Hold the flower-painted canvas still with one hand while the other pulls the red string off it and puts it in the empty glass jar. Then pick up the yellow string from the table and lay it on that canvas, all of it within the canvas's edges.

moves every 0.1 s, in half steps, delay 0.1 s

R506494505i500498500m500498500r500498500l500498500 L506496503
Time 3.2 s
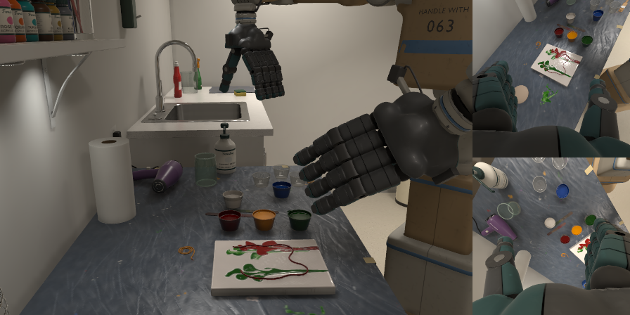C517 R508539551500600500571500430156t500404681i543593684m514593684r486593684l457593684e547465625 L552558408452567556584517552156t500597680i543407683m514407683r486407683l457407683e649516424

Rt500494496i500502498m500502498r500502498l500502498
Rt500506502i500488504m500488504r500488504l500488504 L504496501
Rt500521508i500488504m500488504r500488504l500488504
Rt500521508i500488504m500488504r500488504l500488504
Rt500521506i500487503m500487503r500487503l500487503
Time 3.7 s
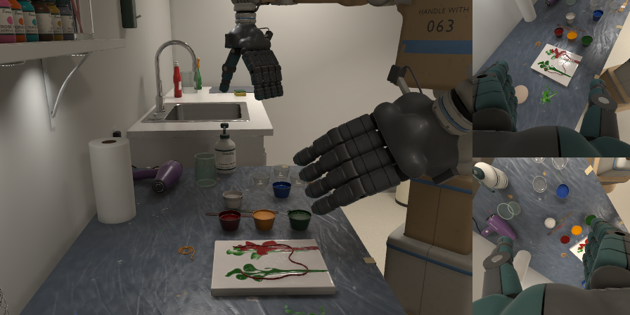C517 R508539551500600500572500430146t500411683i543583687m514583687r486583687l457583687e547465625 L552558408452567556584517552156t500597680i543407683m514407683r486407683l457407683e649516424

Rt500521505i500487503m500487503r500487503l500487503
Rt500522505i500487503m500487503r500487503l500487503
Rt500522503i500487502m500487502r500487502l500487502
Rt500522502i500487502m500487502r500487502l500487502
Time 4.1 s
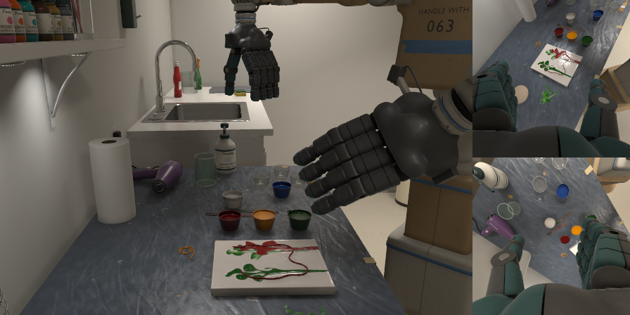C517 R508539551500600500572500430114t500431689i543571690m514571690r486571690l457571690e547465625 L552558408452567556584517552156t500597680i543407683m514407683r486407683l457407683e649516424

Rt500522501i500489501m500489501r500489501l500489501
Rt500522500i500491500m500491500r500491500l500491500
Rt500522499i500494500m500494500r500494500l500494500
Rt500521498i500495500m500495500r500495500l500495500
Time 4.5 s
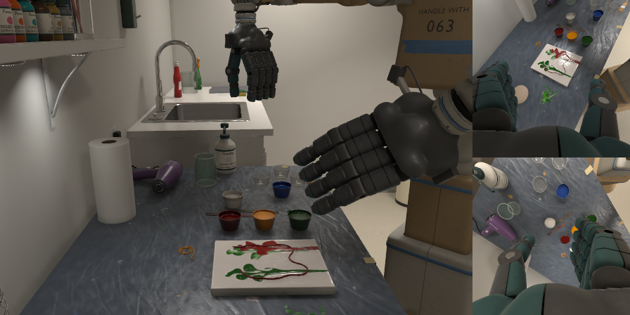C517 R508539551500600500572500430074t500456691i543556691m514556691r486556691l457556691e547465625 L552558408452567556584517552156t500597680i543407683m514407683r486407683l457407683e649516424

Rt500521496i500495499m500495499r500495499l500495499
Rt500521495
R509492508t500521495i500496499m500496499r500496499l500496499
R512490508t500519494i500496499m500496499r500496499l500496499
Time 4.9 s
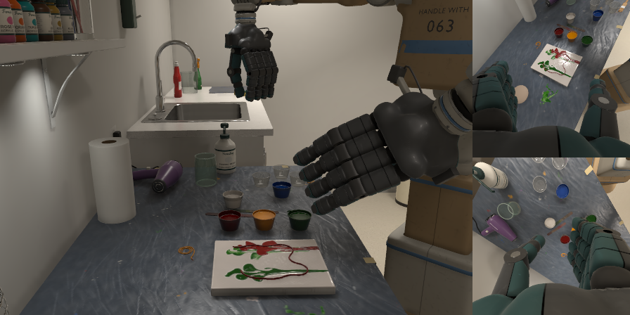C517 R508539551500600500572500430050t500476688i543551690m514551690r486551690l457551690e547465625 L552558408452567556584517552156t500597680i543407683m514407683r486407683l457407683e649516424

Rt500515494i500495499m500495499r500495499l500495499
R507494507t500511495
Rt500508495i500495499m500495499r500495499l500495499
Rt500507495i500496499m500496499r500496499l500496499
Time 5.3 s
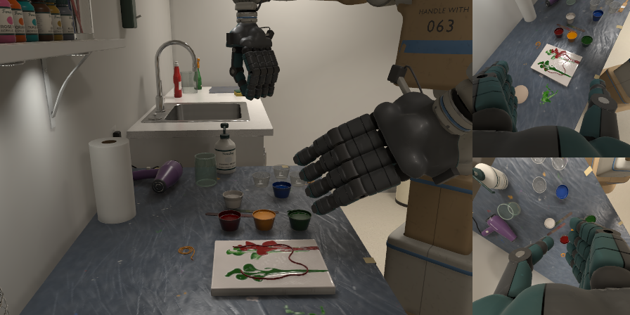C517 R509538551500600500572500430027t500493683i543546689m514546689r486546689l457546689e547461626 L552558408452567556584517552156t500597680i543407683m514407683r486407683l457407683e649516424

Rt500506495i500496499m500496499r500496499l500496499
R507494504t500506495i500496499m500496499r500496499l500496499
R510498498496496499500t500506495i500496499m500496499r500496499l500496499
R515502489491492498500t500506494i500497498m500497498r500497498l500497498
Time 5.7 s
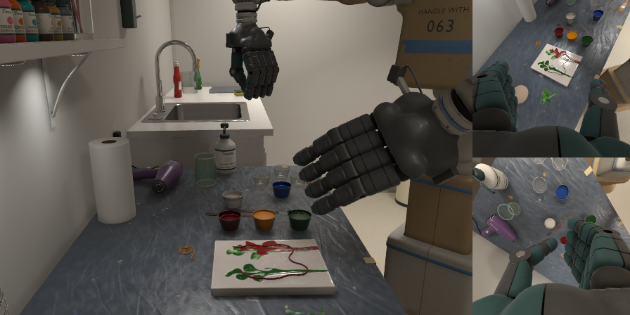C517 R509538551500600500572500430015t500501677i543541688m514541688r486541688l457541688e547461626 L552558408452567556584517552156t500597680i543407683m514407683r486407683l457407683e649516424

R522508482488490495500t500506494i500497498m500497498r500497498l500497498
R526512472483488492500t500505494i500497498m500497498r500497498l500497498
R529514462477484493500t500505494i500496498m500496498r500496498l500496498
R533514455471480493500t500505494i500495498m500495498r500495498l500495498
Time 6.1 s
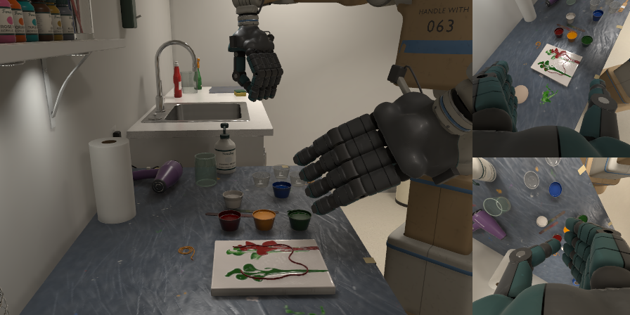C517 R513541545505599490577489437005t500507671i543537686m514537686r486537686l457537686e548466626 L552558408452567556584517552156t500597680i543407683m514407683r486407683l457407683e649516424

R539514446469478493500i500495498m500495498r500495498l500495498
R541512440463478493500
R542506433457478493500
R542500427452478497500
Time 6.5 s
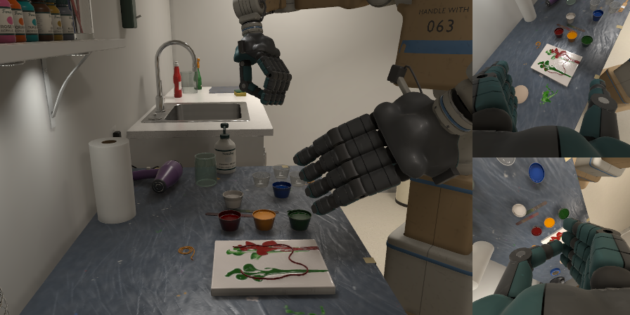C517 R520545534513595471584474453000t500510666i543532684m514532684r486532684l457532684e549471628 L552558408452567556584517552156t500597680i543407683m514407683r486407683l457407683e649516424

R540494423448480501500
R535486423445482504500
R529478424442488507500
R519470426440494510500
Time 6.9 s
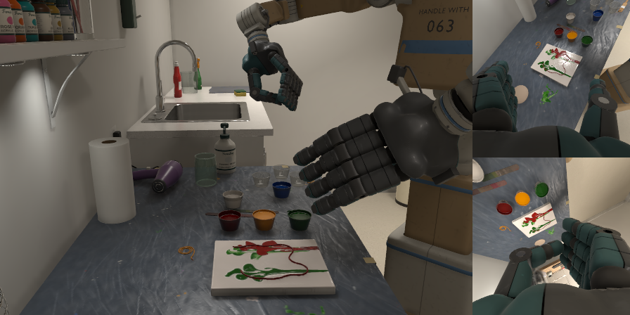C517 R527544517520579442590461479000t500511666i543532684m514532684r486532684l457532684e552481630 L552558408452567556584517552156t500597680i543407683m514407683r486407683l457407683e649516424

R507462433438500514500
R493458442440508518500
R480458454444516522500
R466460469449526526500
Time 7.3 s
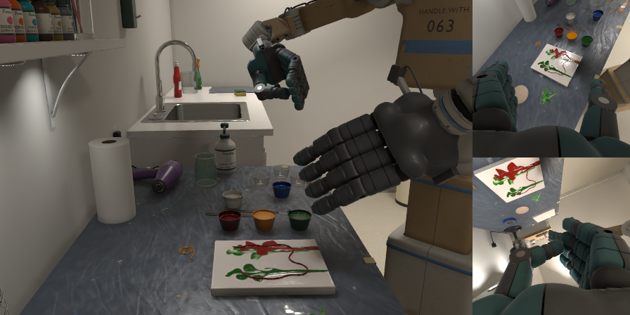C517 R528536500513544411594466497000t500511666i543532684m514532684r486532684l457532684e560497632 L552558408452567556584517552156t500597680i543407683m514407683r486407683l457407683e649516424

R451466485453534528500
R439476504462542527500
R430490523473550527500
R427504542483556525500
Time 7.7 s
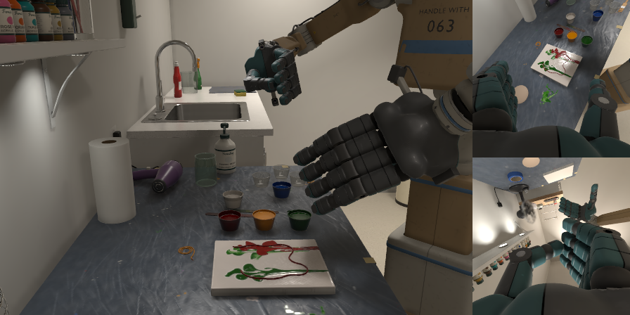C517 R518531497487518402597480484000t500511666i543532684m514532684r486532684l457532684e568507633 L552558408452567556584517552156t500597680i543407683m514407683r486407683l457407683e648516424

R426524563494558522500
R431546581504560517500
R441566595515562511500
R455586605527560503500
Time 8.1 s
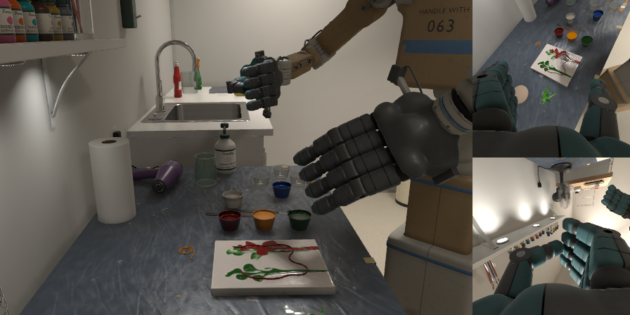C517 R500537510443507418581495442000t500511666i543532684m514532684r486532684l457532684e585522634 L552558408452567556584517552156t500597680i543407683m514407683r486407683l457407683e648516424

R475604613537556496500
R494616616541552488500
R509630606538548473500
R509634570519544455500
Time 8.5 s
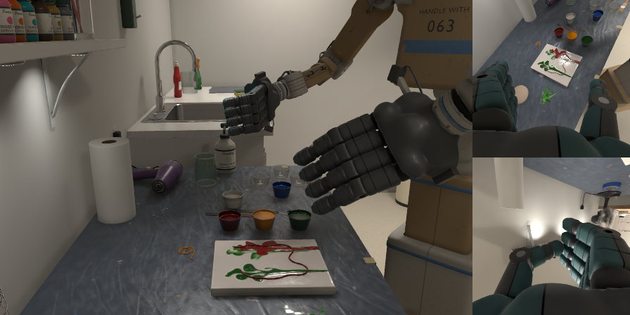C517 R494557531419524447557509418000t500511666i543532684m514532684r486532684l457532684e597528633 L552558408452567556584517552156t500597680i543407683m514407683r486407683l457407683e648516424

R500620508489540444500
R498602452470536440500
R509588419465530438500
R527574403466522439500
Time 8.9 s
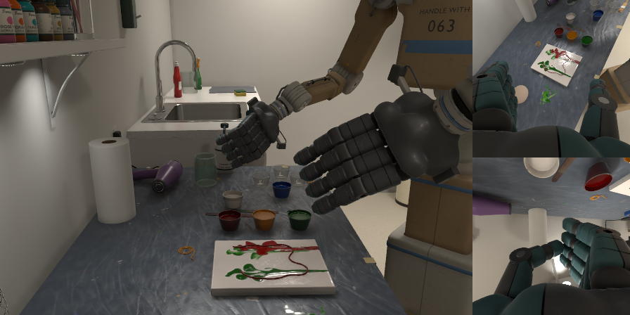C517 R494584536422554469531491405000t500511666i543532684m514532684r486532684l457532684e601541619 L552558408452567556584517552156t500597680i543407683m514407683r486407683l457407683e648516424

R542560392468516441500
R551544384471510443500
R557530381471504446500
R561516383475500450500
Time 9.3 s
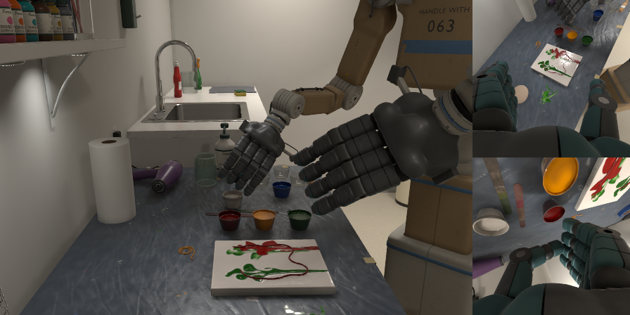C517 R502600512446575463507460409000t500511666i543532684m514532684r486532684l457532684e595551598 L552558408452567556584517552156t500597680i543407683m514407683r486407683l457407683e648516424

R563506390478498453500
R562496400483496460500
R560490414486494465500
R556488430492494473500
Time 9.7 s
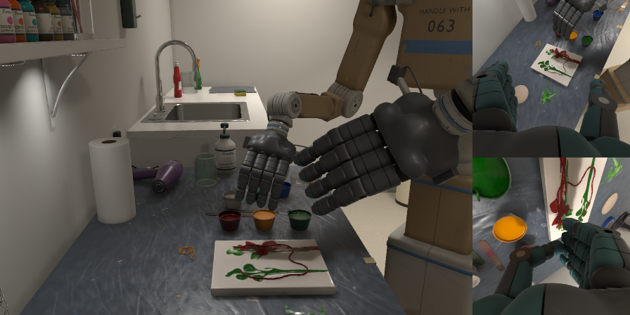C517 R516603488473582450491446416000t500511666i543532684m514532684r486532684l457532684e591554582 L552558408452567556584517552156t500597680i543407683m514407683r486407683l457407683e648516424

R546490450498494479500
R534492466502494486500
R525496479502496491500
R516496488501498496500
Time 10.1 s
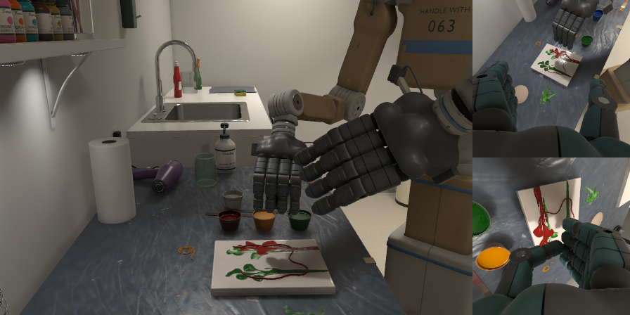C517 R526601475488584447486446417000t500511666i543532684m514532684r486532684l457532684e590555572 L552558408452567556584517552156t500597680i543407683m514407683r486407683l457407683e648516424

R510496495
hold
hold
hold
hold
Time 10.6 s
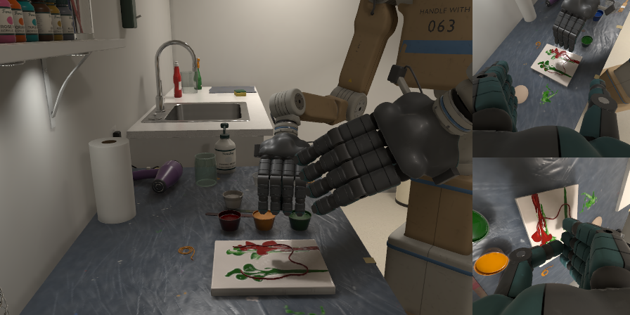C517 R528601474491585448486447417000t500511666i543532684m514532684r486532684l457532684e591555570 L552558408452567556584517552156t500597680i543407683m514407683r486407683l457407683e648516424

R501498499
R500498497
hold
R500496500
hold
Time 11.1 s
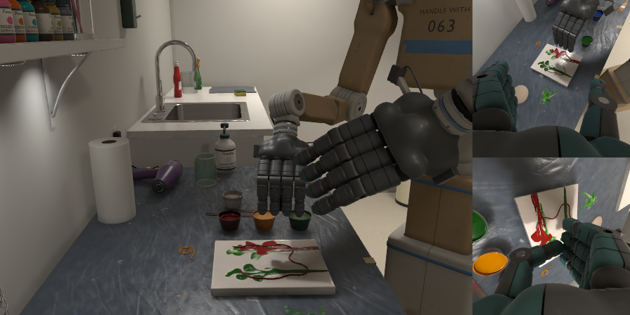C517 R528601473491585448486447417000t500511666i543532684m514532684r486532684l457532684e590555569 L552558408452567556584517552156t500597680i543407683m514407683r486407683l457407683e648516424

hold
L513518533500502497500
L521542563500506492500
L526554578501508490500
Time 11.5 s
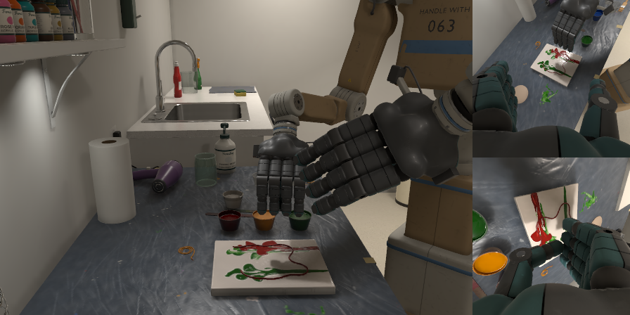C517 R528601473491585448486447417000t500511666i543532684m514532684r486532684l457532684e590555569 L552559410453568556584516551156t500597680i543407683m514407683r486407683l457407683e649518426

L525550577501508490500
L525552577501508490500
L525550574501508490500
L525552574499508489500
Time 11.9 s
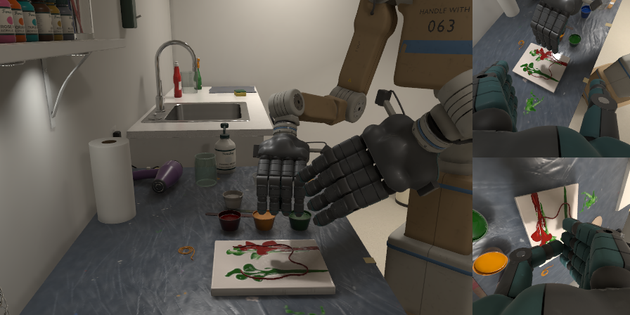C517 R528601473491585448486447417000t500511666i543532684m514532684r486532684l457532684e590555569 L558573428462571559588509546156t500597680i543407683m514407683r486407683l457407683e651531439

L525552574499508489500
L525550574501508490500
L523546567500508492500
L516528542
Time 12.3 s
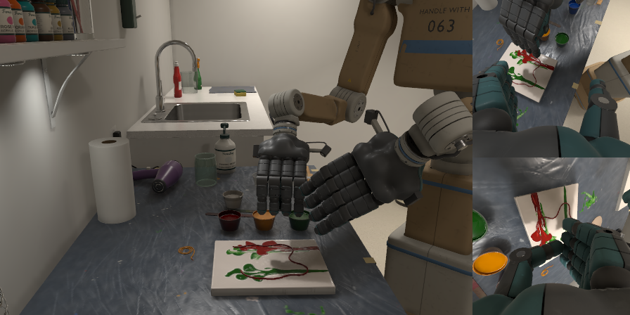C517 R528601473491585448486447417000t500511666i543532684m514532684r486532684l457532684e590555569 L562584442470574561591502542156t500597680i543407683m514407683r486407683l457407683e651537448

L508508515500502497500
hold
hold
hold
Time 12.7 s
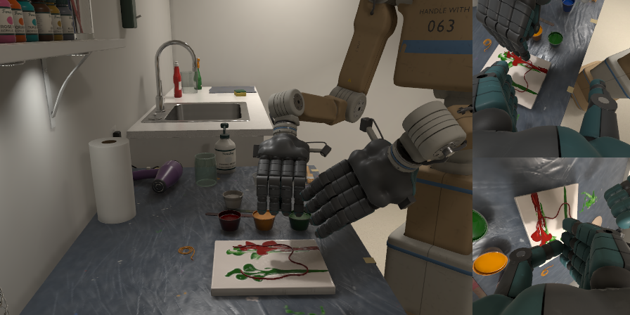C517 R528601473491585448486447417000t500511666i543532684m514532684r486532684l457532684e590555569 L563588447473575561592500540156t500597680i543407683m514407683r486407683l457407683e651538452

hold
L506494503
L507492504
hold
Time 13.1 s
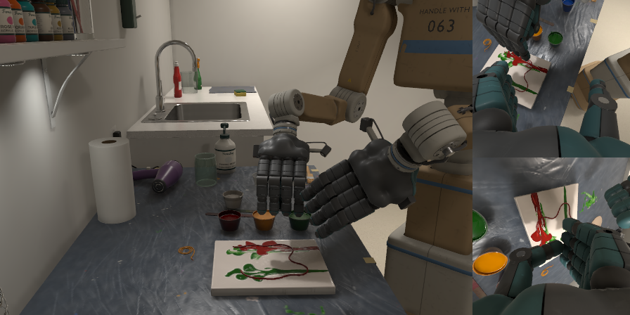C517 R528601473491585448486447417000t500511666i543532684m514532684r486532684l457532684e590555569 L563588447474575561592500540156t500597680i543407683m514407683r486407683l457407683e651538453

hold
hold
R503502500 L503502500
R503516500e491516492 L503514500e494510492
R503534500e490534493 L503532500e494530492
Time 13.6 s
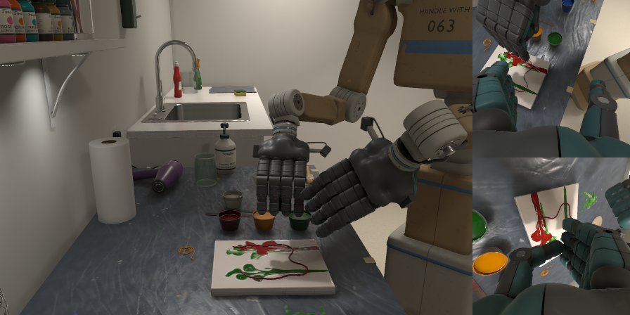C517 R528602473491585448486447417000t500511666i543532684m514532684r486532684l457532684e590556569 L564588447474575561592500540156t500597680i543407683m514407683r486407683l457407683e651540453

R504546501e493544493 L504546501e495540493
R503548500500500500500e494542495 L504550501e494538492
R503544500e493540493 L504544501e494536492
R503536500e491540495 L504538501e494536492
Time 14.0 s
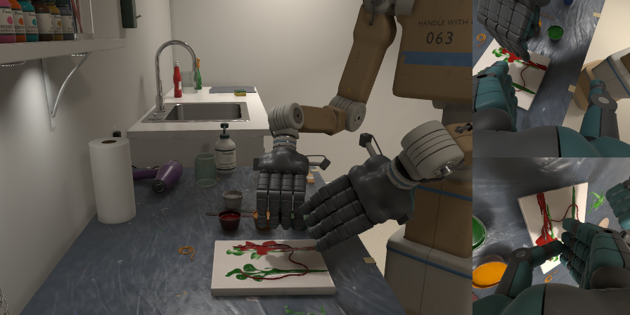C517 R528613473491585448485447416000t500511666i543532684m514532684r486532684l457532684e590566569 L564599447474575561592500540156t500597680i543407683m514407683r486407683l457407683e651549453

R503526500e490540496 L503526500e494536492
Re490526496 Le494522492
L503498500
hold
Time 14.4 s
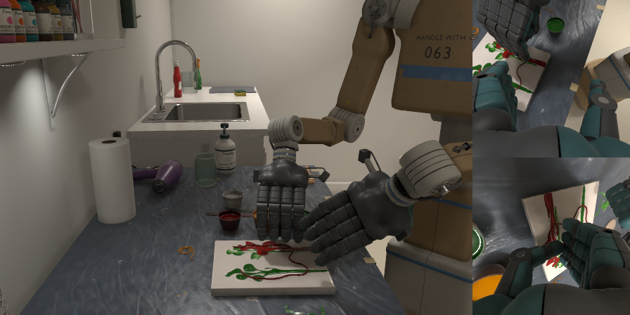C517 R528618473491585448486447417000t500511666i543532684m514532684r486532684l457532684e590572569 L564604447474575561592500540156t500597680i543407683m514407683r486407683l457407683e651556453

hold
hold
R506512500507500498500 L507520495
R508524500514500497500 L510538492501500501500
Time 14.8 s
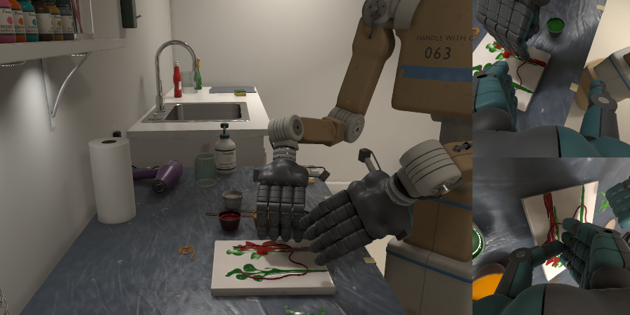C517 R528618473491585448486447416000t500511666i543532684m514532684r486532684l457532684e590571569 L564604447474575561592500540156t500597680i543407683m514407683r486407683l457407683e651555453

R507524498513500498500 L511538494
R504516498 L506524497
R503512500 L504518501
R503512503 L504516501
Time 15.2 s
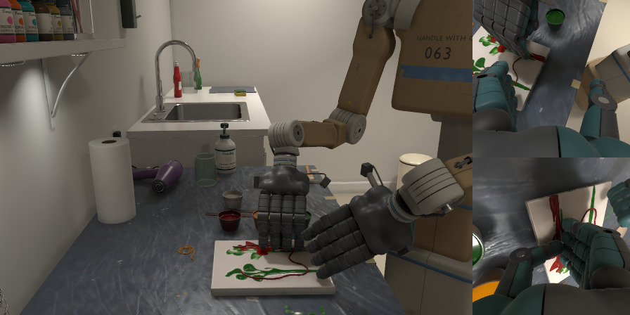C517 R528623473492589454485454413000t500511666i543532684m514532684r486532684l457532684e590572565 L565612446473574562592500540156t500597680i543407683m514407683r486407683l457407683e652555451

R503506503 L504510501
hold
hold
hold
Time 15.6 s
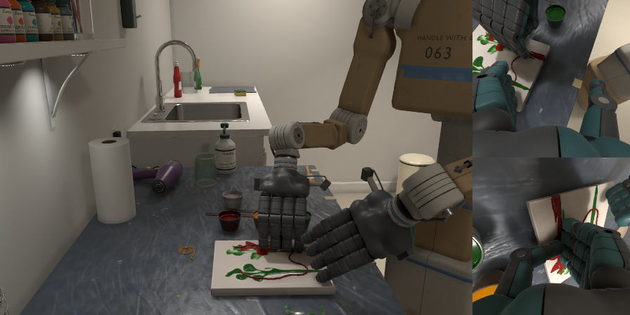C517 R529624473492588453485453413000t500511665i543532684m514532684r486532684l457532684e590572565 L565613446472574561592502539156t500597680i543407683m514407683r486407683l457407683e652555452

R503500511504500498500i500499500m500499500r500499500l500499500
R502498521506500497500
R501498528507500498500i500498500r500498500l500498500
R500496530507500498500m500498500
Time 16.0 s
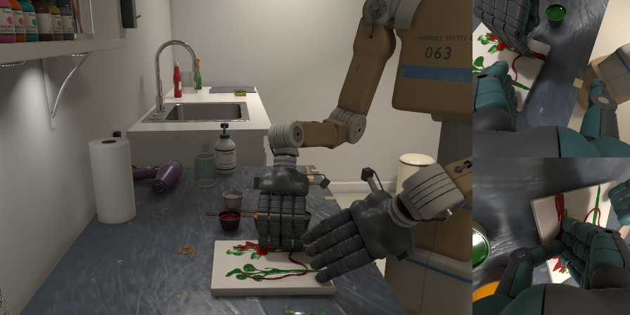C517 R528624476492589456485455412000t500511665i543532684m514532684r486532684l457532684e590572567 L564613446472574561592502539156t500597680i543407683m514407683r486407683l457407683e652555452

R501494528508500497500
R501490523511500497500
R502480510518500498500
R501470499522500496500i500500499m500500499r500500499l500500499
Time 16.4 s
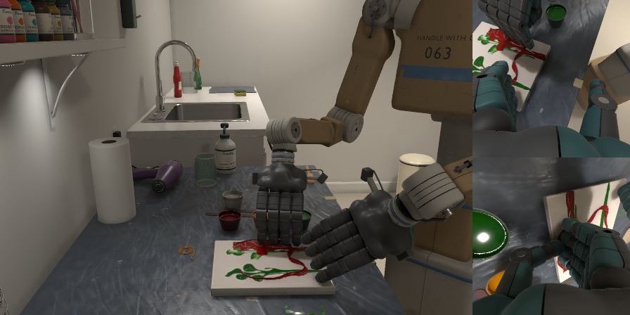C517 R528623481494592461484461409000t500511665i543531684m514531684r486531684l457531684e589571568 L564613446472574561592502540156t500597680i543407683m514407683r486407683l457407683e652555452

R503474494i500501500m500501500r500501500l500501500
R501488499507500498500
hold
Ri500501500m500501500r500501500l500501500
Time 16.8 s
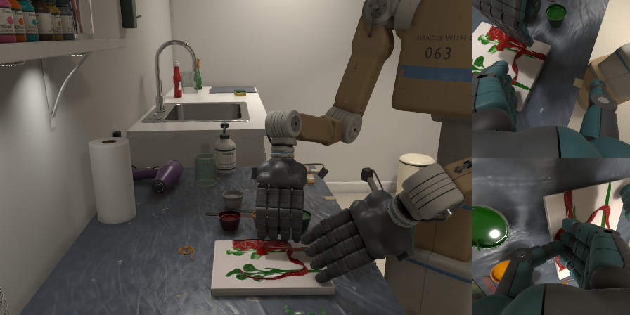C517 R528619481495595470484470406000t500511665i543531683m514531683r486531683l457531683e586570562 L564613446472574561592502540156t500597680i543407683m514407683r486407683l457406683e652556452

hold
hold
R503496497
hold
Ll500501500
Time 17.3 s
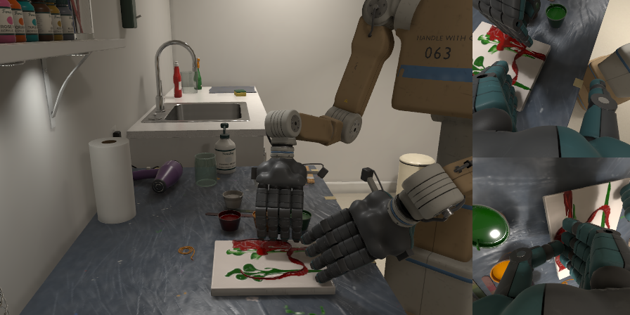C517 R528619480495595470484470406000t500511665i543532683m514532683r486532683l457532683e585570562 L564613446472574561592502540156t500597680i543406683m514406683r486406683l457406683e652556452

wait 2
Rt500483510
Ll500501501
Rt500483510
Rt500484507
Rt500485505
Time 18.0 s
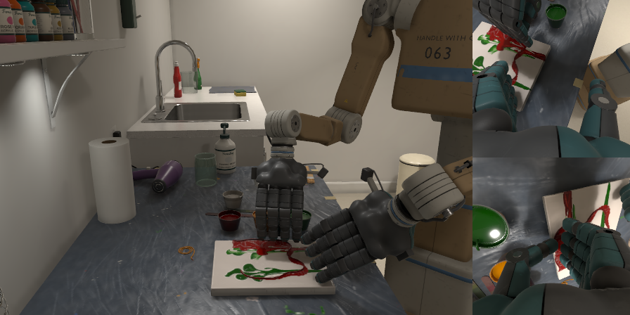C517 R528619480495595470484470406008t500499673i543532683m514532683r486532683l457532683e585570562 L564613446472574561592502540156t500597680i543406683m514406683r486406683l457406683e652556452

Rt500486504 Ll500502501
Rt500487503
Rt500487502
Rt500487502
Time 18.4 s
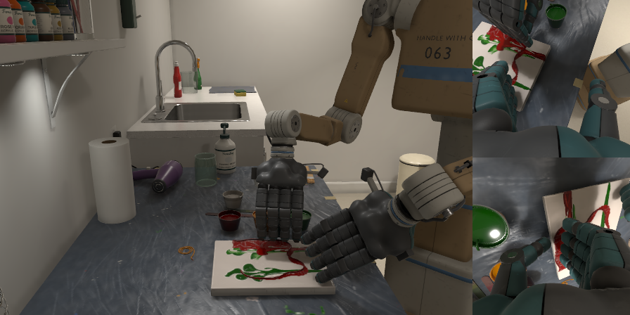C517 R528619480495595470484470406023t500483679i543532683m514532683r486532683l457532683e585570562 L564613446472574561592502540156t500597680i543406683m514406683r486406683l457406683e652556452

hold
hold
hold
R503508494501500501500t500503500i500498500m500498500r500498500l500498500
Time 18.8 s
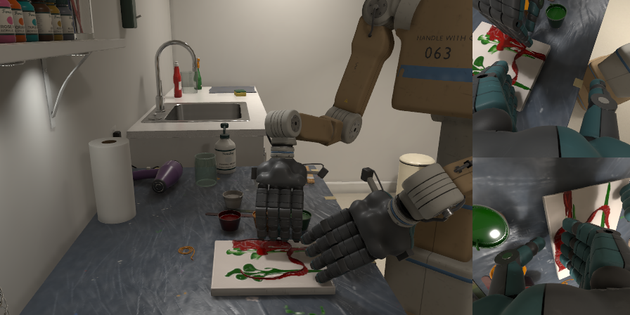C517 R528619480495595470484470406033t500473680i543532683m514532683r486532683l457532683e585570562 L564613446472574561592502540156t500597680i543406683m514406683r486406683l457406683e652556452

R501520490503500500500t500505500i500495500m500495500r500495500l500495500
R501514490500500500500
R501502493493500502500t500505500i500495500m500495500r500495500l500495500 Ll500503501
R503504500489500501500t500505500i500496500m500496500r500496500l500496500
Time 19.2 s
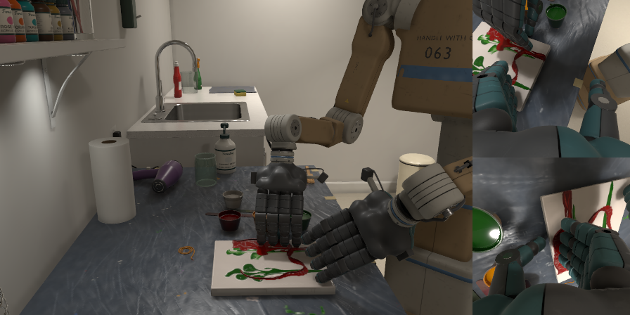C517 R528622478495595470484470406027t500476680i543528683m514528683r486528683l457528683e586570560 L564613446472574561592502540156t500597680i543406683m514406683r486406683l457406683e652555452

R503504506486500501500i500496500m500496500r500496500l500496500
R505504510485500502500t500505500i500496500m500496500r500496500l500496500
R506504511482500502500t500504500i500496500m500496500r500496500l500496500
R506504514475500504500t500504500i500496500m500496500r500496500l500496500
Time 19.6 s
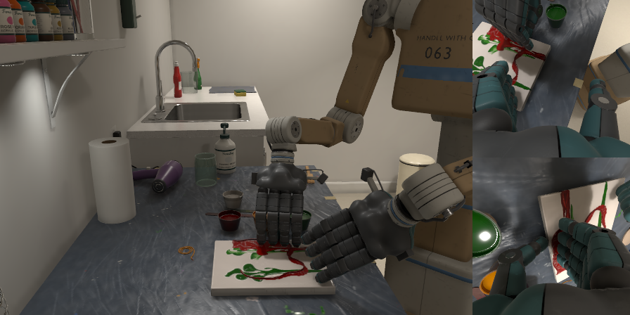C517 R528622478493592461485460409018t500481680i543524683m514524683r486524683l457524683e588571566 L564613446472574561592502540156t500597680i543407683m514407683r486407683l457407683e652555452

R506504514469500504500t500504500i500496500m500496500r500496500l500496500
R505502513472500504500t500503501i500496500m500496500r500496500l500496500
R503500508478500504500t500503501i500496500m500496500r500496500l500496500
Rt500503501i500495500m500495500r500495500l500495500
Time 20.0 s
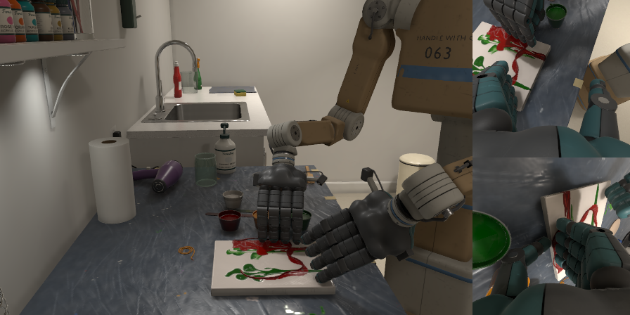C517 R528623481491582444486443419008t500486679i543520683m514520683r486520683l457520683e592571578 L564613446472574561592502540156t500597680i543406683m514406683r486406683l457406683e652555452

R504496501t500504500i500496500m500496500r500496500l500496500
R503494500t500504500i500495500m500495500r500495500l500495500
Rt500505500i500495500m500495500r500495500l500495500
Rt500499500i500495500m500495500r500495500l500495500
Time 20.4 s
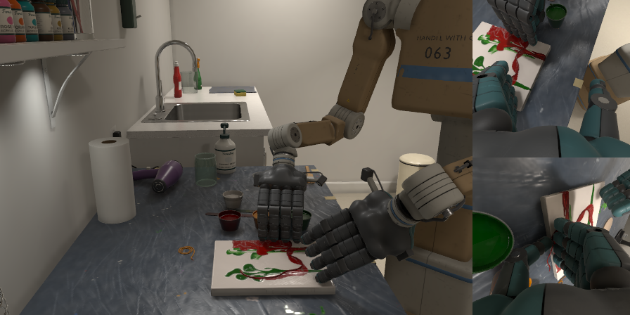C517 R528623481490579440487439422000t500489680i543515683m514515683r486515683l457515683e593571581 L564613446472574561592502540156t500597680i543407683m514407683r486407683l457407683e652555452

R503496500i500495500m500495500r500498500l500501500
Ri500494500m500494500r500501500
Ri500494500m500494500r500501500 Ll500503501
hold
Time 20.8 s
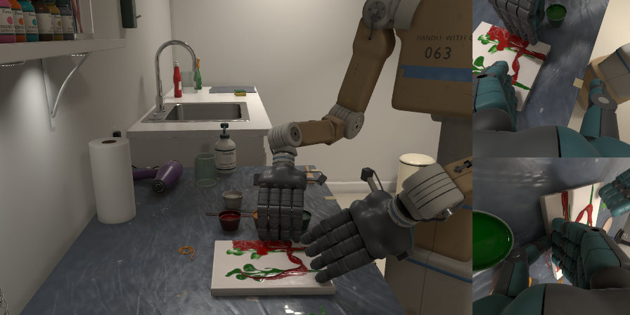C517 R528622481490579440487439422000t500488680i543512684m514512684r486512684l457512684e593571581 L564613446472574561592502540156t500597680i543407683m514407683r486407683l457407683e652555452

hold
R503486500i500494500m500494500
R503470500500502500500
R499458489500506500500
R496454478503510500500i500494500m500494500
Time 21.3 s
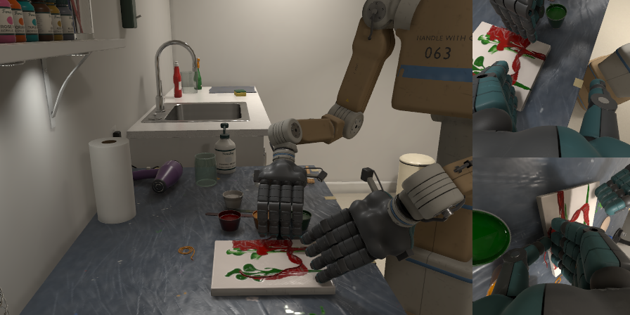C517 R528619481489579440486439422000t500487681i543511684m514511684r486511684l457511684e592571581 L564613446472574561592502540156t500597680i543407683m514407683r486407683l457407683e652555452

R493450464506514500500
R489448455507520498500i500498499m500498499r500498499l500498499
R488448454507522498500t500508497i500496498m500496498r500496498l500496498
R488452457507520498500t500514493i500493497m500493497r500493497l500493497
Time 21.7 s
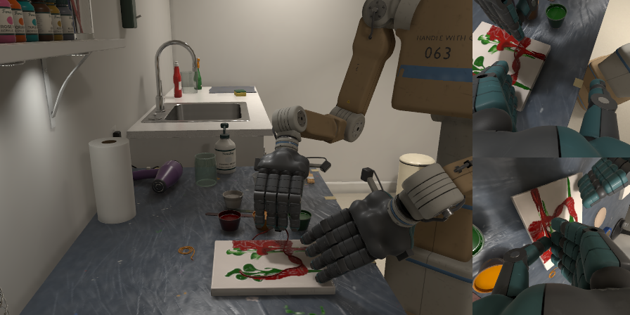C517 R525607472482582445474443422000t500488680i543510684m514510684r486510684l457509684e591572569 L564613446472574561592502540156t500597680i543407683m514407683r486407683l457407683e652555452

R495468473504512498500t500519491i500492497m500492497r500492497l500492497
R501486490
Rt500516492
hold
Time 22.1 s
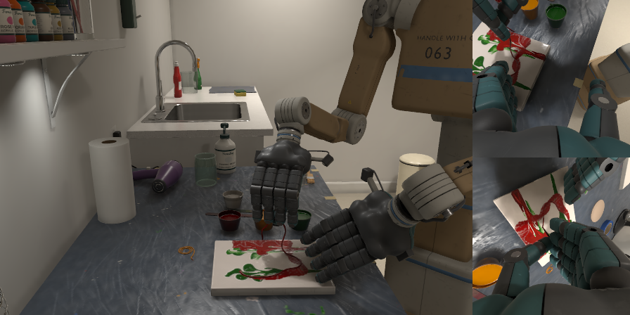C517 R524604468480583448469444423000t500490679i543507683m514507683r486507683l457507683e590571563 L564613446472574561592502540156t500597680i543407683m514407683r486407683l457407683e652556452

hold
hold
hold
R501498501
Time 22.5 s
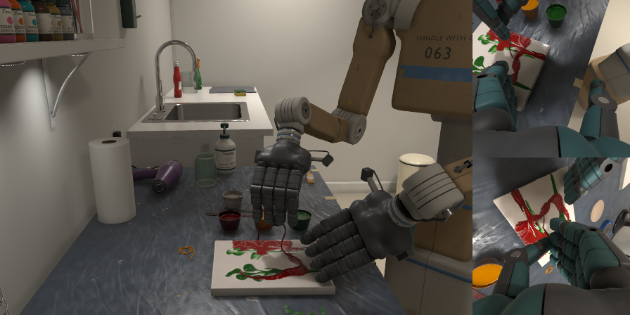C517 R524604468480583448469444423000t500490679i543507683m514507683r486507683l457507683e590571564 L564613446472574561592502540156t500597680i543407683m514407683r486407683l457407683e652556452

hold
R503498500
hold
hold
R501462493497504503500
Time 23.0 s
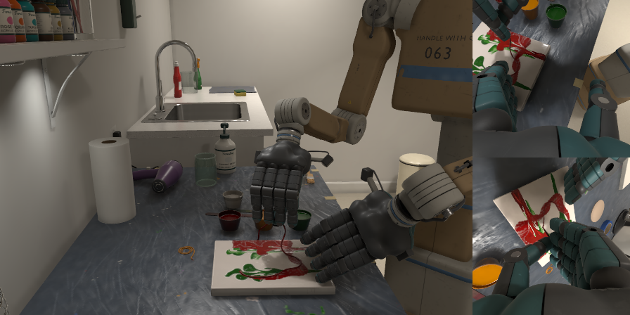C517 R524604468480583448469444423000t500490679i543507683m514507683r486507683l457507683e590571564 L564613446472574561592502540156t500597680i543407683m514407683r486407683l457407683e652556452

R498426485493508505500
R496406480490510505500
R493400480489512506500
R491398486489514506500
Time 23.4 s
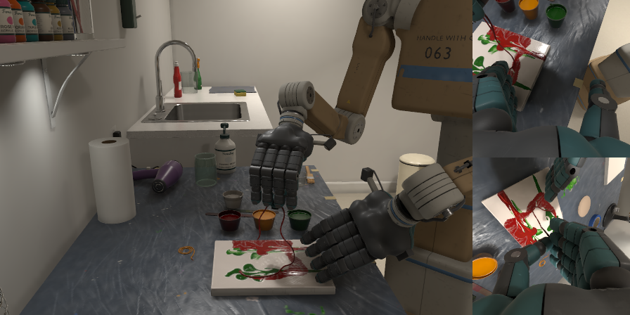C517 R523586465473579444466438429000t500490679i543507683m514507683r486507683l457507683e587570560 L564613446472574561592502540156t500597680i543407683m514407683r486407683l457407683e652555452

R487396488490516505500
R483396495493518505500
R479396500493518505500
R473400508493520505500
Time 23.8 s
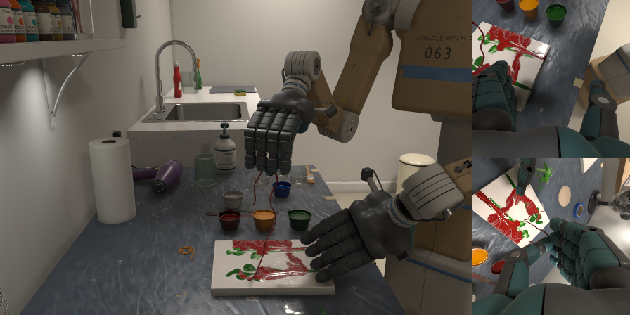C517 R519567463464574443460433437000t500490679i543507683m514507683r486507683l457507683e581568556 L564613446472574561592502540156t500597680i543407683m514407683r486407683l457407683e652556452

R467402516496522504500
R457408526496522504500 Ll500503502
R452416535496522504500
R446428548497522503500
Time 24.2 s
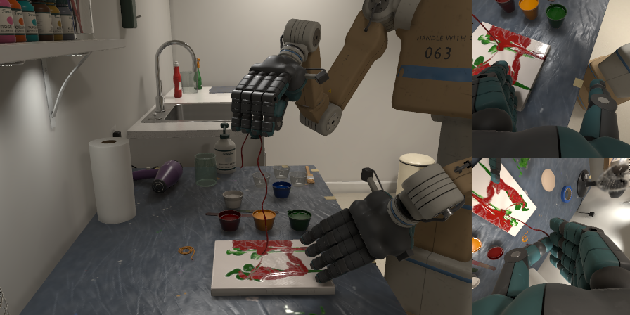C517 R510547468454571447453430447000t500490679i543507683m514507683r486507683l457507683e567561555 L564613446472574561592502540156t500597680i543407684m514407684r486407684l457407684e652556452

R440440556497522503500
R436452564497522503500
R438462568500522503500
R438468571500522503500
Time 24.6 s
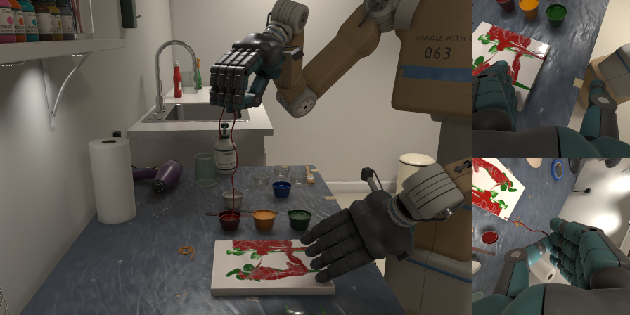C517 R496536480444569454446428457000t500490679i543507683m514507683r486507683l457507683e550549566 L564613446472574561592502540156t500597680i543407684m514407684r486407684l457407684e652556452

R438474574500522503500
R440478578499524501500 Ll500504501
R441480579499528501500
R443482580500530503500
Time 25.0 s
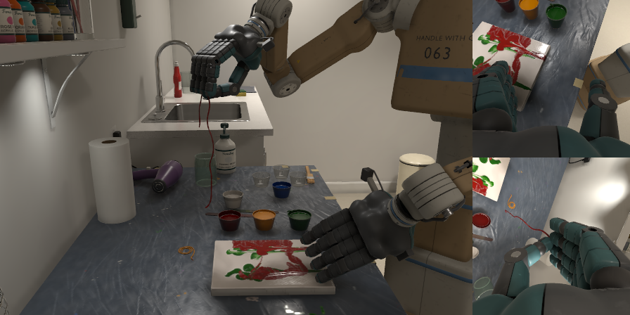C517 R482531496436568464440427467000t500490679i543507683m514507683r486507683l457507683e541535584 L564613446472574561592502540156t500597680i543407684m514407684r486407684l457407684e653556452

R444482582500530503500
R450482584500532503500
R453484587500534503500
R456486590500534503500
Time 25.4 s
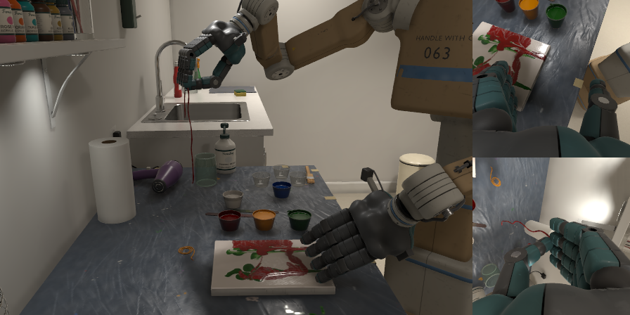C517 R470528515429568480435426482000t500490679i543507683m514507683r486507683l457507683e538523597 L564613446472574561592502540156t500597680i543407683m514407683r486407683l457407683e653556452

R460486591501534501500
R467486595501532501500
R472484596501532501500
R478484599500534500500
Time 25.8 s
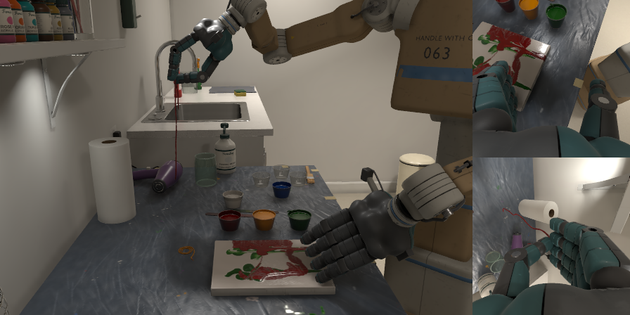C517 R460526537426567500433426500000t500490679i543507683m514507683r486507683l457507683e539508610 L564613446472574561592502540156t500597680i543407683m514407683r486407683l457407683e653556452

R483486596500534500500
R493488591500534500500
R501488588501534499500
R507488585503534500500
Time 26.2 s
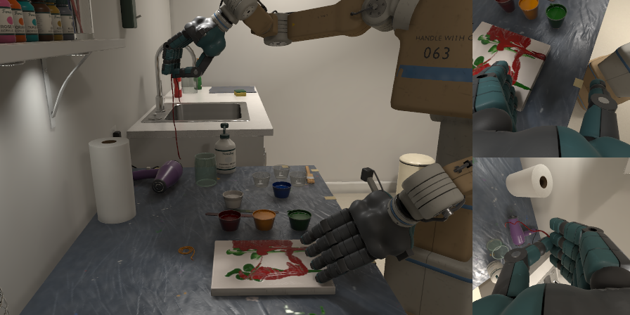C517 R457524555428567516435426516000t500490679i543507683m514507683r486507683l457507683e540497616 L564613446472574561592502540156t500597680i543407683m514407683r486407683l457407683e653556451

R512490579501532501500
R517492573500532500500
R521490568500532500500
R526492564501532499500
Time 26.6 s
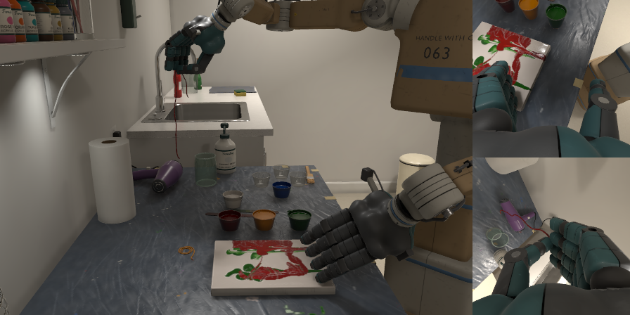C517 R459523573434567535441426532000t500490679i543507683m514507683r486507683l457507683e544484622 L564613446472574561592502540156t500597680i543407683m514407683r486407683l457407683e653556451

R528492558501530499500
R531494552500528500500
R532492551500528500500
R532492545500526500500
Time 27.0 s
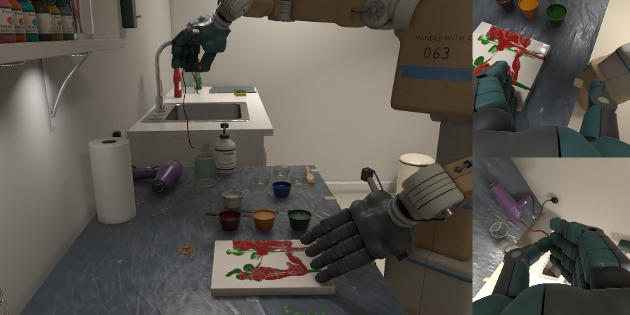C517 R464523583442567546448426543000t500490679i543507683m514507683r486507683l457507683e545478623 L564613446472574561592502540156t500597680i543407683m514407683r486407683l457407683e653556451

R529494540501524499500
R527494536501520499500
R525496531500516500500
R519494520501510501500
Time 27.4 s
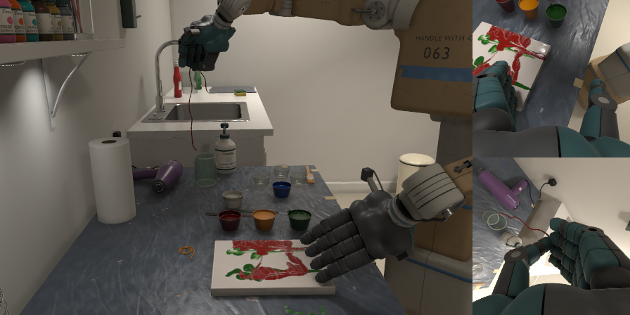C517 R468523590451567555456426551000t500490679i543507683m514507683r486507683l457507683e546474623 L564613446472574561592502540156t500597680i543407683m514407683r486407683l457407683e653556451

hold
R506494505
hold
hold
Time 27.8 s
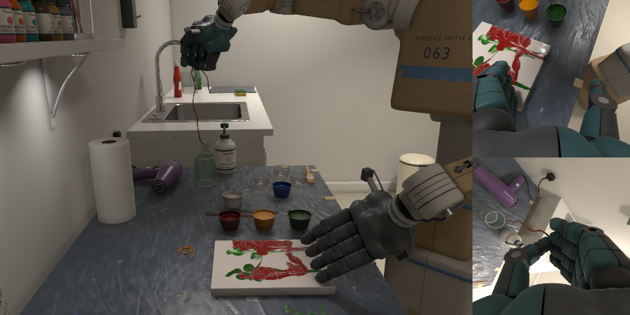C517 R469522592452567557457426551000t500490679i543507683m514507683r486507683l457507683e546472624 L564613446472574561592502540156t500597680i543407683m514407683r486407683l457407683e653555451

hold
Ll500504502
hold
hold
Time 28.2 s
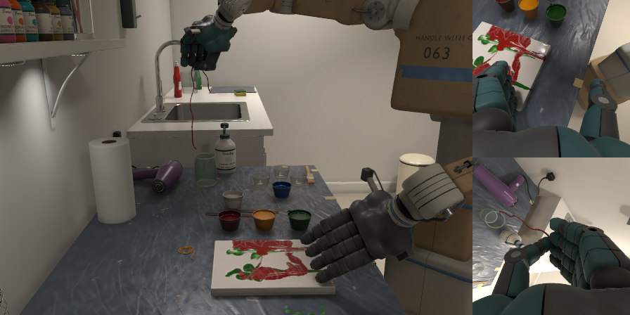C517 R469522592452567557457426551000t500490679i543507683m514507683r486507683l457507683e546472624 L564613446472574561592502540156t500597680i543407683m514407683r486407683l457407683e653556451

hold
hold
hold
hold
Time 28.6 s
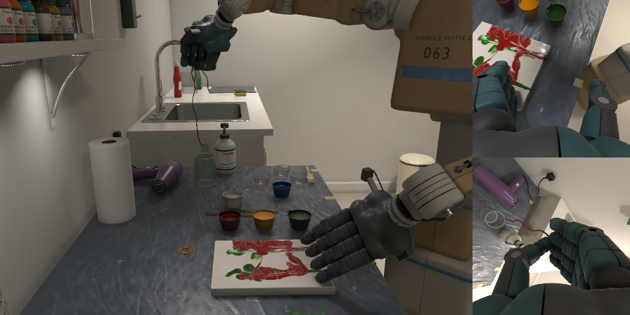C517 R469522592452567557457426551000t500490679i543507683m514507683r486507683l457507683e546472624 L564613446472574561592502540156t500597680i543407684m514407684r486407684l457407684e653556451

hold
hold
hold
hold
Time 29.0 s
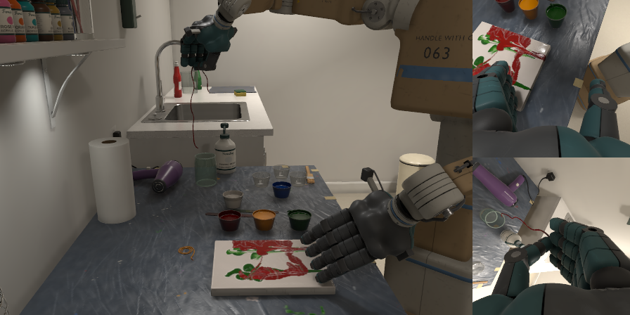C517 R469522592452567557457426551000t500490679i543507683m514507683r486507683l457507683e546472624 L564613446472574561592502540156t500597680i543407684m514407684r486407684l457407684e653556451

hold
hold
hold
hold
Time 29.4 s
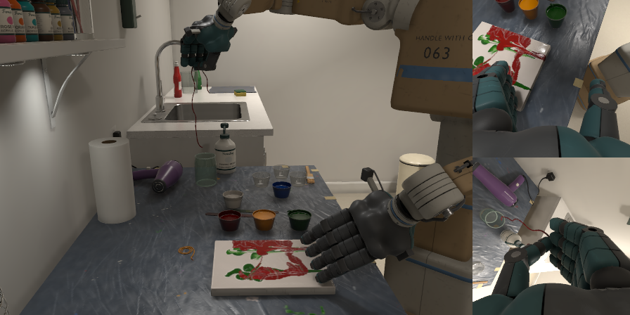C517 R469522592452567557457426551000t500490679i543507683m514507683r486507683l457507683e546472624 L564613446472574561592502540156t500597680i543407684m514407684r486407684l457407684e653556451

hold
hold
hold
hold
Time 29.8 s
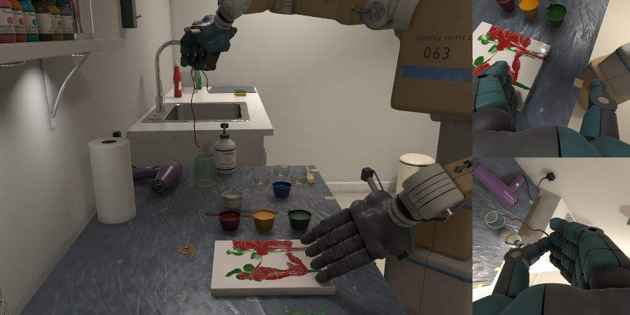C517 R469522592452567557457426551000t500490679i543507683m514507683r486507683l457507683e546472624 L564613446472574561592502540156t500597680i543407684m514407684r486407684l457407684e653556451

hold
hold
hold
hold
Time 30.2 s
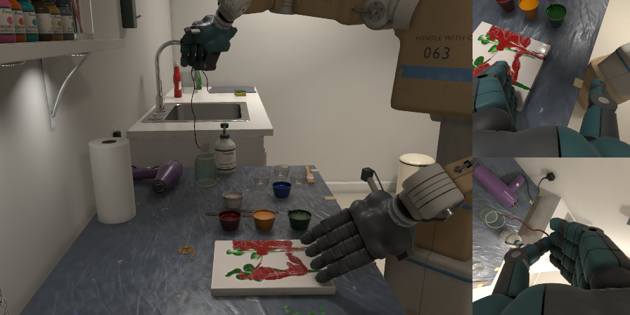C517 R469522592452567557457426551000t500490679i543507683m514507683r486507683l457507683e546472624 L564613446472574561592502540156t500597680i543407684m514407684r486407684l457407684e653556451

hold
hold
hold
hold
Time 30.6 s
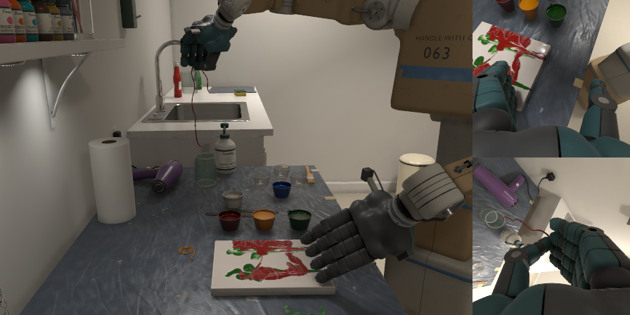C517 R469522592452567557457426551000t500490679i543507683m514507683r486507683l457507683e546472624 L564613446472574561592502540156t500597680i543407684m514407684r486407684l457407684e653556451

hold
hold
hold
hold
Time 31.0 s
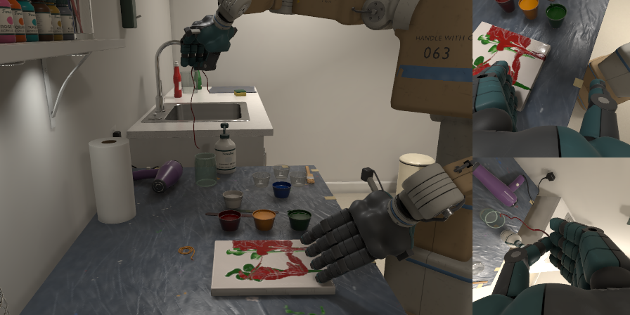C517 R469522592452567557457426551000t500490679i543507683m514507683r486507683l457507683e546472624 L564613446472574561592502540156t500597680i543407684m514407684r486407684l457407684e653556451

hold
hold
hold
hold
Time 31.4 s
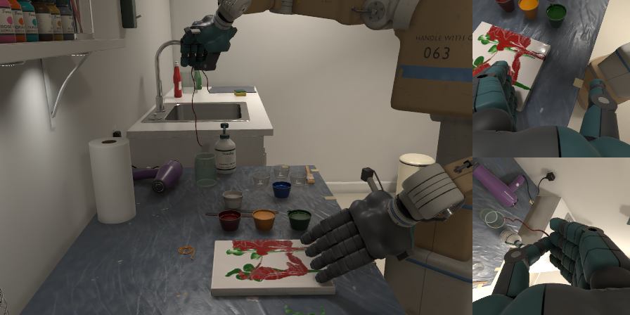C517 R469522592452567557457426551000t500490679i543507683m514507683r486507683l457507683e546472624 L564613446472574561592502540156t500597680i543407684m514407684r486407684l457407684e653556451

hold
hold
hold
hold
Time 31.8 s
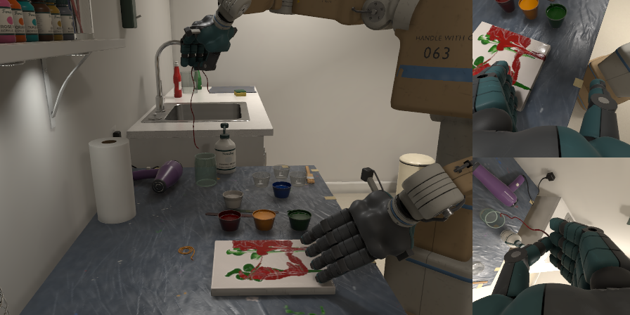C517 R469522592452567557457426551000t500490679i543507683m514507683r486507683l457507683e546472624 L564613446472574561592502540156t500597680i543407684m514407684r486407684l457407684e653556451

hold
hold
hold
hold
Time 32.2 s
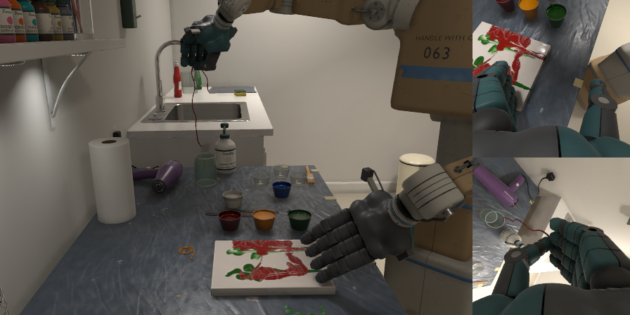C517 R469522592452567557457426551000t500490679i543507683m514507683r486507683l457507683e546472624 L564613446472574561592502540156t500597680i543407684m514407684r486407684l457407684e653556451

hold
hold
hold
hold
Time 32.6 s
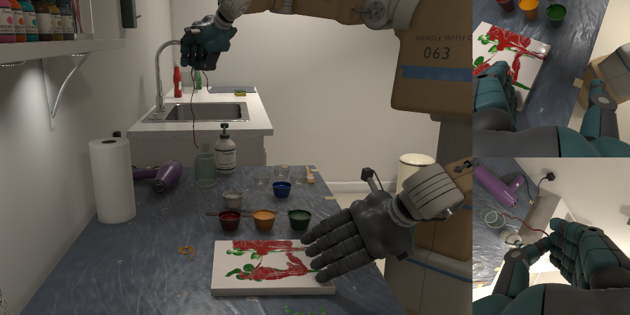C517 R469522592452567557457426551000t500490679i543507683m514507683r486507683l457507683e546472624 L564613446472574561592502540156t500597680i543407684m514407684r486407684l457407684e653556451

hold
hold
hold
hold
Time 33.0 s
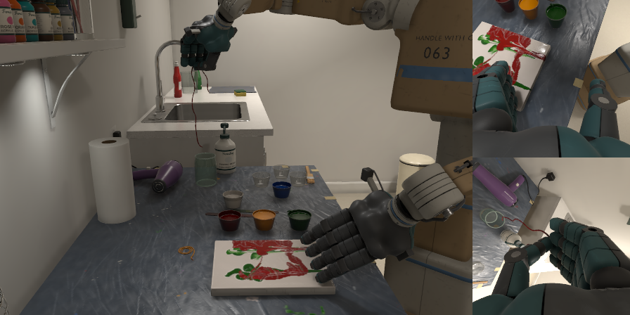C517 R469522592452567557457426551000t500490679i543507683m514507683r486507683l457507683e546472624 L564613446472574561592502540156t500597680i543407684m514407684r486407684l457407684e653556451

hold
hold
hold
hold
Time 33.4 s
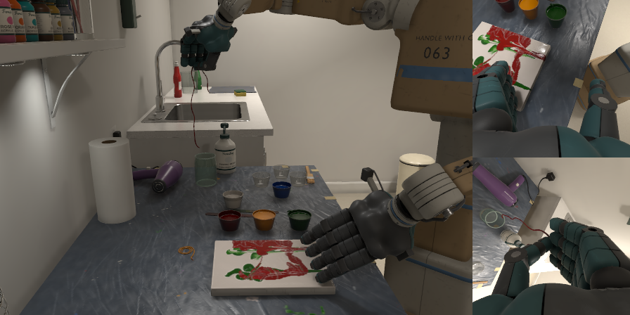C517 R469522592452567557457426551000t500490679i543507683m514507683r486507683l457507683e546472624 L564613446472574561592502540156t500597680i543407684m514407684r486407684l457407684e653556451

hold
hold
hold
hold
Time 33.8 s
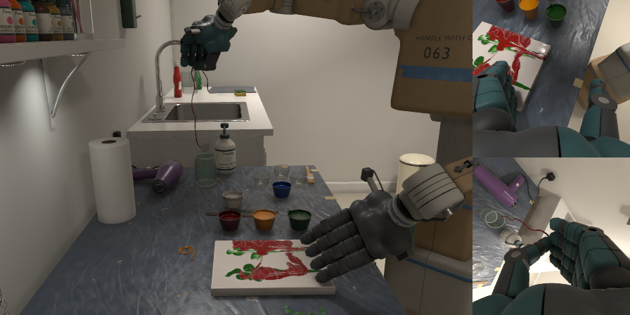C517 R469522592452567557457426551000t500490679i543507683m514507683r486507683l457507683e546472624 L564613446472574561592502540156t500597680i543407684m514407684r486407684l457407684e653556451

hold
hold
hold
hold
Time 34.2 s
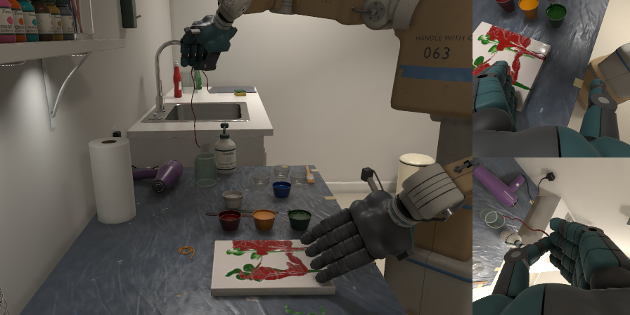C517 R469522592452567557457426551000t500490679i543507683m514507683r486507683l457507683e546472624 L564613446472574561592502540156t500597680i543407684m514407684r486407684l457407684e653556451

hold
hold
Ll500504501
hold
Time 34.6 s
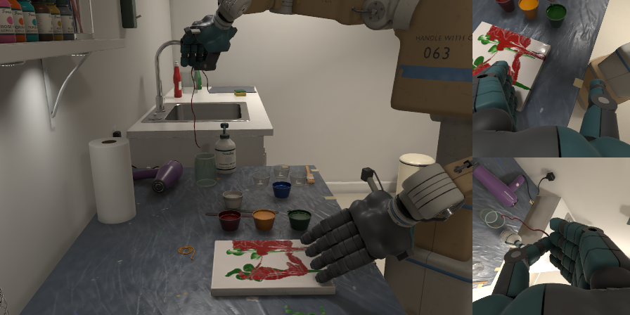C517 R469522592452567557457426551000t500490679i543507683m514507683r486507683l457507683e546472624 L564613446472574561592502540156t500597680i543407684m514407684r486407684l457407684e653556451

R510500504
R520512502499500499500
R527524500
R527530500
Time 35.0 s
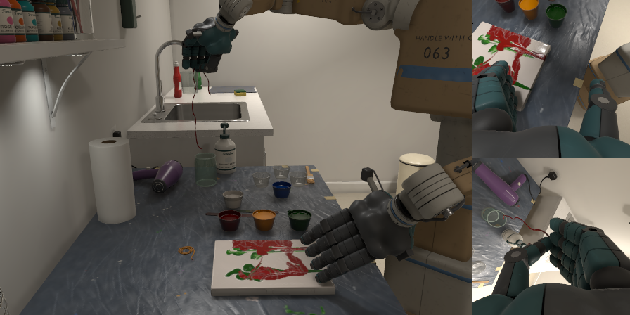C517 R471525592453567557457426552000t500490679i543507683m514507683r486507683l457507683e547471624 L564613446472574561592502540156t500597680i543407683m514407683r486407683l457407683e653556451

R523536502499498499500
R514544502497496497500
R506550503
R500558500497496500500
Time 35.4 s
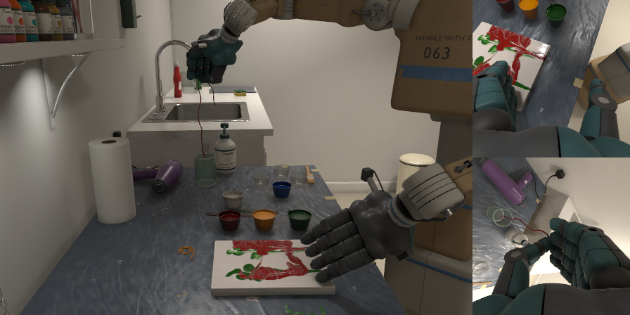C517 R474534591453568555455427552000t500490679i543507683m514507683r486507683l457507683e547476625 L564613446472574561592502540156t500597680i543407683m514407683r486407683l457407683e652555451

R494564495497494500500
R488568489497494497500
R484574482497494497500
R481576480497494500500
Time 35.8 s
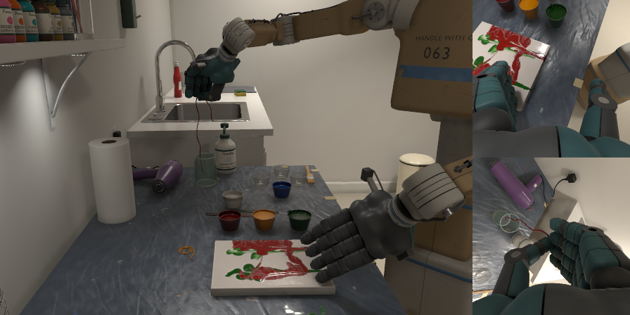C517 R471550589452570552452429552000t500490679i543507683m514507683r486507683l457507683e548498625 L564613446472574561592502540156t500597680i543407683m514407683r486407683l457407683e653556451

R481578480497494500500
R482578481497494500500
R485572484497496500500
R491558492497504500500
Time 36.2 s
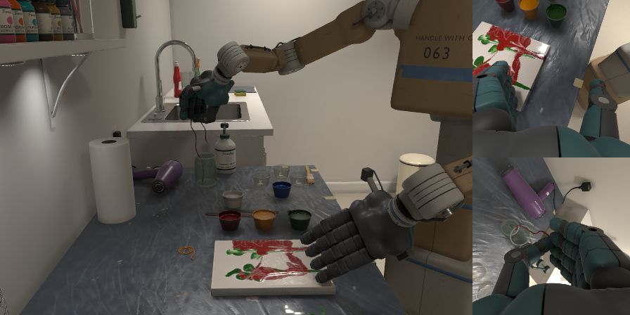C517 R467567585451572549449431551000t500490679i543507683m514507683r486507683l457507683e550522618 L564613446472574561592502540156t500597680i543407683m514407683r486407683l457407683e653556451

R497546497497510500500
R503544500500512500500
R507546501500512500500
R514550505497506500500
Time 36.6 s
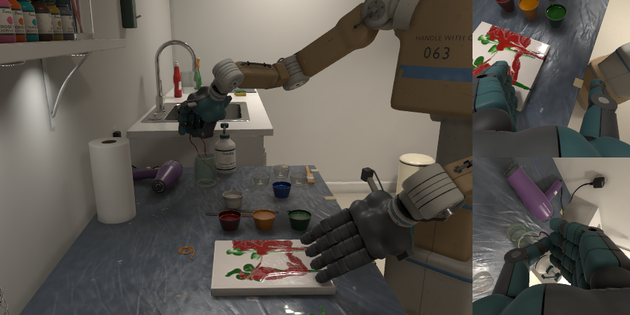C517 R466580584456573553453432556000t500490679i543507683m514507683r486507683l457507683e553536609 L564613446472574561592502540156t500597680i543407683m514407683r486407683l457407683e653556451

R520554510 Ll500503502
R525558514499500499500
R520548510
R512524505497500500500 Ll500504502
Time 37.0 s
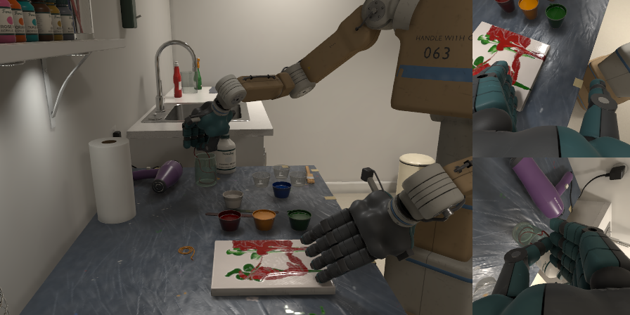C517 R470592586458574552453433557000t500490679i543507683m514507683r486507683l457507683e557540609 L564613446472574561592502540156t500597680i543406683m514406683r486406683l457406683e653556451

hold
hold
hold
hold
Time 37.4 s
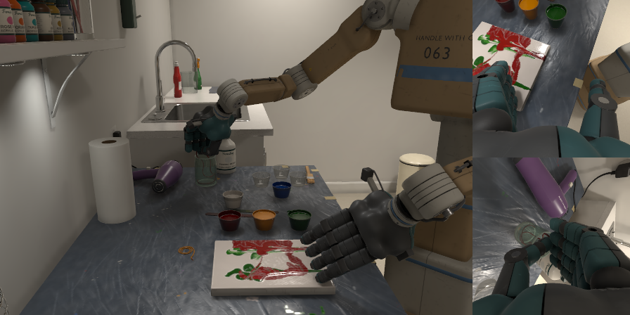C517 R470594586457575551453433558000t500490679i543507683m514507683r486507683l457507683e559542610 L564613446472574561592502540156t500597680i543407684m514407684r486407684l457407684e653556451

hold
hold
R504494501
hold
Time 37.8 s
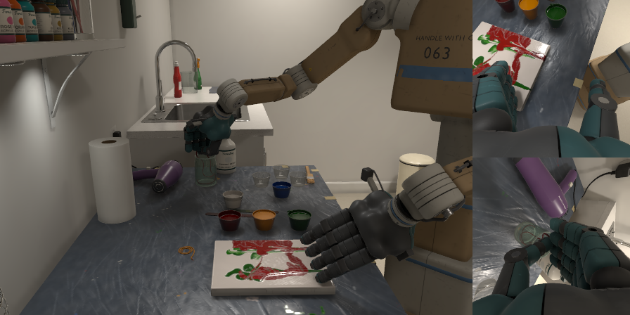C517 R470594587457575551453433558000t500490679i543507683m514507683r486507683l457507683e559541610 L564613446472574561592502540156t500597680i543407684m514407684r486407684l457407684e653556451

hold
hold
hold
hold
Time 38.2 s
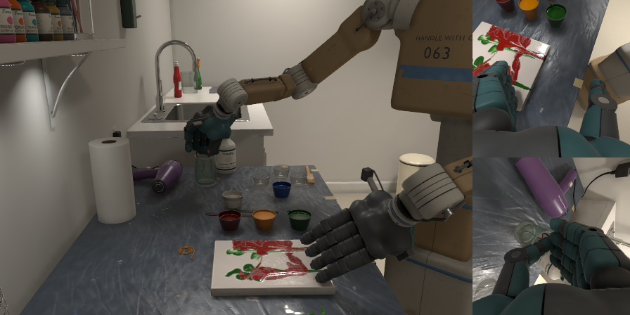C517 R470594587457575551453433558000t500490679i543507683m514507683r486507683l457507683e559541610 L564613446472574561592502540156t500597680i543407684m514407684r486407684l457407684e653556451

hold
hold
hold
hold
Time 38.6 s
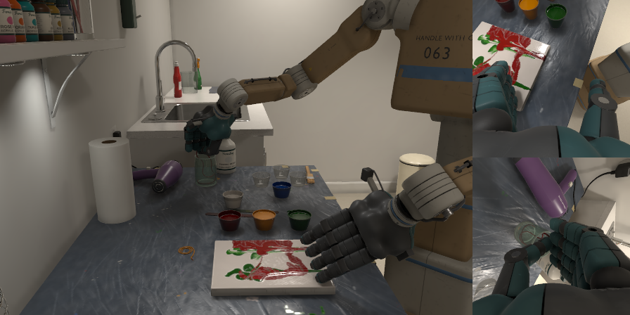C517 R470594587457575551453433558000t500490679i543507683m514507683r486507683l457507683e559541610 L564613446472574561592502540156t500597680i543407684m514407684r486407684l457407684e653556451

hold
R507498507
R512500514 Ll500505501
R515502516
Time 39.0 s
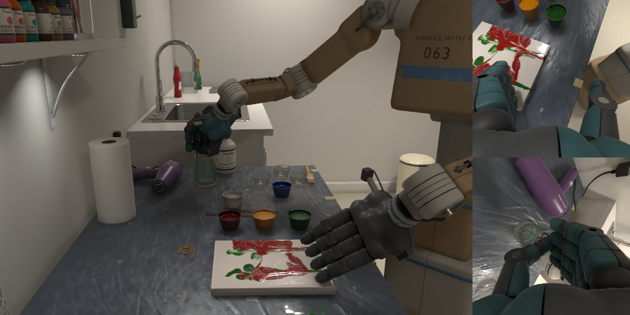C517 R471594588457575551453433558000t500490679i543507683m514507683r486507683l457507683e559541611 L564613446472574561592502540156t500597680i543407684m514407684r486407684l457407684e653556451

R515500516
hold
hold
R503496500
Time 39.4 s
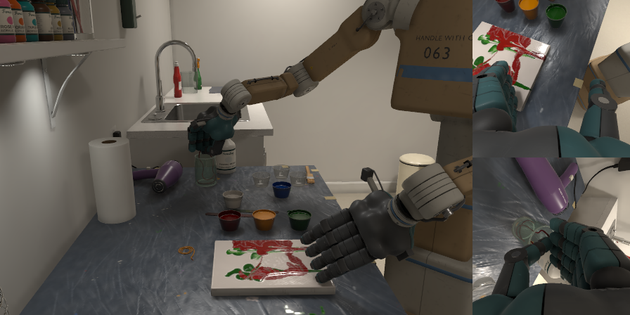C517 R473595590457575551453433558000t500490679i543507683m514507683r486507683l457507683e561540614 L564613446472574561592502540156t500597680i543407683m514407683r486407683l457407683e652555451

hold
Ll500504502
hold
Rt500502498i500505500m500505500r500505500l500505500
Rt500514492
hold
Rt500514491i500505499m500505499r500505499l500505499
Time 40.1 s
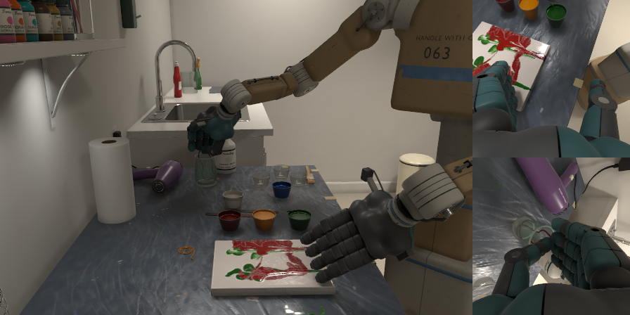C517 R473595590457575551453433558000t500493677i543512683m514512683r486512683l457512683e561540614 L564613446472574561592502540156t500597680i543407684m514407684r486407684l457407684e652555451

Ri500505499m500505499r500505499l500505499
Rt500509494i500506500m500506500r500506500l500506500
Ri500507501m500507501r500507501l500507501
Ri500508501m500508501r500508501l500508501
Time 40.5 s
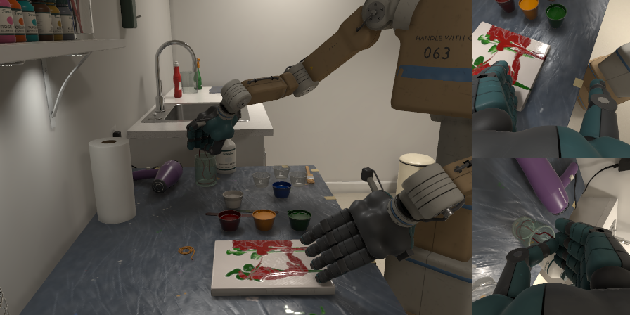C517 R473595590457575551453433558000t500503671i543519683m514519683r486519683l457519683e561540614 L564613446472574561592502540156t500597680i543407684m514407684r486407684l457407684e652555451

Ri500508501m500508501r500508501l500508501
Ri500508501m500508501r500508501l500508501
Ri500508500m500508500r500508500l500508500
Ri500508500m500508500r500508500l500508500
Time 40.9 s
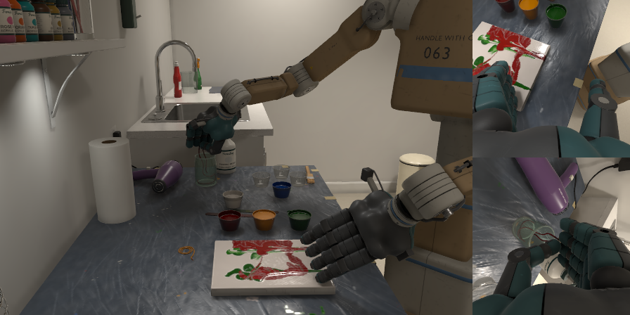C517 R473595590457575551453433558000t500506670i543528684m514528684r486528684l457528684e561540614 L564613446472574561592502540156t500597680i543407684m514407684r486407684l457407684e652555451

Ri500508500m500508500r500508500l500508500
Ri500509500m500509500r500509500l500509500
Ri500509500m500509500r500509500l500509500
Ri500509500m500509500r500509500l500509500
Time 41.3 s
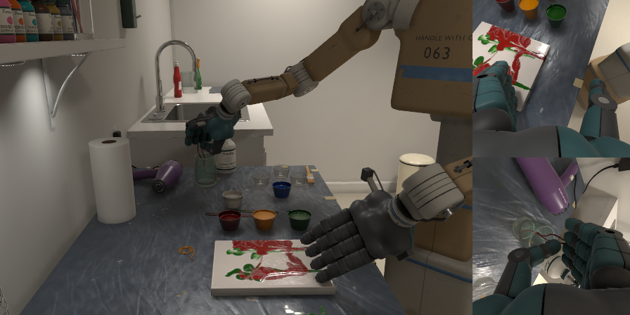C517 R473595590457575551453433558007t500506669i543538684m514538684r486538684l457538684e561540614 L564613446472574561592502540156t500597680i543407684m514407684r486407684l457407684e652555451

Ri500509500m500509500r500509500l500509500
Ri500509500m500509500r500509500l500509500
Ri500508499m500508499r500508499l500508499
hold
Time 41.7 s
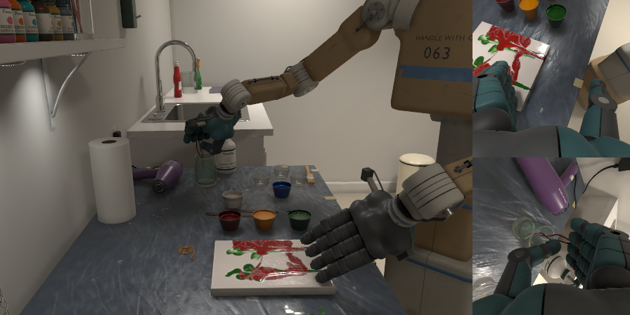C517 R473595590457575551453433558017t500506669i543549684m514549684r486549684l457549684e561540614 L564613446472574561592502540156t500597680i543407684m514407684r486407684l457407684e652555451

hold
Ri500501500m500501500r500501500l500501500
hold
hold
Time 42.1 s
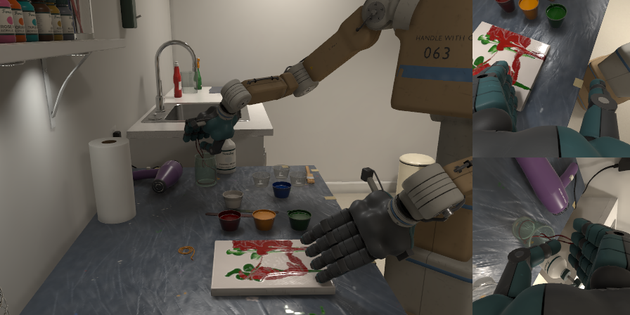C517 R473595590457575551453433558021t500506669i543552683m514552683r486552683l457552683e561540614 L564613446472574561592502540156t500597680i543407684m514407684r486407684l457407684e652555451

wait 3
Rt500507495i500492500m500492500r500492500l500492500
Rt500515488i500490500m500490500r500490500l500490500
Rt500514488i500490500m500490500r500490500l500490500
Rt500511489i500491500m500491500r500491500l500491500
Rt500507493i500491500m500491500r500491500l500491500
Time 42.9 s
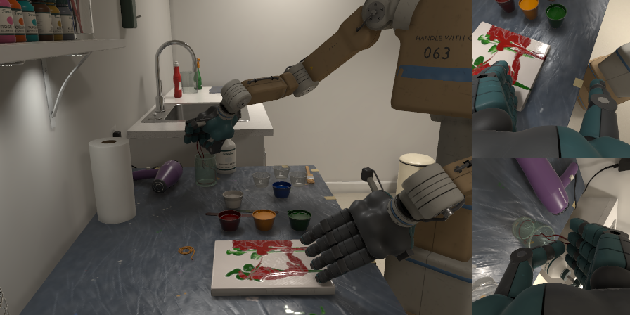C517 R473595590457575551453433558003t500515662i543544684m514544684r486544684l457544684e561540614 L564613446472574561592502540156t500597680i543407684m514407684r486407684l457407684e652555451

Ri500492500m500492500r500492500l500492500
hold
hold
hold
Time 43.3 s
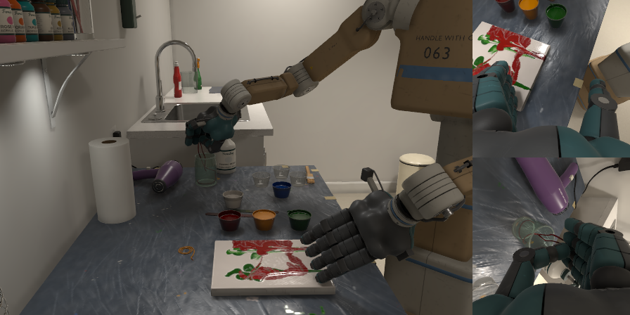C517 R473595590457575551453433558000t500521656i543535684m514535684r486535684l457535684e561540614 L564613446472574561592502540156t500597680i543407684m514407684r486407684l457407684e652555451

hold
hold
hold
hold
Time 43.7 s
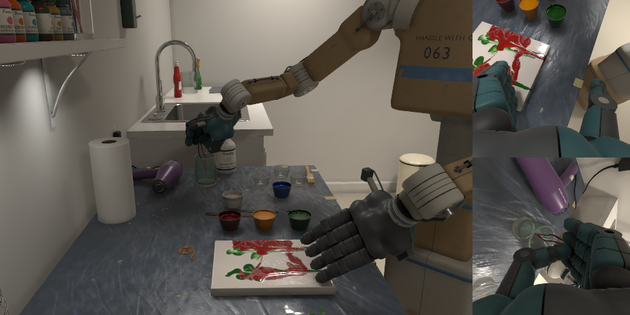C517 R473595590457575551453433558000t500522656i543534684m514534684r486534684l457534684e561540614 L564613446472574561592502540156t500597680i543407684m514407684r486407684l457407684e652555451

hold
hold
hold
hold
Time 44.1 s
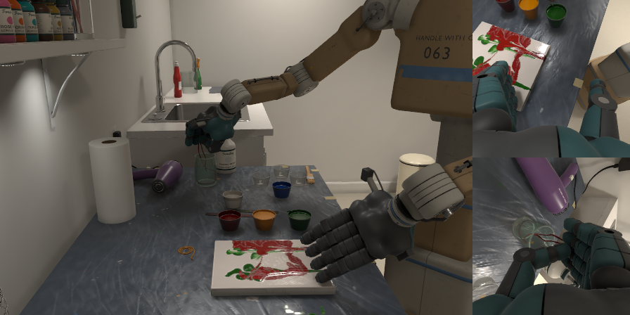C517 R473595590457575551453433558000t500522656i543534684m514534684r486534684l457534684e561540614 L564613446472574561592502540156t500597680i543407684m514407684r486407684l457407684e652555451

Rt500492507i500493500m500493500r500493500l500493500
Rt500485512i500489497m500489497r500489497l500489497
Rt500485512i500488497m500488497r500488497l500488497
Rt500484512i500488497m500488497r500488497l500488497
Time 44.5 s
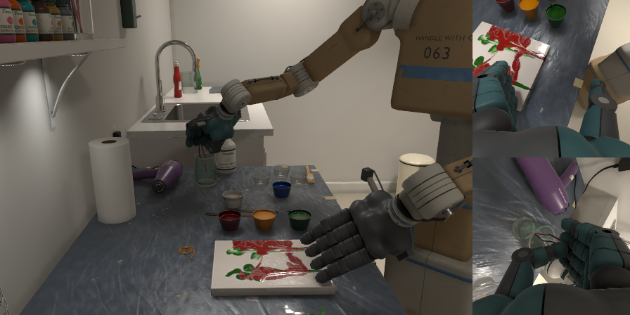C517 R473595590457575551453433558000t500515662i543528683m514528683r486528683l457528683e561540614 L564613446472574561592502540156t500597680i543407684m514407684r486407684l457407684e652555451

Rt500484511i500489497m500489497r500489497l500489497
Rt500483510i500490497m500490497r500490497l500490497
Rt500482509i500490497m500490497r500490497l500490497
Rt500483508i500491497m500491497r500491497l500491497
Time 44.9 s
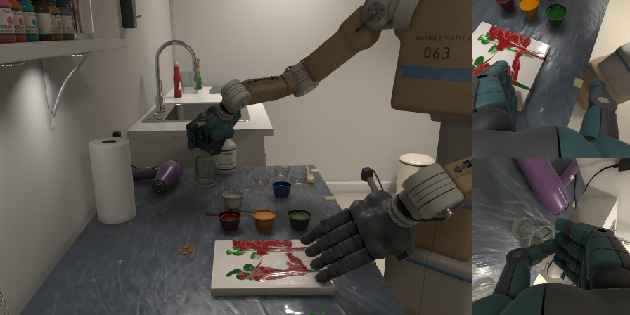C517 R473595590457575551453433558000t500500672i543516680m514516680r486516680l457516680e561540614 L564613446472574561592502540156t500597680i543407684m514407684r486407684l457407684e652555451

Rt500484506i500491497m500491497r500491497l500491497
Rt500485505i500492498m500492498r500492498l500492498
Rt500489503i500492498m500492498r500492498l500492498
Ri500493498m500493498r500493498l500493498
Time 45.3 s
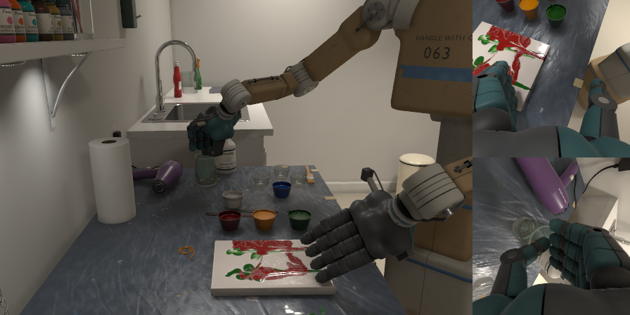C517 R473595590457575551453433558000t500483679i543506677m514506677r486506677l457506677e561540614 L564613446472574561592502540156t500597680i543407684m514407684r486407684l457407684e652555451

Rt500511497i500511504m500511504r500511504l500511504
Rt500518492i500511505m500511505r500511505l500511505
Rt500518492i500511505m500511505r500511505l500511505
Rt500517492i500511504m500511504r500511504l500511504
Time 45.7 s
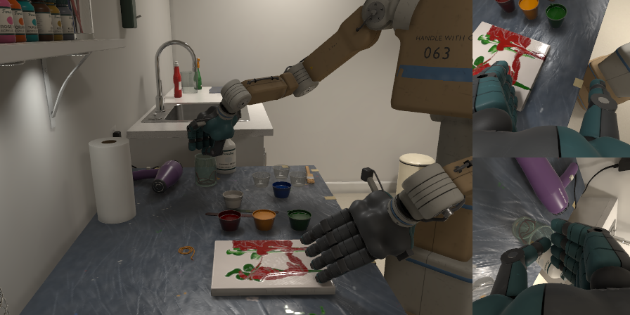C517 R473595590457575551453433558000t500492676i543513680m514513680r486513680l457513680e561540614 L564613446472574561592502540156t500597680i543407684m514407684r486407684l457407684e652555451

Rt500514493i500511503m500511503r500511503l500511503
Rt500511495i500510502m500510502r500510502l500510502
Ri500509502m500509502r500509502l500509502
Ri500509501m500509501r500509501l500509501
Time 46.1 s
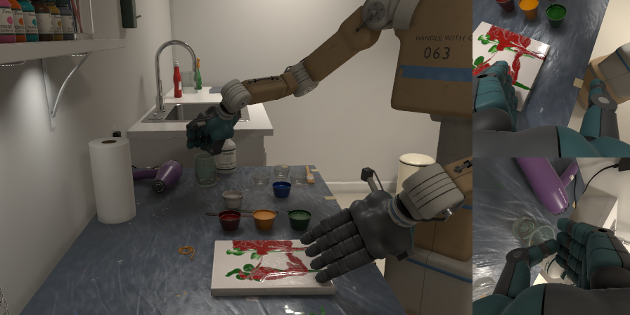C517 R473595590457575551453433558000t500503670i543523683m514523683r486523683l457523683e561540614 L564613446472574561592502540156t500597680i543407684m514407684r486407684l457407684e652555451

Ri500509501m500509501r500509501l500509501
Ri500509501m500509501r500509501l500509501
Ri500509500m500509500r500509500l500509500 Ll500505501
Ri500508500m500508500r500508500l500508500
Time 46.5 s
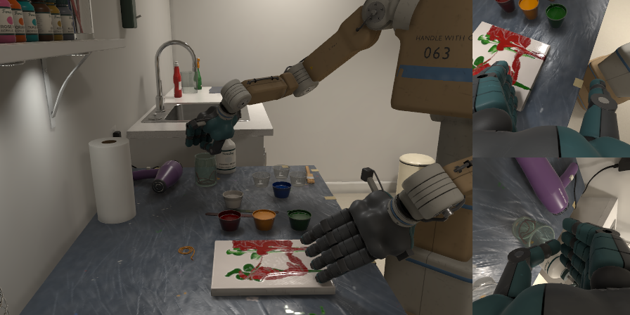C517 R473595590457575551453433558002t500506669i543533684m514533684r486533684l457533684e561540614 L564613446472574561592502540156t500597680i543407684m514407684r486407684l457407684e652555451

Ri500508500m500508500r500508500l500508500
R503490497i500509500m500509500r500509500l500509500 L507498501
R504464484i500509500m500509500r500509500l500509500 L510484498
R504442469501498499500i500508500m500508500r500508500l500508500 L513466495
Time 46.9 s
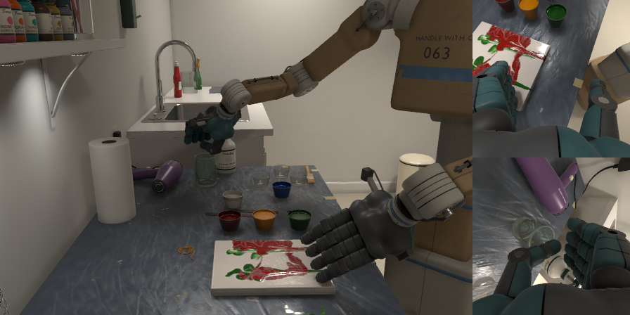C517 R473594590457575551453433558012t500506669i543543684m514543684r486543684l457543684e561540614 L565613446472574561592502540156t500597680i543407683m514407683r486407683l457407684e653556451

R504454442501486496500i500508499m500508499r500508499l500508499 L521452492l500502501
R505486421498474493500 L532452491l500500501
R506506405497470492500 L550456489l500499500
R505512399500470492500 L566458487
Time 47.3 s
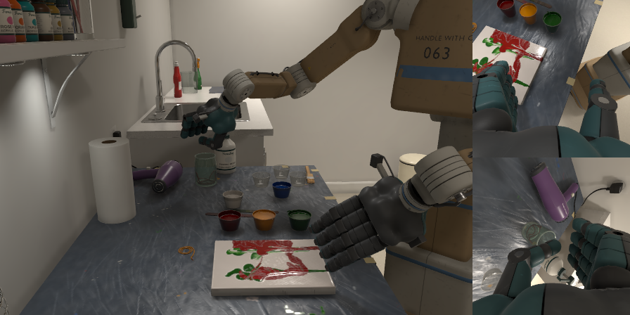C517 R473587576454576545443435551020t500506669i543552684m514552684r486552684l457552684e558541610 L570604444473574561592501540156t500597680i543407684m514407684r486407684l457407684e656557451

R505516394498472493500 L573460485
R505516394498472493500 L570462486
R505516396498472493500 L545474492
R504516398498472493500
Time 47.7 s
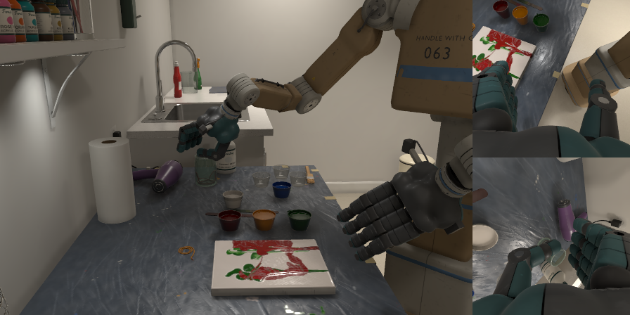C517 R474592550450580533428440536021t500506669i543552683m514552683r486552683l457552683e560553591 L584596441472574561591501540156t500597680i543407684m514407684r486407684l457407684e667563451

R502518397497472492500 L504498501
R504516395497472492500
R505514396498472493500
R505514396497472494500
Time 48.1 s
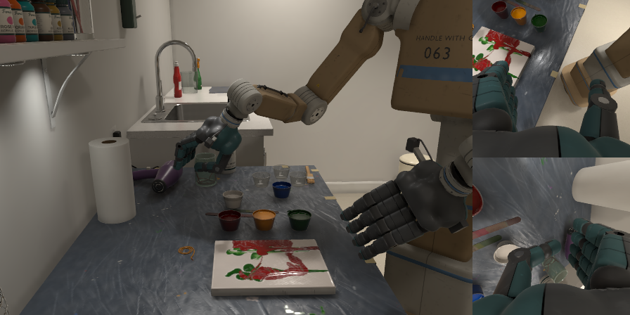C517 R474596530450583524419445523021t500506669i543552683m514552683r486552683l457552683e561557578 L584596441473574562592500540156t500597680i543407684m514407684r486407684l457407684e667563451

R505518396495470493500
R505520399497468492500
R504524406497466492500
R502524415497466492500
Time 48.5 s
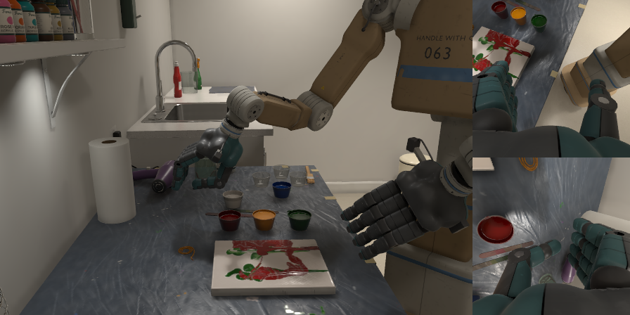C517 R475601508451587511413451504021t500506669i543552683m514552683r486552683l457552683e562559563 L584596441473574562592500540156t500597680i543407684m514407684r486407684l457407684e667563451

R502526426495464490500
R503526438495464490500
R503530449495466490500
R502528453497466492500
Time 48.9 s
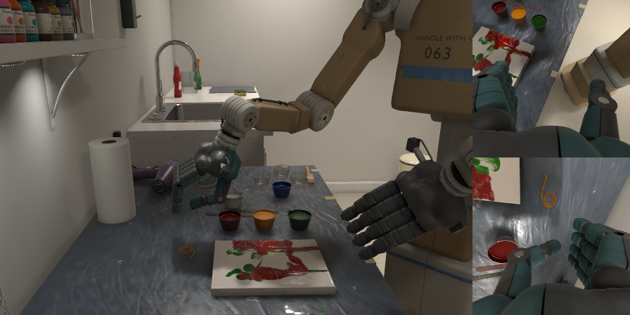C517 R475608492457590498411457481021t500506669i543552683m514552683r486552683l457552683e561557554 L584596441473574562592500540156t500597680i543407684m514407684r486407684l457407684e667563451

R502530456497464492500
R502530456495464490500
R502530459497466489500
R501526463497468492500
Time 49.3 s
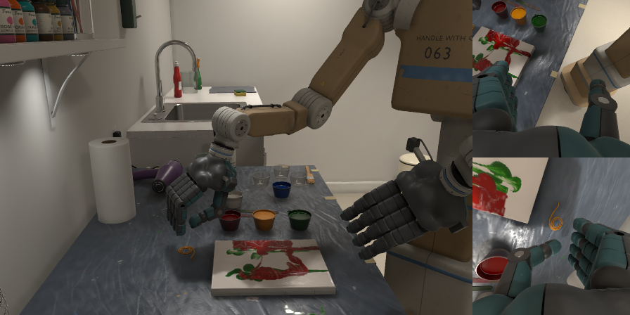C517 R475617480468594485417465456021t500506669i543552683m514552683r486552683l457552683e557553548 L584596441473574561592500540156t500597680i543407684m514407684r486407684l457407684e667563451

R502514477497480494500
hold
hold
hold
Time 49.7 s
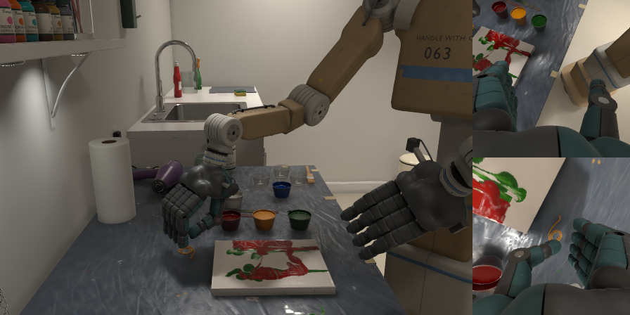C517 R475619477472594481421466449021t500506669i543552683m514552683r486552683l457552683e556551545 L584596441473574562592500540156t500597680i543407684m514407684r486407684l457407684e667563451

R503496503
hold
L501498499
L501498499
hold
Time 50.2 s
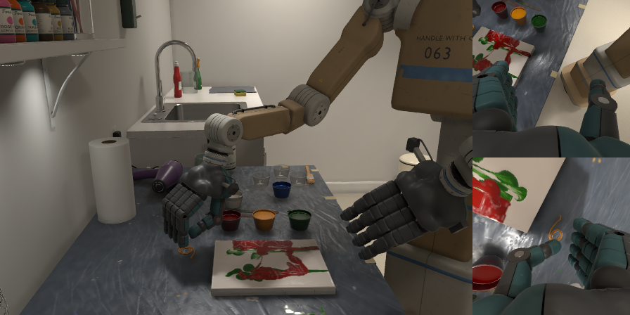C517 R475619477472594481421466449021t500506669i543552683m514552683r486552683l457552683e556551546 L584597441473574562592500540156t500597680i543407684m514407684r486407684l457407684e667563451

hold
R503520503508500488500 L503496500
R503540506513500480500
R504536504511500485500
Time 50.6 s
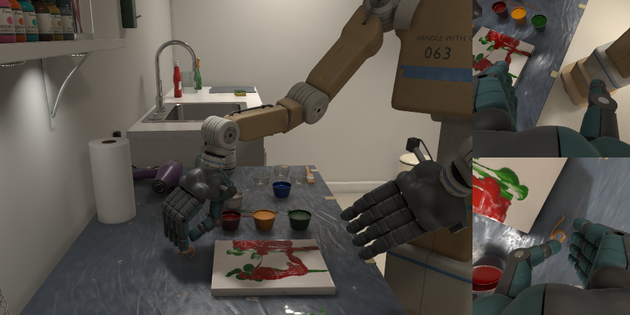C517 R475624478479597486418475448021t500506669i543553683m514553683r486553683l457553683e552546540 L584596441473574561592500540156t500597680i543407684m514407684r486407684l457407684e667563451

R507522504
R507508504
hold
hold
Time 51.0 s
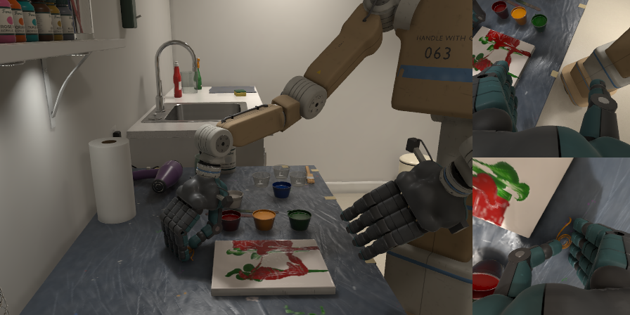C517 R475627478481597488418477447019t500508668i543553683m514553683r486553683l457553683e551544537 L584596441473574562592500540156t500597680i543407684m514407684r486407684l457407684e667563451

hold
Ri500490500m500490500r500490500l500490500
hold
Ri500491500m500491500r500491500l500491500
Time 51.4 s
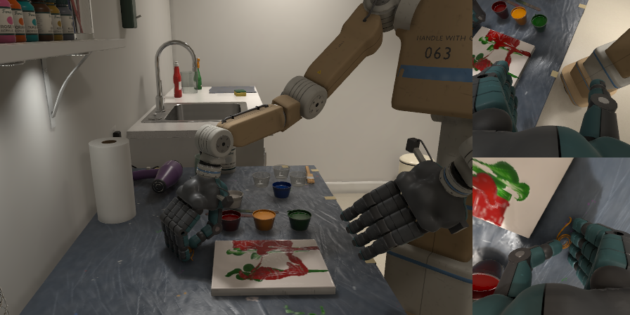C517 R475627478480597488418477447014t500508668i543547683m514547683r486547683l457547683e551544537 L584597441473574562592500540156t500597680i543407684m514407684r486407684l457407684e667563451

Rr500496500l500496500
Rr500499500l500499500
hold
Rm500496500r500501500l500501500
hold
Rm500495499
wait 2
Ri500492500m500492500r500492500l500492500
hold
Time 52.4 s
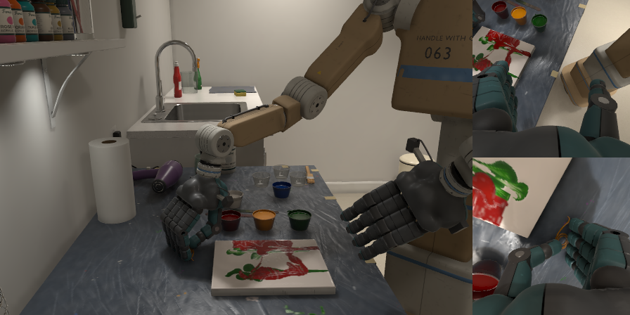C517 R475627477480597487419476447012t500507668i543545683m514545683r486545683l457545683e552544538 L584597441473574562592500540156t500597680i543407684m514407684r486407684l457407684e667563451

hold
Rm500498500r500498500l500498500
Rm500500501r500500501l500500501
Ri500496500
R510506507i500495500
Ri500494499
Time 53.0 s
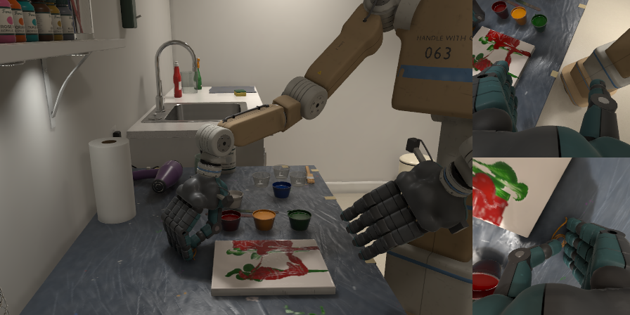C517 R475626477479597487419476447008t500507669i543540684m514540684r486540684l457540684e552544538 L584596441473574562592500540156t500597680i543407684m514407684r486407684l457407684e667563451

Ri500493499r500501500l500501500
Ri500492498m500501500
hold
Ri500491498
Ri500490498m500502500r500502500l500502500
R510508507496500502500
R512508508492500509500i500489498
R512506508493500507500i500497500m500497500
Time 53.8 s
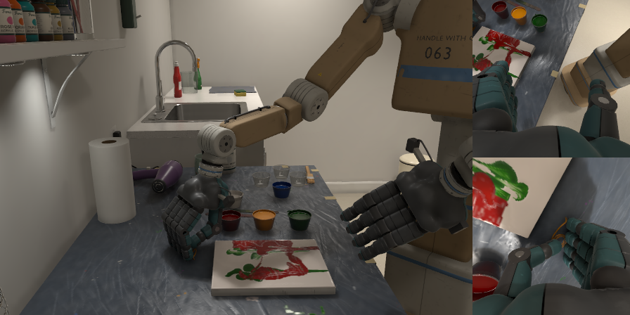C517 R475627478475596484420470448007t500507668i543540684m514540684r486540684l457540684e554549542 L584597441473574562592500540156t500597680i543407684m514407684r486407684l457407684e667563451

Ri500496500m500496500r500496500l500496500
Ri500495500m500495500r500495500l500495500
Ri500494500m500494500r500494500l500494500
L503498500
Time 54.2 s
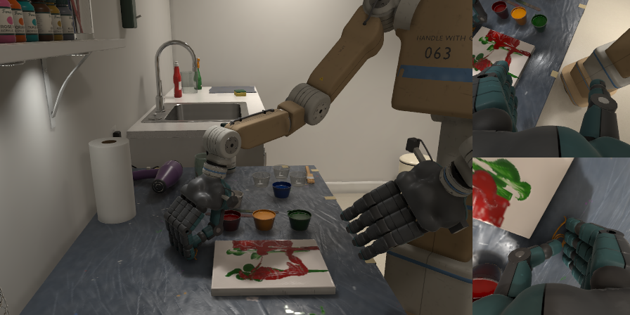C517 R475627478474595483421468448005t500507668i543538684m514538684r486538684l457538684e555550543 L584596441473574562592500540156t500597680i543407684m514407684r486407684l457407684e667563451

R509504505i500493500m500493500r500493500l500493500
hold
Ri500494501m500494501r500494501l500494501
R510506504501502496500i500494501m500494501r500494501l500494501
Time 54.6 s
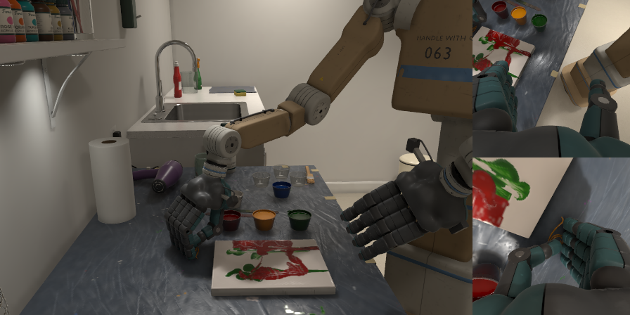C517 R475627478473595483421468448000t500507668i543533684m514533684r486533684l457533684e555550543 L584597441473574562592500540156t500597680i543407684m514407684r486407684l457407684e667563451

Ri500493500m500493500r500493500l500493500
Ri500493499
Ri500495499
R512510508i500497500m500497500r500497500l500497500
Rm500498500r500498500l500498500
hold
Ri500495499
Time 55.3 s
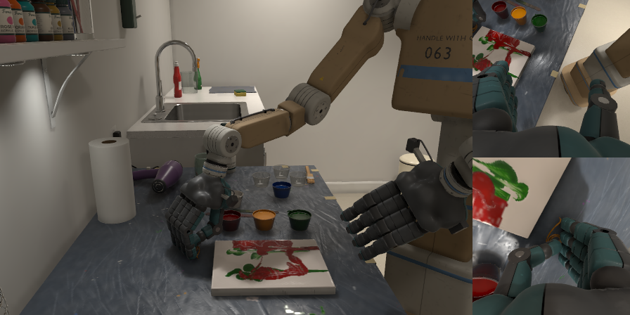C517 R475626477473595483421468448000t500507669i543529685m514529685r486529685l457529685e555550543 L584597441473574562592500540156t500597680i543407684m514407684r486407684l457407684e667563451

hold
Ri500494499
R512512508497500500500i500493499m500498500r500498500l500498500
R513514509492500509500i500493498
R516514509488502516500i500496499m500499500r500499500l500499500
R516512509485502519500
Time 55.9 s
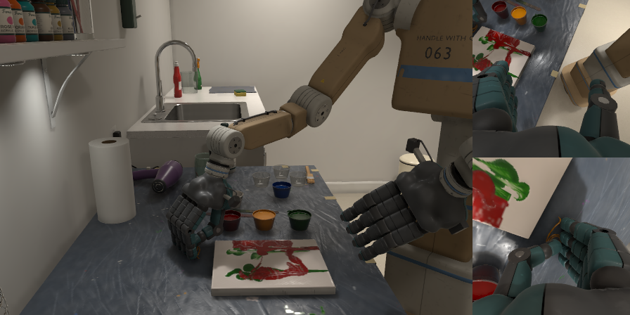C517 R475627478468593480423462449000t500507669i543529685m514529685r486529685l457529685e558553546 L584597441473574562592500540156t500597680i543407684m514407684r486407684l457407684e667563451

R512510508489500515500i500496499m500499500r500499500l500499500
R507506504495500506500i500495499m500495499r500495499l500495499
R506504503
Ri500495500m500495500r500495500l500495500
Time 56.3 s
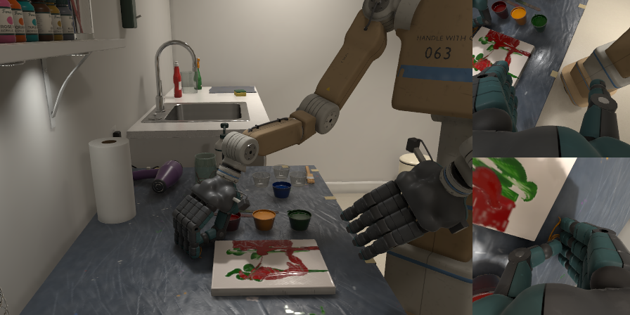C517 R476628478458587473428450453000t500507668i543528685m514528685r486528685l457528685e565559553 L584596441473574562592500540156t500597680i543407684m514407684r486407684l457407684e667563451

Ri500495500m500495500r500495500l500495500
Ri500493500m500493500r500493500l500493500
Ri500488497m500488497r500488497l500488497
Ri500489496m500489496r500490496l500490496
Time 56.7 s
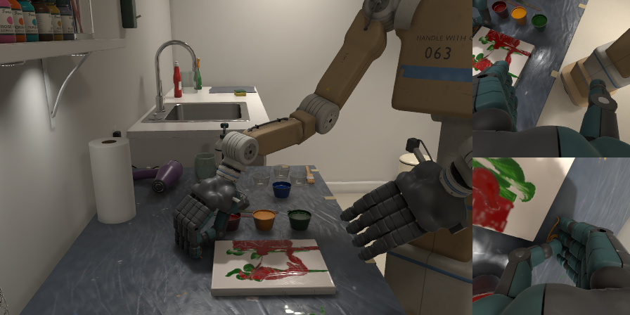C517 R476627478458586472428449453000t500507668i543523686m514523686r486523686l457523686e565559553 L584597441473574562592500540156t500597680i543407684m514407684r486407684l457407684e667563451

Rr500493497l500493497
Rr500494498l500494498
Rr500495498l500495498
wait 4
R510498507499502499500
R510486507497502503500
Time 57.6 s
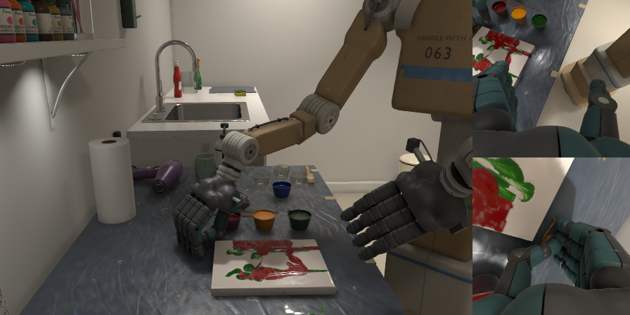C517 R476627478457586473428449453000t500506669i543518683m514518683r486518683l457518683e565560553 L584597441473574562592500540156t500597680i543407684m514407684r486407684l457407684e667563451

R507474504495500506500
R506464500492498509500r500496499l500496499
R508456500489488512500
R511452499489478515500
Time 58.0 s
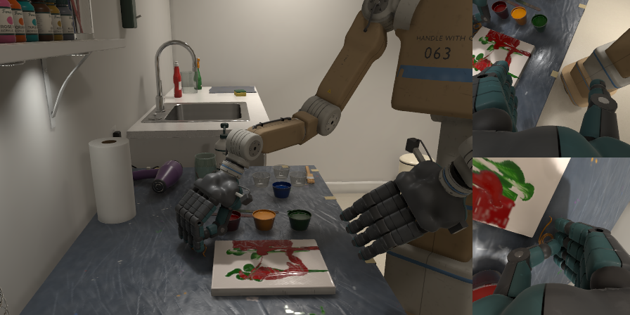C517 R476623478454583469430445455000t500505669i543517683m514517683r486517683l457517683e567562557 L584597441473574562592500540156t500597680i543407684m514407684r486407684l457407684e667563451

R511448499488474516500
R513452498488474516500
R508468497491482510500
R504486498
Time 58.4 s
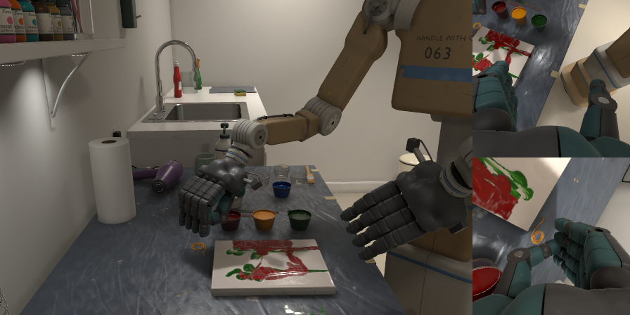C517 R478613478452575455445434449000t500505669i543517683m514517683r486517683l457517683e570564567 L584597441473574562592500540156t500597680i543407684m514407684r486407684l457407684e667563451

hold
hold
Rt500498502i500506500m500506500r500506500l500506500
Ri500508501m500508501r500508501l500508501
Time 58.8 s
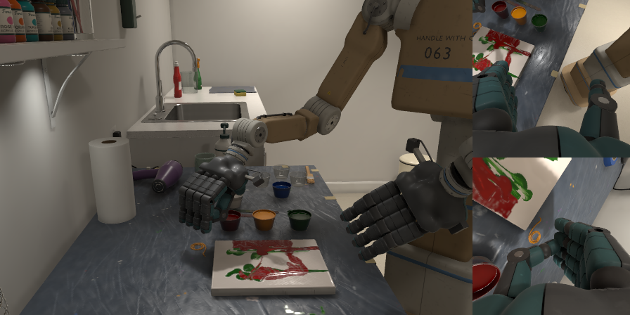C517 R478612478452573452448432448000t500505669i543517683m514517683r486517683l457517683e570564568 L584597441473574562592500540156t500597680i543407684m514407684r486407684l457407684e667563451

Ri500510502m500510502r500510502l500510502
Ri500511502m500511502r500511502l500511502
Ri500511502m500511502r500511502l500511502
Ri500510501m500510501r500510501l500510501
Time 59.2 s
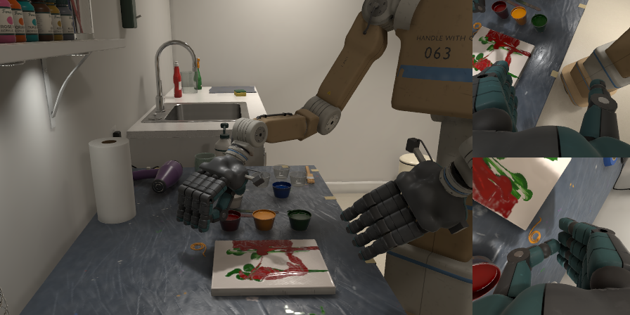C517 R479612478452573452448432448000t500504671i543528685m514528685r486528685l457528685e570564569 L584597441473574562592500540156t500597680i543407684m514407684r486407684l457407684e667563451

Ri500509501m500509501r500509501l500509501
Ri500509500m500509500r500509500l500509500
Ri500508500m500508500r500508500l500508500
Ri500508500m500508500r500508500l500508500
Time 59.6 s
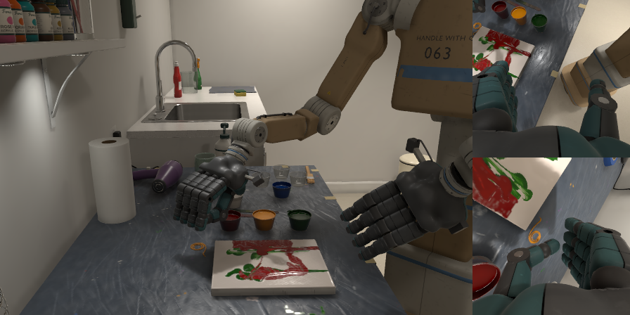C517 R478612478452573452448432448009t500504671i543538686m514538686r486538686l457538686e570564569 L584597441473574562592500540156t500597680i543407684m514407684r486407684l457407684e667563451

Ri500508499m500508499r500508499l500508499
Ri500508499m500508499r500508499l500508499
R503496500501502499500i500508499m500508499r500508499l500508499
R506502503507508490500i500509499m500509499r500509499l500509499
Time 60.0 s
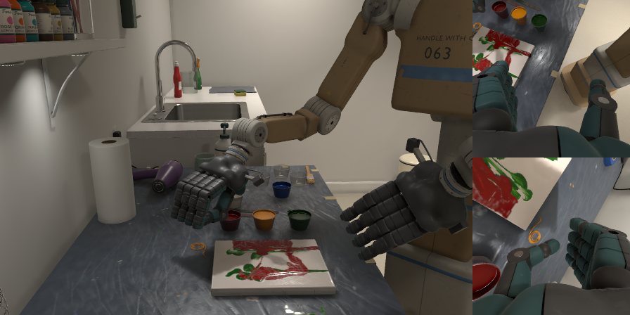C517 R479612478452573452448432448019t500503671i543549685m514549685r486549685l457549685e570563568 L584597441473574562592500540156t500597680i543407684m514407684r486407684l457407684e667563451

R509506505513516482500i500509499m500509499r500509499l500509499
R512510505516520477500i500508499m500508499r500508499l500508499
R512508505516520477500
R512510508516520477500
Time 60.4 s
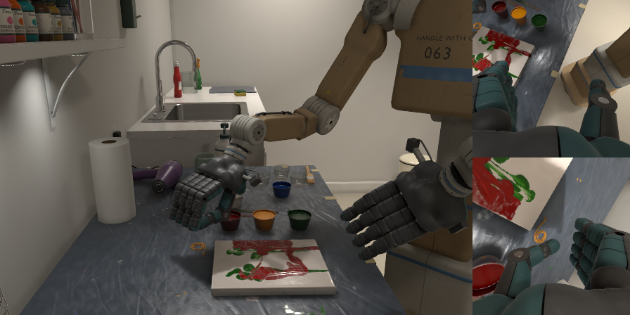C517 R480614479457582462436442449028t500503671i543557684m514557684r486557684l457557684e568562563 L584597441473574562592500540156t500597680i543407684m514407684r486407684l457407684e667563451

R510508509516520477500
R512510508516520477500
R510508507516520477500
R510510507516520477500
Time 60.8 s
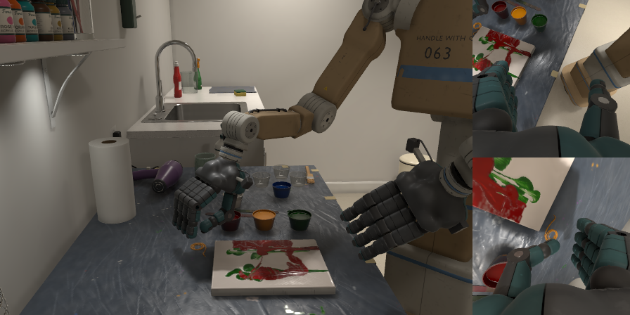C517 R482617481467592478420461455031t500503671i543560684m514560684r486560684l457560684e563558554 L584597441473574562592500540156t500597680i543407684m514407684r486407684l457407684e667563451

R510508507515518478500
R509504505509512487500
R506496503504504496500
hold
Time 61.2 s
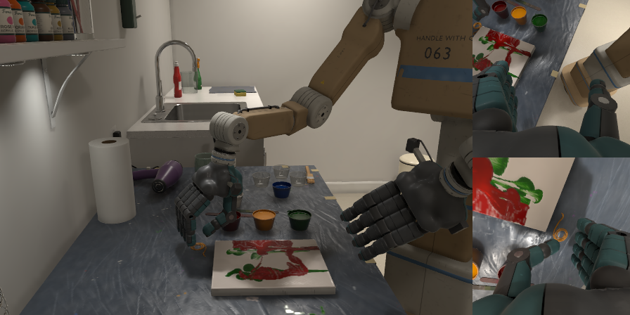C517 R483620482480597491410478463031t500503671i543560684m514560684r486560684l457560684e558553546 L584597441473574562592500540156t500597680i543407684m514407684r486407684l457407684e667563451

hold
R501514499503500494500
R500530497504500490500
R500530497504500493500
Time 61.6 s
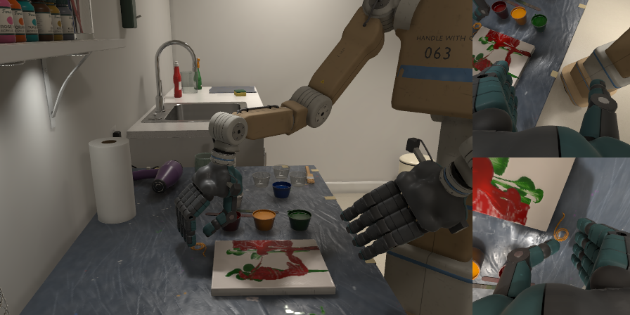C517 R483621482482598492409480463031t500503671i543560684m514560684r486560684l457560684e557551545 L584596441473574562592500540156t500597680i543407684m514407684r486407684l457407684e667563451

R503520500
R504508501
hold
Rt500497502
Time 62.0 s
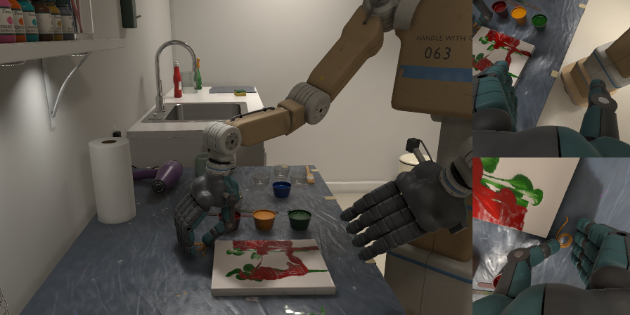C517 R483626482485599494409484462030t500504670i543560684m514560684r486560684l457560684e555549541 L584597441473574562592500540156t500597680i543407684m514407684r486407684l457407684e667563451

Rt500496503
Rt500494504i500488500m500488500r500488500l500488500
Rt500493505
Rt500492505i500488500m500488500r500488500l500488500
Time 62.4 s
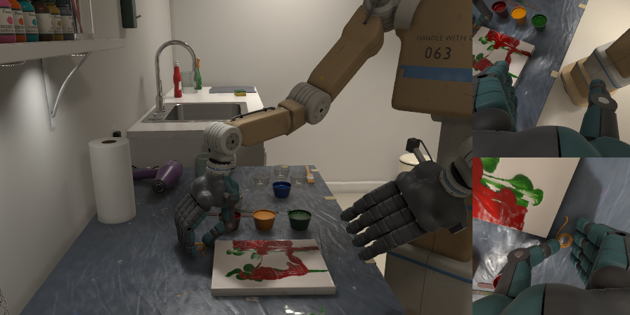C517 R483626482485599494409483462025t500504671i543555684m514555684r486555684l457555684e555549541 L584597441473574562592500540156t500597680i543407684m514407684r486407684l457407684e667563451

Rt500492505i500489499m500489499r500489499l500489499
Ri500488499m500488499r500488499l500488499
Rt500493504i500489499m500489499r500489499l500489499
Rt500494503i500494499m500494499r500494499l500494499
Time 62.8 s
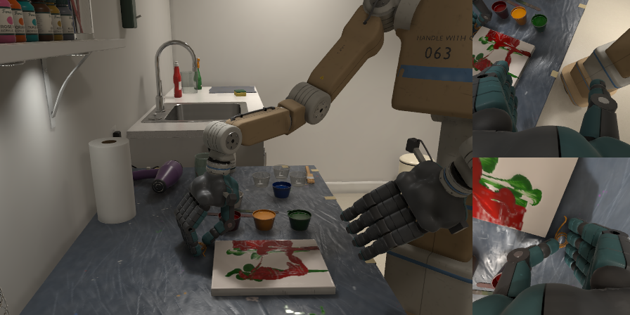C517 R482626481484598494409483462012t500502672i543540683m514540683r486540683l457540683e555549541 L584597441473574562592500540156t500597680i543407684m514407684r486407684l457407684e667563451

Rt500495502i500502500m500502500r500502500l500501500
Rt500497501i500510501m500510501r500510501l500510501
hold
hold
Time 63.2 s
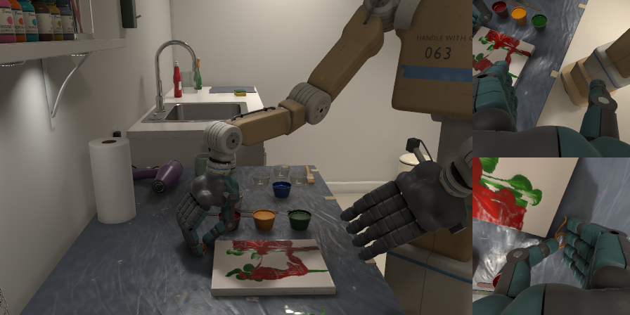C517 R483626481484598494409483462017t500502672i543545683m514545683r486545683l457545683e555549541 L584597441473574562592500540156t500597680i543407684m514407684r486407684l457407684e667563451

hold
R507504504500500497500
R507504504499500499500
R507506504496500504500
R509506505496500510500t500502500i500497500m500497500r500497500l500497500
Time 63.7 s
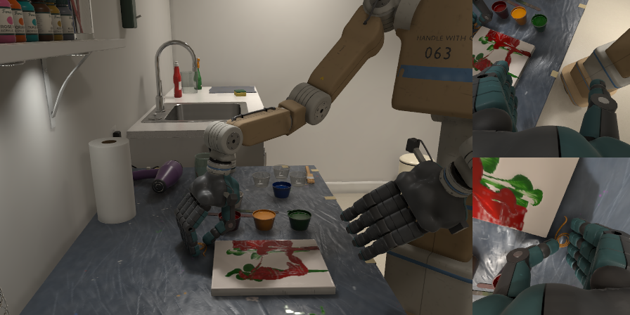C517 R483626481482598492409481462020t500502671i543548684m514548684r486548684l457548684e556550542 L584597441473574562592500540156t500597680i543407684m514407684r486407684l457407684e667563451

R509504505498500509500i500498500m500498500r500498500l500498500
Rt500502500
Rt500500502
Rt500498503
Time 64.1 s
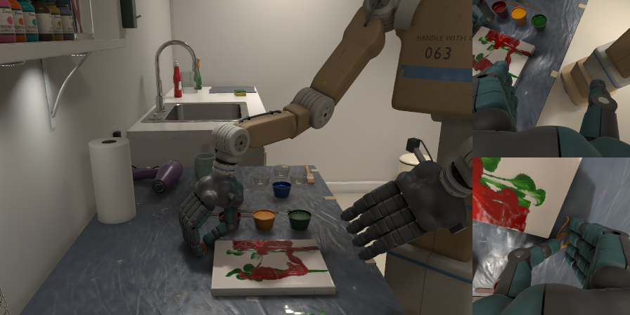C517 R483627482478597491410477463015t500506670i543546684m514546684r486546684l457546684e559553544 L584597441473574562592500540156t500597680i543407684m514407684r486407684l457407684e667563451

Rt500495504i500492500m500492500r500492500l500492500
R503500503t500493504
Rt500491504
Rt500489504i500494500m500494500r500494500l500494500
Rt500489503i500494499m500494499r500494499l500494499
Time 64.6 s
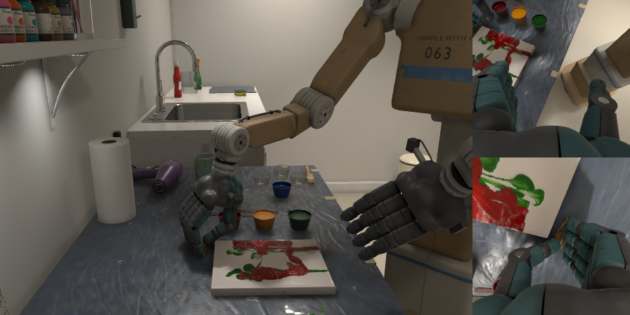C517 R483626482478597491410476463010t500504671i543540684m514540684r486540684l457540684e559553544 L584597441473574562592500540156t500597680i543407684m514407684r486407684l457407684e667563451

Ri500494499m500494499r500494499l500494499
Rt500492502
Rt500495503i500500499m500500499r500500499l500500499
Rt500498503i500504500m500504500r500504500l500504500
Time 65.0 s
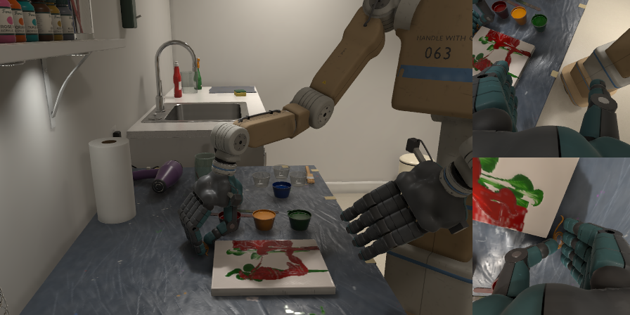C517 R483626481478597491410476463008t500500671i543534683m514534683r486534683l457534683e558553544 L584597441473574562592500540156t500597680i543407684m514407684r486407684l457407684e667563451

Rt500502503i500508501m500508501r500508501l500508501
Rt500505502i500504501m500504501r500504501l500504501
Rt500506502
Rt500505501i500499500m500499500r500499500l500499500
Rt500502501i500498500m500498500r500498500l500498500
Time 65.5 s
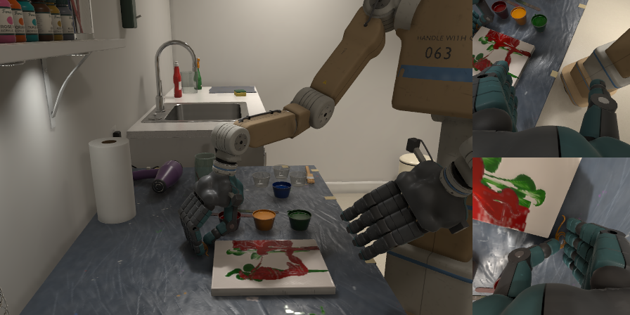C517 R483626482478597491410477463008t500505672i543539684m514539684r486539684l457539684e559553544 L584597441473574562592500540156t500597680i543407684m514407684r486407684l457407684e667563451

Rt500497500i500497500m500497500r500497500l500497500
Rt500495499i500497500m500497500r500497500l500497500
R504504504499500501500i500497500m500497500r500497500l500497500
R507506504496500507500
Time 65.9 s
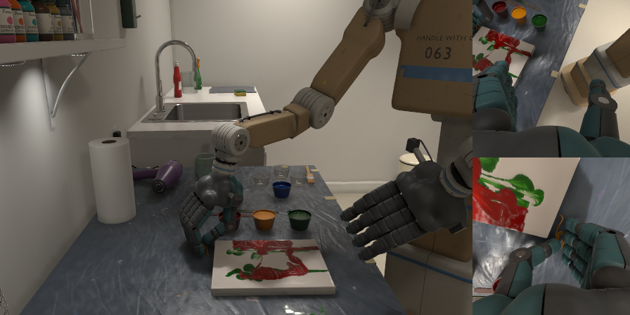C517 R483626481477597491411475463007t500504671i543537683m514537683r486537683l457537683e559553545 L584597441473574562592500540156t500597680i543407684m514407684r486407684l457407684e667563451

R509506505495500509500t500497500i500499500m500499500r500499500l500499500
R509504505496500504500i500502500m500502500r500502500l500502500
Ri500503500m500503500r500503500l500503500
Ri500505500m500505500r500505500l500505500
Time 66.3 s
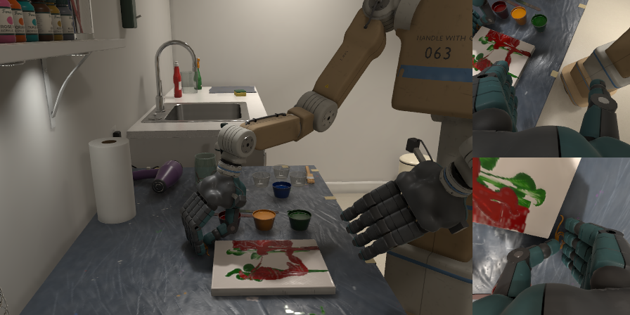C517 R483627482472595488412470463007t500504670i543537683m514537683r486537683l457537683e562556547 L584597441473574562592500540156t500597680i543407684m514407684r486407684l457407684e667563451

hold
Ri500501500m500501500r500501500l500501500
Ri500498500m500498500r500498500l500498500
Ri500492500m500492500r500492500l500492500
hold
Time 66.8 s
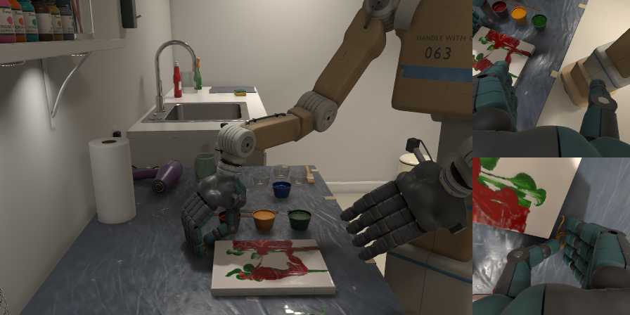C517 R483627482473595488412470463009t500504669i543540683m514540683r486540683l457540683e562556548 L584597441473574562592500540156t500597680i543407684m514407684r486407684l457407684e667563451

Ri500493500m500493500r500493500l500493500
Ri500493500m500493500r500493500l500493500
Ri500493500m500493500r500493500l500493500
Ri500493500m500493500r500493500l500493500
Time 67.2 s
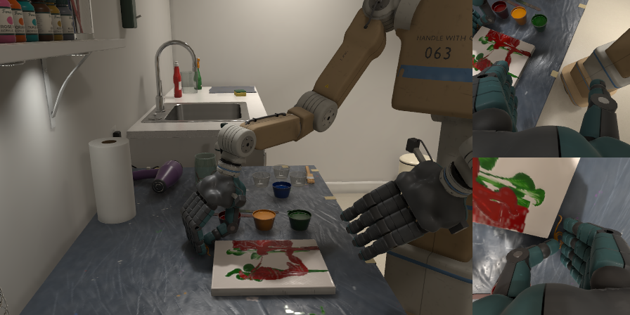C517 R483627482472595488412469463004t500503671i543532684m514532684r486532684l457532684e562556547 L584597441473574562592500540156t500597680i543407684m514407684r486407684l457407684e667563451

Ri500493500m500493500r500493500l500493500
Ri500494500m500494500r500494500l500494500
Ri500495499m500495499r500495499l500495499
Ri500498499m500498499r500498499l500497499
Ri500501498m500501498r500501498l500501498
Ri500504498m500504498r500504498l500504498
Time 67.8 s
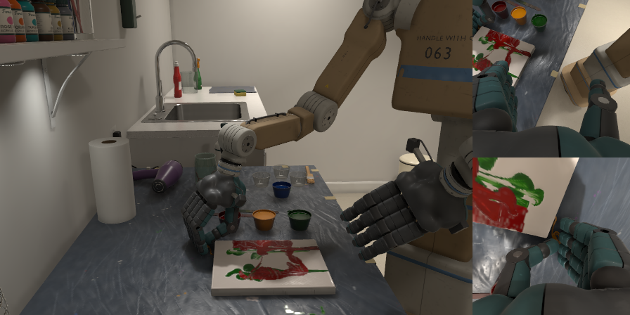C517 R483626482471595488413469463000t500502671i543527683m514527683r486527683l457527683e562556547 L584597441473574562592500540156t500597680i543407684m514407684r486407684l457407684e667563451

hold
R507504504499502499500i500501501m500501501r500501501l500501501
R507504504497500506500i500499502m500499502r500499502l500499502
R507504504495500512500i500495501m500495501r500495501l500495501
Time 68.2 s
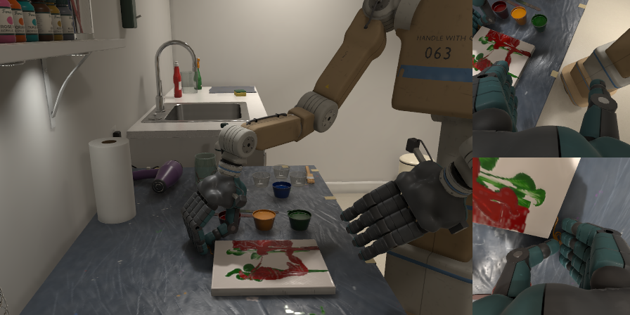C517 R483627482471595488412468464001t500503670i543530683m514530683r486530683l457530683e562557548 L584597441473574562592500540156t500597680i543407684m514407684r486407684l457407684e667563451

R507504504i500495501m500495501r500495501l500495501
Ri500497501m500497501r500497501l500497501
Ri500499501m500499501r500499501l500499501
Ri500502500m500502500r500502500l500502500
R507506504499500499500i500505499m500505499r500505499l500505499
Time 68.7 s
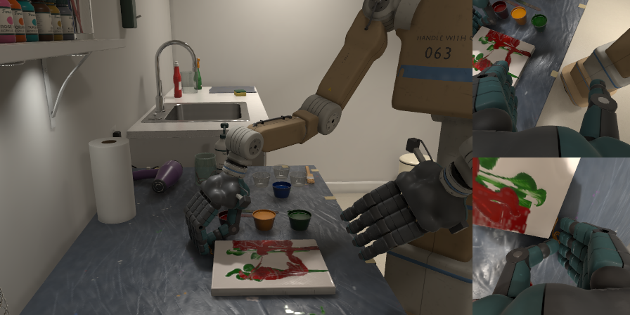C517 R483627482465593486414463464000t500502671i543527684m514527684r486527684l457527684e566559550 L584597441473574562592500540156t500597680i543407684m514407684r486407684l457407684e667563451

R507506504496500504500
R507506504495500512500i500505499m500505499r500505499l500505499
R507504504496500510500i500501499m500501499r500501499l500501499
Ri500498500m500498500r500498500l500498500
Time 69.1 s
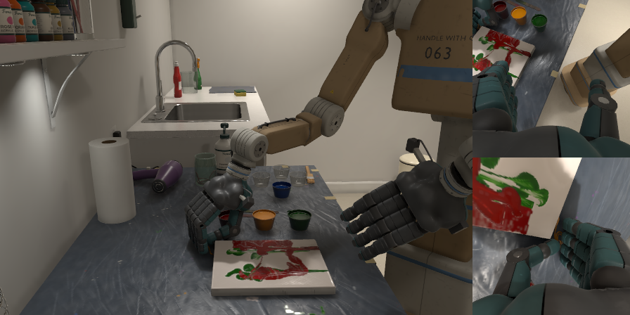C517 R484627482461590484417457465003t500504670i543532683m514532683r486532683l457532683e568561552 L584597441473574562592500540156t500597680i543407684m514407684r486407684l457407684e667563451

hold
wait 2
Ri500494501m500494501r500494501l500494501
Ri500488497m500488497r500488497l500488497
hold
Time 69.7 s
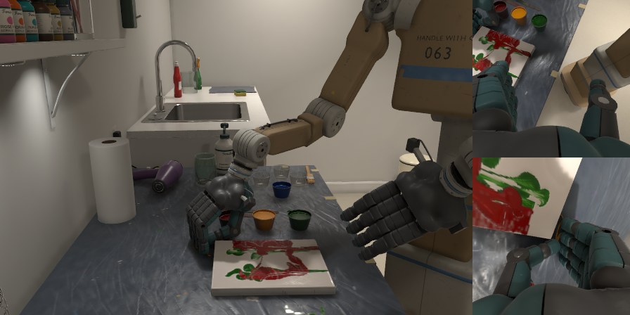C517 R484627482459590483417456465000t500503670i543527684m514527684r486527684l457527684e569562553 L584597441473574562592500540156t500597680i543407684m514407684r486407684l457407684e667563451

Ri500488496m500488496r500488496l500488496
Ri500489496m500489496r500489496l500489496
Ri500489496m500489496r500489496l500489496
Ri500489496m500489496r500489496l500489496
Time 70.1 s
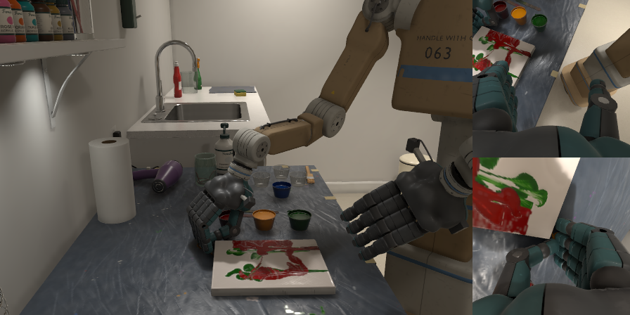C517 R484627482459590483417456465000t500502671i543517680m514517680r486517680l457517680e569562553 L584597441473574562592500540156t500597680i543407684m514407684r486407684l457407684e667563451

Ri500489495m500489495r500489495l500489495
Ri500489495m500489495r500489495l500489495
Ri500489495m500489495r500489495l500489495
hold
Ri500489495m500489495r500489495l500489495
R507506507
R507498507500500500500
R506488505497500503500i500489495m500489495r500489495l500489495
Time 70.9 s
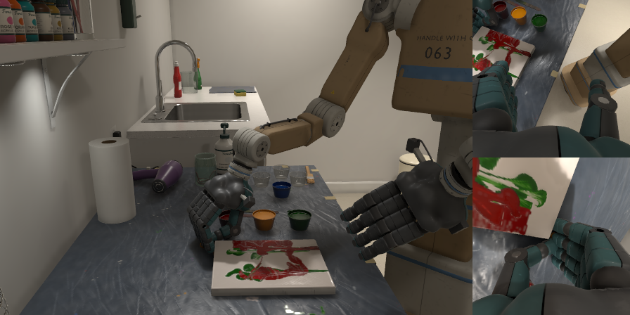C517 R484626482459590483417456465000t500499671i543512678m514512678r486512678l457512678e569562553 L584597441473574562592500540156t500597680i543407684m514407684r486407684l457407684e667563451

R504480504497502506500
R501470501497500506500i500489495m500489495r500489495l500489495
R503464500498498509500
R503462500495496512500
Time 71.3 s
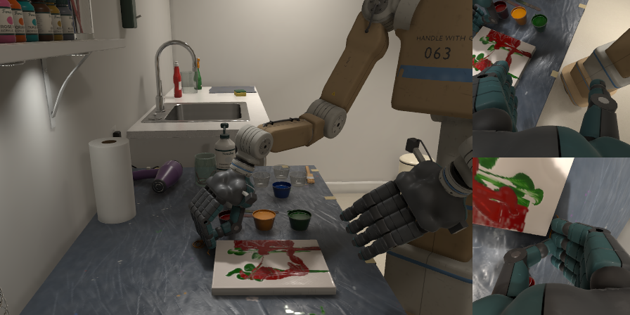C517 R484623482457588481419453466000t500498672i543510678m514510678r486510678l457510678e571563555 L584597441473574562592500540156t500597680i543407684m514407684r486407684l457407684e667563451

R504460501494494513500i500489495m500489495r500489495
R501458501495492514500l500489495
R501472501
R503488500499498504500
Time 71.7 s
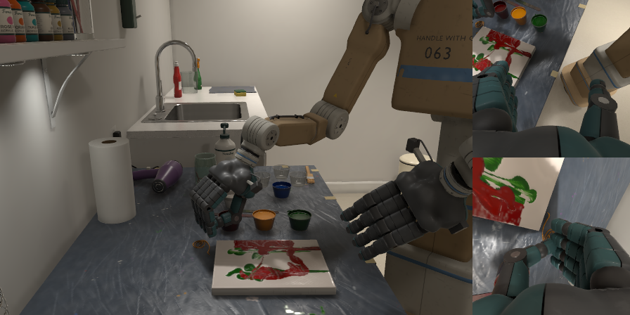C517 R484615482450583476425444465000t500497672i543510678m514510678r486510678l457510678e574565559 L584597441473574562592500540156t500597680i543407684m514407684r486407684l457407684e667563451

hold
hold
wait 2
Rt500506499i500511504m500511504r500511504l500511504
hold
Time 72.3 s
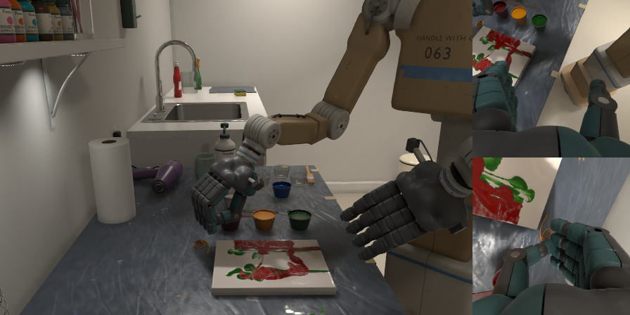C517 R484614482448582475426443465000t500497672i543510679m514510679r486510679l457510679e575566560 L584597441473574562592500540156t500597680i543407684m514407684r486407684l457407684e667563451

Ri500511504m500511504r500511504l500511504
Ri500512503m500512503r500512503l500512503
Ri500512503m500512503r500512503l500512503
Ri500512503m500512503r500512503l500512503
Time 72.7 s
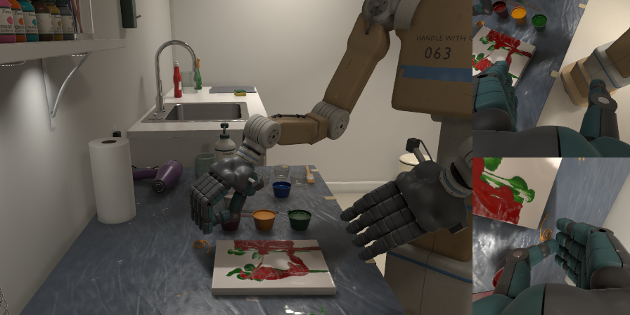C517 R484614482448582475426443465000t500502671i543522683m514522683r486522683l457522683e575566560 L584597441473574562592500540156t500597680i543407684m514407684r486407684l457407684e667563451

Ri500511502m500511502r500511502l500511502
Ri500510501m500510501r500510501l500510501
Ri500508500m500508500r500508500l500508500
Ri500508500m500508500r500508500l500508500
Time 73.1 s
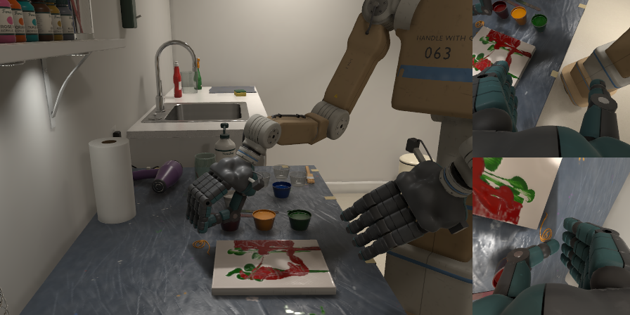C517 R484614482448582475426443465007t500503671i543536686m514536686r486536686l457536686e575566560 L584597441473574562592500540156t500597680i543407684m514407684r486407684l457407684e667563451

Ri500508500m500508500r500508500l500508500
Ri500508499m500508499r500508499l500508499
R503498500500502497500i500508499m500508499r500508499l500508499
R503504500504506487500i500508499m500508499r500508499l500508499
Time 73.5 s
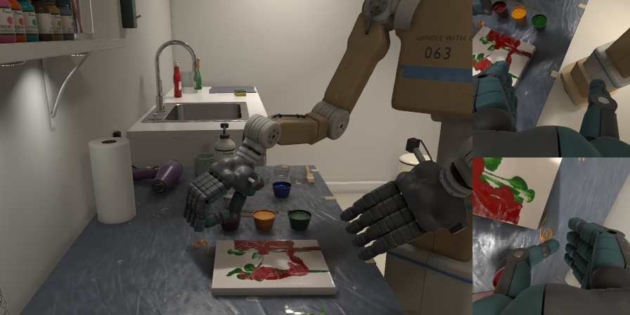C517 R484614482449582475426443465018t500503671i543546685m514546685r486546685l457546685e574566560 L584597441473574562592500540156t500597680i543407684m514407684r486407684l457407684e667563451

R501508501509512476500i500509499m500509499r500509499l500509499
R501510501511514470500i500509499m500509499r500509499l500509499
R503512503511514470500i500508499m500508499r500508499l500508499
R504512504511514470500i500506499m500506499r500506499l500506499
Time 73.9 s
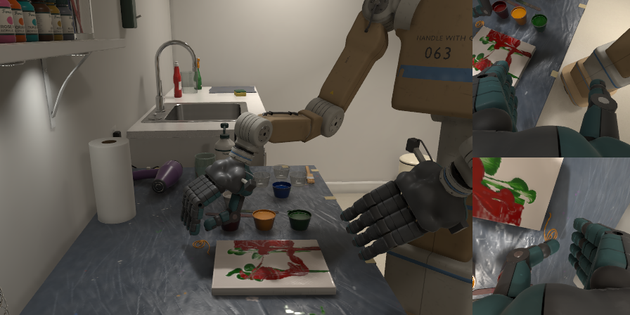C517 R484617482462591484414459469027t500503671i543556684m514556684r486556684l457556684e565560552 L584597441473574562592500540156t500597680i543407684m514407684r486407684l457407684e667563451

R504512504510514471500
R501518501509512476500
R501526501508508480500
R504526501504502487500
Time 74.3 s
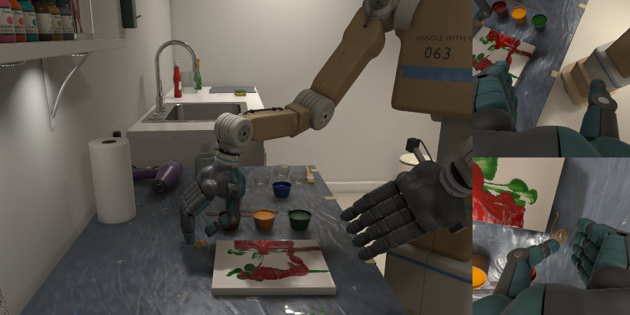C517 R484622483481598494405480475032t500503671i543561683m514561683r486561683l457561683e557552544 L584597441473574561592500540156t500597680i543407684m514407684r486407684l457407684e667563451

R504522501501500496500
R504512501
R504502501
Rt500498502
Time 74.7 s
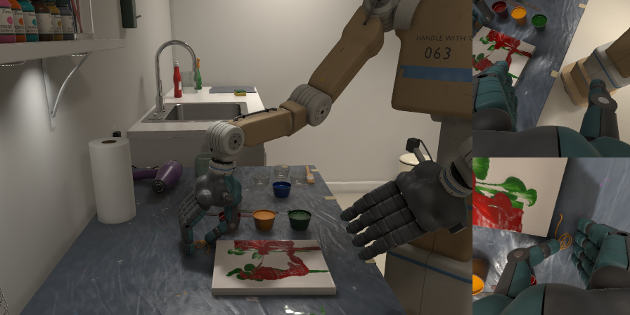C517 R484626483484599496404484475031t500504670i543561683m514561683r486561683l457561683e556550542 L584596441473574562592500540156t500597680i543407684m514407684r486407684l457407684e667563451

Rt500497503
Rt500496504i500490500m500490500r500490500l500490500
Rt500495504i500488500m500488500r500488500l500488500
Rt500494505i500488500m500488500r500488500l500488500
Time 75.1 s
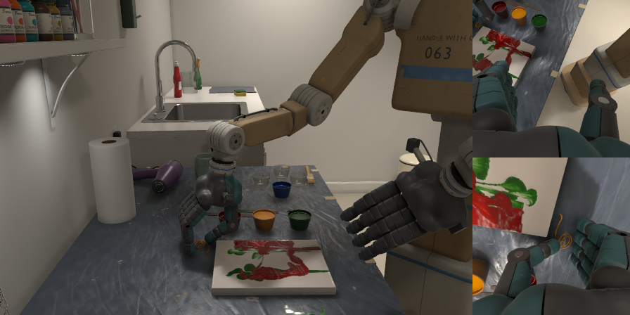C517 R484626483484599496405483475024t500504671i543554683m514554683r486554683l457554683e556550542 L584597441473574562592500540156t500597680i543407684m514407684r486407684l457407684e667563451

Rt500493504i500492500m500492500r500492500l500492500
Ri500492500m500492500r500492500l500492500
Ri500496500m500496500r500496500l500496500
Ri500496500m500496500r500496500l500496500
Rt500495502i500498500m500498500r500498500l500498500
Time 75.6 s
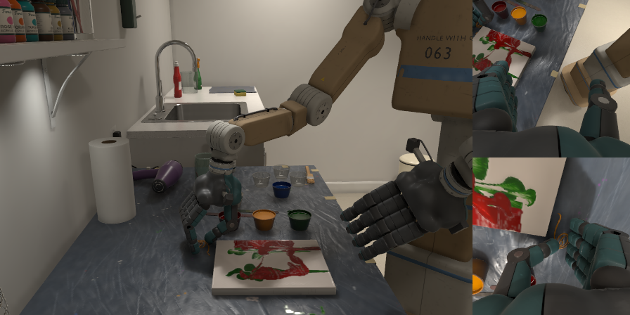C517 R484626483483599496405483475017t500502672i543544684m514544684r486544684l457544684e556550542 L584597441473574562592500540156t500597680i543407684m514407684r486407684l457407684e667563451

Rt500496501i500499500m500499500r500499500l500499500
Rt500498500i500502500m500502500r500502500l500502500
Rt500499499i500504500m500504500r500504500l500504500
hold
Rt500502500i500501500m500501500r500501500l500501500
Rt500504500
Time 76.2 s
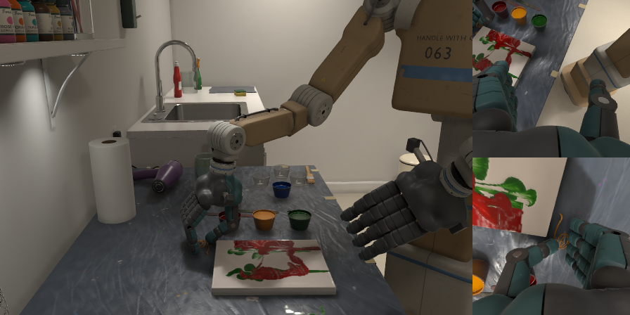C517 R484626483483598496405483475019t500501671i543546683m514546683r486546683l457546683e557551542 L584597441473574562592500540156t500597680i543407684m514407684r486407684l457407684e667563451

R506506503497500503500t500505500
R507506504496500510500t500505500
R507504504t500502501i500499501m500499501r500499501l500499501
Rt500498502
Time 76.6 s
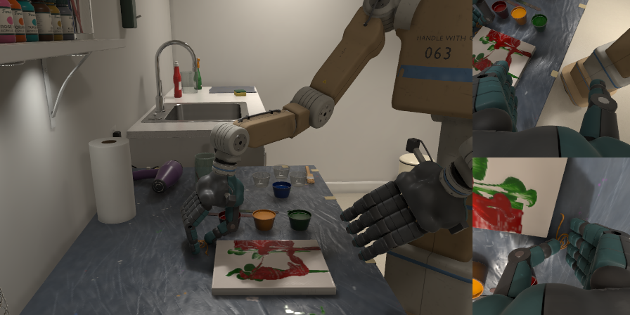C517 R484627483479598495405478476015t500506670i543547683m514547683r486547683l457547683e559553544 L584597441473574562592500540156t500597680i543407684m514407684r486407684l457407684e667563451

Rt500494502
Rt500491502i500499500m500499500r500499500l500499500
Rt500491500i500491499m500491499r500491499l500491499
R506502503t500491501i500489499m500489499r500489499l500489499
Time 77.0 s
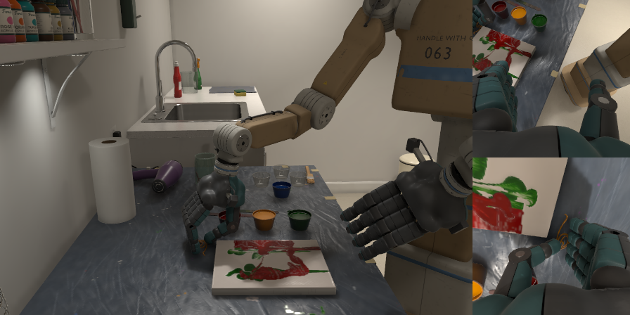C517 R484626483478597494406477476015t500505671i543546684m514546684r486546684l457546684e559554544 L584597441473574562592500540156t500597680i543407684m514407684r486407684l457407684e667563451

Rt500492502
R509504502499500499500
Rt500499503r500498500l500498500
Rt500504503r500498500l500498500
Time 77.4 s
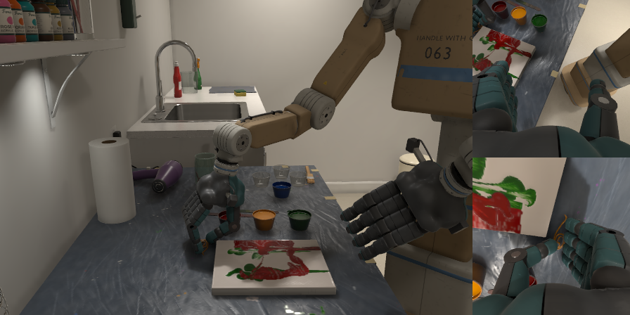C517 R484626483477597494406476475012t500499671i543536683m514536683r486536683l457537683e559554544 L584597441473574562592500540156t500597680i543407684m514407684r486407684l457407684e667563451

Rt500507502
hold
hold
Rt500498499
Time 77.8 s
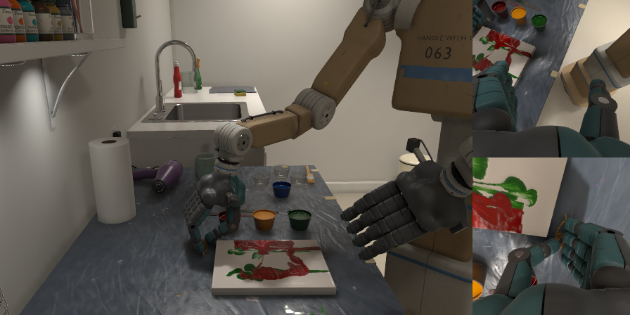C517 R484626483477597494406476476005t500505672i543535683m514535683r486535683l457536683e560554544 L584597441473574562592500540156t500597680i543407684m514407684r486407684l457407684e667563451

Rt500495498
Rt500493499
Rt500497499
Rt500501500
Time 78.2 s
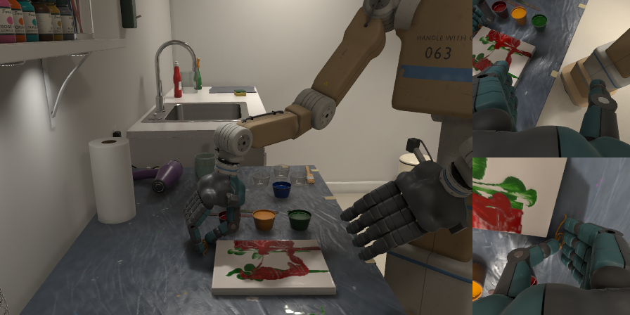C517 R484626483477597494406476476007t500502671i543535683m514535683r486535683l457535683e560554544 L584597441473574562592500540156t500597680i543407684m514407684r486407684l457407684e667563451

Rt500502500
R507506504499500501500
R509508502496500507500
R510506504496500507500
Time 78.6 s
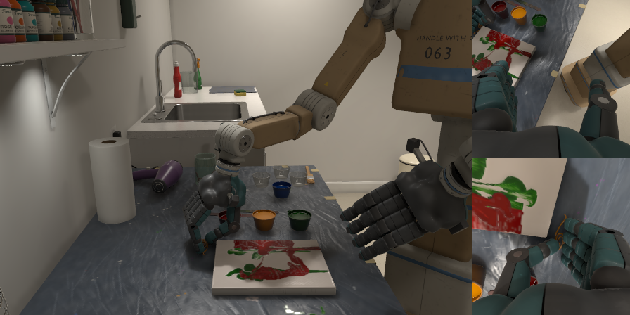C517 R484626483475597494407474476007t500503671i543535683m514535683r486535683l457535683e560554545 L584597441473574562592500540156t500597680i543407684m514407684r486407684l457407684e667563451

hold
Rt500500502
Rt500499502
Rt500498503
Rt500497503i500494500m500494500r500494500l500493500
Rt500496504i500494501m500494501r500494501l500494501
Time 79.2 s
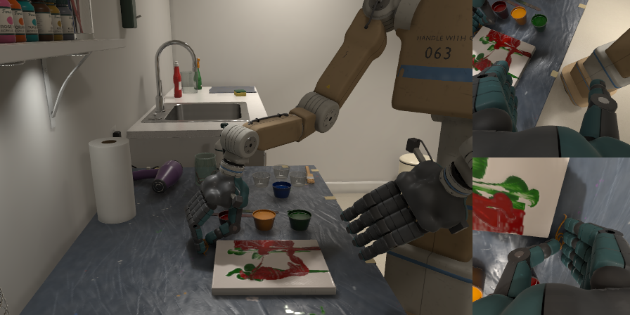C517 R485627483472596493407471476005t500505671i543535683m514535683r486535683l457535683e563557547 L584597441473574562592500540156t500597680i543407684m514407684r486407684l457407684e667563451

Rt500494503
Ri500495501m500495501r500495501l500495501
Rt500494501i500494500m500494500r500494500l500494500
Rt500495500i500494499m500494499r500494499l500494499
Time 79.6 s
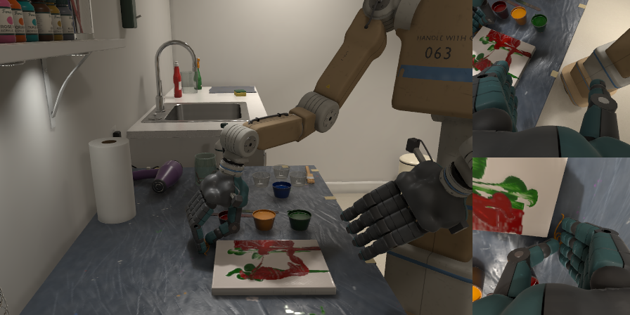C517 R484626483471595493408470476002t500501672i543529685m514529685r486529685l457529685e563556546 L584597441473574562592500540156t500597680i543407684m514407684r486407684l457407684e667563451

hold
Rt500503499i500502499m500502499r500502499l500502499
Rt500507498i500505498m500505498r500505498l500505498
Rt500510498
Rt500510498i500504499m500504499r500504499l500504499
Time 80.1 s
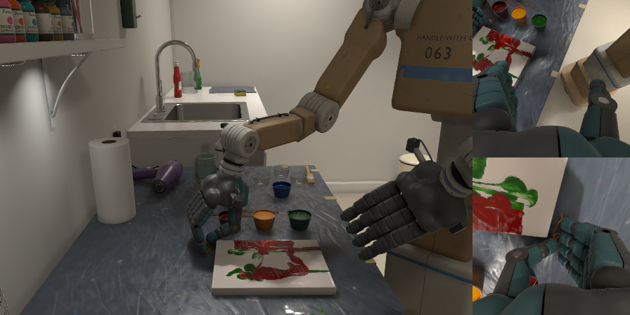C517 R485626483471596493408470476002t500502671i543530683m514530683r486530683l457530683e563557546 L584597441473574562592500540156t500597680i543407684m514407684r486407684l457407684e667563451

R503504503t500503499
R503502503499500499500t500497501i500499502m500499502r500499502l500499502
hold
hold
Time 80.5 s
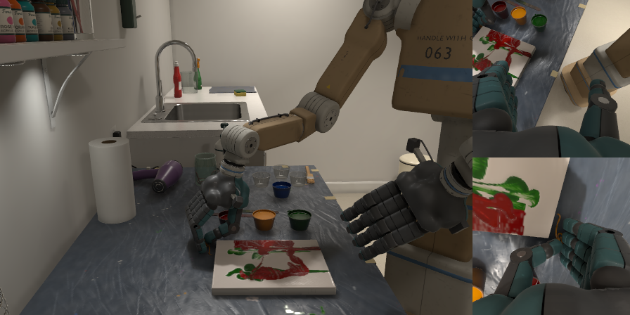C517 R485627483472596493407471476000t500508670i543532682m514532682r486532682l457532682e563557546 L584597441473574562592500540156t500597680i543407684m514407684r486407684l457407684e667563451

hold
hold
Rt500498500i500494500m500494500r500494500l500494500
Rt500499500i500488497m500488497r500488497l500488497
Rr500489497l500489497
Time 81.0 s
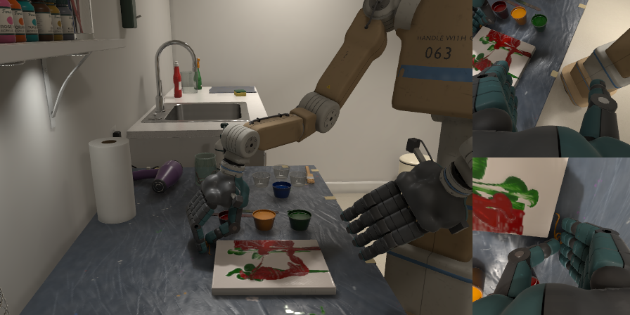C517 R484626483471595493408470476000t500504671i543529684m514529684r486529684l457529684e563557546 L584597441473574562592500540156t500597680i543407684m514407684r486407684l457407684e667563451

Rr500494498l500494498
Rr500500499l500500499
Rr500502501l500502501
hold
hold
R507508504
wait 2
R510508504496500510500
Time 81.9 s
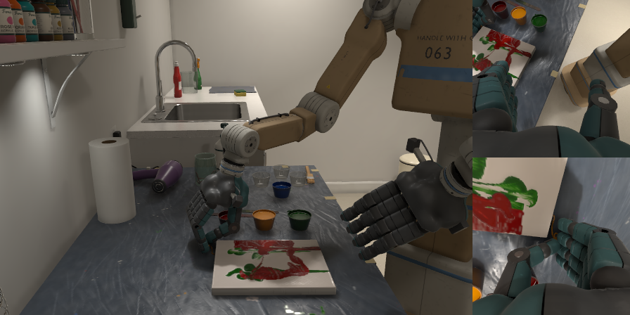C517 R484626483471595493408470476000t500503671i543523682m514523682r486523682l457523682e563557546 L584597441473574562592500540156t500597680i543407684m514407684r486407684l457407684e667563451

R513508506494500522500
R512504505494500516500
Ri500495498m500495498r500499500l500499500
R504500501t500499500i500494498m500494498r500498499l500498499
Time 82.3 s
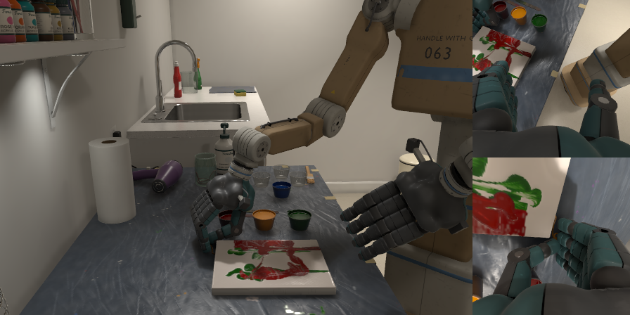C517 R485627483461592490412460477000t500504671i543523682m514523682r486523682l457523682e569562550 L584597441473574562592500540156t500597680i543407684m514407684r486407684l457407684e667563451

Ri500493498m500493498r500496499l500496499
R504500501500500500500t500498500i500493498m500493498r500495499l500495499
R504496501i500492497m500492497r500494498l500494498
R506490503499500501500i500492497m500492497r500494498l500494498
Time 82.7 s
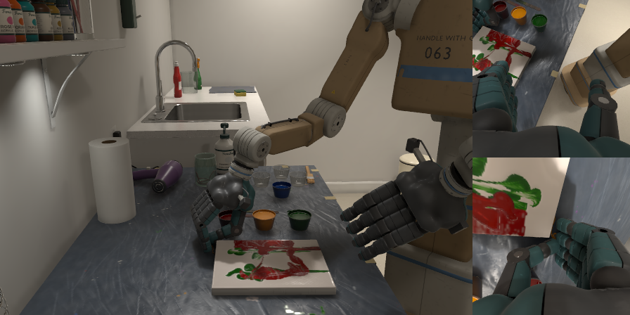C517 R485627483461591490412459477000t500503671i543520681m514520681r486520681l457520681e569562550 L584597441473574562592500540156t500597680i543407684m514407684r486407684l457407684e667563451

R504480501497500506500t500501500r500494498l500494498
R503472500498500509500
R503464500498500511500
R504460501496498516500
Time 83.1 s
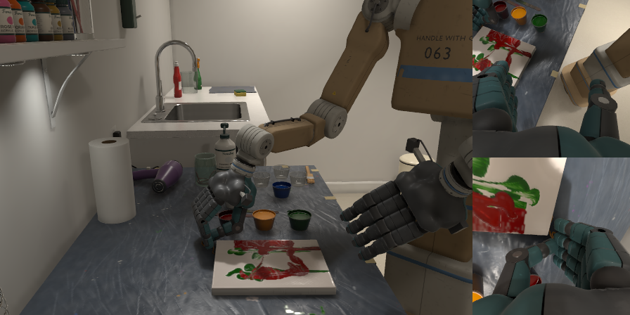C517 R485623483457589488414455477000t500500672i543516680m514516680r486516680l457516680e572563552 L584597441473574562592500540156t500597680i543407684m514407684r486407684l457407684e667563451

R503454500494492519500
R501454501494488519500
R501466501496490513500
hold
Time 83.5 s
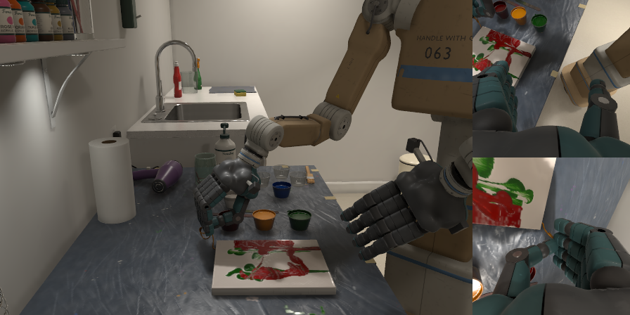C517 R485614483447583482421444474000t500500672i543516680m514516680r486516680l457516680e576566558 L584597441473574562592500540156t500597680i543407684m514407684r486407684l457407684e667563451

hold
hold
hold
hold
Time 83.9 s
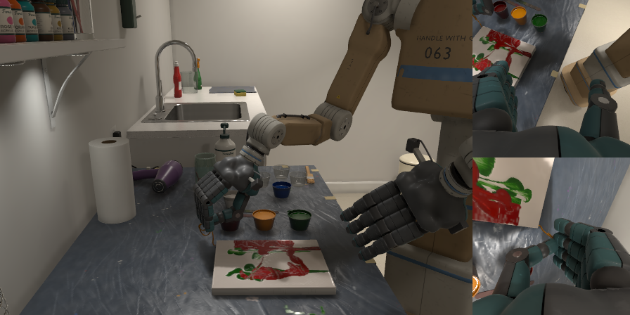C517 R485614483446582481422443474000t500500672i543516680m514516680r486516680l457516680e576566558 L584597441473574562592500540156t500597680i543407684m514407684r486407684l457407684e667563451

R512472492497494506500
R523452483496486510500
R531446475496482513500
R538454470496480510500
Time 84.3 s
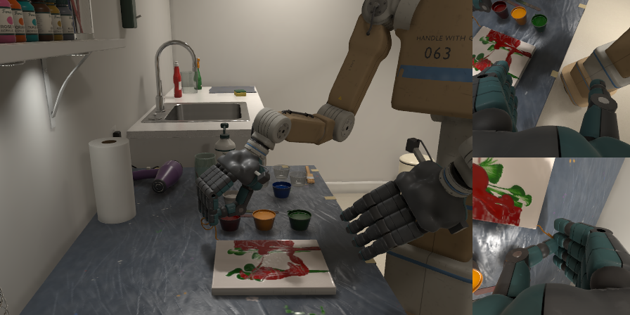C517 R488607481444579476427439470000t500500672i543516680m514516680r486516680l457516680e579567559 L584597441473574562592500540156t500597680i543407684m514407684r486407684l457407684e667563451

R549468458496474507500
R559480448497468506500
R565490443497464503500
R570492442499464501500
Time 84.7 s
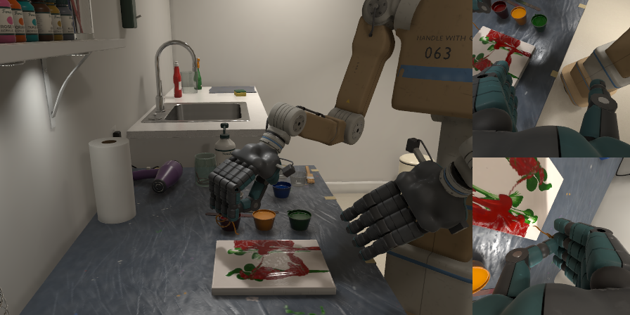C517 R498602471446576463438435457000t500500672i543516680m514516680r486516680l457516680e586570558 L584597441473574562592500540156t500597680i543407684m514407684r486407684l457407684e667563451

R567498447499464501500
R563504452497466500500
R554518465499476499500
R547532475503488497500
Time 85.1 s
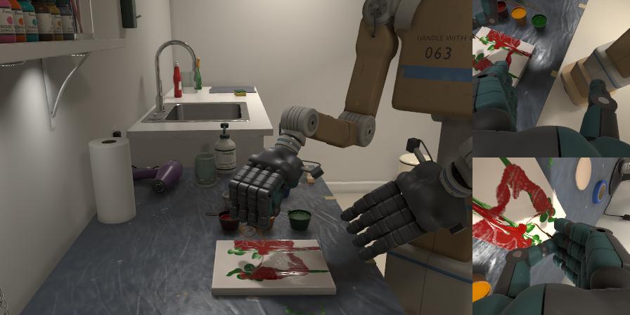C517 R512603460456575450451434444000t500500672i543516680m514516680r486516680l457516680e594572555 L584597441473574562592500540156t500597680i543407684m514407684r486407684l457407684e667563451

R539544487504496496500
R531550496504500496500
R523548502
R514536502503500497500
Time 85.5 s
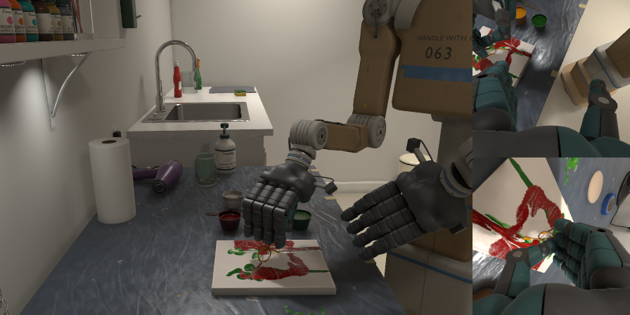C517 R520613457460578451451437440000t500500672i543516680m514516680r486516680l457515680e601573551 L584597440473574562592500540156t500597680i543407684m514407684r486407684l457407684e667563451

R507530501
R504526501501500499500
R504514501501500499500
hold
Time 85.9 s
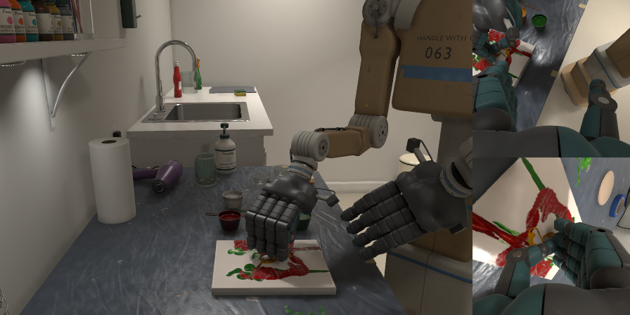C517 R521620458461579452450438439000t500500672i543516680m514516680r486516680l457515680e603573551 L584597441473574562592500540156t500597680i543407684m514407684r486407684l457407684e667563451

hold
hold
Ri500512503m500512503r500512503l500512503
hold
Ri500512503m500512503r500512503l500512503
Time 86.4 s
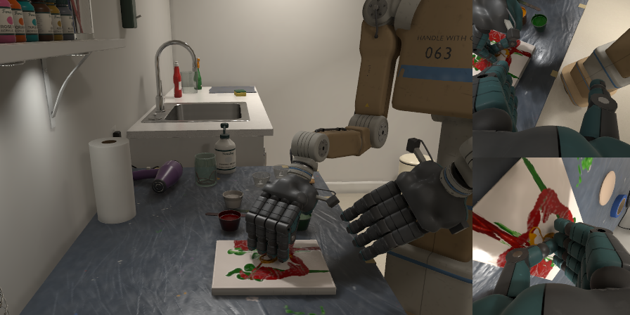C517 R521620457461579453450439439000t500501672i543517680m514517680r486517680l457517680e603573551 L584597441473574562592500540156t500597680i543407684m514407684r486407684l457407684e667563451

Ri500511502m500511502r500511502l500511502
Ri500511502m500511502r500511502l500511502
Ri500510501m500510501r500510501l500510501
Ri500509501m500509501r500509501l500509501
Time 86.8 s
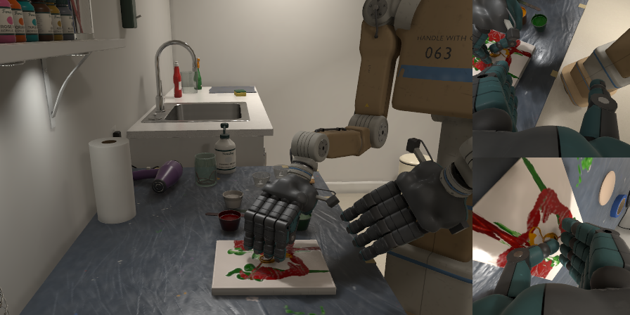C517 R521620457461579453450439439004t500503671i543532684m514532684r486532684l457532684e603573551 L584597441473574562592500540156t500597680i543407684m514407684r486407684l457407684e667563451

Ri500509500m500509500r500509500l500509500
Ri500508500m500508500r500508500l500508500
Ri500508500m500508500r500508500l500508500
Ri500508499m500508499r500508499l500508499
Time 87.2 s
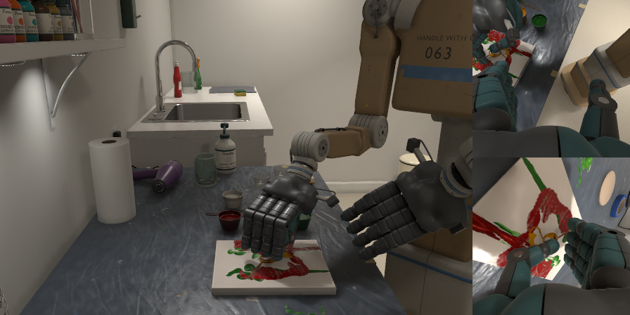C517 R521620457461579453450439439014t500503671i543543684m514543684r486543684l457543684e603573551 L584597441473574562592500540156t500597680i543407684m514407684r486407684l457407684e667563451

Ri500507499m500507499r500507499l500507499
Ri500505499m500505499r500505499l500505499
hold
R501498501
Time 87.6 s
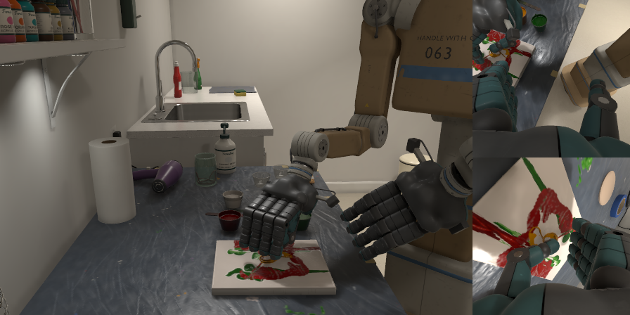C517 R521620457461579453450439439024t500503671i543552683m514552683r486552683l457552683e603573551 L584597441473574562592500540156t500597680i543407684m514407684r486407684l457407684e667563451

hold
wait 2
R500472503t500459509i500485500m500485500r500485500l500485500
R499448504t500458509i500490500m500490500r500490500l500490500
R498436509t500454508i500499500m500499500r500499500l500499500
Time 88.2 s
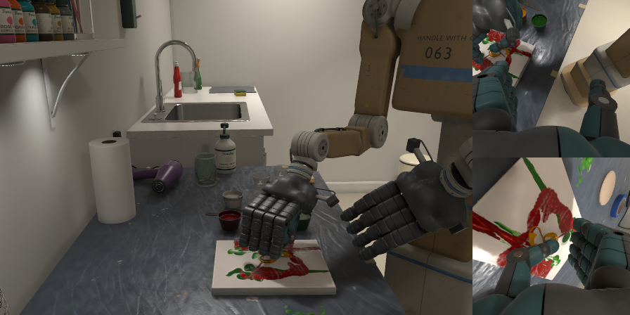C517 R521619458461579453450439439026t500498673i543550684m514550684r486550684l457550684e602573551 L584597441473574562592500540156t500597680i543407684m514407684r486407684l457407684e667563451

R494438516t500469504i500511500m500511500r500511500l500511500
R489430533499500501500t500469501i500516500m500516500r500516500l500516500
R483422552496500504500t500470500i500518500m500518500r500518500l500518500
R482420562496500504500t500471499i500518500m500518500r500518500l500518500
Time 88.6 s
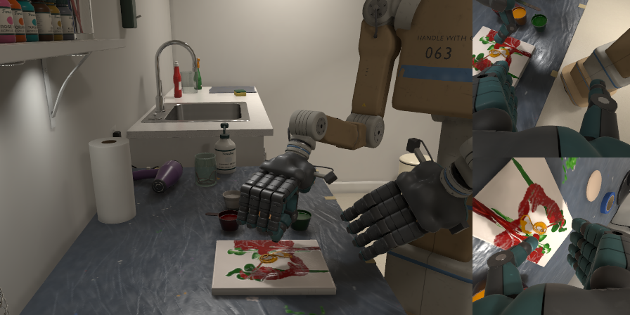C517 R519605461461579452450438439071t500455681i543552684m514552684r486552684l457552684e599573554 L584597440473574562592500540156t500597680i543407684m514407684r486407684l457407684e667563451

R482422565494498503500t500479499i500514500m500514500r500514500l500514500
R480424566494498503500
R482430562497500503500t500493499
R489454539
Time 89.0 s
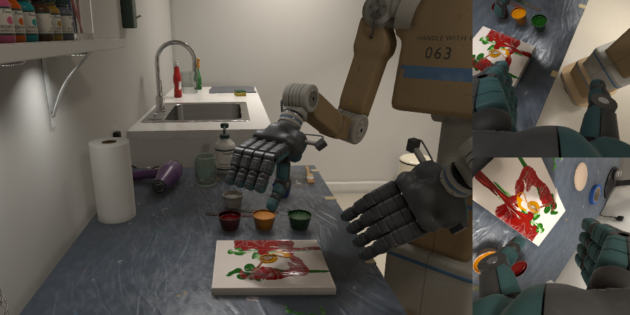C517 R514587476458575448452434442116t500428681i543571684m514571684r486571684l457571684e587571572 L584597441473574562592500540156t500597680i543407684m514407684r486407684l457407684e667562451

hold
R503496500500500500500
hold
hold
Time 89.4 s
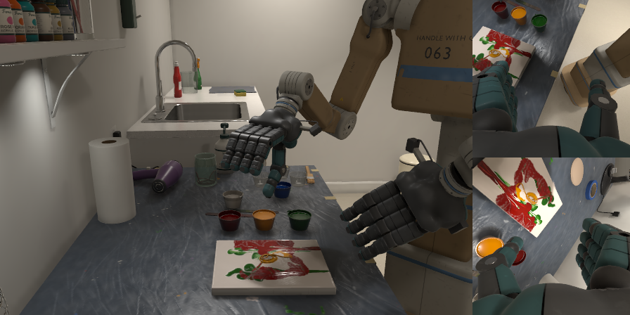C517 R513583479458575448452434442119t500426680i543571684m514571684r486571684l457571684e585570574 L584597441473574562592500540156t500597680i543407684m514407684r486407684l457407684e667562450

hold
hold
hold
hold
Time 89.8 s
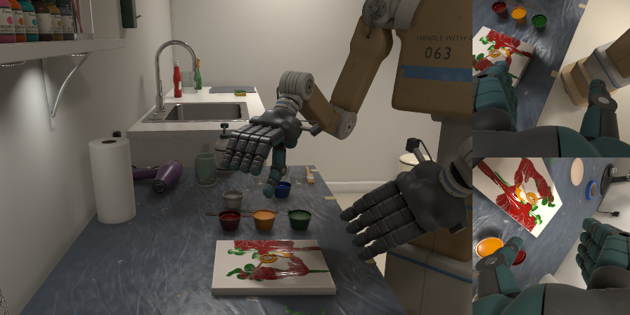C517 R513583480458575448452434442119t500426680i543571684m514571684r486571684l457571684e585570575 L584597441473574562592500540156t500597680i543407684m514407684r486407684l457407684e667562451

hold
hold
hold
hold
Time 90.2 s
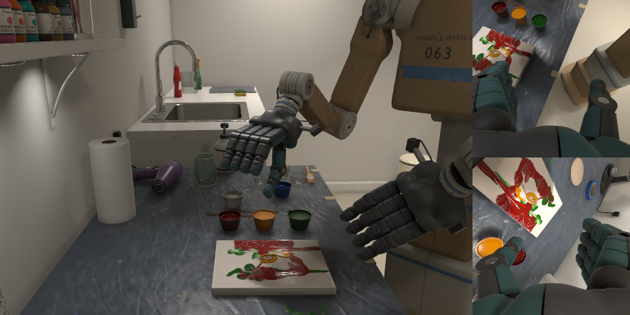C517 R513583480458575449452434442119t500426680i543571684m514571684r486571684l457571684e585570575 L584597441473574562592500540156t500597680i543407684m514407684r486407684l457407684e667562451

hold
hold
hold
hold
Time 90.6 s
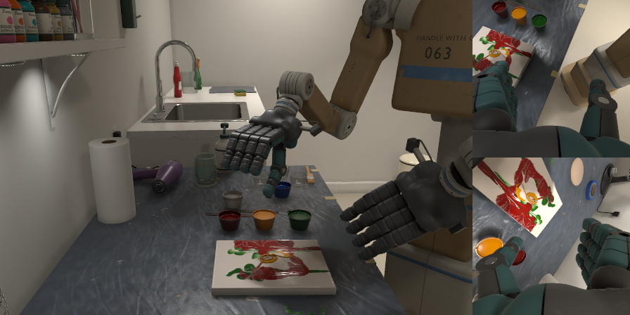C517 R513583480458575449452434442119t500426680i543571684m514571684r486571684l457571684e585570575 L584597441473574562592500540156t500597680i543407684m514407684r486407684l457407684e667562451

done
